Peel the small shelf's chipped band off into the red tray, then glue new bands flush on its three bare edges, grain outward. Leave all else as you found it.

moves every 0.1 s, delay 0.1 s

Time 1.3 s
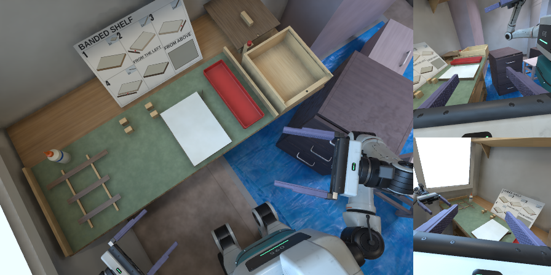C577 R545654275405522522523500597128e631703293 L464704227567518572572503431128e451742133

hold
R500499500 L500499500
R500494500e500494500 L500494500e500494500
R500489500e500489500 L500488500e500488500
R500484500e500484500 L500484500e501483500
R500480500e500479500 L500480500e500480500
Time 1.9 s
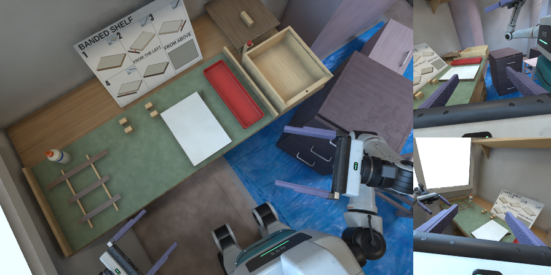C577 R545651275405522522523500597128e630701293 L464701227567518572572503431128e451740134

R500475500e499475500 L500475500e498477500
R500474500e499474501 L500474500e497476501
R500477500e499477500 L500477500e499478500
R500480500e500479500 L500480500e500480500
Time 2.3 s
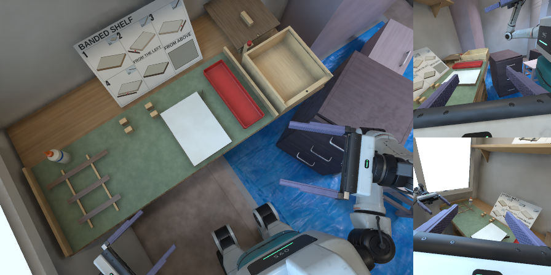C577 R545641275405522522523500597128e630690293 L464691227567518572572503431128e451730134

R500481500e500481500 L500482500e501481500
R500480500e500481500 L500481500e501481500
R500480500e500480500 L500479500e500480500
R500481500e501481500 L500480500e500480500
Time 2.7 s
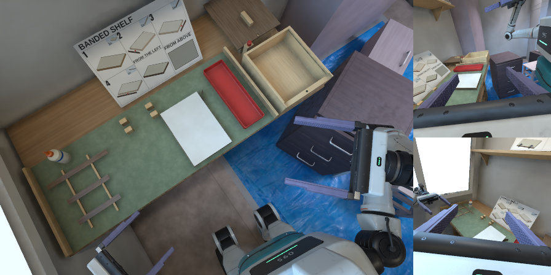C577 R545632275405522522523500597128e630681293 L464682227567518572572503431128e451721134

R500480500e501480500 L500480500e500480500
R500479500e500479500 L500480500e500480500
R500479500e500480500 L500480500e500480500
R500481500e500481500 L500480500e500480500
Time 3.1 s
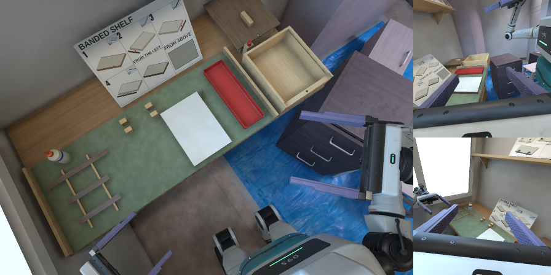C577 R545623275405522522523500597128e630672293 L464673227567518572572503431128e451712134

R500482500e500482500 L500481500e501481500
R500480500e500480500 L500480500e501480500
R500478499e500478500 L500479500e500479500
R500479499e500479500 L500479500e500479500
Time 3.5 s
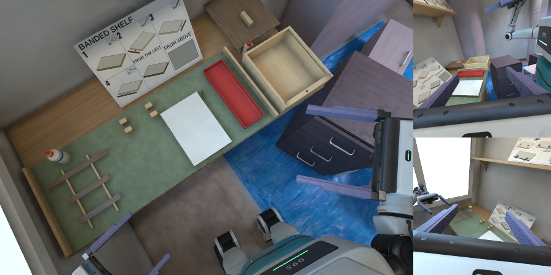C577 R545614275405522522523500597128e630664293 L464664227567518572572503431128e451703134

R500482500e501482500 L500482500e501481500
R500486501e501486499 L500486500e503484499
R500491500e501491500 L500491500e503489499
R500496500
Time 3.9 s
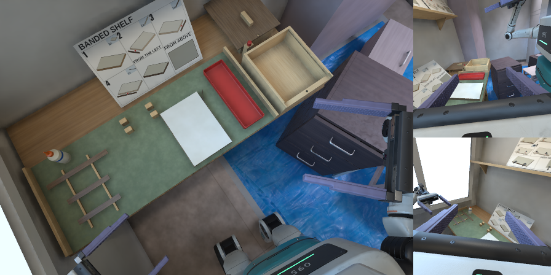C577 R545606275405522522523500597128e630656293 L464657227567518572572503431128e451695134

hold
hold
hold
hold
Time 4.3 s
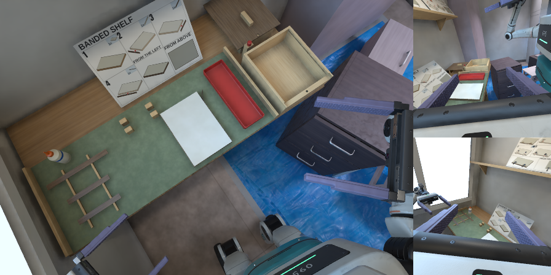C577 R545605275405522522523500597128e631655293 L464656227567518572572503431128e452694133

B500500499
B500500491
B500500477
L501500501 B500500461
R502500501 B500500448
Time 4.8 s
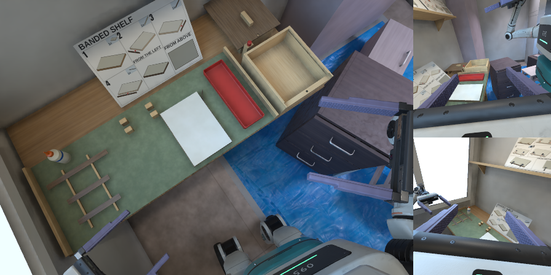C577 R548605276406522525526500597128e634655291 L465656230570518570570503429128e450693137

B500500438
R501500500 B500500432
B500500430
B500500431
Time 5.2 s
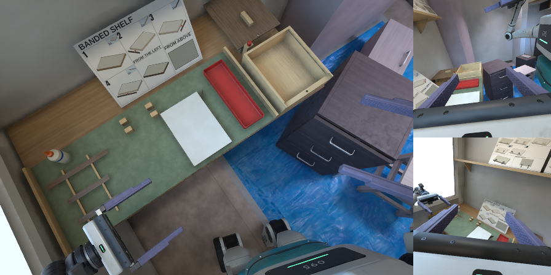C577 R567605278412522542543500590128e654655277 L477656248581518556556503417128e445693159

B500500435
B500500444
B500500455
B500500469
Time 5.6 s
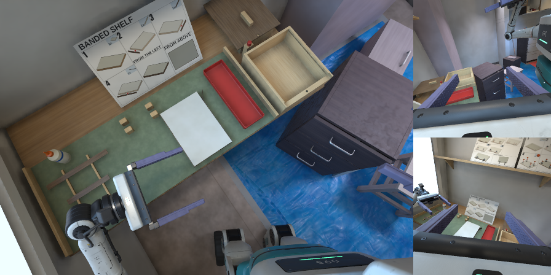C577 R586605276422522558560500580128e671655258 L492656265590518539539503408128e443693184

B500500484
R498500500 L499500499 B505500496
B518500501
B534500501
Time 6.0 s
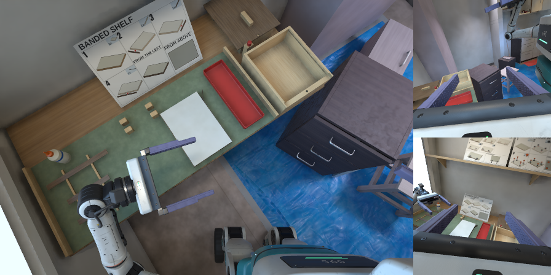C577 R592605275425521563565500576128e676655253 L498655270593518533533503406128e444693192

B545500500
B548500500
B542500500
B530500500
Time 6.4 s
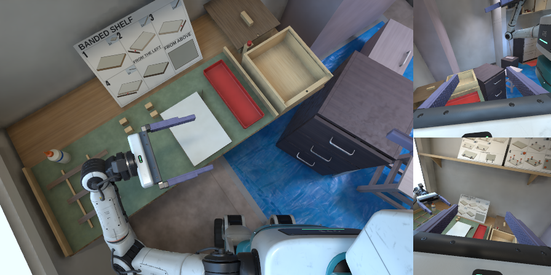C577 R592605294425522563565500576128e676655271 L497656288592518534534503406128e444694209

B513500500
B501500505
R500498496 B498500514
B499500526
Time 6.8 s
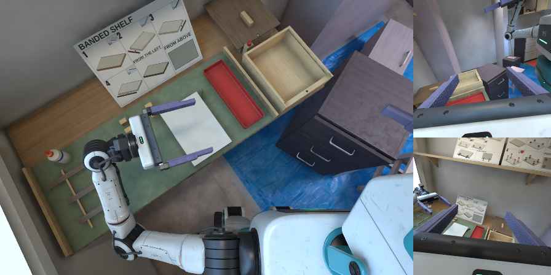C577 R591605302425522562564501577128e675655279 L497656295592518534534503406128e444693217

L499501502 B500500536
B500500546
R499500499 B500500555
L499500499 B500500562
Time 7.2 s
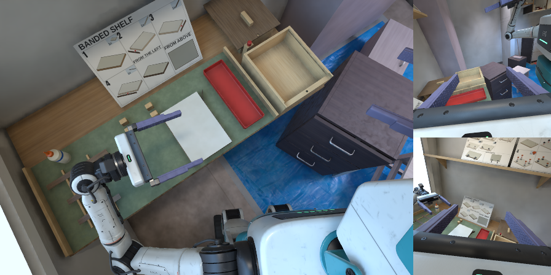C577 R581605303419522554556500583128e667655290 L488656287588518543544503410128e443694203

R499500500 B501500568
B501500573
B500500576
B500500578
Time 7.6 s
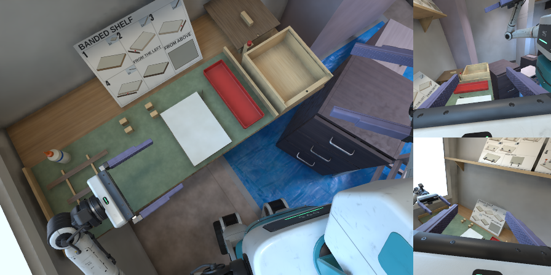C577 R560605304409522536537500593128e647654308 L472656268578518561561503421128e446694178

B500500578
B500500576
B500500573
R500500500 B500500568
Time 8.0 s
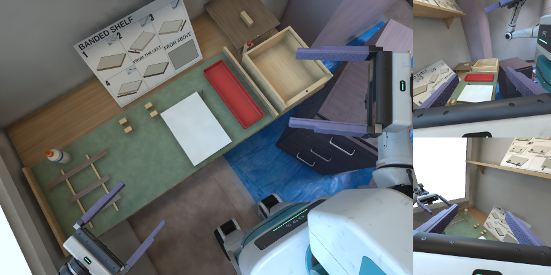C577 R537605299403522514514500599128e620655324 L460656244561518577578503438128e456694150

B500500562
B500500554
B500500546
B500500536
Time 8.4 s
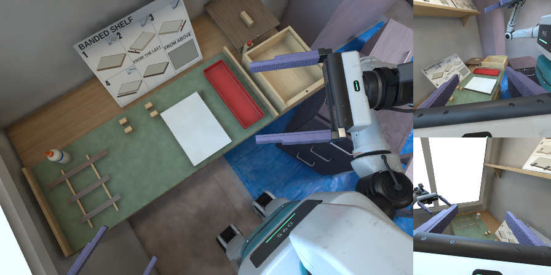C577 R519605291402522495495500600128e596655331 L454656222545518588589503454128e468694129

B500500526
R501500501 L500500501 B500500514
R502500501 L501500502
hold
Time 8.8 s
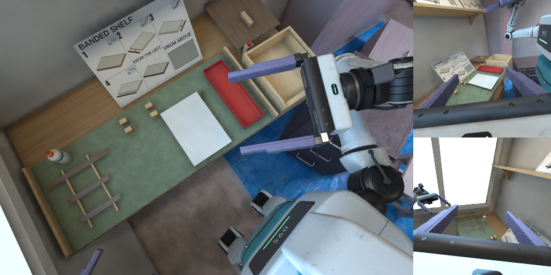C577 R512605286403522487487500599128e586655333 L453656212538518591592503461128e475694121

hold
hold
hold
R500500499500499500500
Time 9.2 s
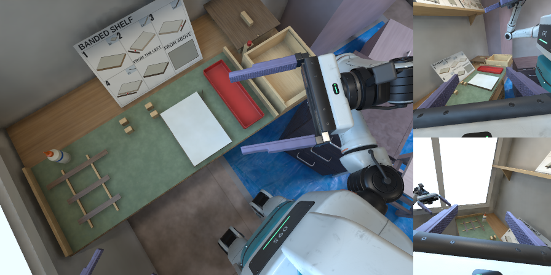C577 R513605287403522487487500599128e586655333 L453656213538518591592503461128e475694121

R499500496500497500500
R496501491500495500500e500502500
R494502486501492500500e501502500
R494502481501488500500e500505500
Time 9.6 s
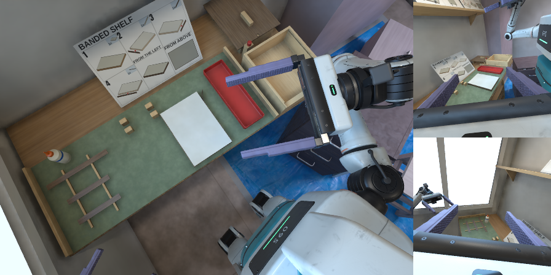C577 R511605284404522482481500598128e586655333 L453656213538518591592503461128e475694121

R493501477500485501500e498506499
R493499473498483502500e498508499
R494496471496481503500e498510499
R496492470495479505500e499510499
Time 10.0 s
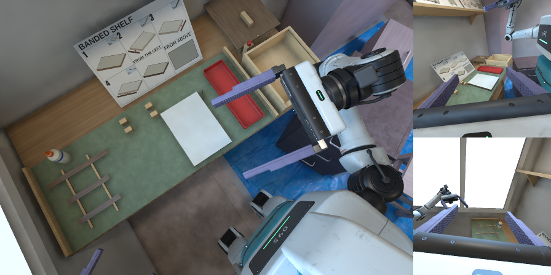C577 R509605273411520460459501591128e585657333 L453656213538518591592503461128e475694121

R496487472492479507500e497511498
R496481476489479509500e497512498
R496476483485481511500e498514497
R493471495481485512500e499515497
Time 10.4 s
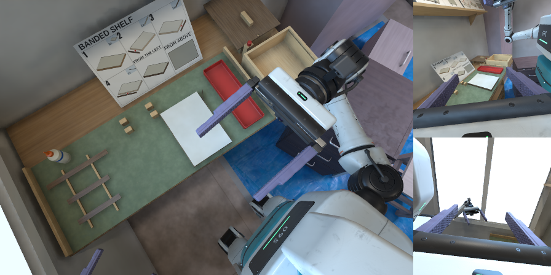C577 R507599261427503432432506573128e584661332 L453656213538518591592503461128e475694121

R488467508477489513500e498515496
R481466523474494513500e498516496
R472470540471500511500e499515496
R460481553469505507500e497517495
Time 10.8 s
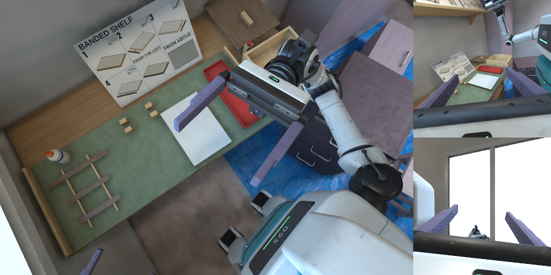C577 R500584267440465428421516559128e583668331 L453656213538518591592503461128e475694121

R448498562468510502500e494519493
R437519569468515496500e495518493
R429544574469519490500e495517493
R426572577472523483500
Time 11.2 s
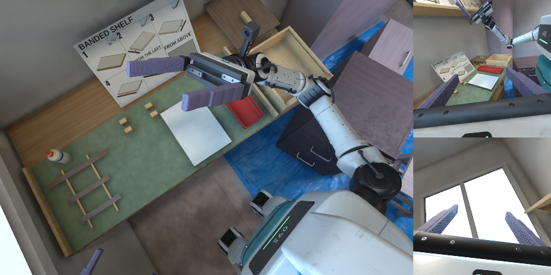C577 R476587295430439463431545558128e581675328 L453656213538518591592503461128e475694121

R428600573476524475500e496517492
R437623564480524469500e497515492
R449626550486522465500e494505495
R463608537494518464500e489490501
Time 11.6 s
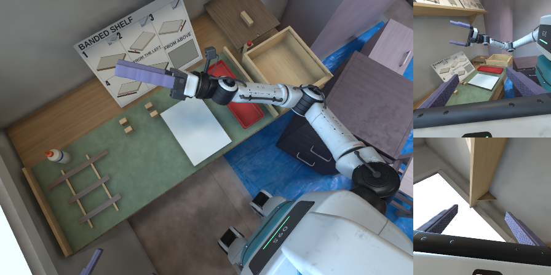C577 R446633324406468509478582553128e579683324 L453656213538518591592503461128e475694121

R476591528500515463500e486477506
R489585524502512462500e485473506
R502581522503509462500e487473505
R515576520504507462500e488475504
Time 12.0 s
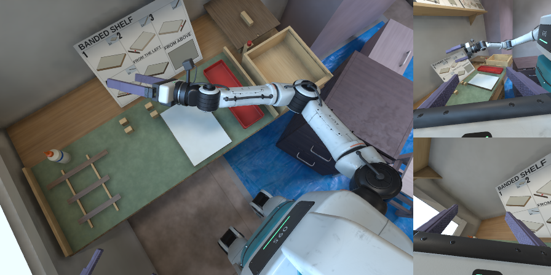C577 R437674337407521530535577553128e573677325 L453656213538518591592503461128e475694121

R524568517504505464500e489477503
R531559514503503466500e490478502
R536550513502501467500e491479501
R538541511501500470500e492480501
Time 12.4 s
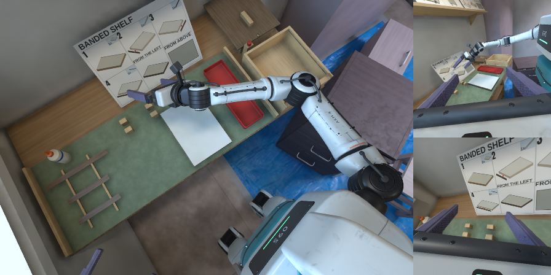C577 R448702344432562539571544554128e569667326 L453656213538518591592503461128e475694121

R538532508500500473500e493483500
R536523506499500477500e495486500
R531516504499500481500e494488499
R527513504499500484500e496490499
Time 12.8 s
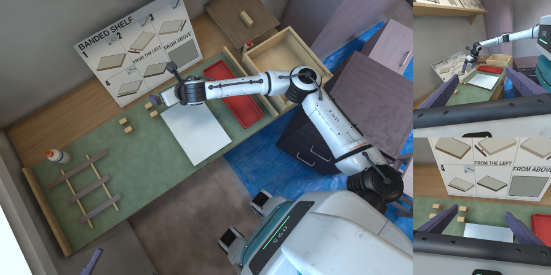C577 R464715348460583539582514555128e566659327 L453656213538518591592503461128e475694121

R521509502499499487500e497491499
R515505501499499491500e496495499
R508502500499500495500e497497499
hold
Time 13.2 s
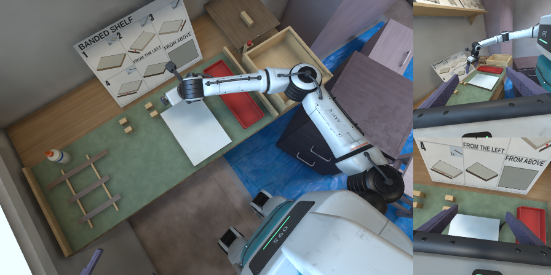C577 R472718349474589538583501556128e565656326 L453656213538518591592503461128e475694121

R501501500
hold
hold
hold
L500501501500500499500
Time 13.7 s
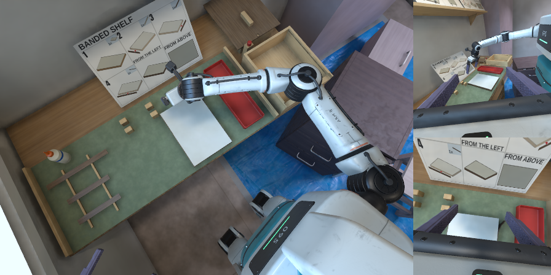C577 R473719349475589538583500556128e565656326 L453656213538518591592503461128e475694121

L501503504500501497500
L503506508500503493500e501500499
L505510511500504489500e501499498
L506515515499504485500e502500497
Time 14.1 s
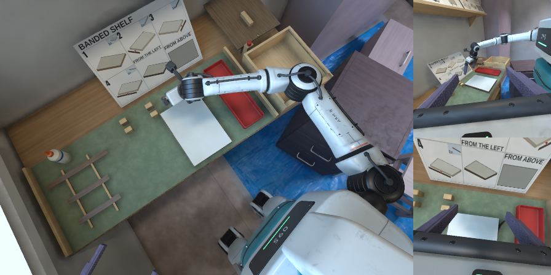C577 R473719349475589538583500556128e565656326 L454658215542515590591496458128e475694121

L507519518498504481500e503500497
L507523520497504478500e503500497
L507529521497503475500e504500497
L507535521495502473500e505500496
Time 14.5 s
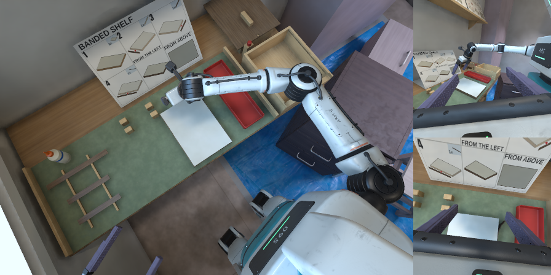C577 R473719349475589538583500556128e565656326 L457667224550503586582468453128e476693120

L507541520493500471500e505500495
L508548519491499470500e505500495
L509554517489498470500e505499495
L511559514487496471500e506498494
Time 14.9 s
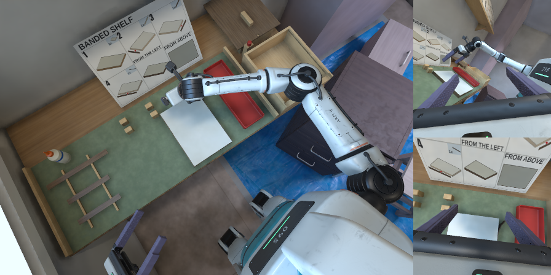C577 R473719349475589538583500556128e565656326 L460686233549489586559431458128e478694119

L514562509486495472500e506498493
L517563504485495475500e505498494
L518561500485495478500e504497495
L519557496485496480500e503497495
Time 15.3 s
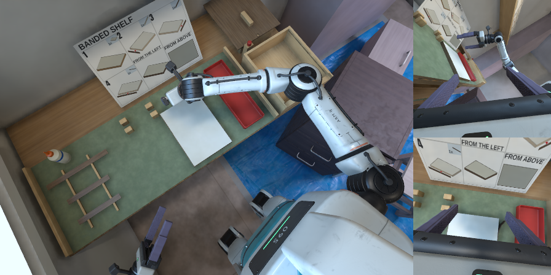C577 R473719349475589538583500556128e565656326 L467713236538489592526406478128e480693116

L518551494486497484500e503498496
L517541493488497488500e502498496
L514530493491498491500e501497497
L509519495494499494500e500498498
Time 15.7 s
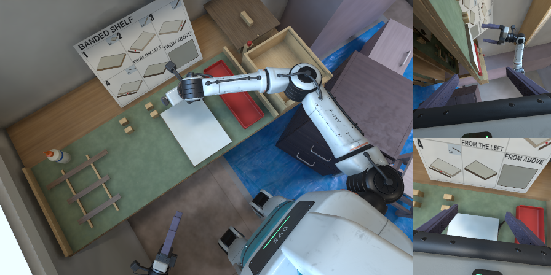C577 R473719349475589538583500556128e565656326 L475734234532498595504400496128e482693115

L504509498
hold
hold
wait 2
R500505500500500500482 L499505500500500500460
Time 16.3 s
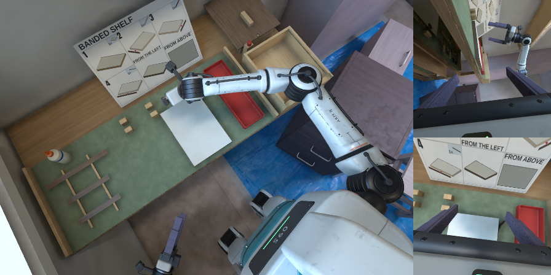C577 R473719349475589538583500556128e565656326 L477737233531500595500400500128e482693114

R500509500 L500510500500500500460
R500512500 L501511500500500500460
R500511500 L500510500
R500507500 L500507500500500500460
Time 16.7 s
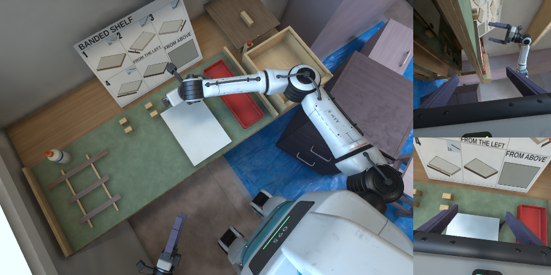C577 R473722349475589538583500556128e565657326 L477741233531500595500400500125e483695116

L500503500500500500460
L500500500499500500465
hold
hold
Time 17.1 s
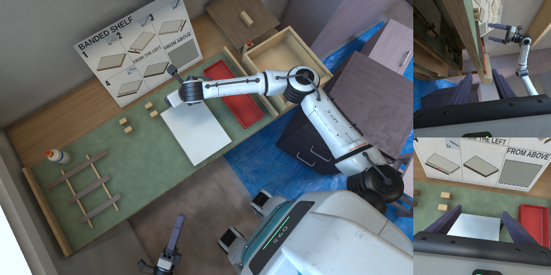C577 R473724349475589538583500556110e565658326 L477742233531500595500400500050e483696116

hold
R498512504
R495526508
R494535509
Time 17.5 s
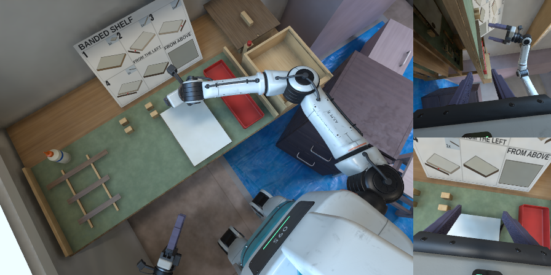C577 R472725349475589538583500556110e564659326 L477742233531500595500400500050e483696116

R495535508
R498528504
R501520498
R506510490500502500500
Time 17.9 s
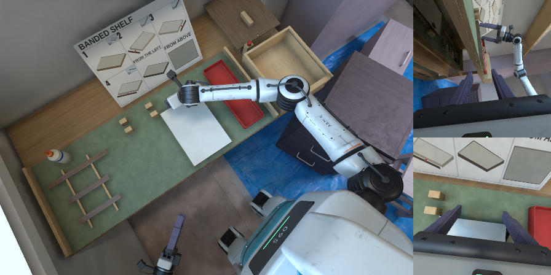C577 R470740352475589538583500556110e561666323 L477742233531500595500400500050e483696116

R511503483500505500500e507498504
R513500477500507500500
R514501473499508500500
R515501472499509500500
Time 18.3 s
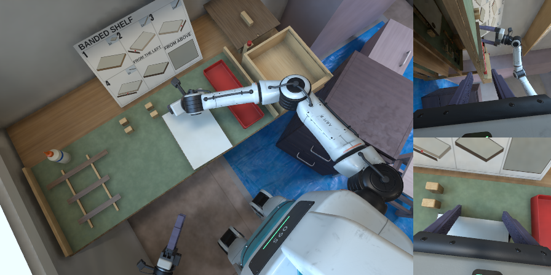C577 R474742347477589540586500551110e563667324 L477742233531500595500400500050e483696116

R515501472499509500500
R515502472499509500500
R515502471499509500500
R514502471499509500500
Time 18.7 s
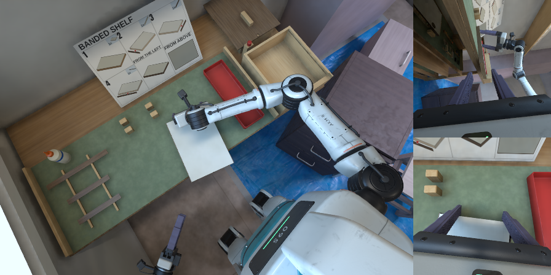C577 R481742336482589542592500540110e565668324 L477742233531500595500400500050e483696116

R514502471499508499500
R514502471499508499500
R514500473499508499500
R509490483
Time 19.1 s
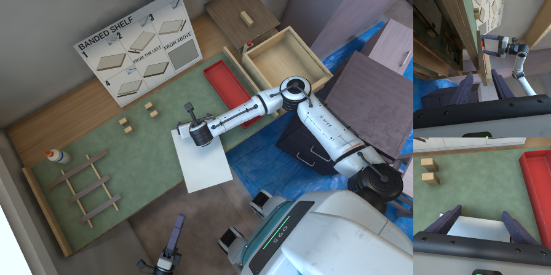C577 R487742325487588545596500528110e564669323 L477742233531500595500400500050e483696116

R502479495
R499476503499501500500
R500482504
R500489502
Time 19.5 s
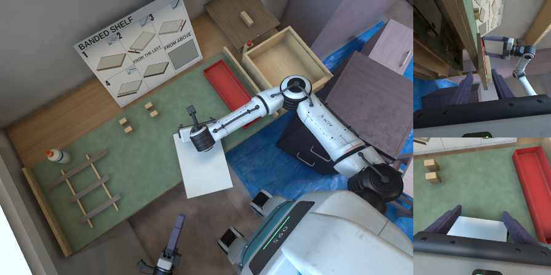C577 R489735321489589544597500524110e564667324 L477742233531500595500400500050e483696116

hold
R500500500
hold
R501501500499500500460 L501500501
R507500501494504501460 L504500509
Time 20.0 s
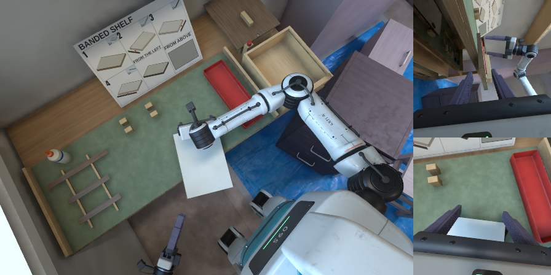C577 R489732322489589544597500524110e564666324 L477742233531500595500400500050e483696116

R514499503488508502460e518497509 L507500518
R521498504483512502460 L509500521
R525497504479515502460 L508500520
R527497504477516503460 L505500512
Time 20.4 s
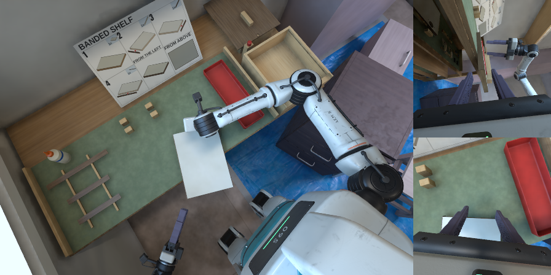C577 R495732323492595530599505512070e571665328 L479742239531500595500400500050e483699119

R526496504476516503460
R526496503476515502460 L500500500
R525495504477515502477
R524495504477516503500
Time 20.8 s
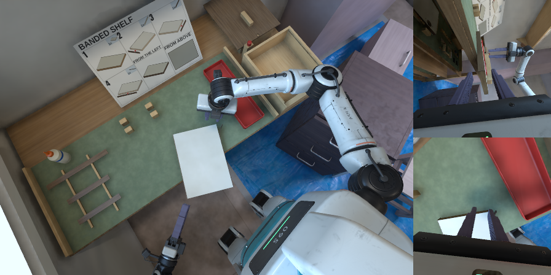C577 R506730325492600497599508486030e587667332 L480742242531500595500400500050e483700120

R524494504478516503500
R521494504481513502500
R515495504485509501500
R508498502492505501500
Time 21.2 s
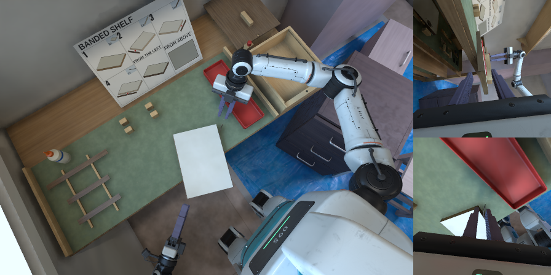C577 R516728327484593468593503462018e601668333 L480742242531500595500400500050e483700120

R502500500497502500500
hold
R500500500
hold
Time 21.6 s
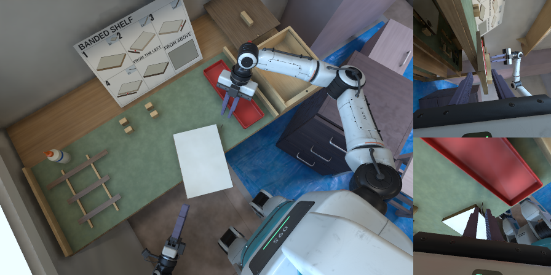C577 R518727327482590461591500458018e603669332 L480742242531500595500400500050e483700120

hold
hold
R501501500
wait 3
L502500507
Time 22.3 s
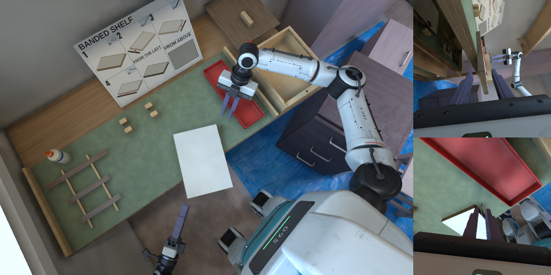C577 R519727327482591461591500458018e603669332 L480742242531500595500400500050e483700120

L505500514
L508500521
L509500525
L509499526
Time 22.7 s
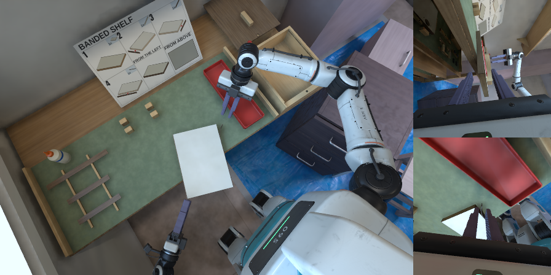C577 R519727327482591462591500458018e603669332 L482742248531500595500400500050e483703123

L509500525
L507500520
L505500514
L504501512
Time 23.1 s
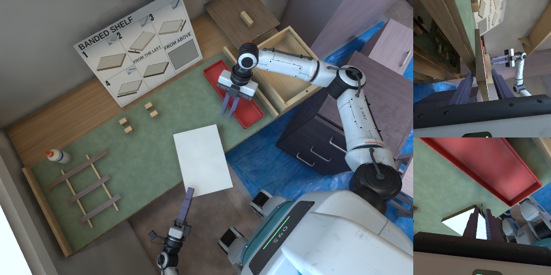C577 R519727327482591462591500458018e603669332 L486742258531500595500400500050e483708130

L504500512
L504500510
L503500507
hold
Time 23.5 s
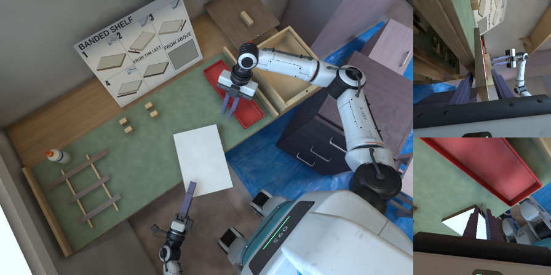C577 R519727327482591461591500458018e603669332 L487742263531500595500400500050e483710134

L500500501
hold
L500500500500500500460
L500500500500500500460
L500500500500500500460
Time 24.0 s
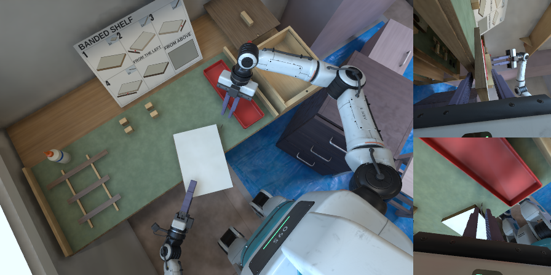C577 R519727327482591461591500458018e603669332 L488742264531500595500400500050e483710134

L500500500500500500460
L500500500501500500475
hold
L500499500500500500500
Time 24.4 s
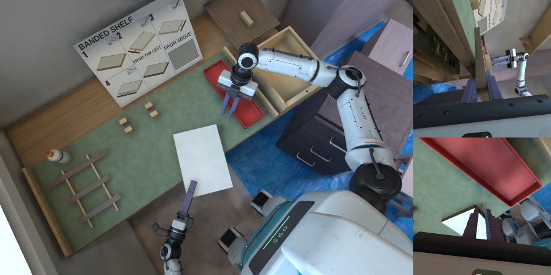C577 R519727327482591461591500458018e603669332 L488743264531500595500400500021e483710134

hold
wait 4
R499506498
R498512495
R498517492
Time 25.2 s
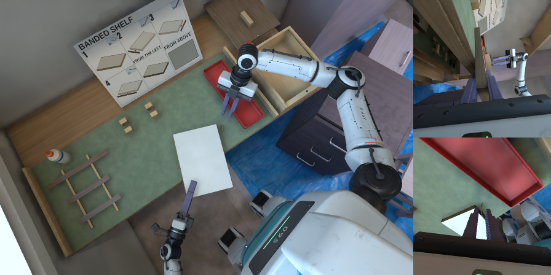C577 R518729327482591461591500458018e603669332 L488743264531500595500400500021e483710134

R497520490
R497522490
R497520492
R498515493
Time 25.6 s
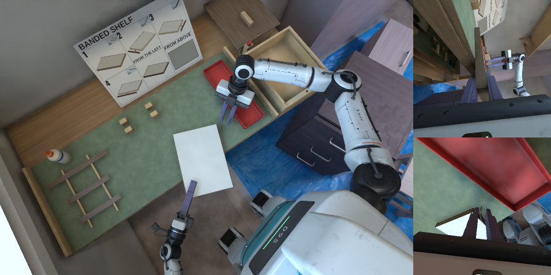C577 R517738323482591461591500458018e602673331 L488743264531500595500400500021e483710134

R498511495e498500500
R498509497e499500500
R499506498
R500504498
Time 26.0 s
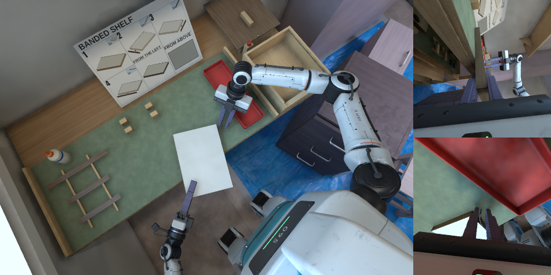C577 R516743321482591461591500458018e602674331 L488743264531500595500400500021e483710134

hold
hold
R500499500500500500482
hold
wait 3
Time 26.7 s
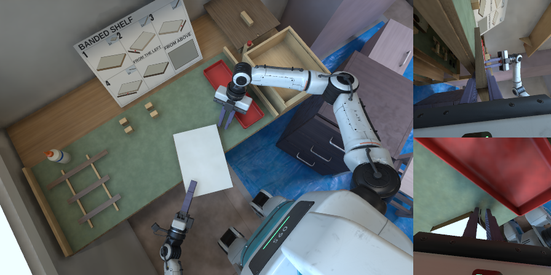C577 R516743320482591461591500458018e602675331 L488743264531500595500400500021e483710134

L499499501
hold
hold
L500499500
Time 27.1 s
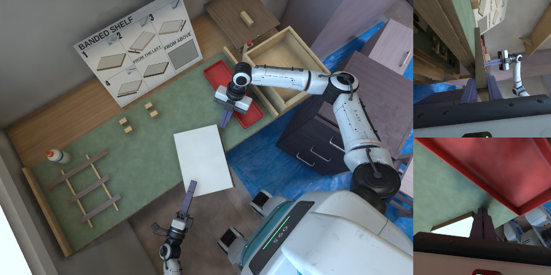C577 R516743320482591461591500458001e602675331 L488743264532500595500400500021e483710135

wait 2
R503500501
R505500501500502500500
R507499501500503500500
R509499502500504500500
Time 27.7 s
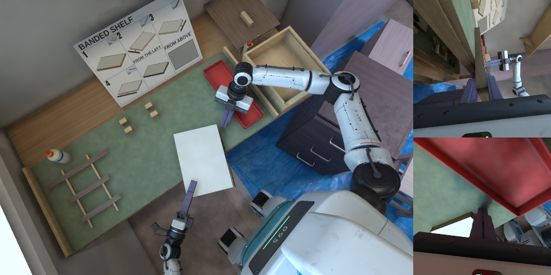C577 R517743321482591462590500457001e603675331 L488743264532500595500400500021e483710134

R510498502500504500500
R510497502500504500500
R510493502500504500500
R510486502500503500500
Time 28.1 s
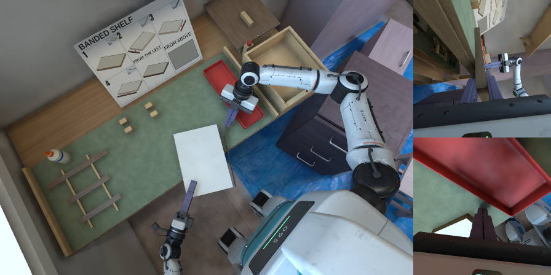C577 R522742322479591463587500451001e609673331 L488743264532500595500400500021e483710134

R510477503
R509471502
R507473501
R506480501
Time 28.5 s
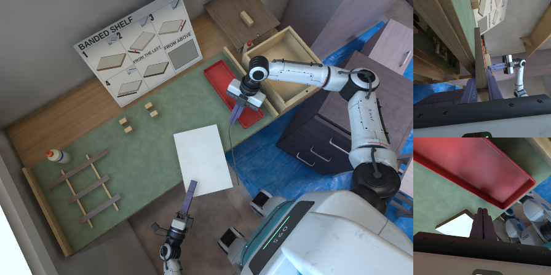C577 R526733323478591464586500449001e614670331 L488743264532500595500400500021e483710134

R503489500
hold
hold
hold
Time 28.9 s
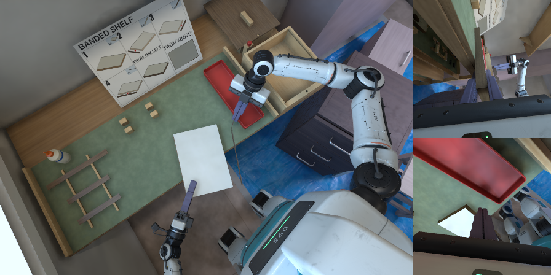C577 R527728323478591464586500449001e615668331 L488743264532500595500400500021e483710134

R501499501499507500500
R501498501499515500500
R502497501499522500500
R502497502499526499500
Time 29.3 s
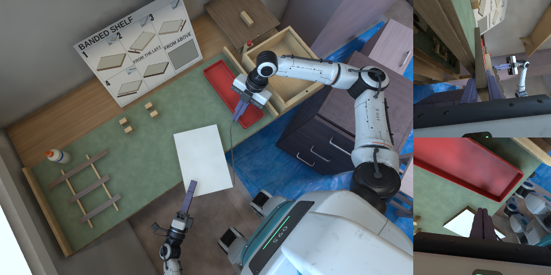C577 R527727323473590467577499437001e618667331 L488743264532500595500400500021e483710134

R502497503499528499500
R502497503499528500500
R503497503498528500500
R503496503498528500500
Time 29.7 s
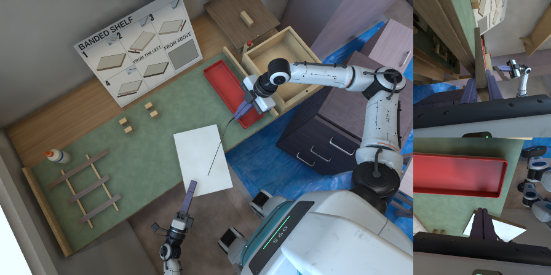C577 R528726325462590479544498410001e627664328 L488743264532500595500400500021e483710134

R503496503498528500500e513491495
R503497503498528499500e510490497
R503497503499528499500
R504498503499528500500
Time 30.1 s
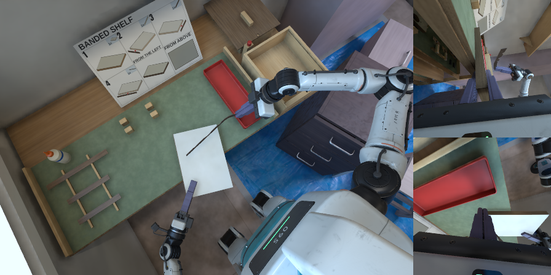C577 R530724326458590495503496400001e633660326 L488743264532500595500400500021e483710135

R505499503498528500500
R505498503498528499500
R504498503499528499500
R505499503499529500500
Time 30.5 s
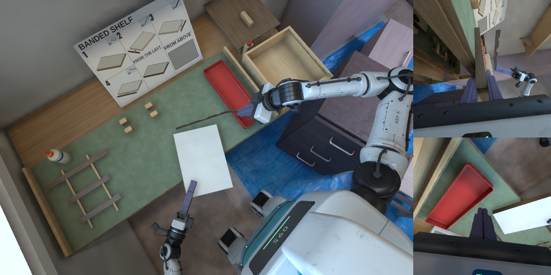C577 R532723328460591511461494408001e634660326 L488743264532500595500400500021e483710134

R506500503498529500500
R507500503498528499500
R507501503499528499500
R507502502499528499500
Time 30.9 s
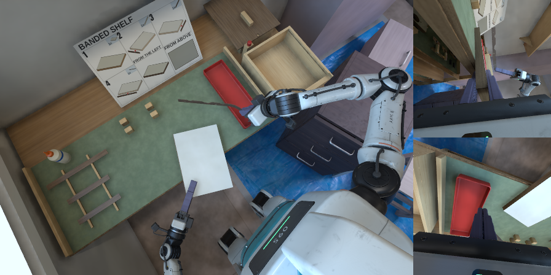C577 R534723329469591525426493433001e630663328 L488743264532500595500400500021e483710135

R507502502499528500500
R507503502499528500500
R507504501499528499500
R506505501498528499500
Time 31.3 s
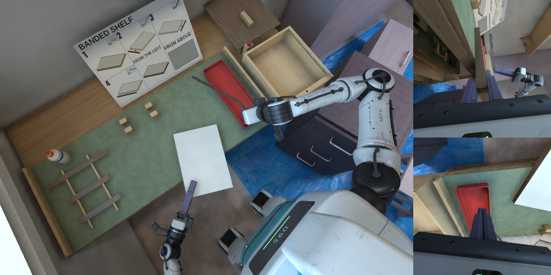C577 R537725330482592535405493470001e622667329 L488743264532500595500400500021e483710135

R506506501499527500500e477509502
R506509500499525499500e482508502
R504517500500515500500
R503524500500505500500
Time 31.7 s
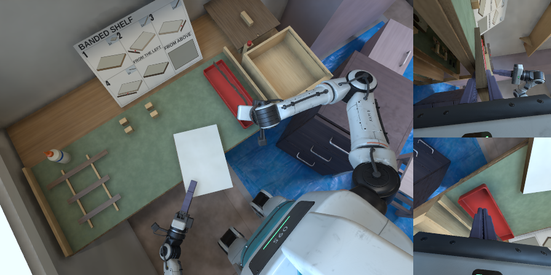C577 R540728330497593537401494508001e613672330 L488743264532500595500400500021e483710135

R502524500
R500519500
R500514499
R500509499500500500517
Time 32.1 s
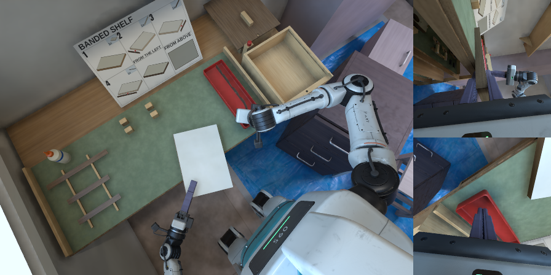C577 R540738330498593537401494510001e613676329 L488743264532500595500400500021e483710135

R500504500
hold
hold
hold
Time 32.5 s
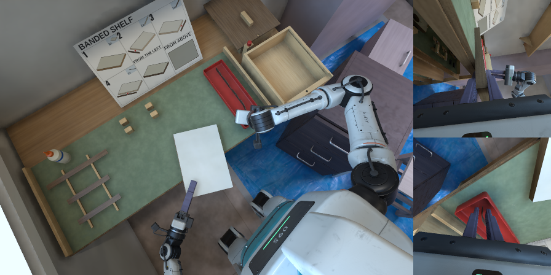C577 R540739330498593537401494510018e613677329 L488743264532500595500400500021e483710135

hold
R500497500
R501482499
R502465498
R502458498
R502461498e496484506
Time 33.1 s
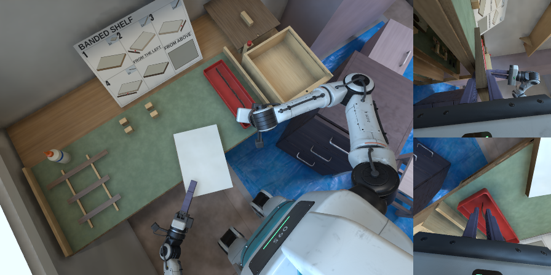C577 R541732330498593537401494510018e613674330 L488743264532500595500400500021e483710135

R501476499
R500492500
hold
hold
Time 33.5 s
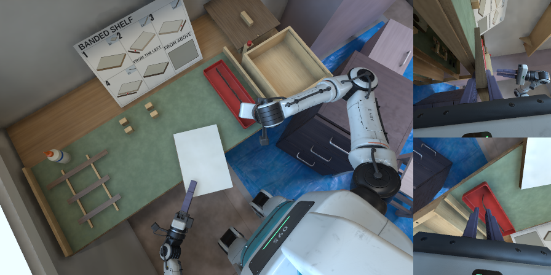C577 R541721329498593537401494510018e612670331 L488743264532500595500400500021e483710134

R496498499502491498540 L500492500
R491495498504482496540 L500483500
R487493497505474495540 L500474500
R484491496506468494540 L501468501503501498500
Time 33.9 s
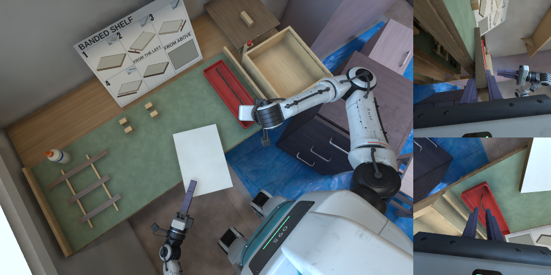C577 R539720329496592539400497497030e611670331 L487740264530503595501400503021e481708133

R483491496507466493500 L499460502498502496500
R483491496507467493500 L498456503492504494500
R485492496506470493500 L497456503490505493500
R487493496506473494500 L497459504490505492500e465459507
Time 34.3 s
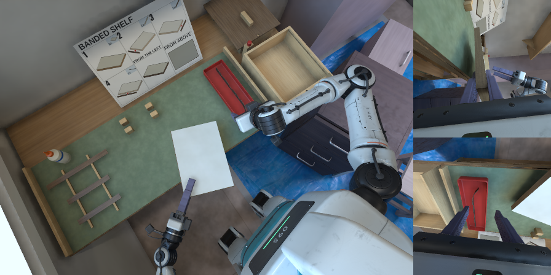C577 R532716327484589543414509450070e609667332 L487725265533511594497401513021e469696130

R487493496505474495500 L496459504489505492500e472462509
R487493496505475495500 L492457503488505492500e478465509
R488494496505474495500 L488457502488504492500e486474508
R487494496506472494500 L484460501487498490500
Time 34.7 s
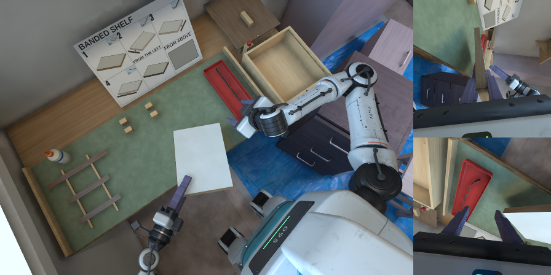C577 R526713326474587542442521421070e609665333 L484709265542528586489407536021e454674133

R486493496508469493500 L480465498485491489500
R485492496512469493500e500492502 L475470496483486489500
R486492498516469493500e497493501 L473474495483484489500
R486492498517470493500e497494501 L471476493483483488500
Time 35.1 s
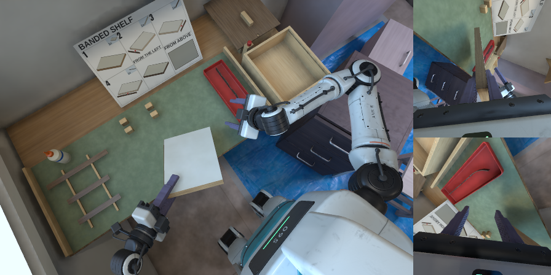C577 R520710324464585540484536408070e609662333 L475696263538547580473423558021e450661134

R486493498517470493500 L469478491483483489500
R486493497517470493500 L467478490483483490500
R487493497517470493500 L467479489483483490500
R487493497518470493500 L466479489483483490500
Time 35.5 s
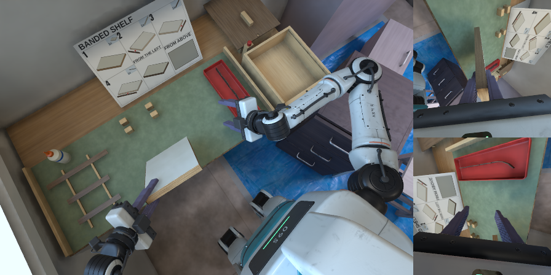C577 R514707323454578542529558424070e609660334 L461687259526566570447450568021e447653137

R487493497518470493500 L467479488483483490500
R488494497517470493500 L471481490486485491500
R489494497517470493500 L477484492489487493500
R489494497519472494500 L486490495494492495500
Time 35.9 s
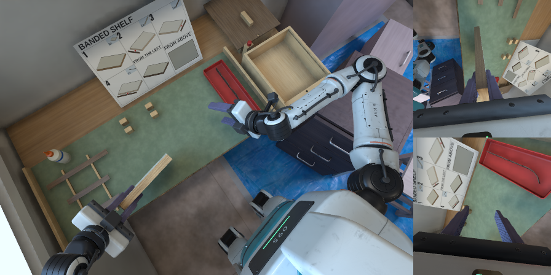C577 R508704321443573539563569463070e611658334 L447679253521581554426478563021e444647146

R489493497523474494500e502493501 L495495499499497498500
R490493498526476494500 L499498500
R490493498526477494500
R490493497526477495500
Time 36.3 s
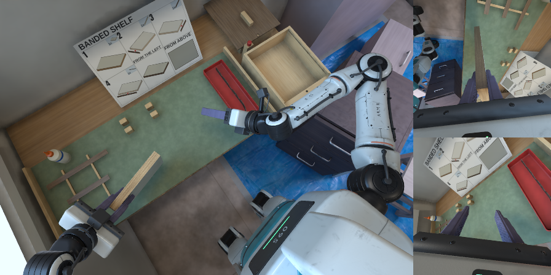C577 R503701320434565538574566515070e612655334 L443677251520584550420485559021e444645148

R491493497526477495500
R491493497526477495500
R491493497526477494500
R491494496526477494500
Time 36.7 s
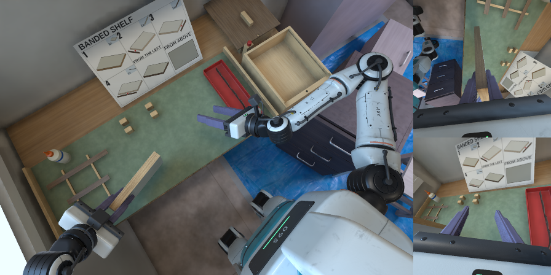C577 R499698319426556537564544562070e612654334 L443677251521584550421485559021e444645148

R491494496526477495500
R492495497523479496500
R494496497518483496500
R496497498511490497500
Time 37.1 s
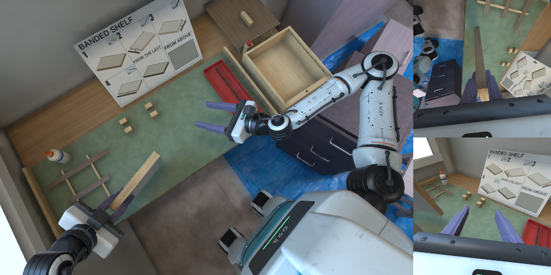C577 R495696317418548531540510591070e615652333 L443677251521584550421485559021e444645148

hold
hold
hold
hold
hold
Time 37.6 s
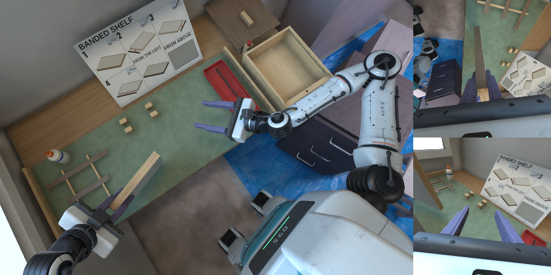C577 R494695317416547528532500595070e615651333 L443677251521584550421485559021e444645148

B506500507
B520500523
B535501540
R496502500500499500500 L496500501 B542502548
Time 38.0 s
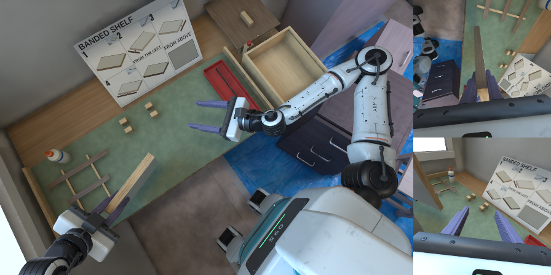C577 R485695317415547524527500596070e609651337 L438677249518584551418484555021e443645147

L498500500 B539502545
B528501532
R503498499
R504498501 B503500493
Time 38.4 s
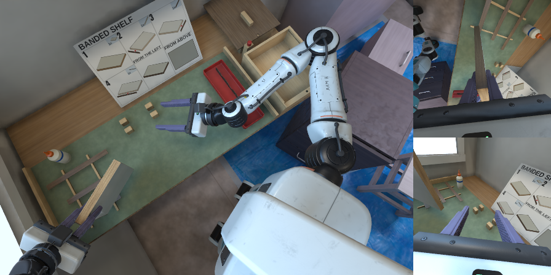C577 R459696315413547513515500599070e579651351 L420678243512584552412485545021e438645141

B504500476
R501500501500501500500 L501497502 B509500461
R499502502 B513499449
L500498502 B517499440
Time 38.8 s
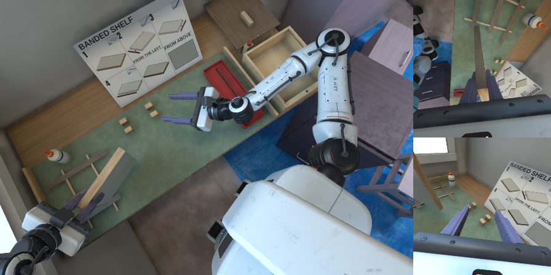C577 R467695325415547522524500597070e585651350 L422677256517584551416485553021e432645150

L502497501502500499500 B519499433
R501500500 B520499429
B520499429
L501497500502500500500 B519499433
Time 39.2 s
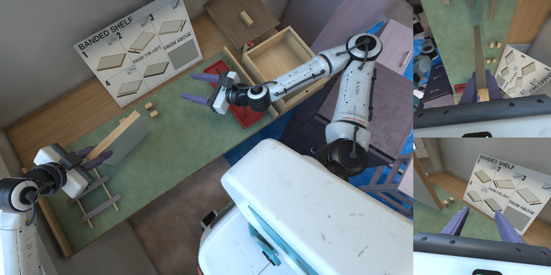C577 R485695345421547539544500590070e606651346 L427677287528584547429485569021e415645180

L501497500 B516499439
B514499448
B511499460
L499498498 B507500474
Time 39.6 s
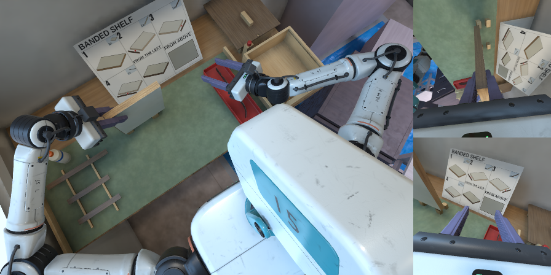C577 R504696360429547552559500581070e623651339 L436677313535584542442484580021e405645211

R499499499 B503500489
L499497497
R499499499
hold
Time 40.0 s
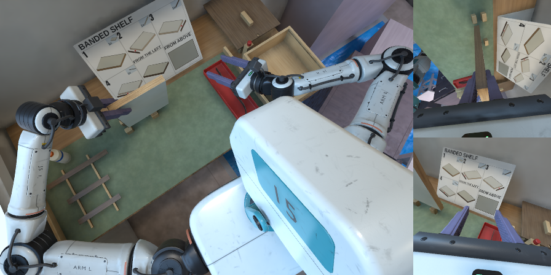C577 R507695362430547554561500579070e627651336 L437677317536584541445484582021e403645219

hold
L495500502
L489503504502500498500
L485506506502500497500
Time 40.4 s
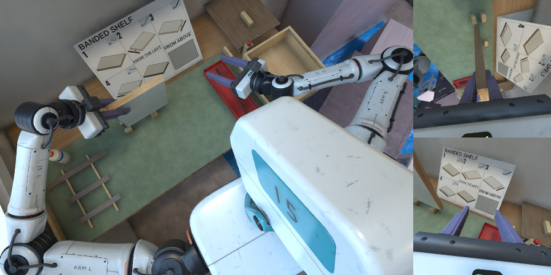C577 R507695362430547554562500579070e627651337 L436678317537584541445484582021e403646219

L484507507502500497500
L489509505
L494509502
L498507500
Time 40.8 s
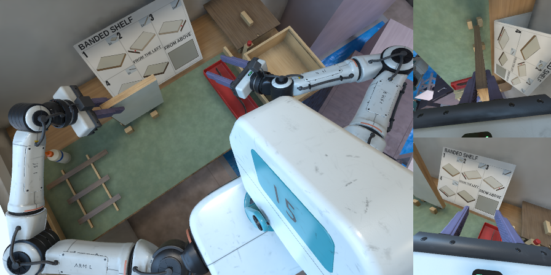C577 R507695362431547554562500579070e627651337 L430683320539582542445485582021e403648219

L500504500
L501501500
hold
hold
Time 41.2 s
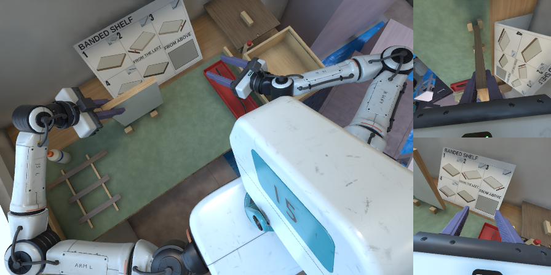C577 R507695362430547554562500579070e627651337 L430685320539582542444485582021e403649219

hold
hold
L501497499
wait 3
L500498500502500498500
L500499500
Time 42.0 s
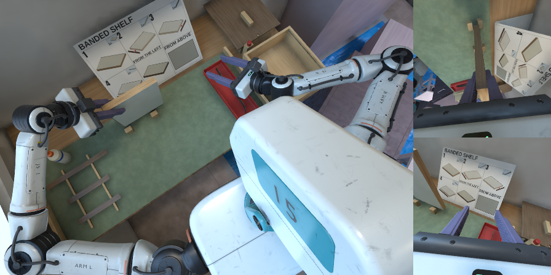C577 R507695362430547554562500579070e627651337 L430685320539582542445485582021e403649219

L500501500
L500502500
L500502500
L501500499
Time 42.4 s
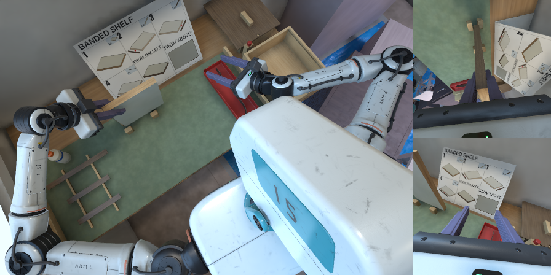C577 R507695362430547554562500579070e627651337 L430686320539582542444485582021e403649218

L501500497
L502500497
L501500498500501498500
L500501500499501497500
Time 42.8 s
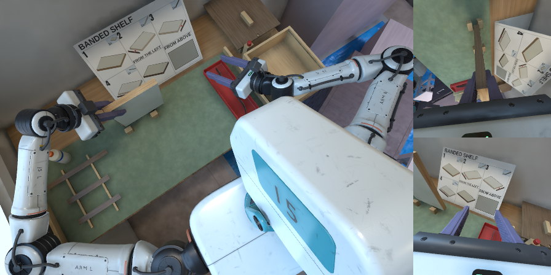C577 R507695362430547554562500579070e627651337 L431686319539581543445483582021e403650217

L499501502498500497500
L498503502498499497500
L498504503498500496500
L500499499501500499500
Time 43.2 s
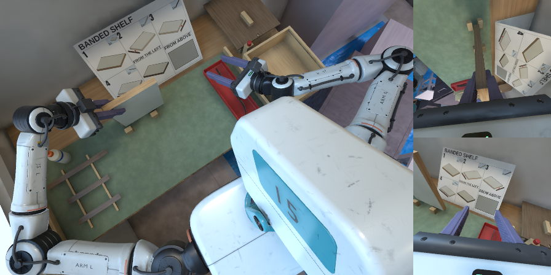C577 R507695362430547554562500579070e627651337 L430686320540582541445486582021e403649219

L501499498
hold
hold
hold
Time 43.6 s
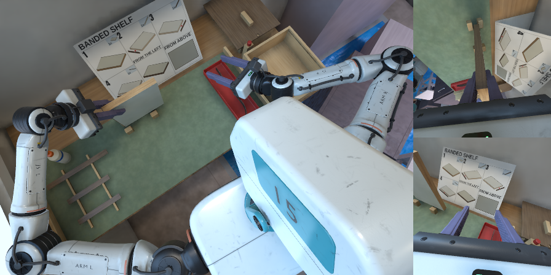C577 R507695362430547554562500579070e627651337 L430686320540581542445485582021e403650219

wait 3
L500498500
L500498499
L501498498
L501498497
L502499498
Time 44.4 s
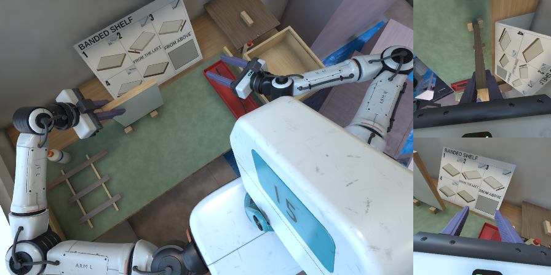C577 R507695362430547554562500579070e627651337 L430686320540582542445485582021e403650218

L501499500500500498500
L499500503499500498500
L499500503499500498500
L499500503499500498500
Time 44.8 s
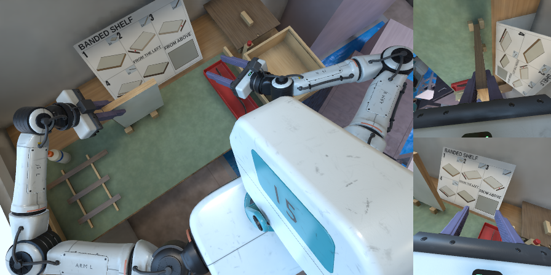C577 R507695362430547554562500579070e627651337 L430687320541582541445487582021e403650219

L498500503499500497500
L498500503499500497500
L498500503499500498500
L498500503499500498500
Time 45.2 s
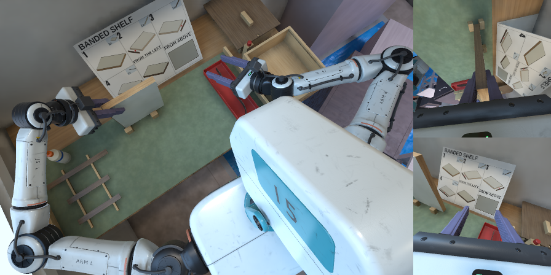C577 R507695362431547554562500579070e627651337 L429688321542582539444490582021e403650222

L498500503499500497500
L498500503499500497500
L499500503499500498500
L499501503499500498500
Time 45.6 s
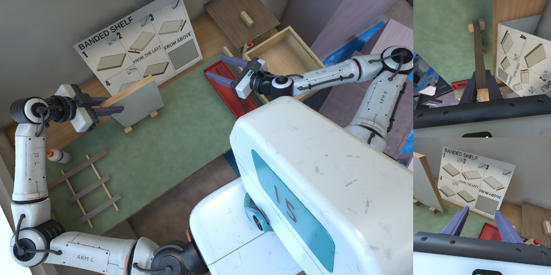C577 R507695362431547554562500579070e627651337 L428689323544582536444494583021e404650225

L498501503499500498500
L498501503499500498500
L498501503499500498500
L499501503
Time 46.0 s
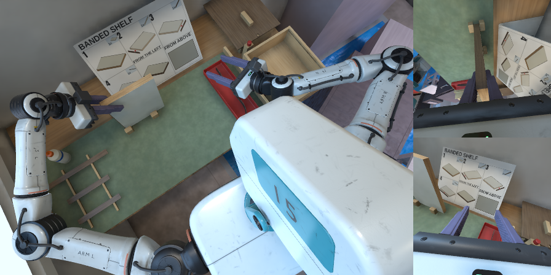C577 R507695362431547554562500579070e627651337 L427691324545583534444497583021e404650228

L498501503500500498500
L498501503499500498500
L498502503
L499502502
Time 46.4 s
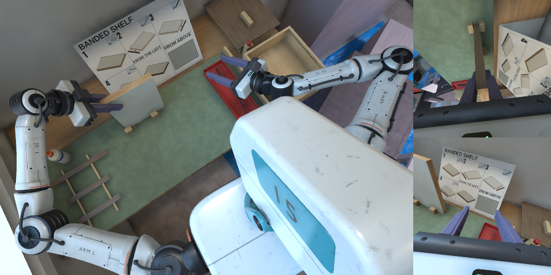C577 R507695362430547554562500579070e627651337 L426692325547583531444500583021e405651231

L499502501
L500502501
L500504501501500500500
L500506500
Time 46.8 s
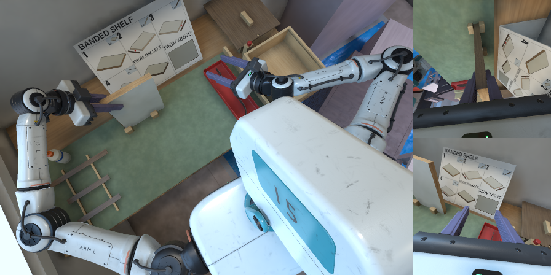C577 R507695362430547554562500579070e627651337 L426693326547582531444501583021e405651232

L500508500
L500498501500500500500
hold
hold
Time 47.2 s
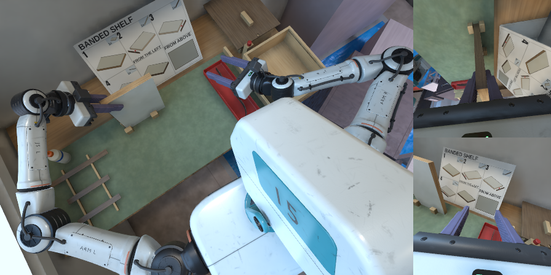C577 R507695362430547554562500579070e627651337 L426694326548582532444501583021e405652232

hold
hold
L500499500501500500500
R496502496500498501500 L500501500500500502525
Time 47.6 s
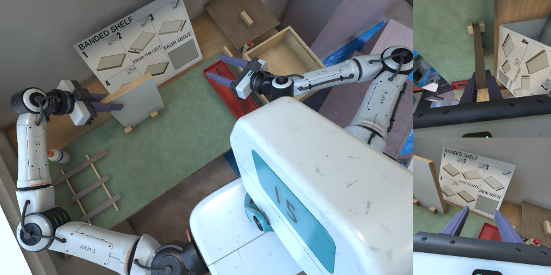C577 R507695362430547554562500579070e627651337 L426693326548582531444501583021e405651232

R489505487501495503500
R481510477503492505500 L499501500
R473514469504490508500
R469516464504488509500 L498497499
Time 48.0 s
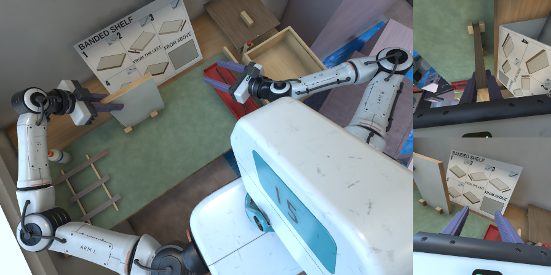C577 R502698356425543550556501583070e625655338 L426693326547583531444501583031e405651232

R468515462504487509500 L494490496
R469515462504486509500 L489481493
R469516462504486509500 L484475490
R469516463504487509500 L483472488
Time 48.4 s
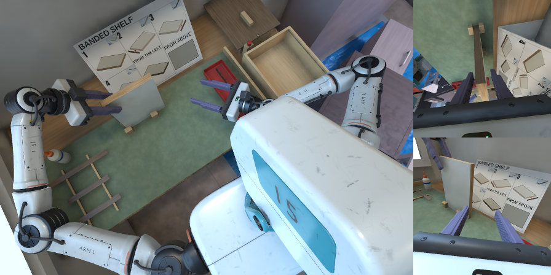C577 R489704340412529537539502592070e618668339 L423689325546583531444500583046e405649231

R469515462504487509500e479532496 L482472486
R473514465503488508500 L483478481503507504500
R478512471503490507500 L484488474510519511500
R485508480502493505500 L486497470516529517500
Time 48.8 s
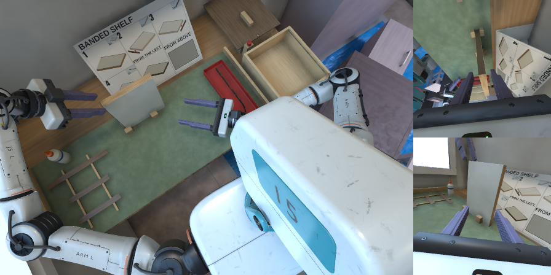C577 R476711323403516520521501598070e609683337 L416678318546583531447497585046e405645228

R493503490501496502500 L487502468519534519500
L486507470519535520500
R500500500 L485511476519534519500
L483515485518535518500
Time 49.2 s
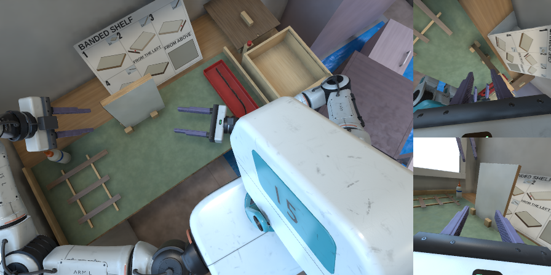C577 R472713318402511514514500599070e606688335 L410678304537587534497465593046e403647214

L481520493518536518500
L480522498518536518500
L478522499518535518500
L476522498516534518500
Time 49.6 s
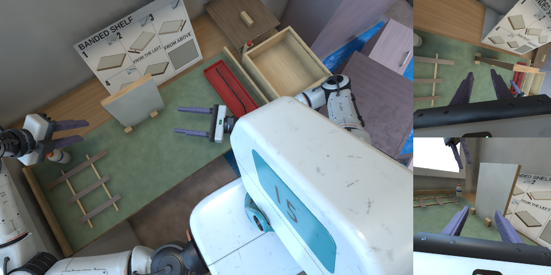C577 R472713318402511514514500599070e606688335 L402686300532586539554449567046e403651206

L472521497513532519500
L466519495507527520500
L456518490499519520500
L449516486494513521500e498495514
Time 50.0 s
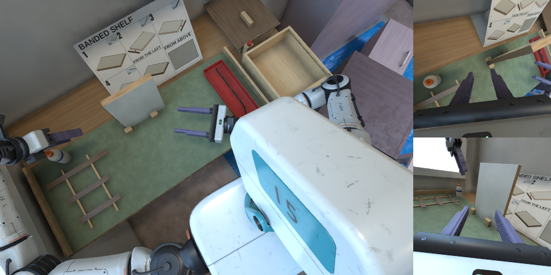C577 R472713318402511514514500599070e606688335 L389695298527587541589462524046e404653205

L446514486492510522500e499494513
L450514486493508520500e499497510
L459517487495506514500e500501505
L468518488497503508500
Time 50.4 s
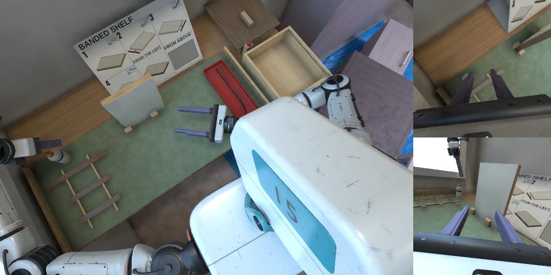C577 R472713318402511514514500599070e606688335 L367702292505596528599492509046e403652210

L479517491
L489513494499500502500
L496506497
L499501499
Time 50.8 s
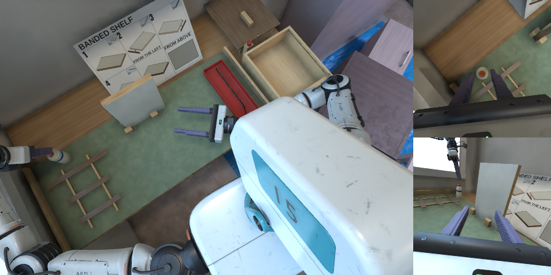C577 R472713318402511514514500599070e606688335 L357709288499597525600499506046e403653211

hold
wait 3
R499499500 L499501501
hold
hold
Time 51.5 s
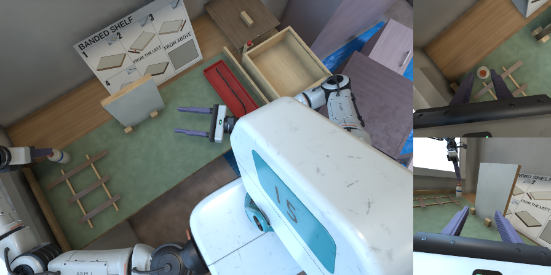C577 R472713318402511514514500599070e606688335 L357710287498597525600500507046e403653211

hold
R500500500 L501505500
L501510501
L501514501
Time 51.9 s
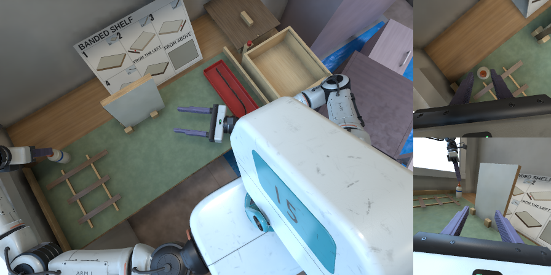C577 R472713318402511514514500599070e606688335 L357711288498597525600500507046e403653211

L501515502500499500500
L501514501
L501512501
L500509501
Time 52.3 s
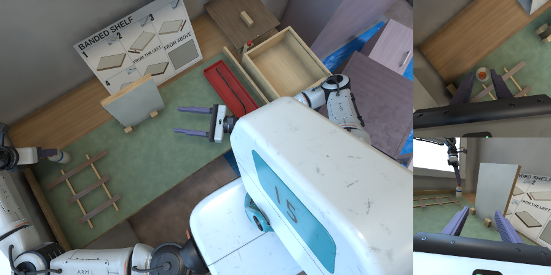C577 R472713318402511514514500599070e606688335 L357717288498597525600500508046e403655211

L500506501
L500503500
L500501500
hold
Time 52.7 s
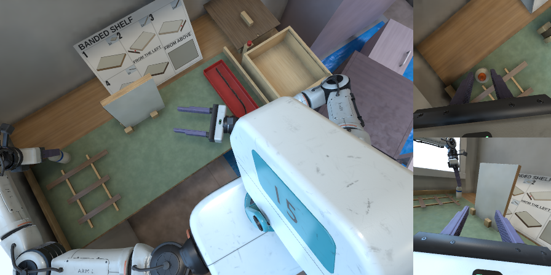C577 R472713318402511514514500599070e606688335 L357720288498597525600500508046e403656211

L500500500500500500460
L500500500500500500460
L500500500500500500460
L500500500500500500460
L500500500500500500478
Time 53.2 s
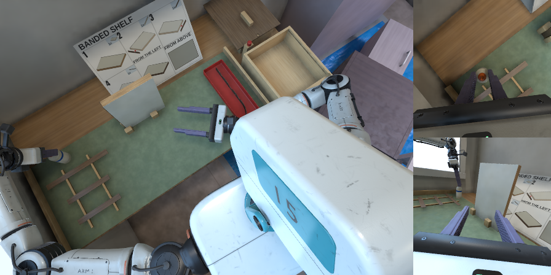C577 R472713318402511514514500599070e606688335 L357720288498597525600500508022e403656211

hold
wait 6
L500492500
L500482500
L502474501
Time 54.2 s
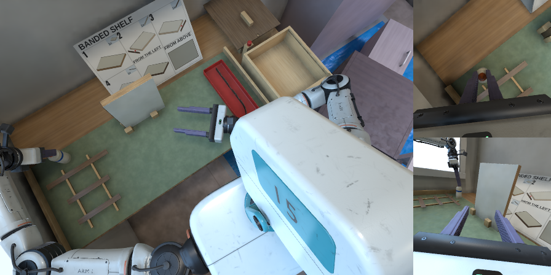C577 R472713318402511514514500599070e606688335 L357719288498597525600500508021e403656211

L508471501
L522476504499502500500
L537484507500503500500
L546493509500504500500
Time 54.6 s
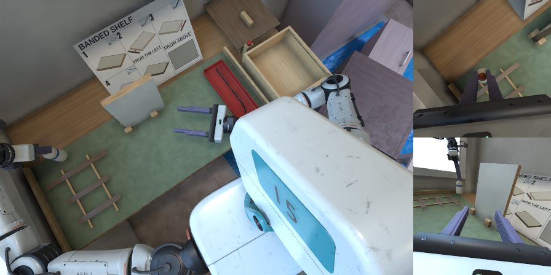C577 R472713318402511514514500599070e606688335 L362708289498597525600500506021e403653210

L550498509500504499500
L551500510500503499500
L551499511500503499500
L552499511500504499500e500499501
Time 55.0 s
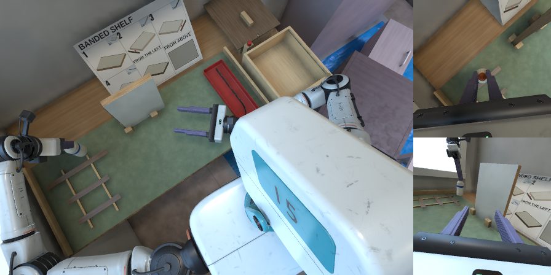C577 R472713318402511514514500599070e606688335 L383706294499597525600501501021e403653206

L552500510500504499500e499496505
L551499510500504499500e500500508
L551499510500504499500e499502511
L551500510500504499500
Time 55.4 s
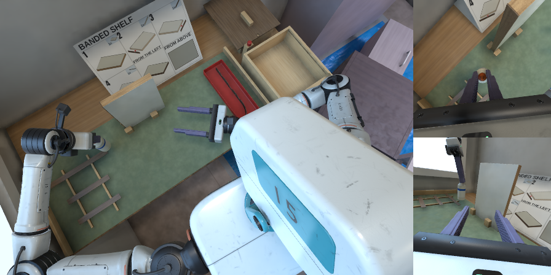C577 R472713318402511514514500599070e606687335 L405705299500597525600501496021e403653208

L551499510500504499500
L551498510500504499500
L550499510500504499500
L550500510500504500500
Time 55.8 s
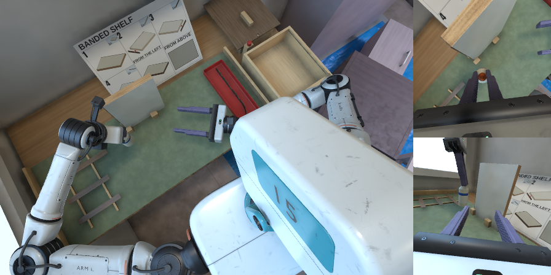C577 R472713318402511514514500599070e606688335 L428705304502597525600500490021e403653216

L551500510501504500500
L550499511501503499500
L547499514500503499500
L533499519e511498535
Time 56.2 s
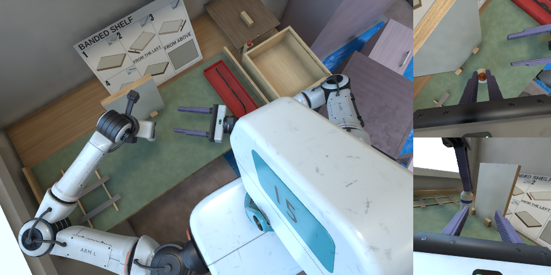C577 R472713318402511514514500599070e606688335 L450705309504597525599500485021e405654231

L519499523e511497529
L508499522501501499500e508497519
L503500517e507500514
L501499509e503499506
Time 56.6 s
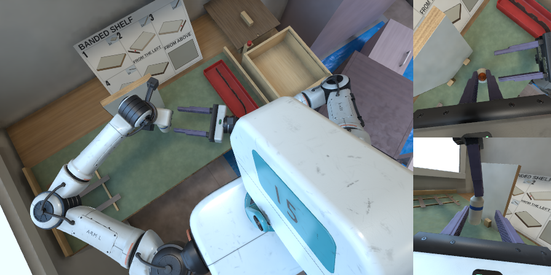C577 R472713318402511514514500599070e606688335 L460705318505597525598500483021e409654244

Le501499502
L500500500
hold
R499499501
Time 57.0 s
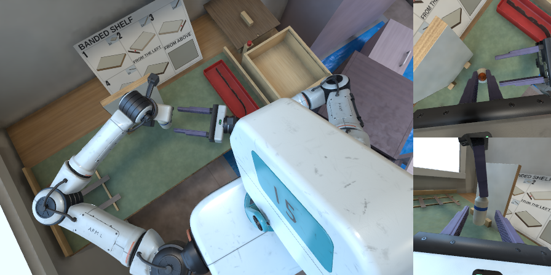C577 R472713318402511514514500599070e606688336 L460705320505597525598499482021e410654246

R493501501
R485502501
R478502502
R475502503
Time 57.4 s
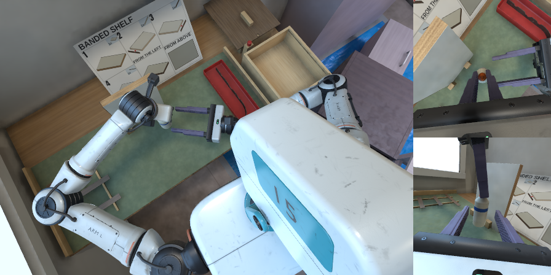C577 R468714318402511514514500599070e603689336 L460705320505597525598500482021e410654246

R473503503
R473503503
R475502503
R479502503
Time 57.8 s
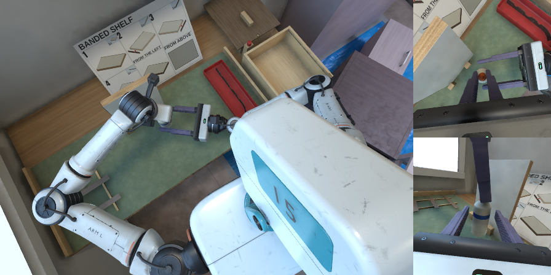C577 R457715319402511514514500599070e591691337 L460705320505597525598500482021e410654246

R485501503
R490501502
hold
hold
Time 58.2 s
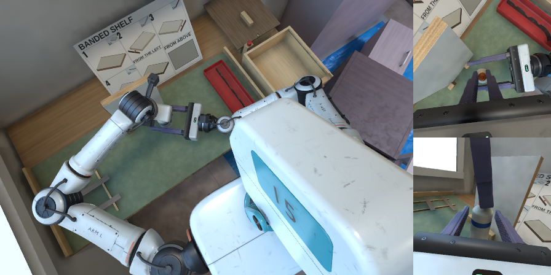C577 R449715320402511514514500599070e585691336 L460705320505597525598499482021e410654246

R500500500500500500460
R500500500500500500460
R500500500500500500460
R500500500500500500460
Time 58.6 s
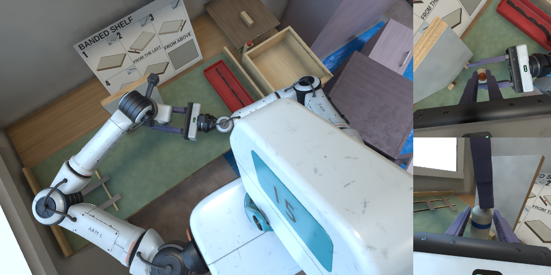C577 R449715320402511514514500599049e584691336 L460705320505597525598499482021e410654246

R500500500500500500460
R500500500500500500490
R500500500500500500490 L500499500499500500500
R500500500500500500490
hold
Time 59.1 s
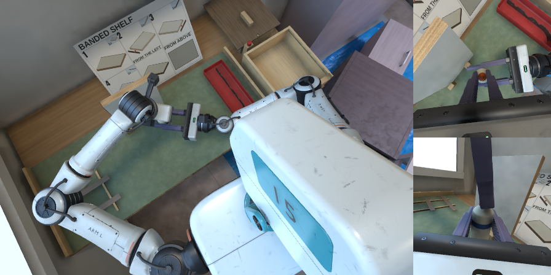C577 R449715320402511514514500599043e584691336 L460705320505597525598499482021e410654246

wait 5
L500500499500500500525
hold
hold
hold
hold
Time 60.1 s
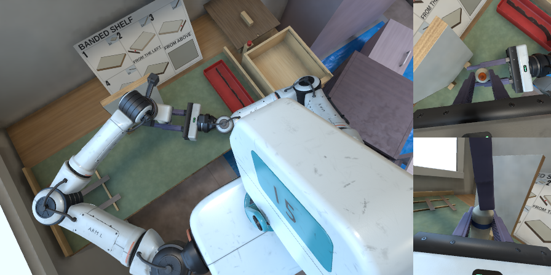C577 R449716320402511514514500599043e584692336 L460705320505597525598499482046e410654246

hold
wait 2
L500496500
L500487499
L497479497
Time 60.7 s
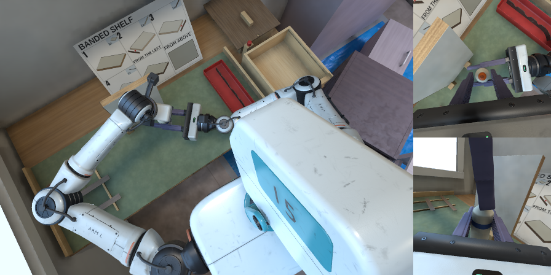C577 R449715320402511514514500599043e584692336 L460704320505597525598499482046e410653246

L494473494
R504500501 L483478488
R511500503 L468490480
R517497506497501501500 L457502473500501501500
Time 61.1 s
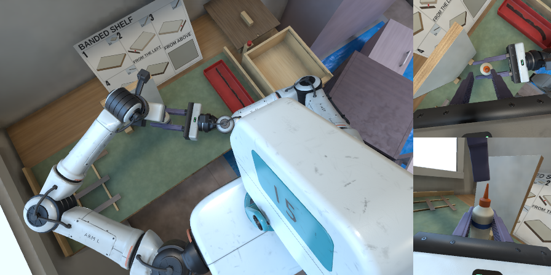C577 R450715321402511514514500599043e585691336 L455694316505597525598499482046e409649242

R519491508490502503500 L456509470499504501500
R518483510481503505500 L459513469499509503490
R513474512471505508500 L461517468499514504500
R509469513465506509500 L462520468498517505500
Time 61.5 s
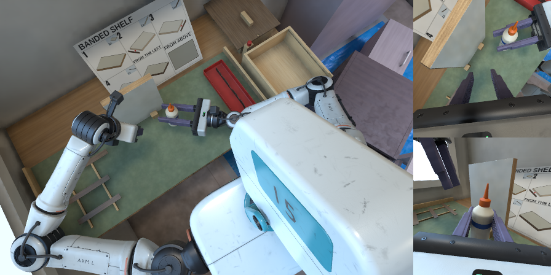C577 R458710325402509515517522596043e594691336 L436698303505597525596502473046e403652222

R508469513463506510500 L462521467498517506500
R508468513463505510500 L462521467499518506500
R508468512464504511500e510500498 L463521467499518506500
R508468512464504512500 L463521467498518505500
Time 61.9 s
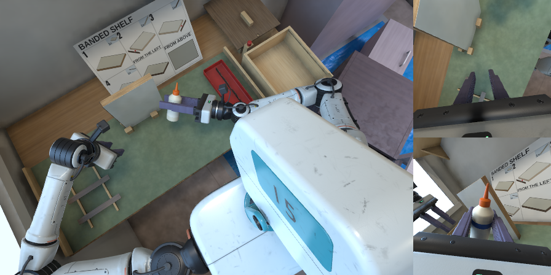C577 R462696331402505519517572567043e600692335 L419708288503598522585509448036e404653202

R508468513464505512500 L463521467498518505500
R508468513464504512500 L463521467499518506500
R508468513464503512500 L462522468499518506500
R508469514464503512500 L468525472496516504500
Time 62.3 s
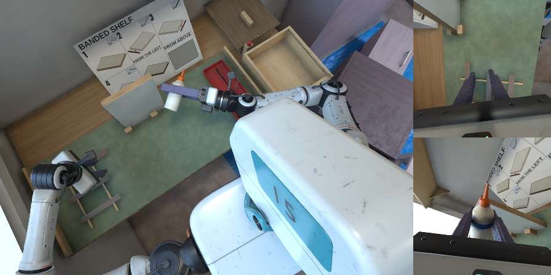C577 R465682336403501523505598517043e604693333 L403717273501598519567514427036e408652186

R508469513464503513500 L477529478491511502500
R508468513464502514500 L487530486488506501500
R508468513464502514500 L495526493488502500500
R508468513465502514500 L500517496492500500500
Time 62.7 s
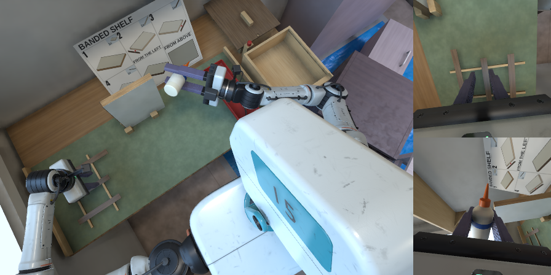C577 R469668342404497527486591462043e604695332 L395729264501600506555504417036e408653186

R509468513465501515500 L501507498496500500500
R509468512465501516500
R508468513465501515500
R497475510467500514500
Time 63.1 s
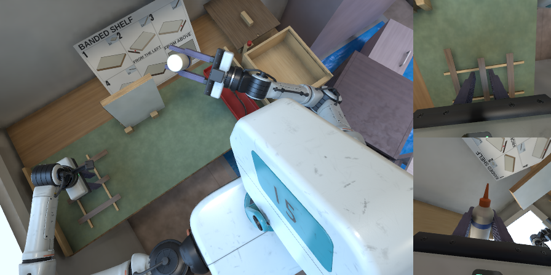C577 R472655348406492532469553421043e601698330 L395732264502600500555499417036e407655190

R477485503471499513500
R464494499475499510500
R460500497479498508500
R463505497486499506500
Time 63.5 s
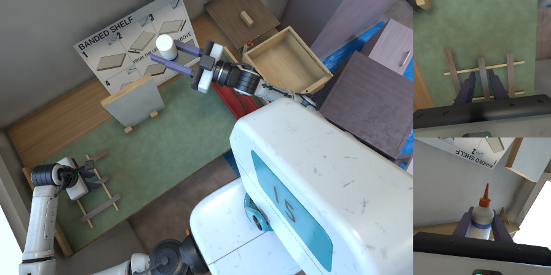C577 R462649349406491534465510407043e584704326 L395732264502600500555499417036e407655190

R466510497494500503500
R471512497
R477511498
R486507498
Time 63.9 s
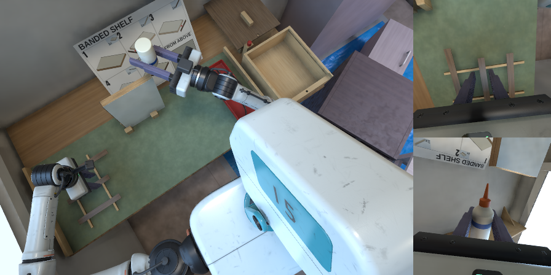C577 R448653348407490534466499406043e569708320 L395732264502600500555499417036e407655190

R494503498
L500500500
R500500500
hold
R500503500 L500503500
R499507500500500499500 L500509500500500501500
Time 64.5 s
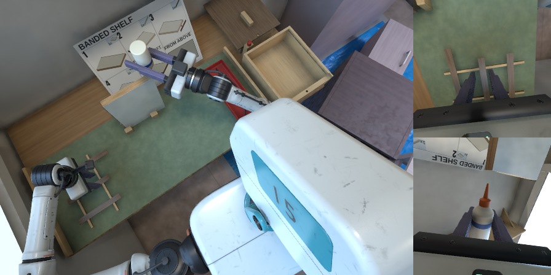C577 R445654347407490534466500406043e566708318 L395732264502600500555499417036e407655190

R499512500 L500513499
R499514500500499499500 L500514499
R496513498 L501514499500500501500
R492508495500499500500 L501514499
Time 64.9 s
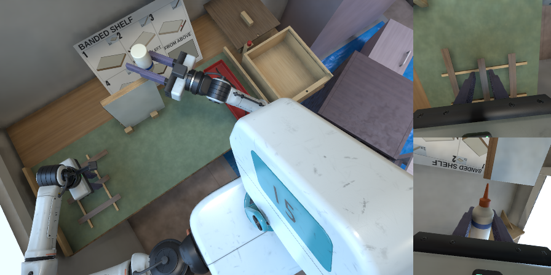C577 R445659347406491534466500406043e568710317 L395737263501600500555500417036e407656190

R487505491499498499500 L500510499
R482506488499497499500 L499505500500499500500
R478505486499497500500
R477505485499497500500
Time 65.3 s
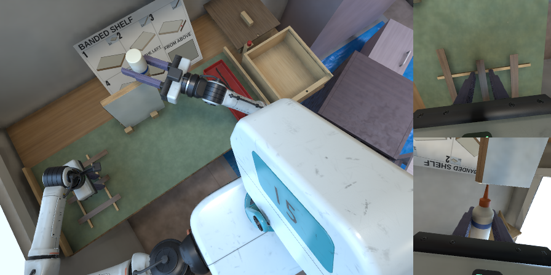C577 R440660344405491531469501405043e565709316 L395742263500600500556500417036e407657191

R477505485499496499500
R478506485499496499500
R478505485499497500500e487495497
R477505484499497500500e487495497
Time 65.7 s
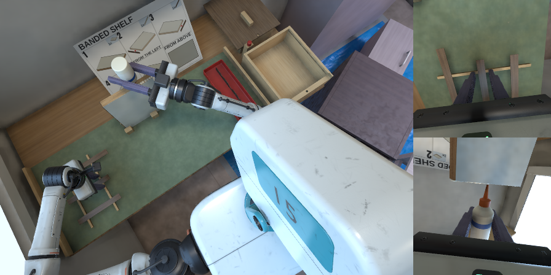C577 R431660337404491526474501403043e558707315 L395742263500600500556500417036e407657191

R478506485499496499500e486495496 L500501500
R478506485499496499500e486496495
R477506485500497499500
R477506485500497500500
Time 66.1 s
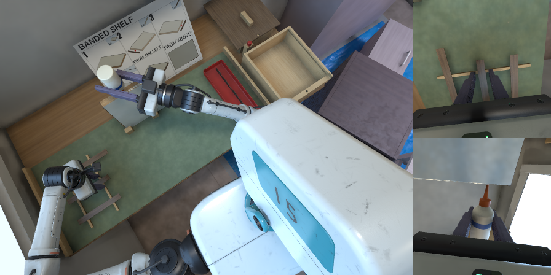C577 R422660330403491521479501402043e552704314 L395742263500600500556500417036e407657191

R478506485499496500500
R478506486499496499500
R481503488499497499500
R487498492
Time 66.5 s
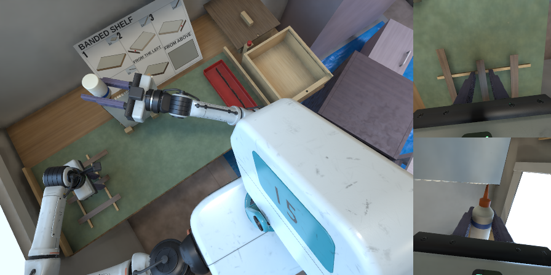C577 R413659323402491515484501401043e545701312 L395741263500600500556500417036e407657191

R500491498
R518483503
R534482508
R544485511
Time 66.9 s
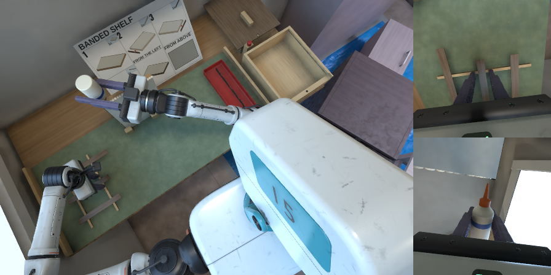C577 R413656322401492515485500401043e545700313 L395742263500600500556500417036e407657191

R548490515502500499500
R547495518505502497500
R542499522511506495500
R537504525517509492500
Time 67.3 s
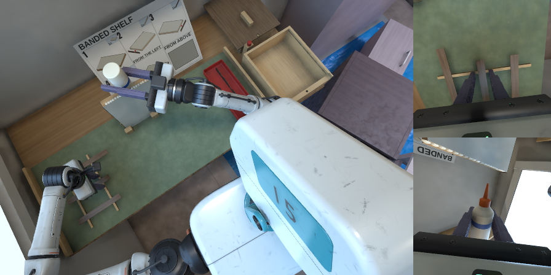C577 R433652329401493516484504401043e560701323 L395742263500600500556500417036e407657191

R535507528521511489500
R534509530523512488500
R534510531523512489500
R533510532522512489500e531491511
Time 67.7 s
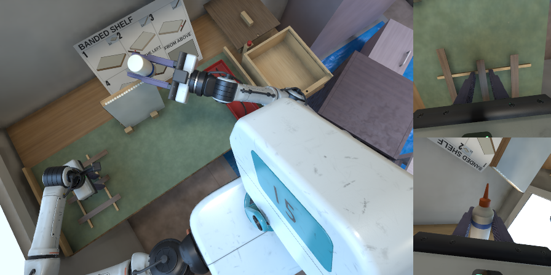C577 R449655341405500530472536411043e573698330 L395742263500600500556500417036e407657191

R533510531522512489500e530490509
R534509531522512489500e530492506
R534509531522513488500e529494504
R534508530522513489500
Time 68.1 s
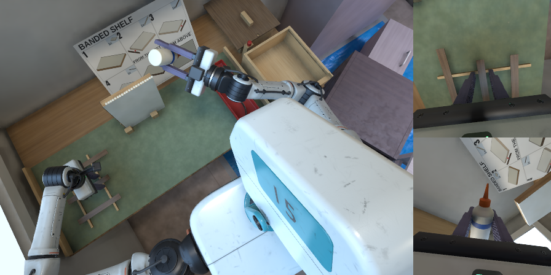C577 R463659355412502547466568435043e587695334 L395742263500600500556500417036e407657191

R534508530522512489500
R534509530522512489500
R531507527520511490500
R526506522516509492500
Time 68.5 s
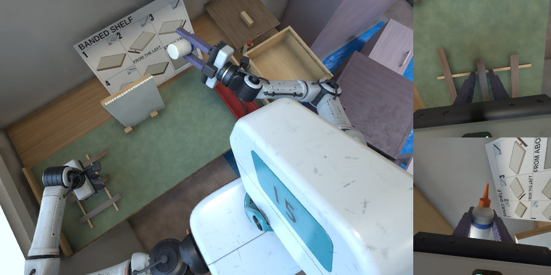C577 R478663368422496562470590469043e600693334 L395742263500600500556500417036e407657191

R517503515510506494500
R507501506504503497500
R501500501
hold
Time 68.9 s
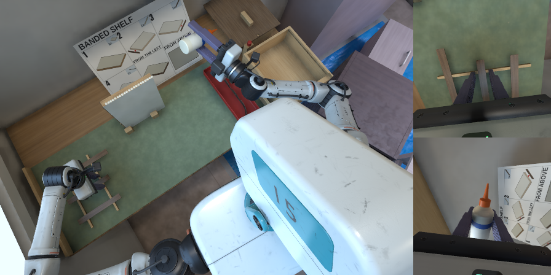C577 R486664375428492569477596487043e606693333 L395742263500600500556500417036e407657191

hold
hold
L500501500
L500503500
L500504500
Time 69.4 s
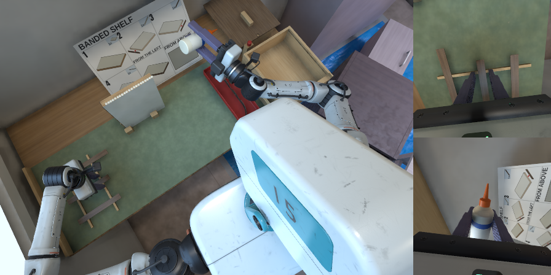C577 R486664375428492569477596487043e606693332 L395742263500600500556500417036e407657191

L500504500
L500504500
L500505500
L500500500
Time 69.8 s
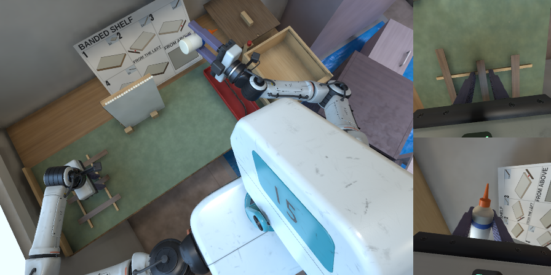C577 R486664375428492569477596487043e606693332 L395743263500600500556500417036e406657191

hold
hold
hold
hold
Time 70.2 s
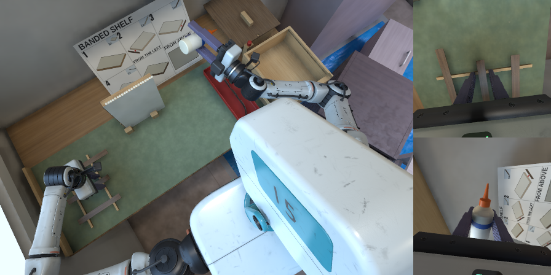C577 R486664375428492569477596487043e606693332 L395743263500600500556500417036e406657191

hold
L500500500500500500464
hold
hold
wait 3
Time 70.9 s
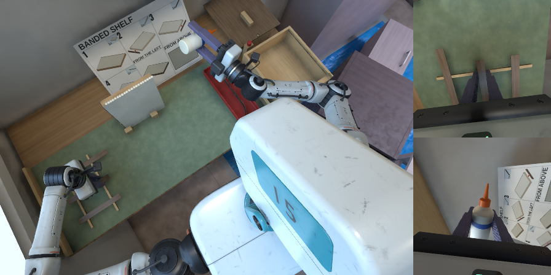C577 R486664375428492569477596487043e606693332 L395743263500600500556500417020e406657191

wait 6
L500496500
L500488500
L501479501
L505471505502500500500
L511467512504500501500
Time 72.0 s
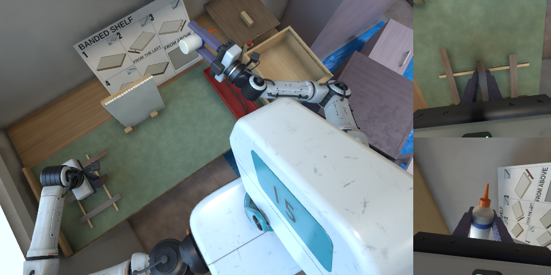C577 R486664375428492569477596487043e606693332 L395738264500600500556500417020e407656190

L519464521506500501500
L526464528508500501500
L528464531510500501500
L527464531510500501500
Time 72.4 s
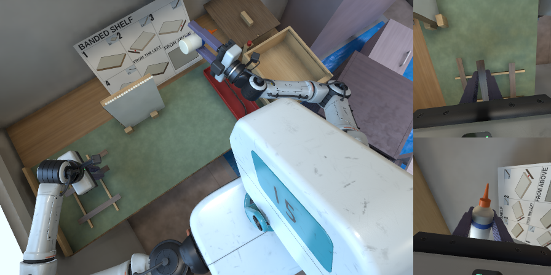C577 R486664375428492569477596487043e606693332 L403722272498600509556509418020e406654191

L527464531510499501500
L527464532510499501500
L527464533510500501500
L527466533507500500500e495496531
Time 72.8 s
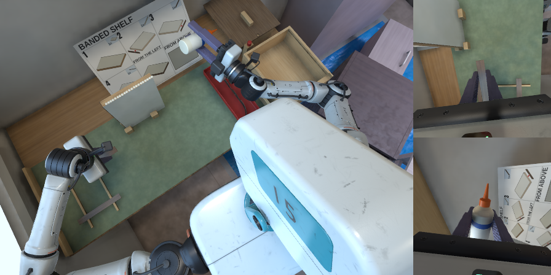C577 R486664375428492569477596487043e606693332 L415706286495597524556523421020e405654197

L527468532500500499500
L526469532493500499500
L526470533489500499500
L526471533488500499500e514475569
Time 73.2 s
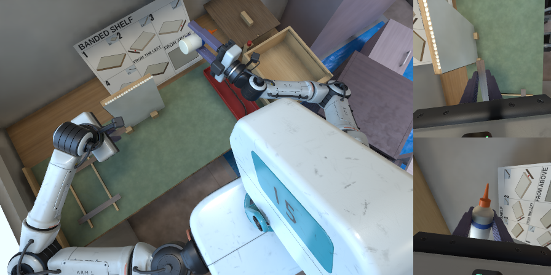C577 R486664375428492569477596487043e606693332 L426692301496597525557523421020e403652218

L526472533487501499500e521461561
L525473533488501499500e527455553
L523479533490500499500e531458545
L518487530493500500500e529466532
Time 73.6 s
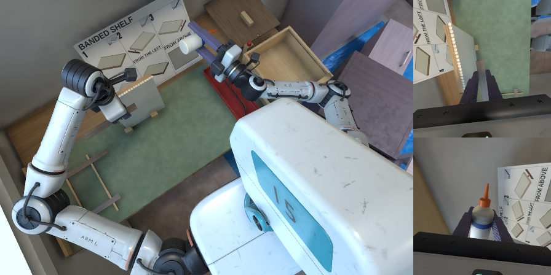C577 R486664375428492569477596487043e606693332 L437679315498600505556505418020e412637246

L510498523e520481520
L504505514
L500505506
hold
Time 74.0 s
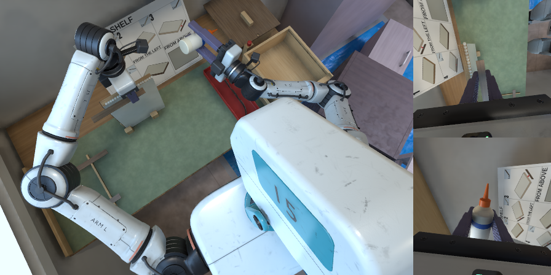C577 R486664375428492569477596487043e606693333 L443677325498600499556500417020e421628257

hold
hold
L502501505
L504501510
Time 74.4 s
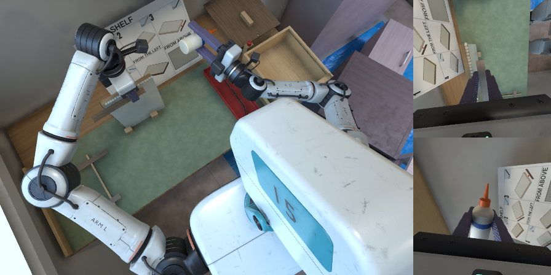C577 R486664375428492569477596487043e606693333 L442677326498600499556500417020e421628257

L505500515
L506500517
L506500518
L506500518501501500500
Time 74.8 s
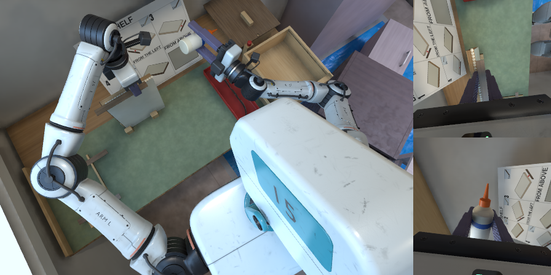C577 R486664375428492569477596487043e606693333 L444678332499600499556500417020e425628262

L505501516
L504502512
L502503506
L501503502
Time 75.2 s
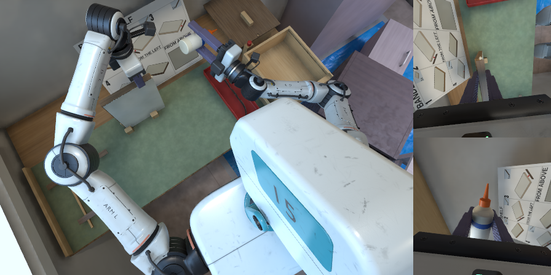C577 R486664375428492569477596487043e606693333 L446678339499600499556500417020e430628268

hold
hold
hold
L499500500
L499501500
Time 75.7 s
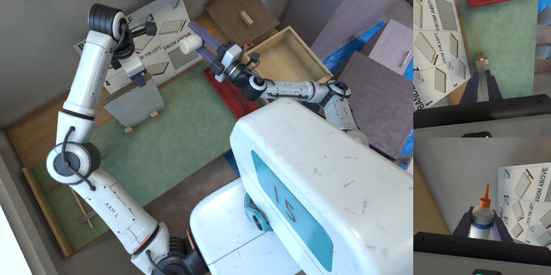C577 R486664375428492569477596487043e606693333 L447679339499600500556501417020e430628268

L500502500
L500503500
L500503500
L500503500
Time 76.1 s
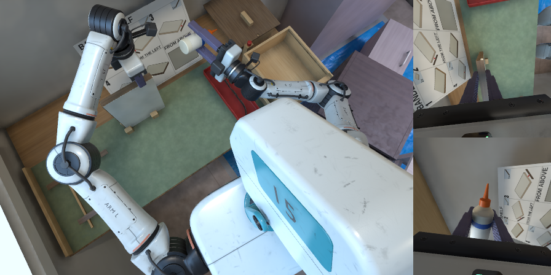C577 R486664375428492569477596487043e606693333 L446680339499600500556501417020e430629268

L500503500
L500504500
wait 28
L500502500
L500501500
L500499500
L500498500
hold
hold
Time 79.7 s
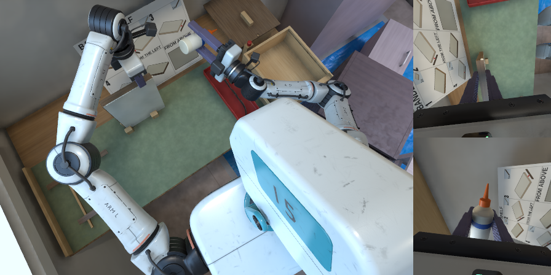C577 R486664375428492569477596487043e606693333 L446680339499600500556500417020e430629268

hold
hold
hold
L500502499
L500504499
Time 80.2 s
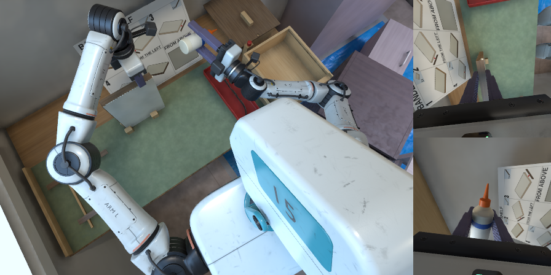C577 R486664375428492569477596487043e606693333 L446679339499600500556500417020e430629268

L500505500
L500506500
hold
hold
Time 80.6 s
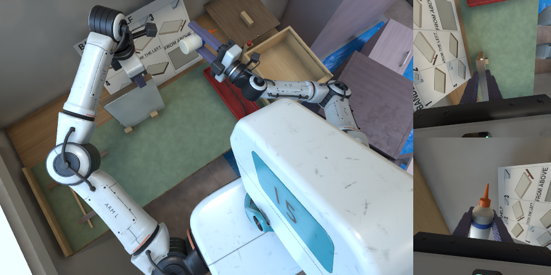C577 R486664375428492569477596487043e606693333 L446680339499600500556501417020e430629268

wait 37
L500505501
L500503501
L500502500
L500500500
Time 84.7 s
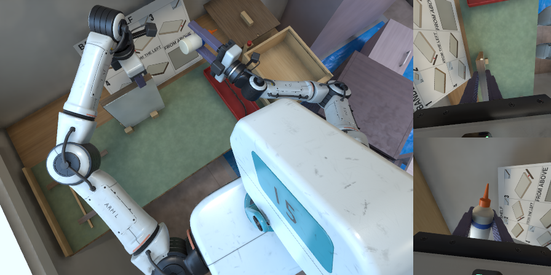C577 R486664375428492569477596487043e606693333 L446680339499600500556501417020e430629268

L500499500
L500498500
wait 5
L500500500
hold
hold
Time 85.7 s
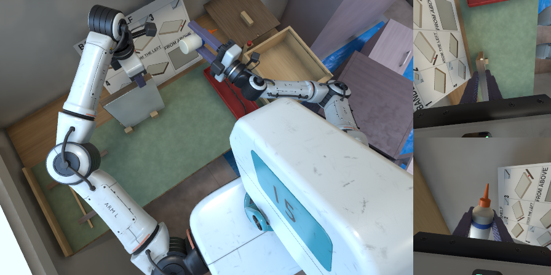C577 R486664375428492569477596487043e606693333 L446680339499600500556500417020e430629268

hold
L500500500500500500524
hold
hold
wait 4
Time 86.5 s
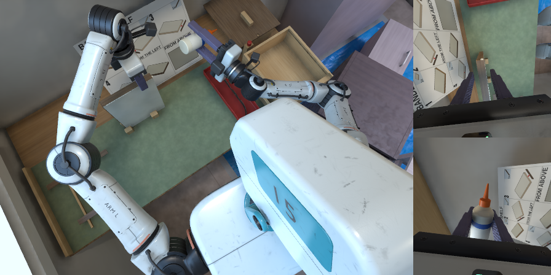C577 R486664375428492569477596487043e606693333 L446680339499600500556500417044e430629268

hold
L500497499
L500489499
L496484496501500498500
L488486487504500494500
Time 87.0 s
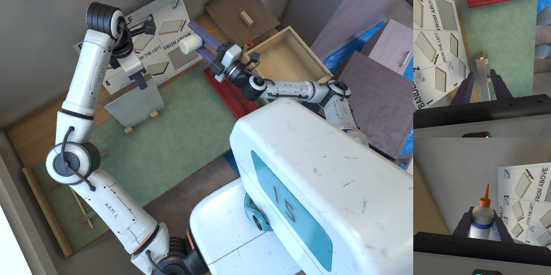C577 R486664375428492569477596487043e606693333 L446677339499600500556500417044e431628268

L478490476506500490500
L471495469508500487500
L469499467509500486500
L469500467509500485500
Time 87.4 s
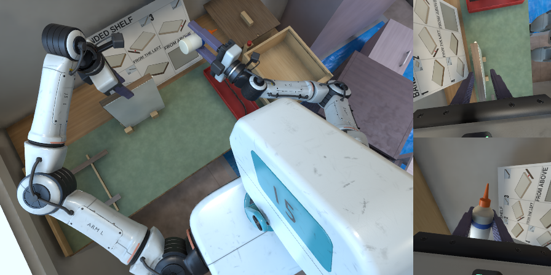C577 R486664375428492568477596487043e606693333 L436673328514598511556501417044e418630254

L469501467509500485500
L469505468509500484500
L471513473510500482500
L476525482512500481500
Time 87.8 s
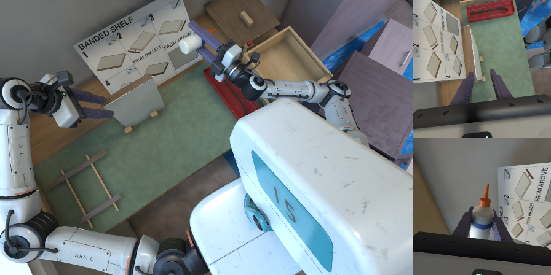C577 R486664375428492568477596487043e606693333 L423675314537590525556501417044e405640229

L481535490513500480500
L487541498512500480500
L490543503511500481500
L492544505511500482500e502525498
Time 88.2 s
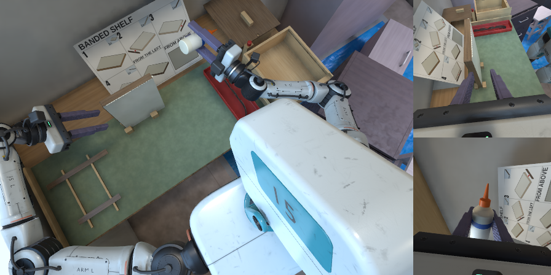C577 R486664375428492569477596487043e606693333 L415690310560569541556500417044e403653214

L493542507511500484500e503524507
L495536510510500486500
L498528512508500489500
L501521511506500492500
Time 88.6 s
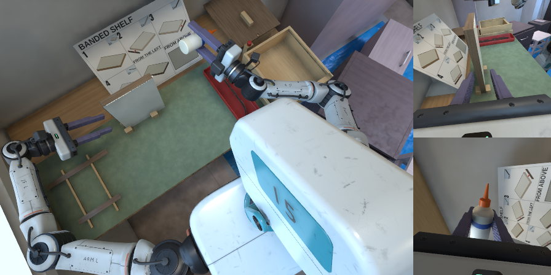C577 R486664375428492569477596487043e606693332 L412707314574545550556500417044e404664217

L501514508504499495500
L501506504
L500501501500500499500
hold
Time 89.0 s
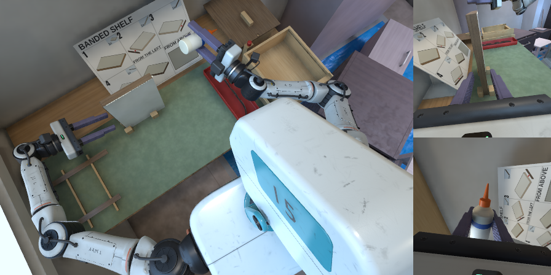C577 R486664375428492569477596487043e606693332 L413712316576538552556501417044e406670223

hold
L506500505502500497500
L514500510504500494500
L520501514506500491500
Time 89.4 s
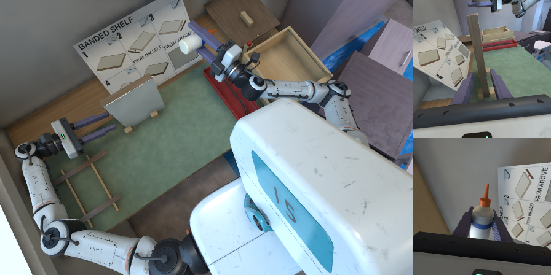C577 R486664375428492569477596487043e606693332 L415712318578534553556500417044e407671224

L523500516508500488500
L525500516508500487500
L525499517508500487500
L522499515508500489500
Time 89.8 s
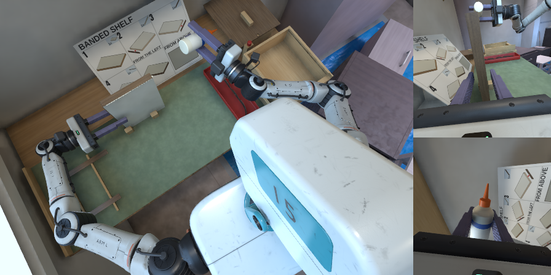C577 R486664375428492569477596487043e606693332 L425712325582514555556500417044e410679228

L519500513506500491500
L516500510503500495500
L513501509501499498500
L510500507
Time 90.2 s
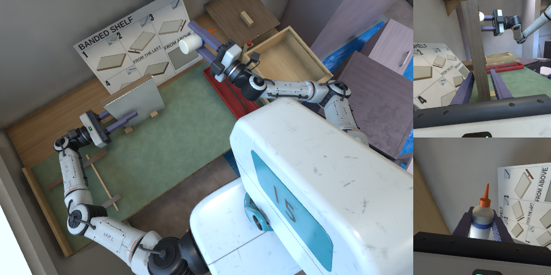C577 R486664375428492569477596487043e606693332 L432712331583500556556500417044e414685233

L508500504500500500500
L504500502
hold
hold
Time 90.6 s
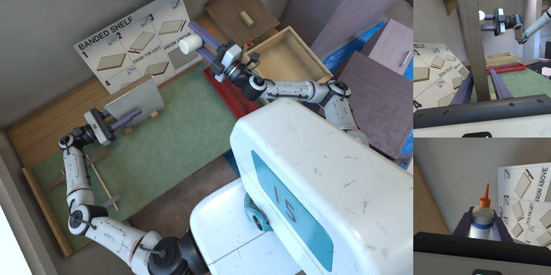C577 R486664375428492569477596487043e606693332 L435712332583500556556500417044e415686233

L500500500500500500460
L500500500500500500460
L500500500500500500460
L500500500500500500461
hold
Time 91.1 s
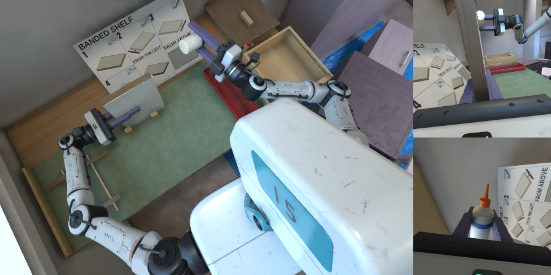C577 R486664375428492569477596487043e606693332 L435712332583500556556500417021e415686233

L499500501
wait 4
L499498501
L499490501
L499480501
L499471501e491486491
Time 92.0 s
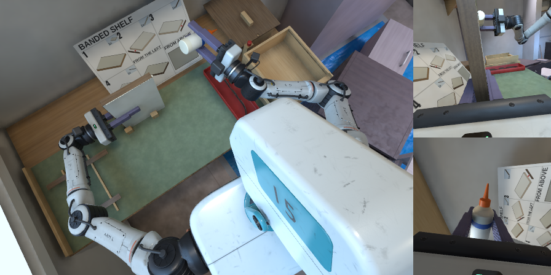C577 R486664375428492569477596487043e606693332 L435712332583501556556499417021e414686233

L500471500
L500480500
hold
hold
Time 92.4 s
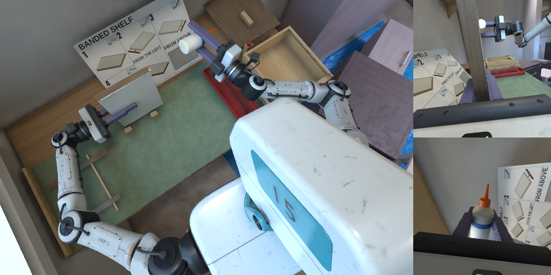C577 R486664375428492569477596487043e606693333 L435702332583501556556500417021e411681229

hold
L502496498493500495500
L503494496485500489500
L504492493478500484500
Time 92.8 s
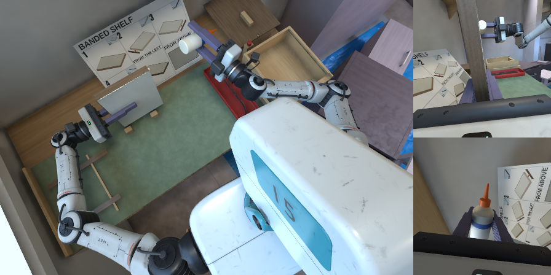C577 R486664375428492569477596487043e606693333 L435702332583501556556495418021e411681229

L505491492474500481500
L505491492472500481500
L506492492471501480500
L504494495468500478500
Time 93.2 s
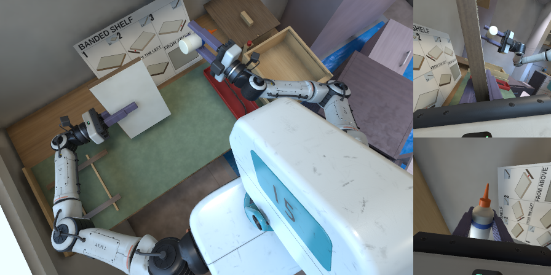C577 R486664375428492569477596487043e606693332 L437699329583501556549450429021e409678224

L501497498464500476500e496489501
L499498499463500475500
L500498500463500475500
L501498500462500475500
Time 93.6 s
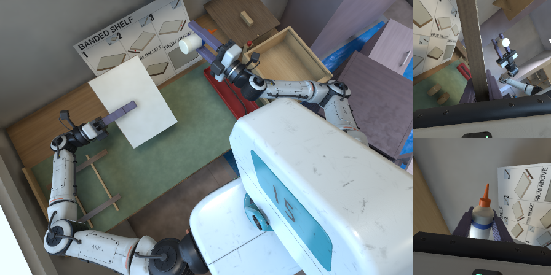C577 R486664375428492569477596487043e606693332 L438698328583500556522408468021e407674223

L501498499462500475500
L500498499463500475500
L500499500463500475500
L500498501464500475500
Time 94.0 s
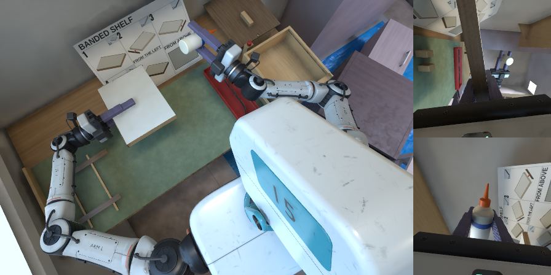C577 R486664375428492569477596487043e606693333 L438698328583501556484405525021e406671224

L500498501465500476500e499492504
L500498501467500478500
L500499501468500479500
L501500501471500480500
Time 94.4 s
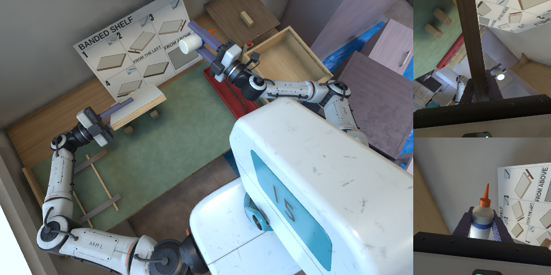C577 R486664375428492569477596487043e606693333 L438698328583500556454443568021e406668225

L500502501475500483500
L500506501486501489500
L500507500496500496500
L501505499
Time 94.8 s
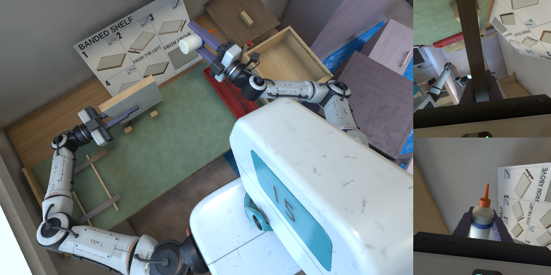C577 R486664375428492569477596487043e606693333 L438700329583500556445483582021e406668228

hold
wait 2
L500498500500500499500
L500499500
L501501500
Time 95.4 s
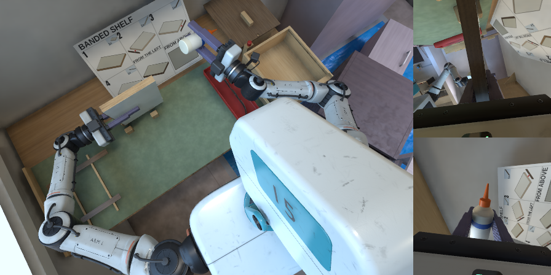C577 R486664375428492569477596487043e606693333 L438701329583500556445484582021e406669228

L501503500500501499500
L501503500
L501502499500500499500
L502501498
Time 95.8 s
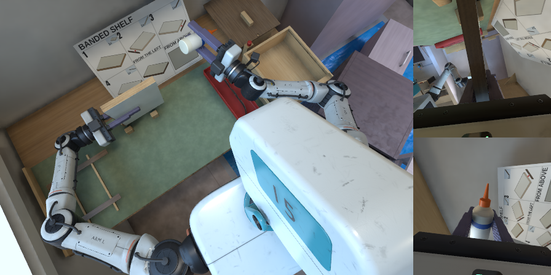C577 R486664375428492569477596487043e606693333 L438703329583500555445485582021e407670229

L502500497
hold
L501499499500500499500
L500500500499500499500
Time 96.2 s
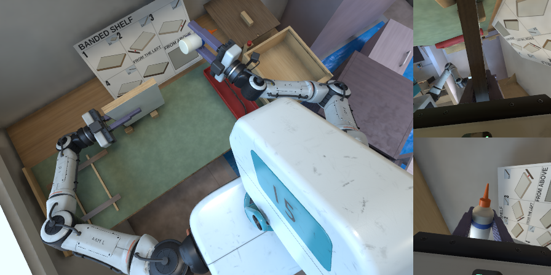C577 R486664375428492569477596487043e606693333 L439704328583500556445485582021e407670228

L499501501498500498500
L498501503498500497500
L499502503497500497500
L498501503497500498500
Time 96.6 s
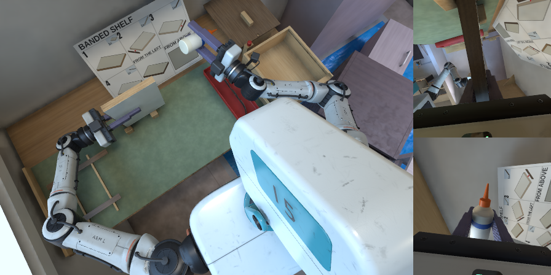C577 R486664375428492569477596487043e606693333 L438705329583500556445489583021e407670229

L499501503497500498500
L498501503498500497500
L498502503498500497500
L499502503498500498500
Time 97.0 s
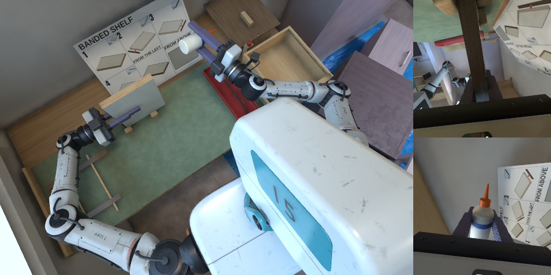C577 R486664375428492569477596487043e606693333 L437706331583500556444495583021e408671232

L499502503498500499500
L498502502498500498500
L498502503499500498500
L499503503499500498500
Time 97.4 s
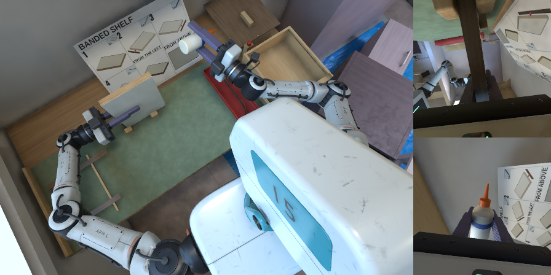C577 R486664375428492569477596487043e606693333 L436708332583500556444499583021e409672234

L499502502
L499503501500500499500
L500503501
L500504500
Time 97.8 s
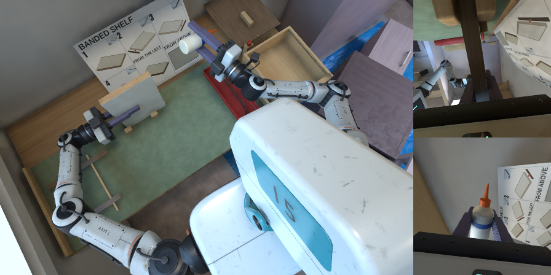C577 R486664375428492569477596487043e606693333 L436710333583500556444502583021e410674236

L500504500
L500503500
L500504500
L500504500
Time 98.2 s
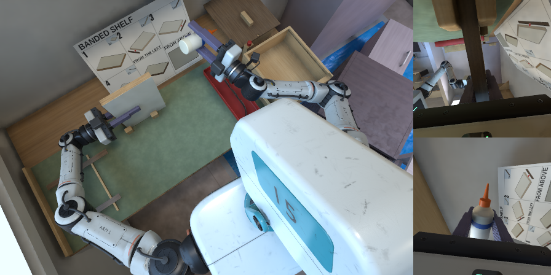C577 R486664375428492569477596487043e606693333 L436712333583500556444501583021e411675237

L500499500501500499500
hold
hold
hold
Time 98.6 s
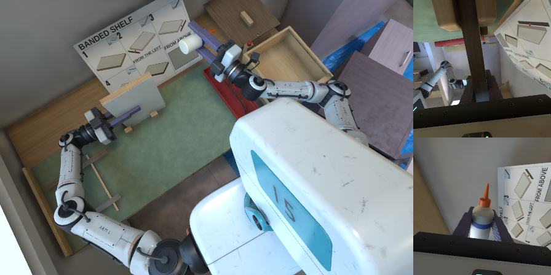C577 R486664375428492569477596487043e606693332 L436712333583500556444502583021e411675237

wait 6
L500500500500500500525
hold
hold
hold
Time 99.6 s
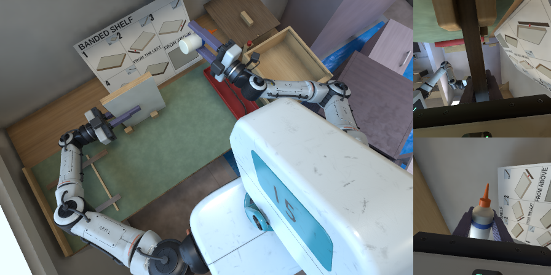C577 R486664375428492569477596487043e606693333 L436712333583501556444502583021e411675237

hold
hold
hold
hold
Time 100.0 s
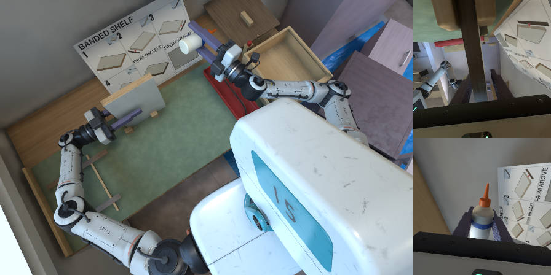C577 R486664375428492569477596487043e606693333 L436712333583500556444502583046e411675237

L500500499
L494499495500500502500
L486498491498500505500
L478497486496501507500
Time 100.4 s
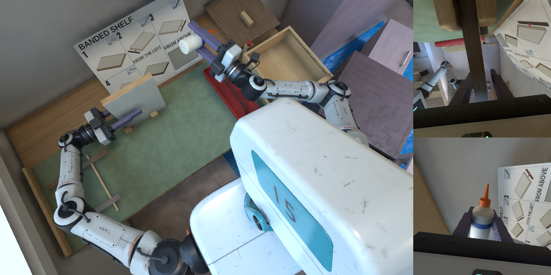C577 R486664375428492569477596487043e606693332 L435712332583501556444501583046e410674236

L473497482495501508500
L470496480495500509500
L470495480495500510500
R496498496496498503500 L473496479498501513500
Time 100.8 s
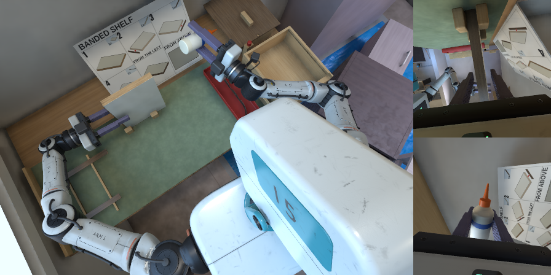C577 R486664375428492569477596487043e606693332 L424710324582515555444500583046e407668231

R491496492490496506500 L478498477502502517490
R485493488485494509500 L486499475509504524500
R482490485482492512500 L493500475516507530500
R481490483480492513500 L496501475520508533500
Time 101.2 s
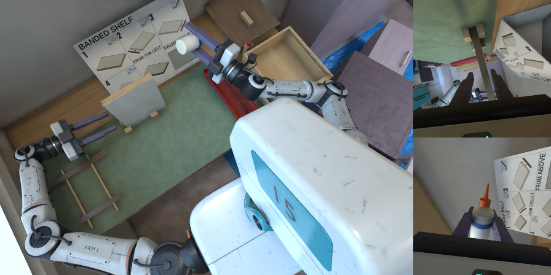C577 R482663372425495565470591473043e603693333 L414709314577535554449483584046e404660221

R481490484480492513500 L497501475521509534500
R480490483480491513500 L498502472520514533500
R480489483480491513500 L499503469516521531500
R481489484480491513500 L499504467513525531500
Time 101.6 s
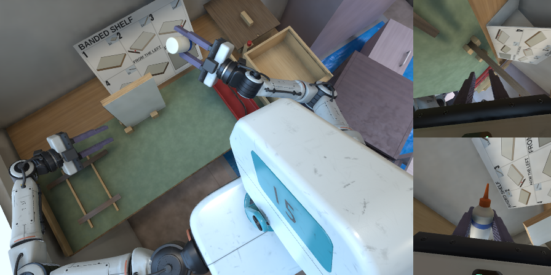C577 R474658365417499556460571442043e595696333 L413710303562554557483439577036e404654200

R481489483480491513500 L498505466512527531500
R481489483480492513500 L497505466512527531500
R480489483480492513500 L496505467512527531500
R480490484480491513500 L495506467512527531500
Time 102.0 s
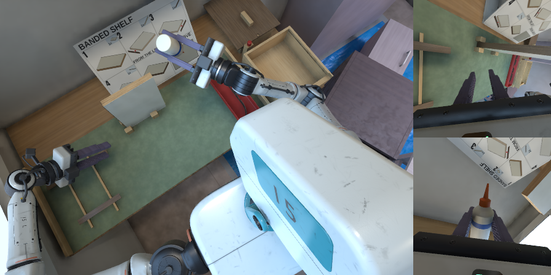C577 R465654357411498545458541419043e586699331 L412712288551573546543432559036e407652189

R481491485480491513500e482509491 L495506468511527531500
R480494486484493511500e481509490 L496506470508529527500
R478497488488495509500e479509489 L497505472505530522500
R475504492493497505500 L497506473502531519500
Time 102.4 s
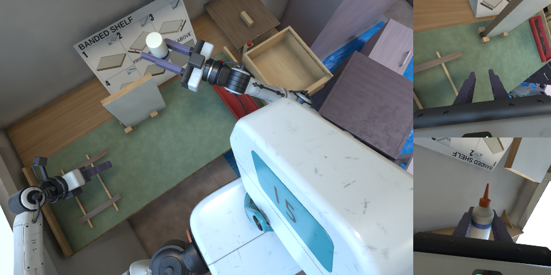C577 R456650350407493535464508407043e577703327 L411714274532585541587457522036e413651176

R473509495497499502500 L497507474499532518500
R477510497e487503494 L497508474498532518500e503504494
R482509498e486502493 L496508475499532518500
R489504499 L496507476499532518500
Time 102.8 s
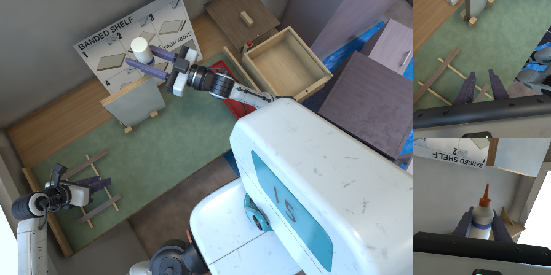C577 R445653348406490533467500406043e569705323 L409717262523593528596484476036e415652171

L496507476499532518500
R500500500 L496507478499531518500
L496509481499531518500
L496515483495524513500
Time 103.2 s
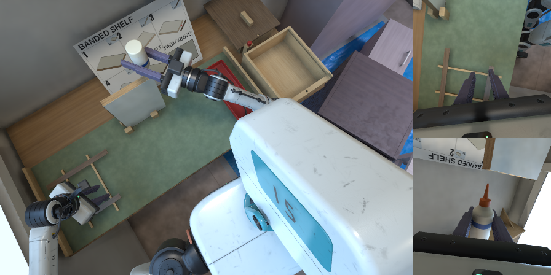C577 R443654347406490533467500406043e566705321 L408720252507598519575508434036e419652166

L498522484490513506500
L499524489488506501500
L500521494489502499500
L500513498493500499500
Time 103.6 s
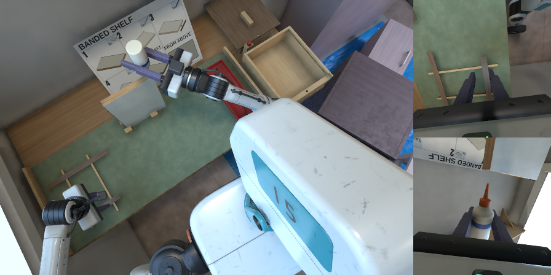C577 R443654347406491533467500406043e566705321 L407729246499600506555506417036e418651167

L500505499497499500500
hold
hold
R500505501500500499500 L501506500
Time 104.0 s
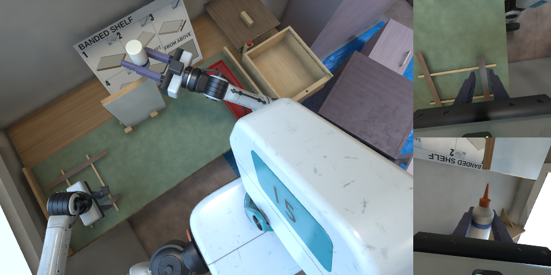C577 R443654347406490533467500406043e566705321 L407732245500600500555500417036e415651171

R501510501500501499500 L501512500
R501512501 L501514500
R499510499 L501513500
R491506495500499499500 L501513499
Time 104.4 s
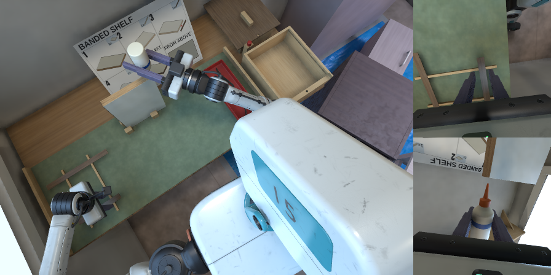C577 R443658348406491534466500406043e567707320 L407737245500600500555500417036e415651172

R484502489500497499500 L501513500501499499500
R480500485500497500500 L500509500
R480500485500497500500
R480499485500497500500
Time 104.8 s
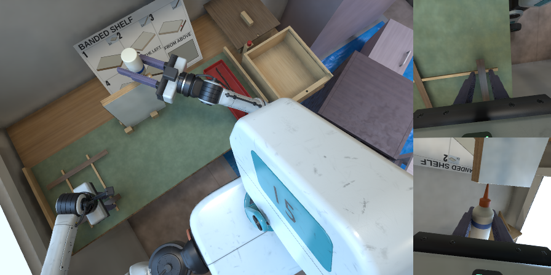C577 R437659344405492531469500405043e563707318 L407742245500600500556500417036e414651173

R480500486500496500500
R480500486500496500500
R480499486500497500500
R480500485500497500500
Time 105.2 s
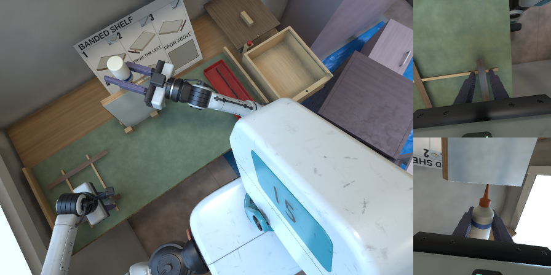C577 R428659337404492526474500403043e557705317 L407742245500600501556500417036e414651173

R480500485500497500500
R480500486500497500500
R480500485500496500500
R480500485500496500500
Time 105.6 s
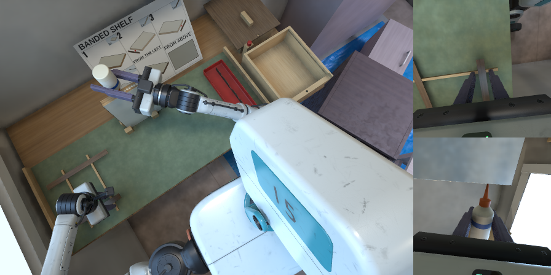C577 R419659331403492522478500402043e550703314 L407742245500600501556500417036e414651173

R480500486499497500500
R480499485499497500500
R482498486500497499500
R489493492
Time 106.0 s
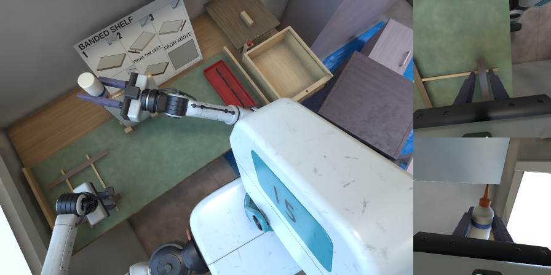C577 R410659324402491517483500401043e543699312 L407742245500600501556500417036e414651173

R499486498500499500500
R517483504
R534483508
R544486512
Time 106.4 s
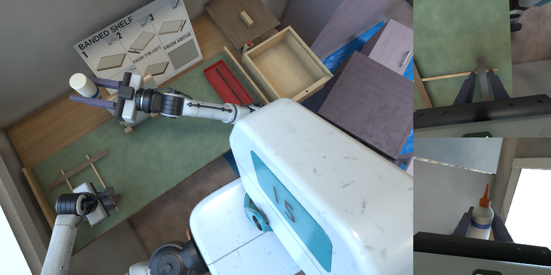C577 R410654322401492515485500401043e543697314 L407742245500600501556500417036e414651173

R547490514501500500500e537503524
R546495517505502498500e539500523
R543499520510505495500e537497521
R539504524516508492500e534494519
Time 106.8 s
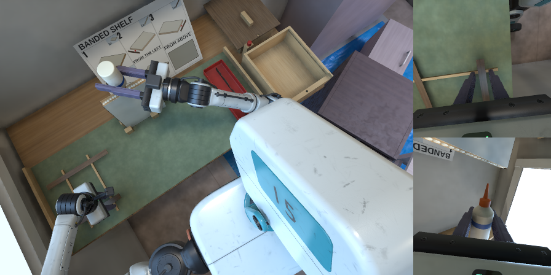C577 R430650329402493516484503401043e558698324 L407742245500600501556500417036e414651173

R536508527520511490500e531492518
R534511529521512489500e531491515
R534511530522512488500e531491513
R534511530522512488500e531493510
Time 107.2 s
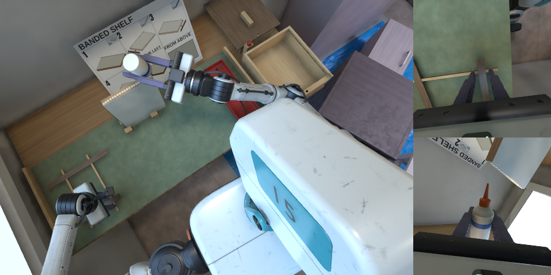C577 R446653340404499529472533410043e572695332 L407742245500600501556500417036e414651173

R534511530521512489500e530493508
R534510530521511489500
R534510529522511489500
R535510529522512489500
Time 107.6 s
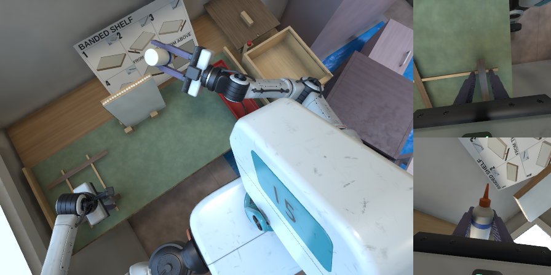C577 R461658354411502546466565432043e586692336 L407742245500600501556500417036e414651173

R535510529521512489500
R534508529521512489500
R533508528521511489500
R529507524518510491500
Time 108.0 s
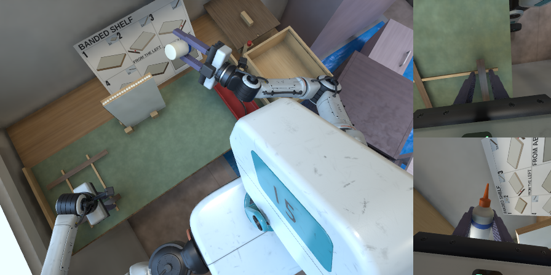C577 R476662367421498561470588464043e599690336 L407742245500600501556500417036e414651173

R522505518514508493500
R512503510507505496500
hold
R500500500500500500500
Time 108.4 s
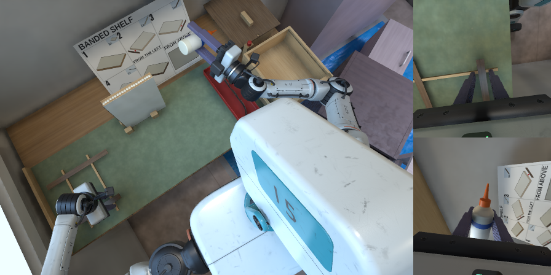C577 R486664375428492569477596487043e606690334 L407742245500600501556500417036e414651173

hold
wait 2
L500501500
L500502500
L500503500
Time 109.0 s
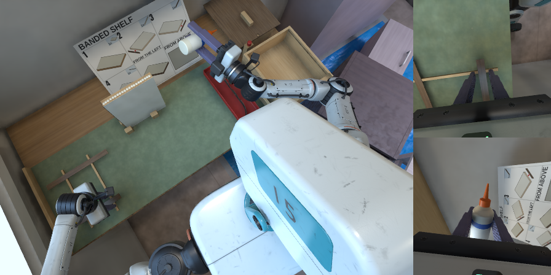C577 R486664375428492569477596487043e606690334 L407742245500600501556500417036e414651173

L500503500
L500504500
L500504500
L500500500
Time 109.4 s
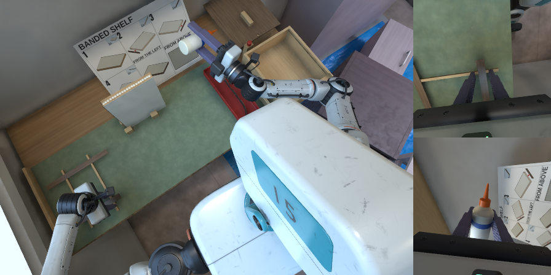C577 R486664375428492569477596487043e606690334 L407743245500600501556500417036e414651174

hold
hold
hold
hold
hold
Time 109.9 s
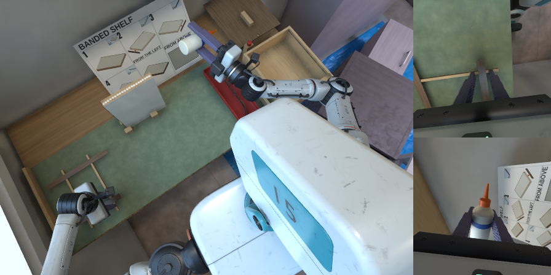C577 R486664375428492569477596487043e606690334 L407743245500600501556500417036e414651174

L500500499500500500464
hold
hold
L500499500
hold
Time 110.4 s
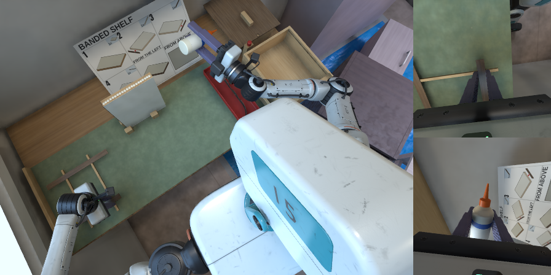C577 R486664375428492569477596487043e606690334 L407743245500600500556500417020e414651173

hold
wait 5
L500493500
L500484501
L502475504501500500500
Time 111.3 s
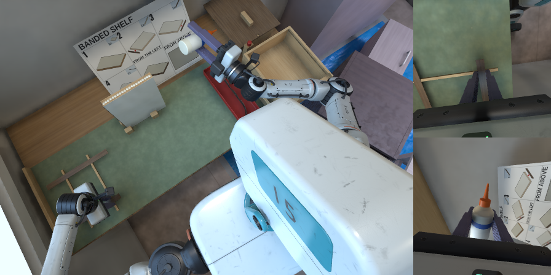C577 R485664375428492569477596487043e606690334 L407741245500600501556500417020e414651173

L505469510502500501500
L511467521504500501500
L516467531507500500500
L519466536509500500500
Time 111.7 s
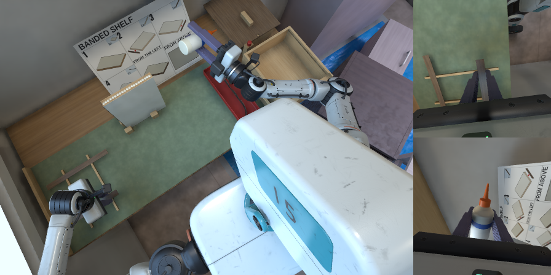C577 R486664375428492569477596487043e606690334 L410729250499600504556504417020e415651172

L519466537510500501500
L519467537509500501500
L519467538509500501500
L519467538510500500500
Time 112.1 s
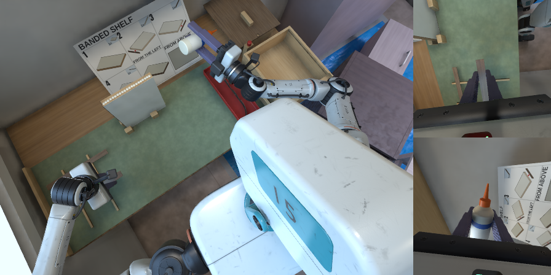C577 R486664375428492569477596487043e606690334 L417714266497598518556516419020e411650179

L519467538509500500500
L518468539507500500500
L518470539e490488543
L517472539497500500500e492481558
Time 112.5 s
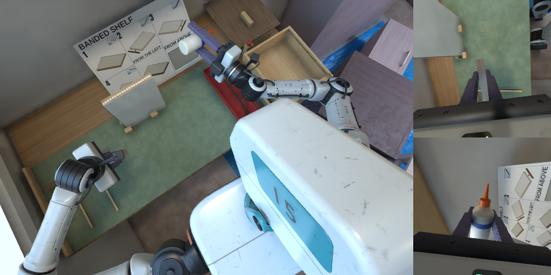C577 R486664375428492569477596487043e606690334 L425699283497595530556526421020e406648192

L517473538492500500500
L517474538490500499500
L516474538489500499500
L516474538489500499500
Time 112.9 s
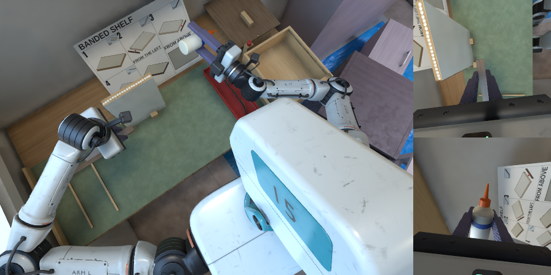C577 R486664375428492569477596487043e606690334 L433687300498598520556518419020e404640220

L516476538490500499500
L515481537491500500500
L513487535493500500500e528482543
L509497527497500500500e521484527
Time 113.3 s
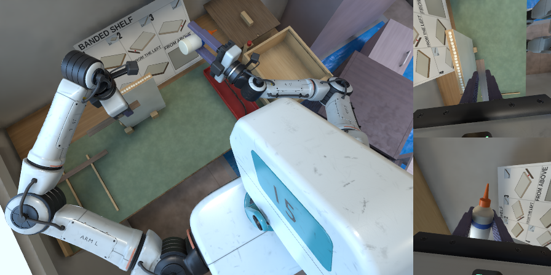C577 R486664375428492569477596487043e606690334 L439677317500600503556503417020e414631247

L504504518500500500500e511492512
L501505508
L500502503
hold
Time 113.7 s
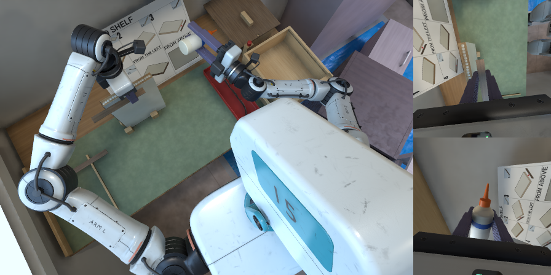C577 R485664375428492568477596487043e606690334 L442677325500600500556500417020e420627255

hold
L501500505
L503500510
L505501515
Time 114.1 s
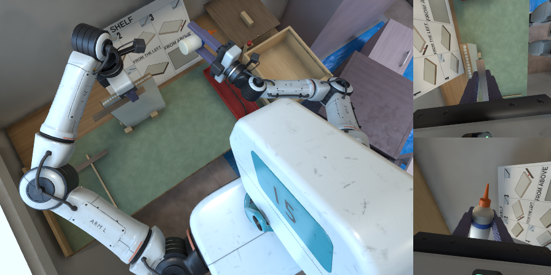C577 R485664375428492569477596487043e606690334 L442677327501600500556500417020e420627256

L505501518
L506500520
L506500519
L505501517
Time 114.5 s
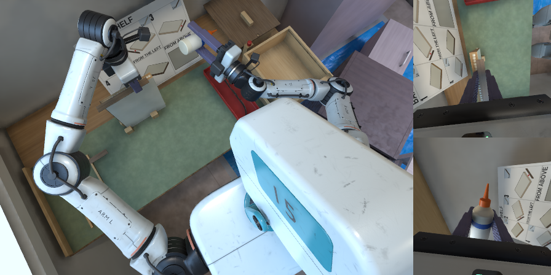C577 R486664375428492569477596487043e606690334 L445677335501600500556499417020e426627263

L504502513
L502503507
L501503503
hold
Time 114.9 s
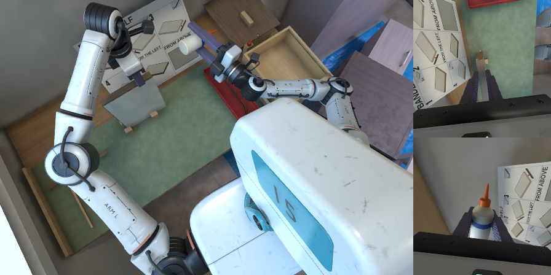C577 R486664375428492569477596487043e606690334 L446678339500600500556500417020e430627268

hold
hold
L500501499500501500500
hold
L500502500
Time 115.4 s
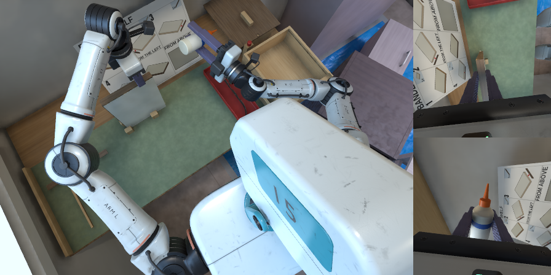C577 R486664375428492569477596487043e606690334 L446679339500600500556500417020e430628268

L500503500
L500503500
L500503500
L500504500
L500505500
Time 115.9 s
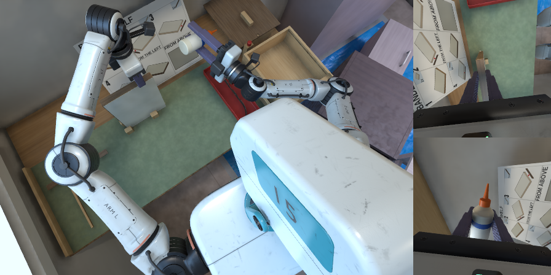C577 R486664375428492569477596487043e606690334 L446679339500600500556500417020e430628268

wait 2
L500506501
L500507501
L500507500
hold
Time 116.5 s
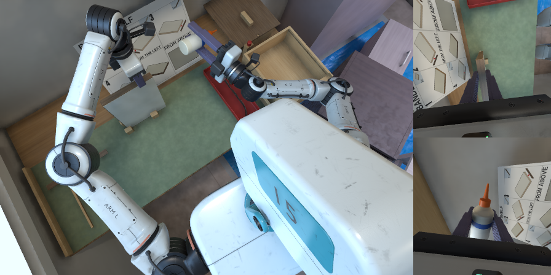C577 R486664374428492569477596487043e606690334 L446679339500600500556500417020e430628268

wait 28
L500505500
L500504500
L499503501
L499502501
L500500500
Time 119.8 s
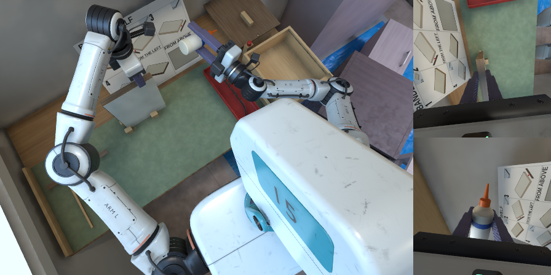C577 R486664375428492569477596487043e606690334 L446679339500600500556500417020e430628268

L500499500
L500498500
L500497500
hold
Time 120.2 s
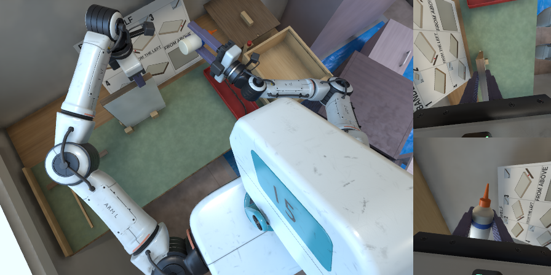C577 R485664375428492569477596487043e606690334 L446679339500600500556500417020e430628268

hold
hold
hold
hold
hold
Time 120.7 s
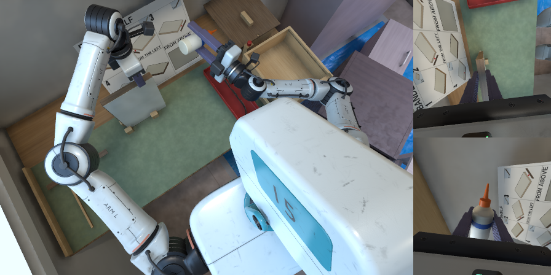C577 R485664375428492569477596487043e606690334 L446679339501600500556500417020e430628268

L500500500500500500500
hold
hold
hold
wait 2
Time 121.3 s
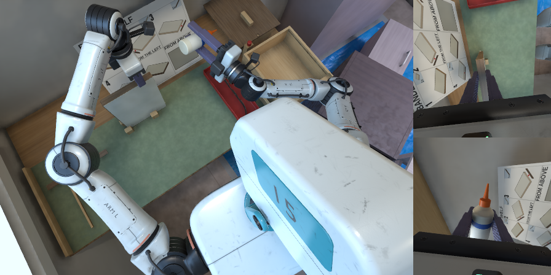C577 R486664375428492569477596487043e606690334 L446679340501600500556500417020e430628268

hold
hold
hold
L500500500500500500524
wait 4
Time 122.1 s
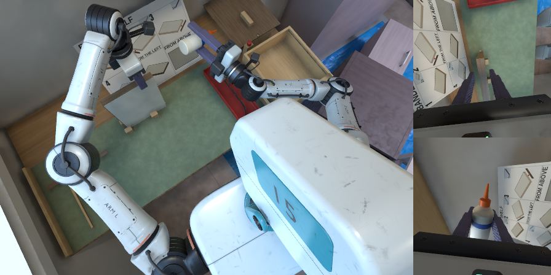C577 R486664375428492569477596487043e606690334 L446679339500600500556500417044e430628268

hold
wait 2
L499494498
L496484496500500501500
L489483492498500503500
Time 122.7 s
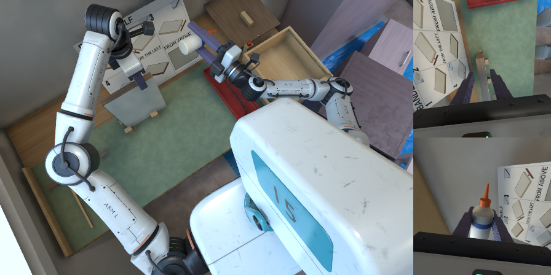C577 R486664375428492569477596487043e606690334 L446678339501600500556500417044e430628268

L480495486496500507500
L480503487496500507500
hold
L498500498
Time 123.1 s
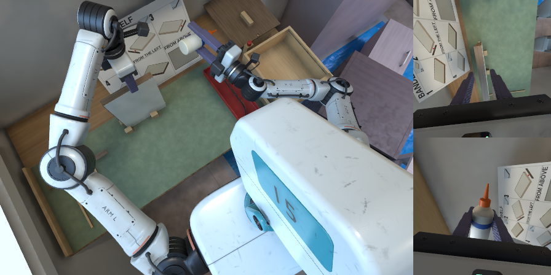C577 R485664375428492568477596487043e606690334 L439675335493600496556501417044e429625266

L500500499499500500500
hold
hold
L500508500
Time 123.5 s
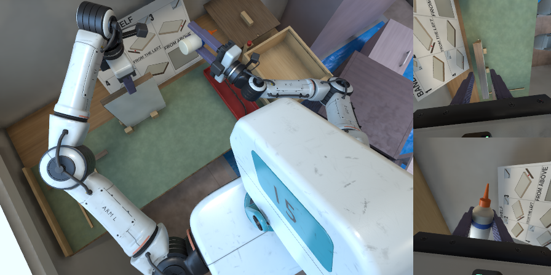C577 R486664375428492569477596487043e606690334 L439675334493600495556500417044e429625266

L499517500
L498524499
L498528499
L498530499
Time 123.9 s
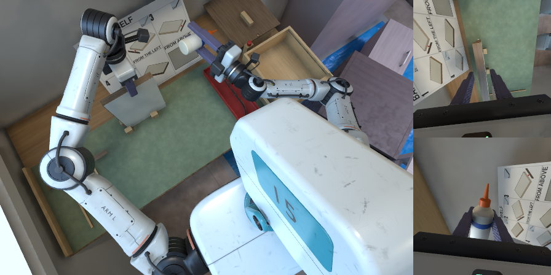C577 R486664375428492568477596487043e606690334 L438681334493600495556500417044e428628265

L497530499
L498530499
L498530499
L498528499
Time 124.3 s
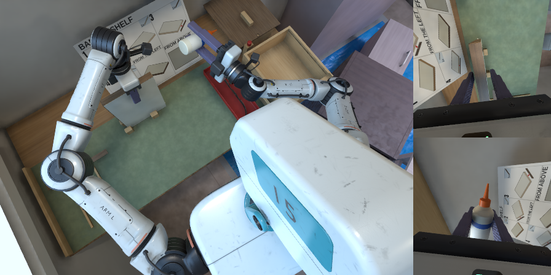C577 R485664375428492568477596487043e606690334 L437695333493600495556500417044e424635264

L499524499
L499520499
L499516499
L499513499
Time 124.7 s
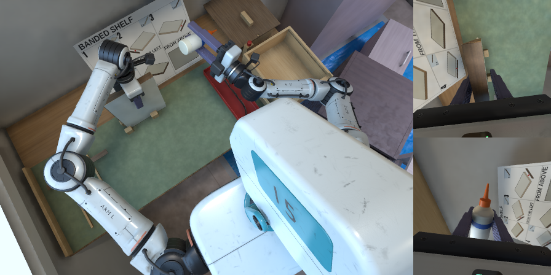C577 R486664375428492569477596487043e606690334 L437706333493600495556500417044e423640264

L499509500
L499505500
hold
hold
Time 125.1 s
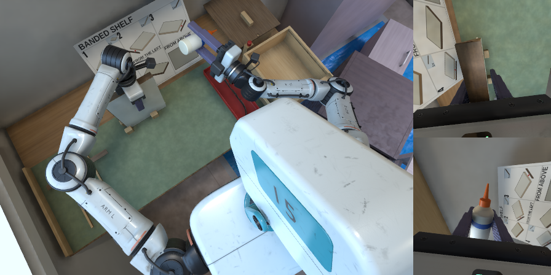C577 R486664375428492569477596487043e606690334 L436710333493600495556500417044e422642264

L500500500500500500460
L500500500500500500460
L500500500500500500460
hold
L500500500500500500468
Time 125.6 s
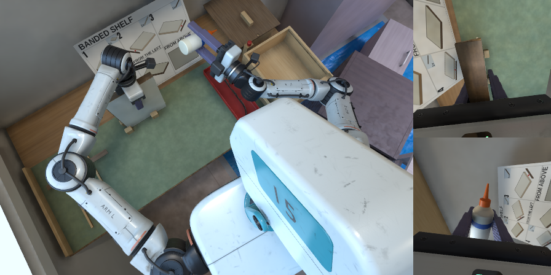C577 R486664375428492569477596487043e606690334 L436710333493600495556500417022e422642264

hold
hold
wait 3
L500498500
L500489500
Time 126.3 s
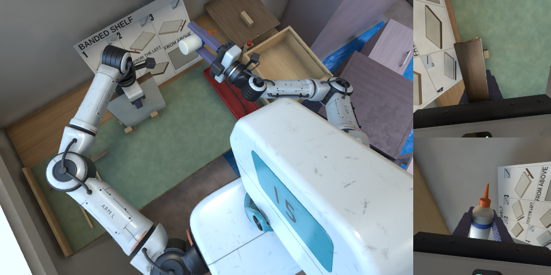C577 R486664375428492569477596487043e606690334 L436710333493600494556499417021e422642264

L500479501
L500472501
L501472501
L501482500501500501500
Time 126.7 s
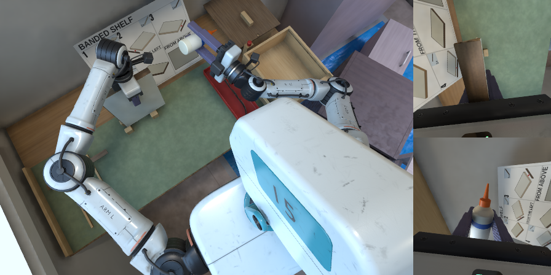C577 R485664375428492569477596487043e606690334 L436702333493600494556499417021e423639264

L500492500
hold
hold
L504494494504500494500
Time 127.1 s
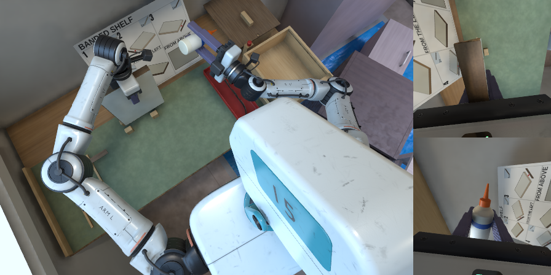C577 R485664375428492569477596487043e606690334 L436700333492600495556500417021e423637263

L507489489507500488500
L507485484511500483500
L509483482513500480500e470508453
L508486483513500479500e474513453
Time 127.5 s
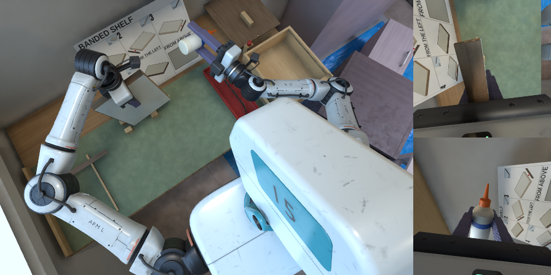C577 R485664375427492568477596486043e607690334 L439696328512599509556501417021e415639253

L507490487513500479500e480517457
L504495492513500478500e484522458
L502498495513500478500e488524463
L501501498514500478500e492522467
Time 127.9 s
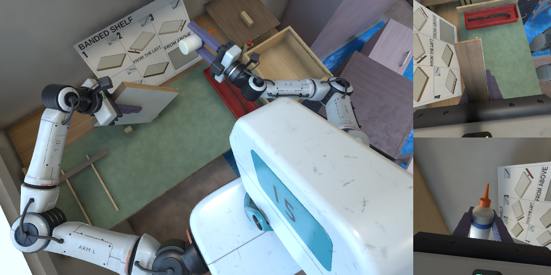C577 R485664375428492568477596487043e607690334 L441693323543586529556500417021e405647232

L500505501514500479500
L498508504516501478500
L499512508519502477500
L498520513522502477500
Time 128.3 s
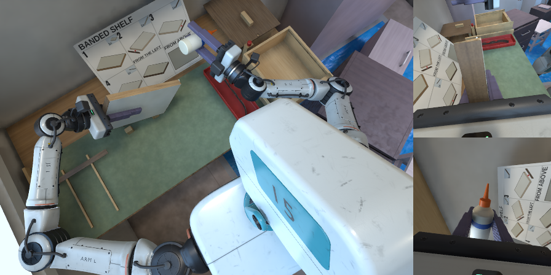C577 R486664375428492569477596486043e606691334 L441696324568557546555502416021e404658220

L498525516525501478500
L498525515522501481500
L499522511517501486500
L501514507510501492500
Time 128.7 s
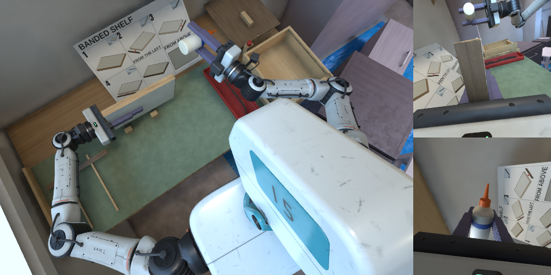C577 R485664375428492569477596486043e606691334 L440708331581516557555514418021e408677222

L502509502
L501501500
hold
hold
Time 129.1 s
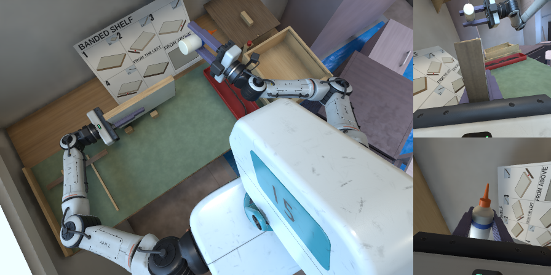C577 R485664375428492569477596487043e606691334 L440712332581510557555516418021e411684226

hold
L501498500501500499500
hold
hold
L500500499501500498500
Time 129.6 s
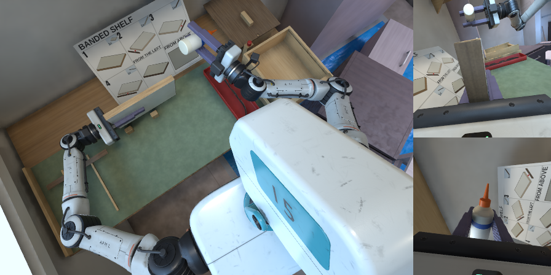C577 R485664375428492569477596487043e606691334 L440712332582510557555516418021e411684226

L501501499
L501503500
L501502500501500499500
L502502498
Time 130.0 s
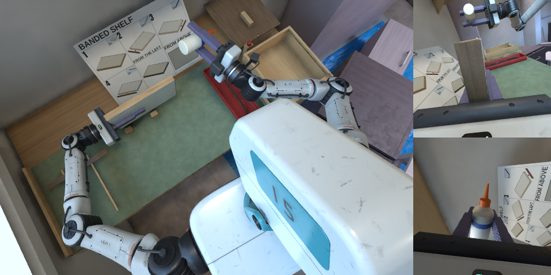C577 R485664375428492569477596487043e606691334 L440713332582509557555516418021e412685227

L502500497
L501499497
L501499498500500499500
L501500499499501498500
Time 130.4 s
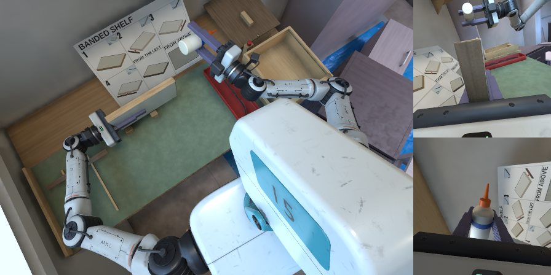C577 R485664375428492569477596487043e606691334 L440714331582508557556516418021e412685226

L500501501498501497500
L499502502497500497500
L499502502497500497500
L499502502497500497500
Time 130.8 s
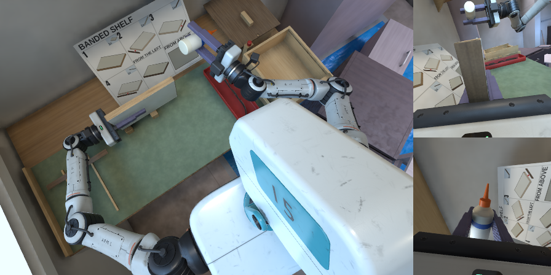C577 R485664375428492569477596487043e606691334 L440715332582508557556511418021e412686227

L499502502497500497500
L499503502497500497500
L499503502498500497500
L499503502498500498500
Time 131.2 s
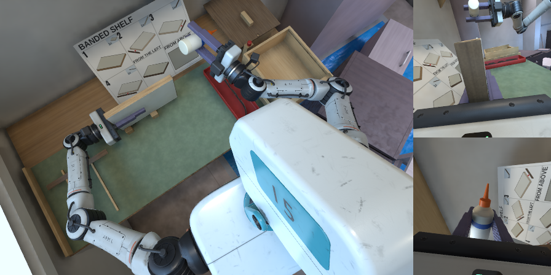C577 R485664375428492569477596487043e606691334 L439717333582508556556505417021e413686230

L499502502498500498500
L499502502498500498500
L499502502499500498500
L499503502
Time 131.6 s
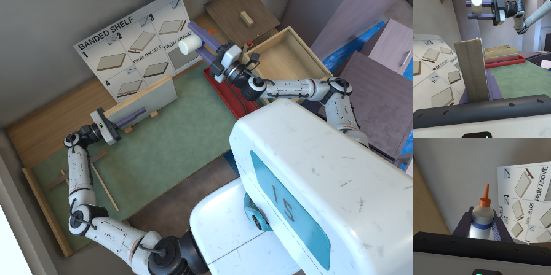C577 R485664375428492569477596487043e606691334 L439719334583508556556501417021e414687233

L499503501500500499500
L500503500
L500503500
L500504500
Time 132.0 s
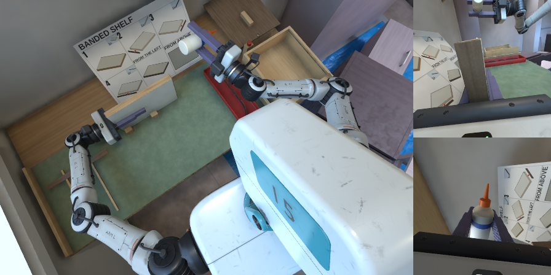C577 R485664375428492569477596487043e606691334 L438721334583508556556500417021e415688234

L500503500501500499500
L500502500
L500503500
hold
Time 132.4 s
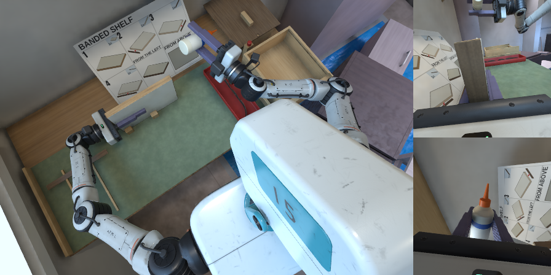C577 R486664374428492569477596487043e606691334 L438722334583508556556500417021e416688235

hold
L500499500
hold
hold
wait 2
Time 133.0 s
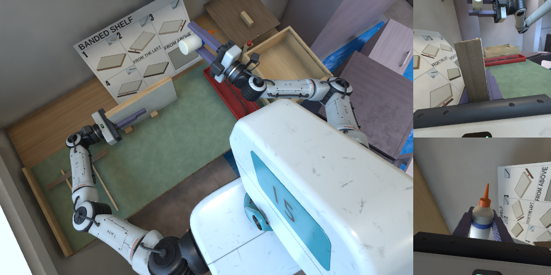C577 R486664375428492569477596487043e606691334 L438722334583508556556500417021e416688235

hold
hold
hold
L500500500500500500525
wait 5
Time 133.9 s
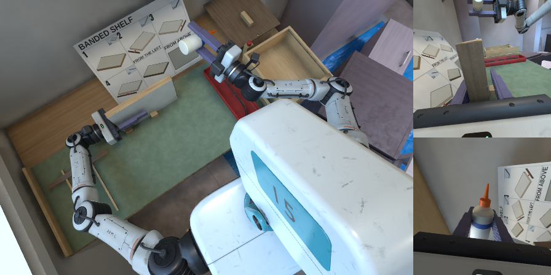C577 R486664375428492569477596487043e606691334 L438722334583508556556500417046e416688235

hold
hold
L499500498
L492500494499500503500
L483499489497500506500
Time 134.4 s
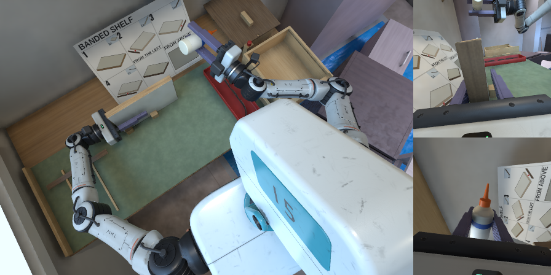C577 R486664375428492569477596487043e606691334 L438722333583509556556500417046e416688235

L475496484495500508500
L471494481494500509500
L469492480494500509500
R500500499499500501500 L469492480494501509500
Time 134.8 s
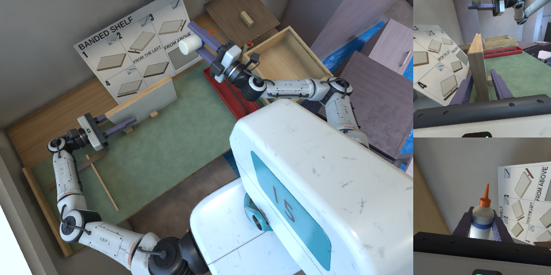C577 R485664375428492568477596487043e606691334 L427720326580523555556500417046e411682230

R497501497494498504500 L468492479493501509500
R493501494489496507500 L468492479493500510500
R491502491485494511500 L469494477493500512500
R489503489482493513500 L469498475491499516490
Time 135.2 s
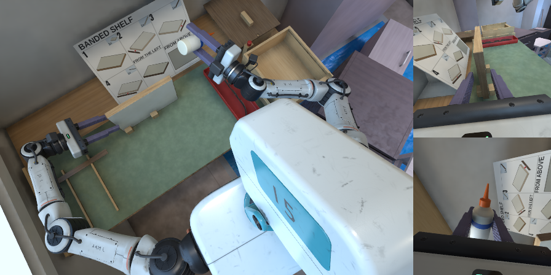C577 R484665373425494566470592475043e605692334 L413717317576540551556500417046e407674225

R489503489480492514500 L467503471488498524500
R489503489480492514500 L466507466485498532500
R489502489480492514500 L465509463484497535500
R489503489480493514500 L465509462484497535500
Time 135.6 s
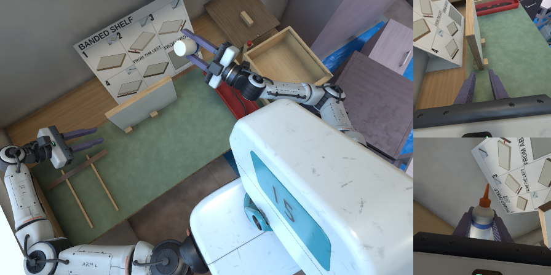C577 R479666368419497558458572445043e603696331 L399719303551575541557506418036e404663213

R488502489480493514500 L465508463483497535500
R489502489481492514500 L466509466483497532500
R489502489481492514500 L474515472483499523500
R489502490480492513500 L483522479483500514500e498498515
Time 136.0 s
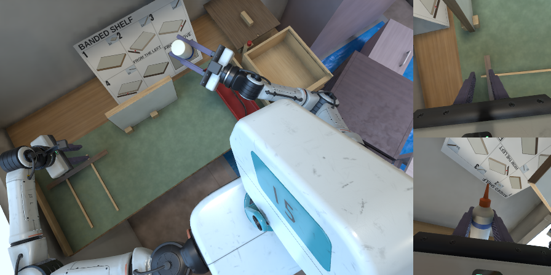C577 R474667363413496550453542422043e600702328 L384723287507598520557513419036e404656202

R488502492480492513500 L492524488485500506500
R488503492481493513500 L497520495489500501500
R486504491486495511500 L500512498494500500500
R481507491490496507500e484511490 L500504499498500500500
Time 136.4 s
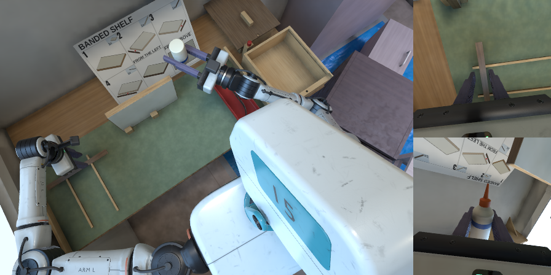C577 R469668359409492541458508410043e597707323 L381732282500600501556501417036e403656210

R477509493495498504500e480508493
R475511495e477508493
R478511497
R484508498
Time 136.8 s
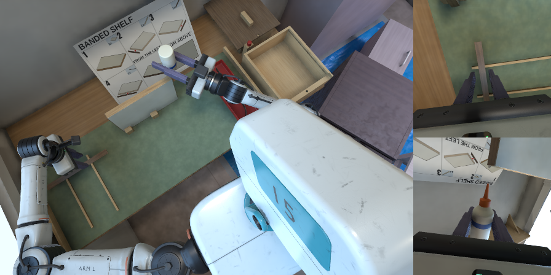C577 R459673356409490540460500408043e588712319 L381732282500600500556500417036e403657211

R492504499
hold
R500500500
hold
R500501500 L500501500
R499505501500500499500 L501507500
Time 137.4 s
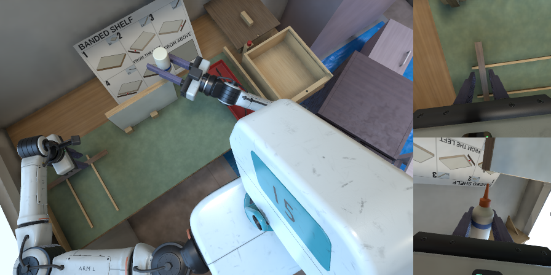C577 R456674356409490540460500408043e584713317 L381732282500600500556500417036e403657211

R498510501499501499500 L501512500
R498511500 L500514500
R496509498500500499500 L500514500
R489505493500498499500 L501514500
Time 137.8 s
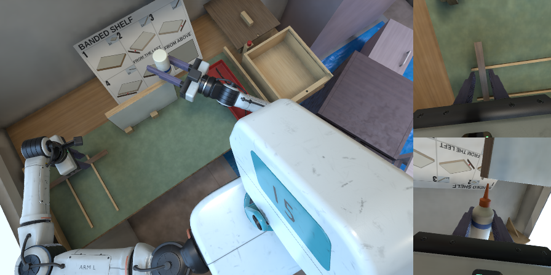C577 R455678356409491541459500409043e584714316 L381737282500600500556500417036e403658211

R482501488500497500500 L501513500
R479500485500497500500 L500508500
R479499484500497500500
R479500485500497500500
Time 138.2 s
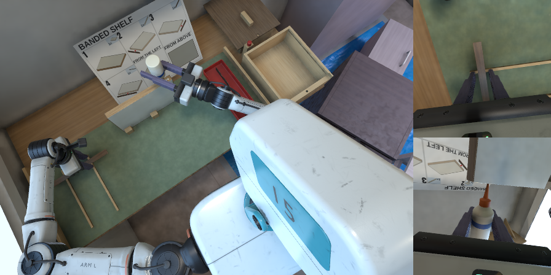C577 R448679352408492537463500407043e579714315 L382742282500600500556500417036e403659212

R479500485500496500500
R479500485500496500500
R479500485500496500500
R479499485500497500500
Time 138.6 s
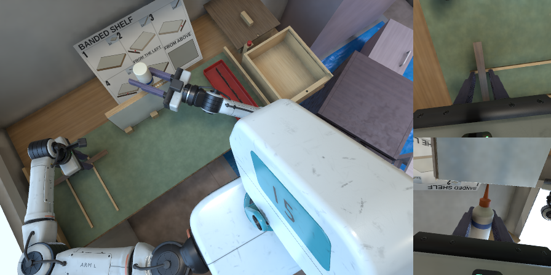C577 R439679345406492532468500405043e571714314 L382742282500600500556500417036e403659212

R479500485500497500500
R479500485500497500500
R480499485500496500500
R480499485500496499500
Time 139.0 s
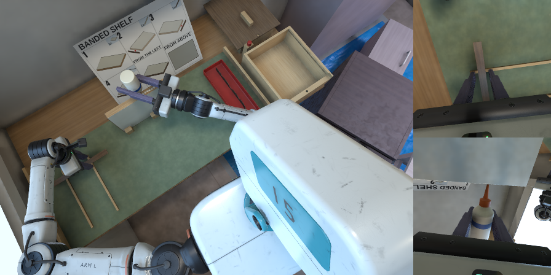C577 R430679338404491528472500404043e564713312 L382742282500600500556500417036e403659212

R479500485500496499500
R479500485500497500500
R479500484500497500500
R479500485500497500500
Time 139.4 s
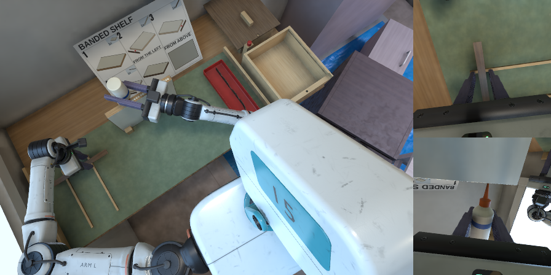C577 R421679331403492522478500403043e557710311 L382742282500600500556500417036e403659212

R479500485500496500500
R480500485500496500500
R480500485499497500500
R479499485500497500500
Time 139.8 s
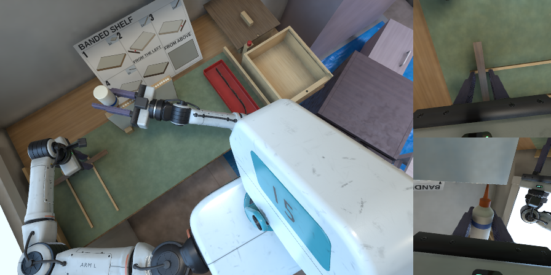C577 R411679325402492517483500401043e549707309 L382742282500600500556500417036e403659212

R481499486500497500500
R486495490500497500500
R495490495
R510484500
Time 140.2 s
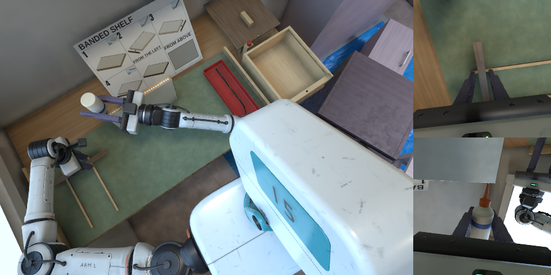C577 R403678319401491513487500401043e543703307 L382742282500600500556500417036e403659212

R526481506
R540483510e533502527
R547488513500500499500
R548491517503502498500
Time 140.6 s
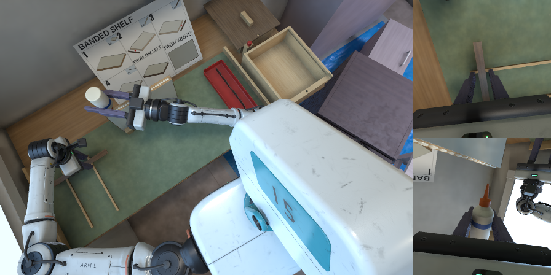C577 R413671321401492513487500401043e550703315 L382742282500600500556500417036e403659212

R546492521508504497500
R543495525515507493500
R540496529520511490500
R538497532523512489500
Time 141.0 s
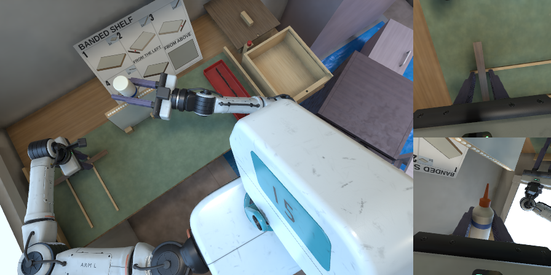C577 R433668330402496518482513403043e568702326 L382742282500600500556500417036e403659212

R538498533523512489500
R539499534523513489500e530483516
R539498534523513489500
R538497534523513488500
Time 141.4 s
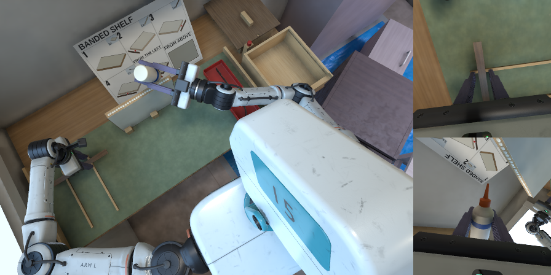C577 R450667344406502535470548418043e581696334 L382742282500600500556500417036e403659212

R538497533523513488500
R539497533522513489500
R539496533522512489500
R539496532523512489500
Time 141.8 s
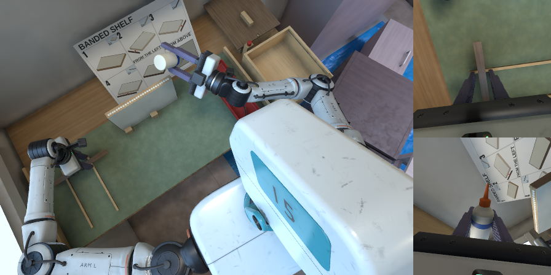C577 R467666359415501553468578446043e593690337 L382742282500600500556500417036e403659212

R537496530522512489500e527489500
R531496525518510491500e522489500
R523496520513508493500
R512498510507505497500
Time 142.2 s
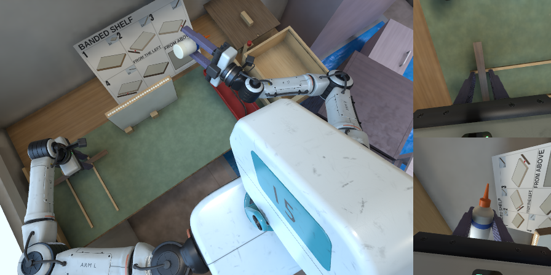C577 R482664372425494566475595480043e605685338 L382742282500600500556500417036e403659212

R504500503
R500500500500500500500
hold
hold
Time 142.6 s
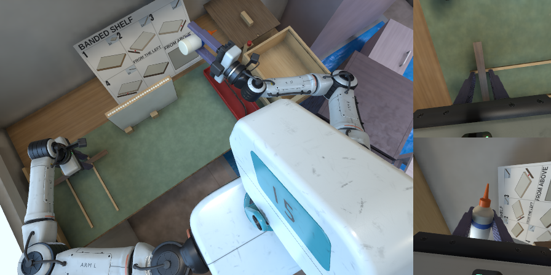C577 R485664374428492569477596487043e607685337 L382742282500600500556500417036e403659212

hold
L500501500
L500502500
L500504500
L500504500
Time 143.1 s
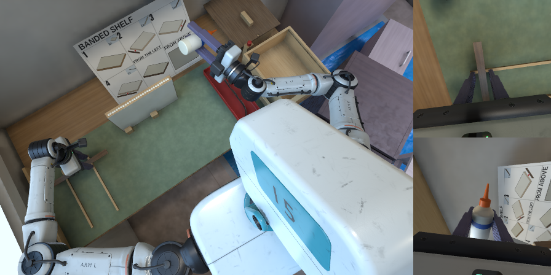C577 R485664374428492569477596487043e607684337 L382742282500600500556500417036e403660212

L500504500
L500505500
L500500500
hold
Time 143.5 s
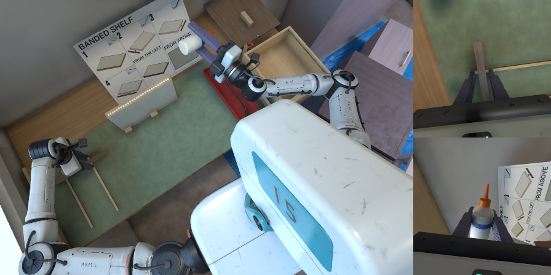C577 R486664374428492569477596487043e607684337 L382743282500600500556500417036e403660212

hold
hold
hold
hold
R495506493505498495500 L500500500500500499464
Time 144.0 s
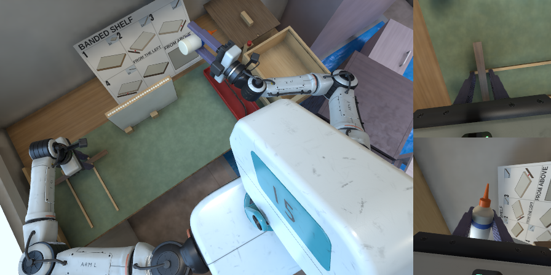C577 R485664374428492569477596487043e607684337 L382743282500600500556500417036e403660212

R490513486510496490500
R485519480515495486500
R481523476517493483500
R480524474518492481500
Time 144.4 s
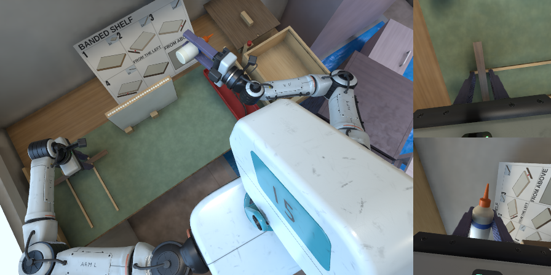C577 R482669369423493564490600500043e607685338 L382743282500600500556500417036e403660212

R481524474519493481500
R481525474520493482500
R481525474520492484500e490495505 L500498500
R481525474520491485500 L500491500
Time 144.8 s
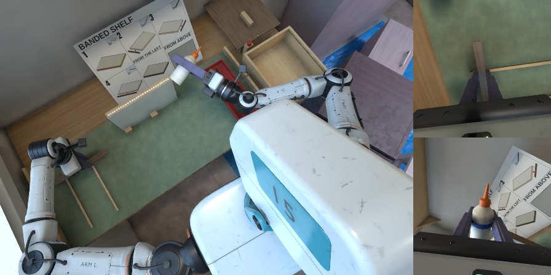C577 R473680357416497554516594530043e603684339 L382743282500600500556500417020e403660212

R481525474521491485500 L501482501
R482525473522491485500 L506474504501500501500
R482525474522491486500 L514470508503500501500
R482525474522491487500 L527470515506500501500
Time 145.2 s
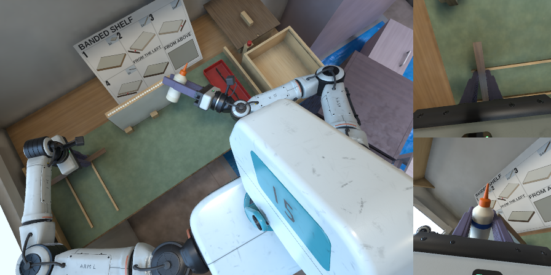C577 R465691346409501542529574561043e597682341 L383736283500600501556501417020e403658211

R481524473522490488500 L537473521509500500500
R481524473522490489500e479494504 L541474524510500500500
R482525474523490490500 L542475524510500500500
R482525474524489490500 L542475525510500500500
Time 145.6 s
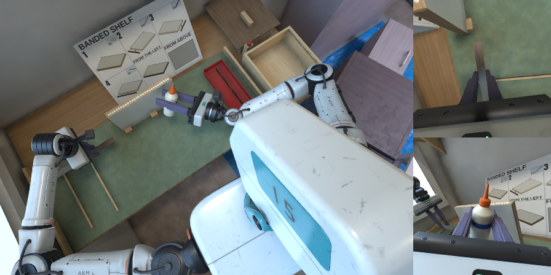C577 R457702334405505529529543586043e589681342 L397723292498599513556512418020e403655208

R483524474523490491500 L542475525510500500500
R486520478519491492500 L542475526510500501500
R489516483515493494500 L542477526509500501500e500494519
R494509492508496496500 L542478526502500499500e501491534
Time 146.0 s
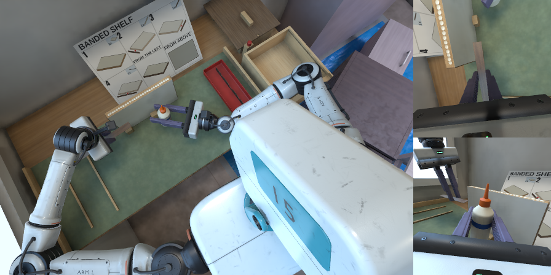C577 R450712323402509517518508598043e579680342 L415712303496596528556525421020e403654211

L541479525494500498500
L541481526489500499500
R500500500500500500500 L541482526488500499500
L540483526488501499500
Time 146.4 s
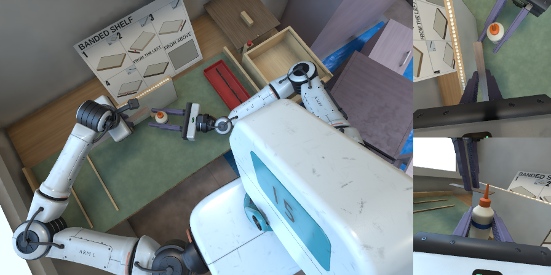C577 R448715320402511514514500599043e577679342 L433703315497597522556520420020e405650232

L539484527488501499500
L536487527489500499500
L530492526492500499500
L519500522496500500500
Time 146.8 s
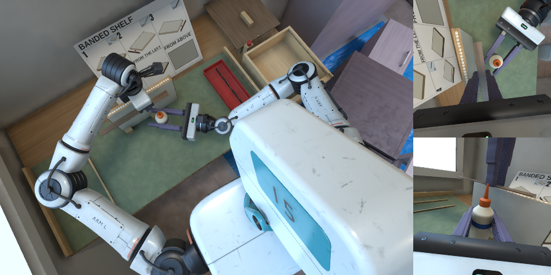C577 R448715320402511515515500599043e577679342 L450696327500600503556503417020e418644258

L508506515
L502506508
hold
hold
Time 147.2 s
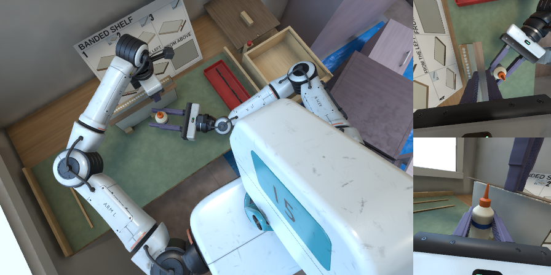C577 R448715320402511514514500599043e577679342 L455697334500600499556500417020e425644267

hold
L497499504
L494499509
L492500513
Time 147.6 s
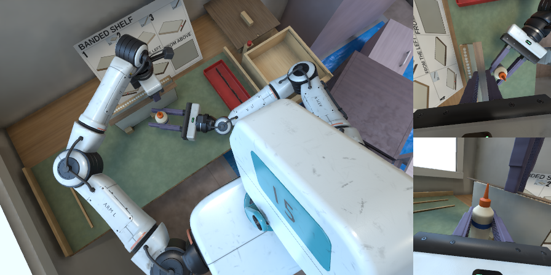C577 R448715320402511514514500599043e577679342 L455697335500600500556500417020e425644267

L491500514
L492501513
L494502510
L497503505
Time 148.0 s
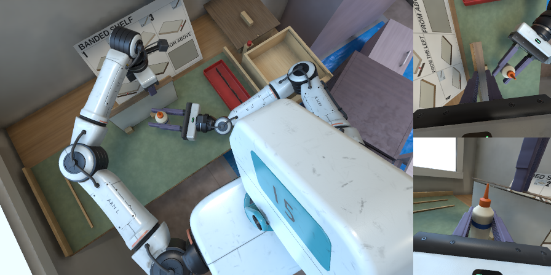C577 R448715320402511515515500599043e577679342 L451697340500600500556500417020e428643270

L498503502
hold
L500500500
hold
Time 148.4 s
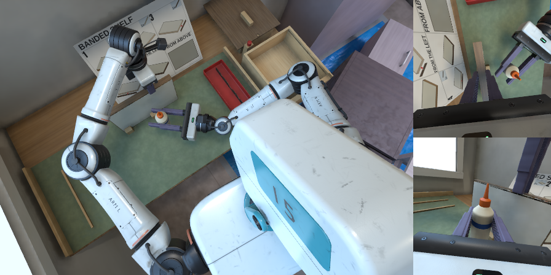C577 R448715320402511514514500599043e577679342 L450698342500600500556500417020e429644271

hold
L500501500
L500502500500501500500
L500502500
L500502500
L500503500
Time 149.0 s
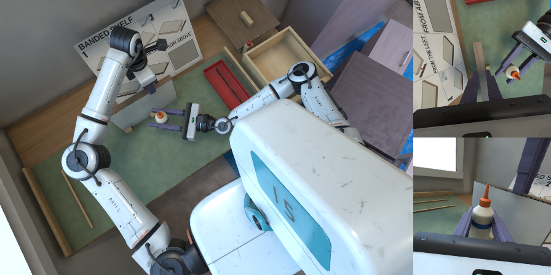C577 R448715320402511514515500599043e577679342 L450699342500600500556500417020e429644271

L500503500
L500503500
L500504500
hold
hold
L500505500
L500506500
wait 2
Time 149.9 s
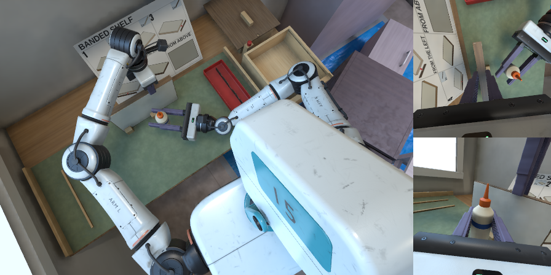C577 R448715320402511514515500599043e577679342 L450699342500600500556500417020e429644271

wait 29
L500505500
L500503500
L500502500
L500501500
L500499500
hold
L500498500
hold
hold
hold
hold
hold
L500500500
hold
hold
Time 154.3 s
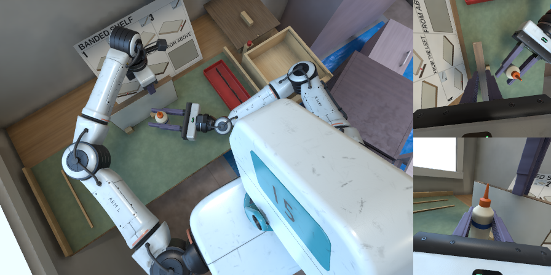C577 R448715320402511514514500599043e577679342 L450699342500600500556500417020e429644271

hold
L500500500500500500526
hold
hold
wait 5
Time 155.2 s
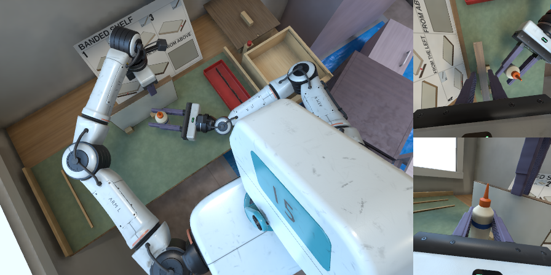C577 R448715320402511514515500599043e577679342 L450699342500600500556500417043e429644271

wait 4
L500497499
L500489499
L502481496
L507474489
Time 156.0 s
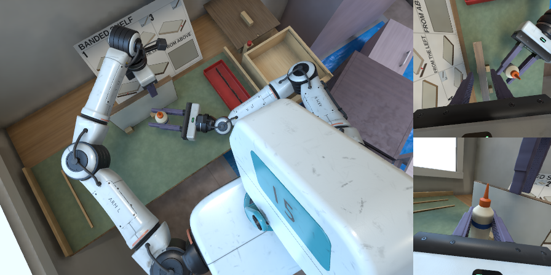C577 R448715320402511514514500599043e577679342 L450697342500600500556500417046e429643271

L510474482500497499500
L510482480502489498500
L508492481504482497500
L505498485506478496500
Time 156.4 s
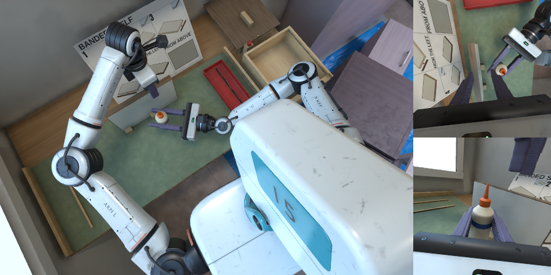C577 R448715320402511514514500599043e577679342 L454688335501600502562501421046e426639267

L503500488506475495500
L503501488506474494500
L503501488507475494500
L502502489507475495500
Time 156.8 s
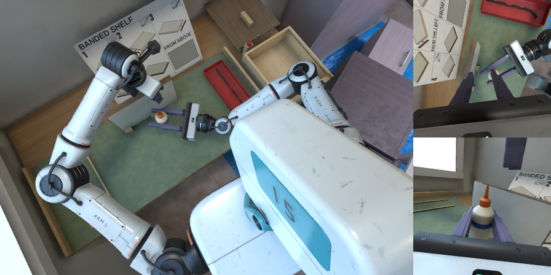C577 R448715320402511514514500599043e577679342 L456687329505599513586503449046e418641257

L502505488505477496500
L503510484503483497500
L504513481502490498500
L504515483
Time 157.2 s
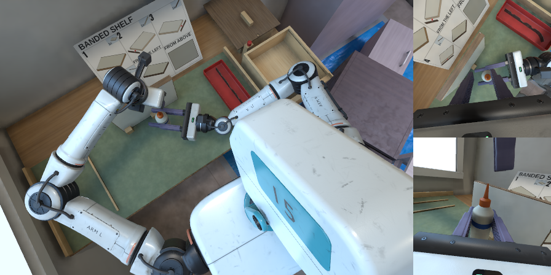C577 R448715320402511514514500599043e577679342 L457689324504597523598501479046e412644249

L503513488
L502507494
hold
hold
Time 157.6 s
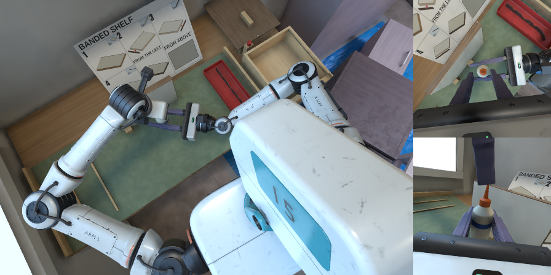C577 R448715320402511514515500599043e577679342 L458694318504597524598500483046e410646245

L500500500
L500502500
L500506501
L501511502
L501515503
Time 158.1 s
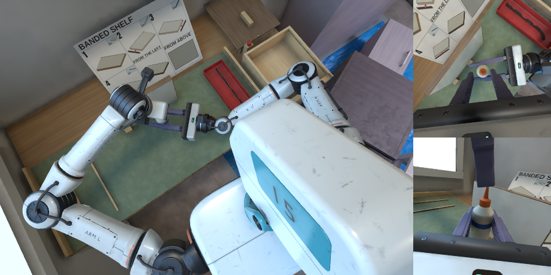C577 R448715320402511514515500599043e577679342 L458696318504597524598500482046e410647245

L501516503
L501514502
L501511501
L500508500
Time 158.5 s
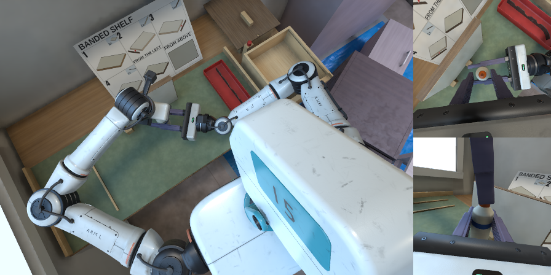C577 R448715320402511514515500599043e577679342 L459702319504597524598500482046e410650245

L500505500
L500503500
L500501500
hold
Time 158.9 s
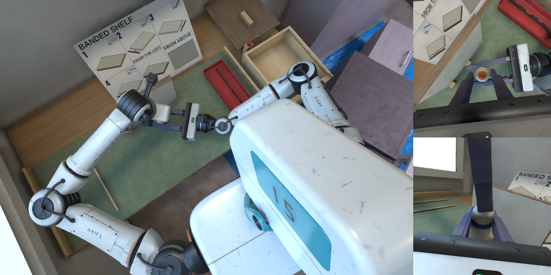C577 R448715320402511514514500599043e577679342 L459705319504597524598500482046e410651245

L500499500500500500460
L500499500500500500460
L500500501500500500460
hold
L500500500500500500461
hold
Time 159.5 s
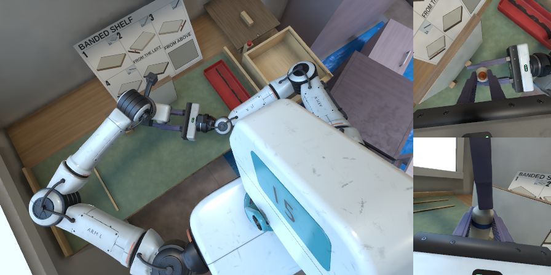C577 R448715320402511514515500599043e577679342 L459705320505597524598500482021e410651245

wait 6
R501500500500500500527
hold
hold
hold
hold
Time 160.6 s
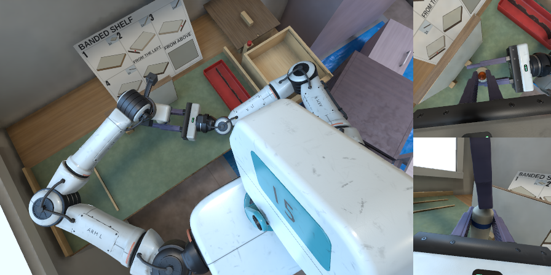C577 R448715320402511515515500599057e577679342 L459705320504597524598500482021e410651245

hold
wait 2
R503500500
R510499498
R518498497 L498500500
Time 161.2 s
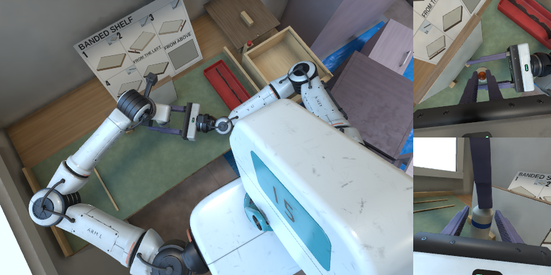C577 R449715320402511514515500599070e577679342 L459705320504597524598500482021e410651245

R525497496 L491500501
R530497496 L483499502
R531497497 L477499501
R530497500 L471500494500499500500
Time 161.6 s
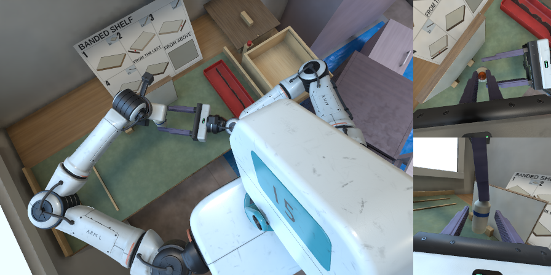C577 R459714319402511515515500599070e587678343 L455705320505597524598500482021e409652243

R530498505e530493499 L465500482500497500500
R529499509 L460500472500496500500e487498457
R529498511 L459500467500496500500
R527499511 L460500466500496500500
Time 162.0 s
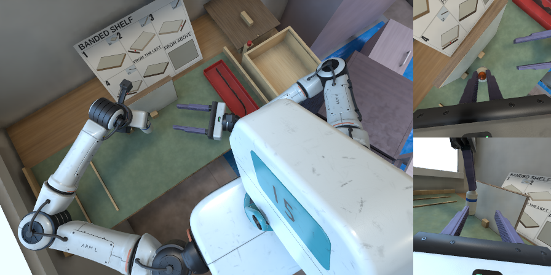C577 R472713321402511515515500599070e600676343 L440705313504597524599500486021e405652230

R522500509 L461500466499496500500
R515500507 L459500468499496501500
R508500503 L456500473500496501500
R502499501 L454501478500496500500
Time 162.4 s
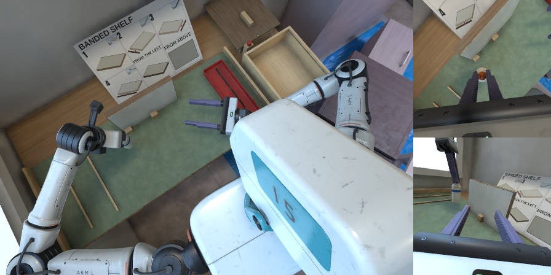C577 R482712325402511514514500599070e612673340 L422705298502597525600500492021e403652209

L451502484499496500500
L449502489499496500500
L448501494500497501500
L448502498500497501500
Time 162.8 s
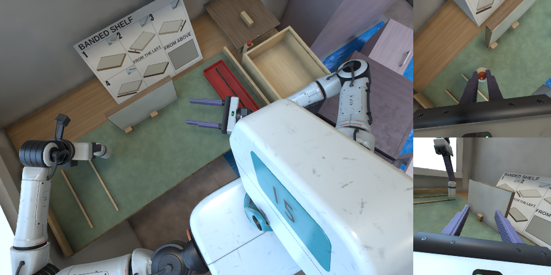C577 R483712326402511514514500599070e613673340 L401706290502597524600499498021e404652200

L448502500500497501500
L448502500500496501500e498498510
L447502500500496501500e498497514
L449503500501497501500
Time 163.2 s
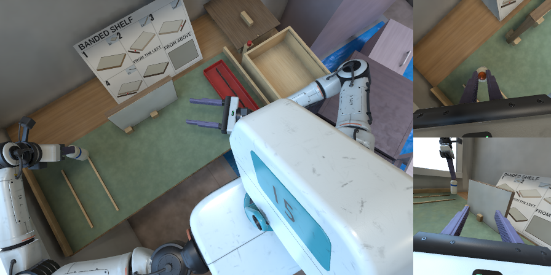C577 R483712326402511514515500599070e613673340 L378707289501597524600499502021e404652203

L453507500500497501500
L463513500
L480521501
L493524501500499502500
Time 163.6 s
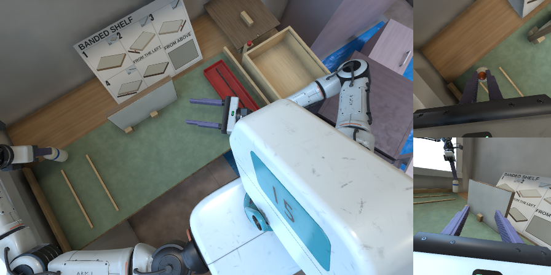C577 R483712326402511514515500599070e613673340 L358710288500597524600498506021e403653211

L499520501
L501513500
L501509500
L500505501
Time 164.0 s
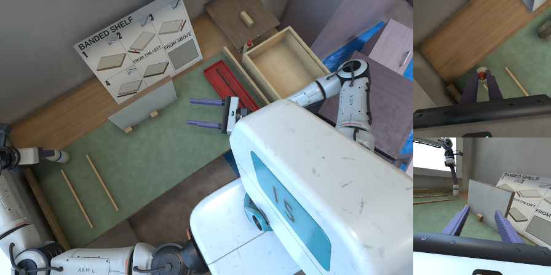C577 R483712326402511514514500599070e613673340 L357719288498597524600500507021e403655212

hold
L501501500
hold
hold
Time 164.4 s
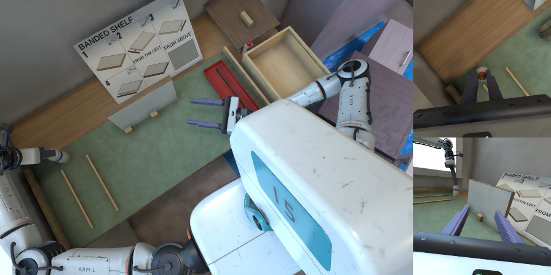C577 R483712326402511514515500599070e613673340 L357720288498597524600500507021e403656212

L500501500500500499529
hold
hold
hold
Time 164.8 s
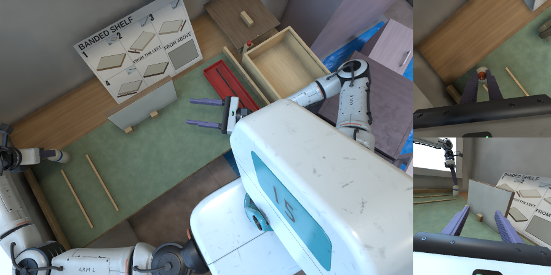C577 R483712326402511514515500599070e613673340 L357720288498597524600500507021e403656212

hold
hold
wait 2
L500497500
L500489500
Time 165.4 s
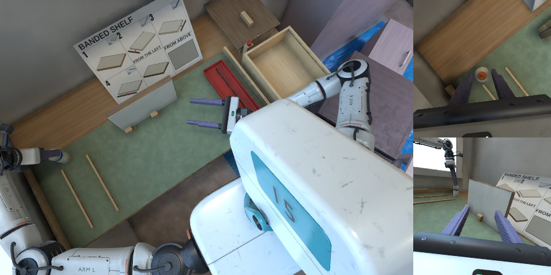C577 R483712326402511514514500599070e613673340 L357720288499597524600500507050e403656212

L500480499
L501472499
L507470496
L519474490
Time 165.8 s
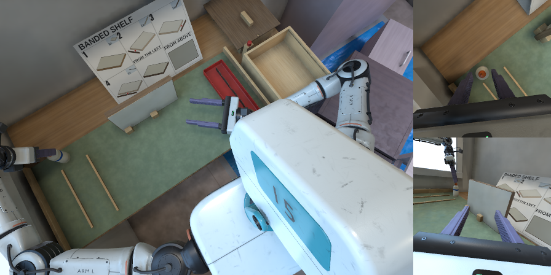C577 R483712326402511514514500599070e613673340 L357712288499597524600500507050e403654212

L532481485500500500500
L542488481
L545494480
L539497483
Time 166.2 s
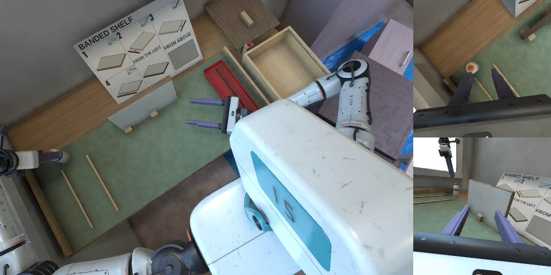C577 R483712326402511514514500599070e613673340 L370703282498597524600501507050e404652199

L528498488
L514500495
L504501499
hold
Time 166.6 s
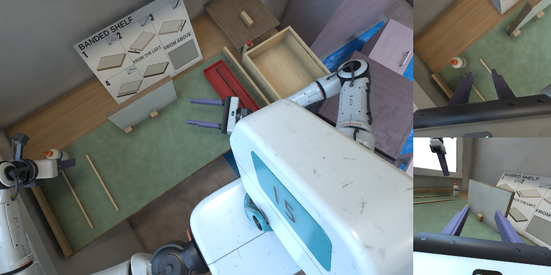C577 R483712326402511514514500599070e613673340 L382702277498597524600501507050e406651190

L500500500
hold
hold
hold
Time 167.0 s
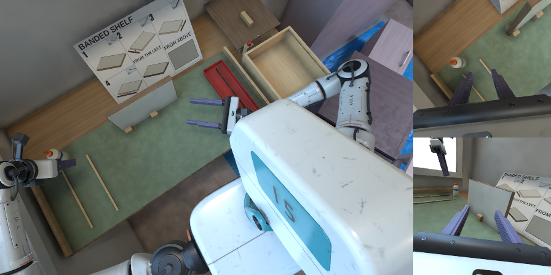C577 R483712326402511514515500599070e613673340 L382702277498597524600500507050e406651191

hold
hold
hold
hold
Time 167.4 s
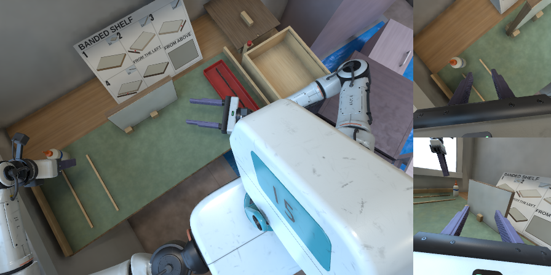C577 R483712326402511514515500599070e613673340 L382702277499597524600500507050e406651191

hold
hold
hold
hold
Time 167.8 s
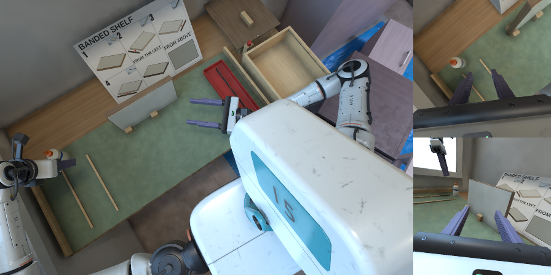C577 R483712326402511514515500599070e613673340 L382702277499597524600500507050e406651191

done
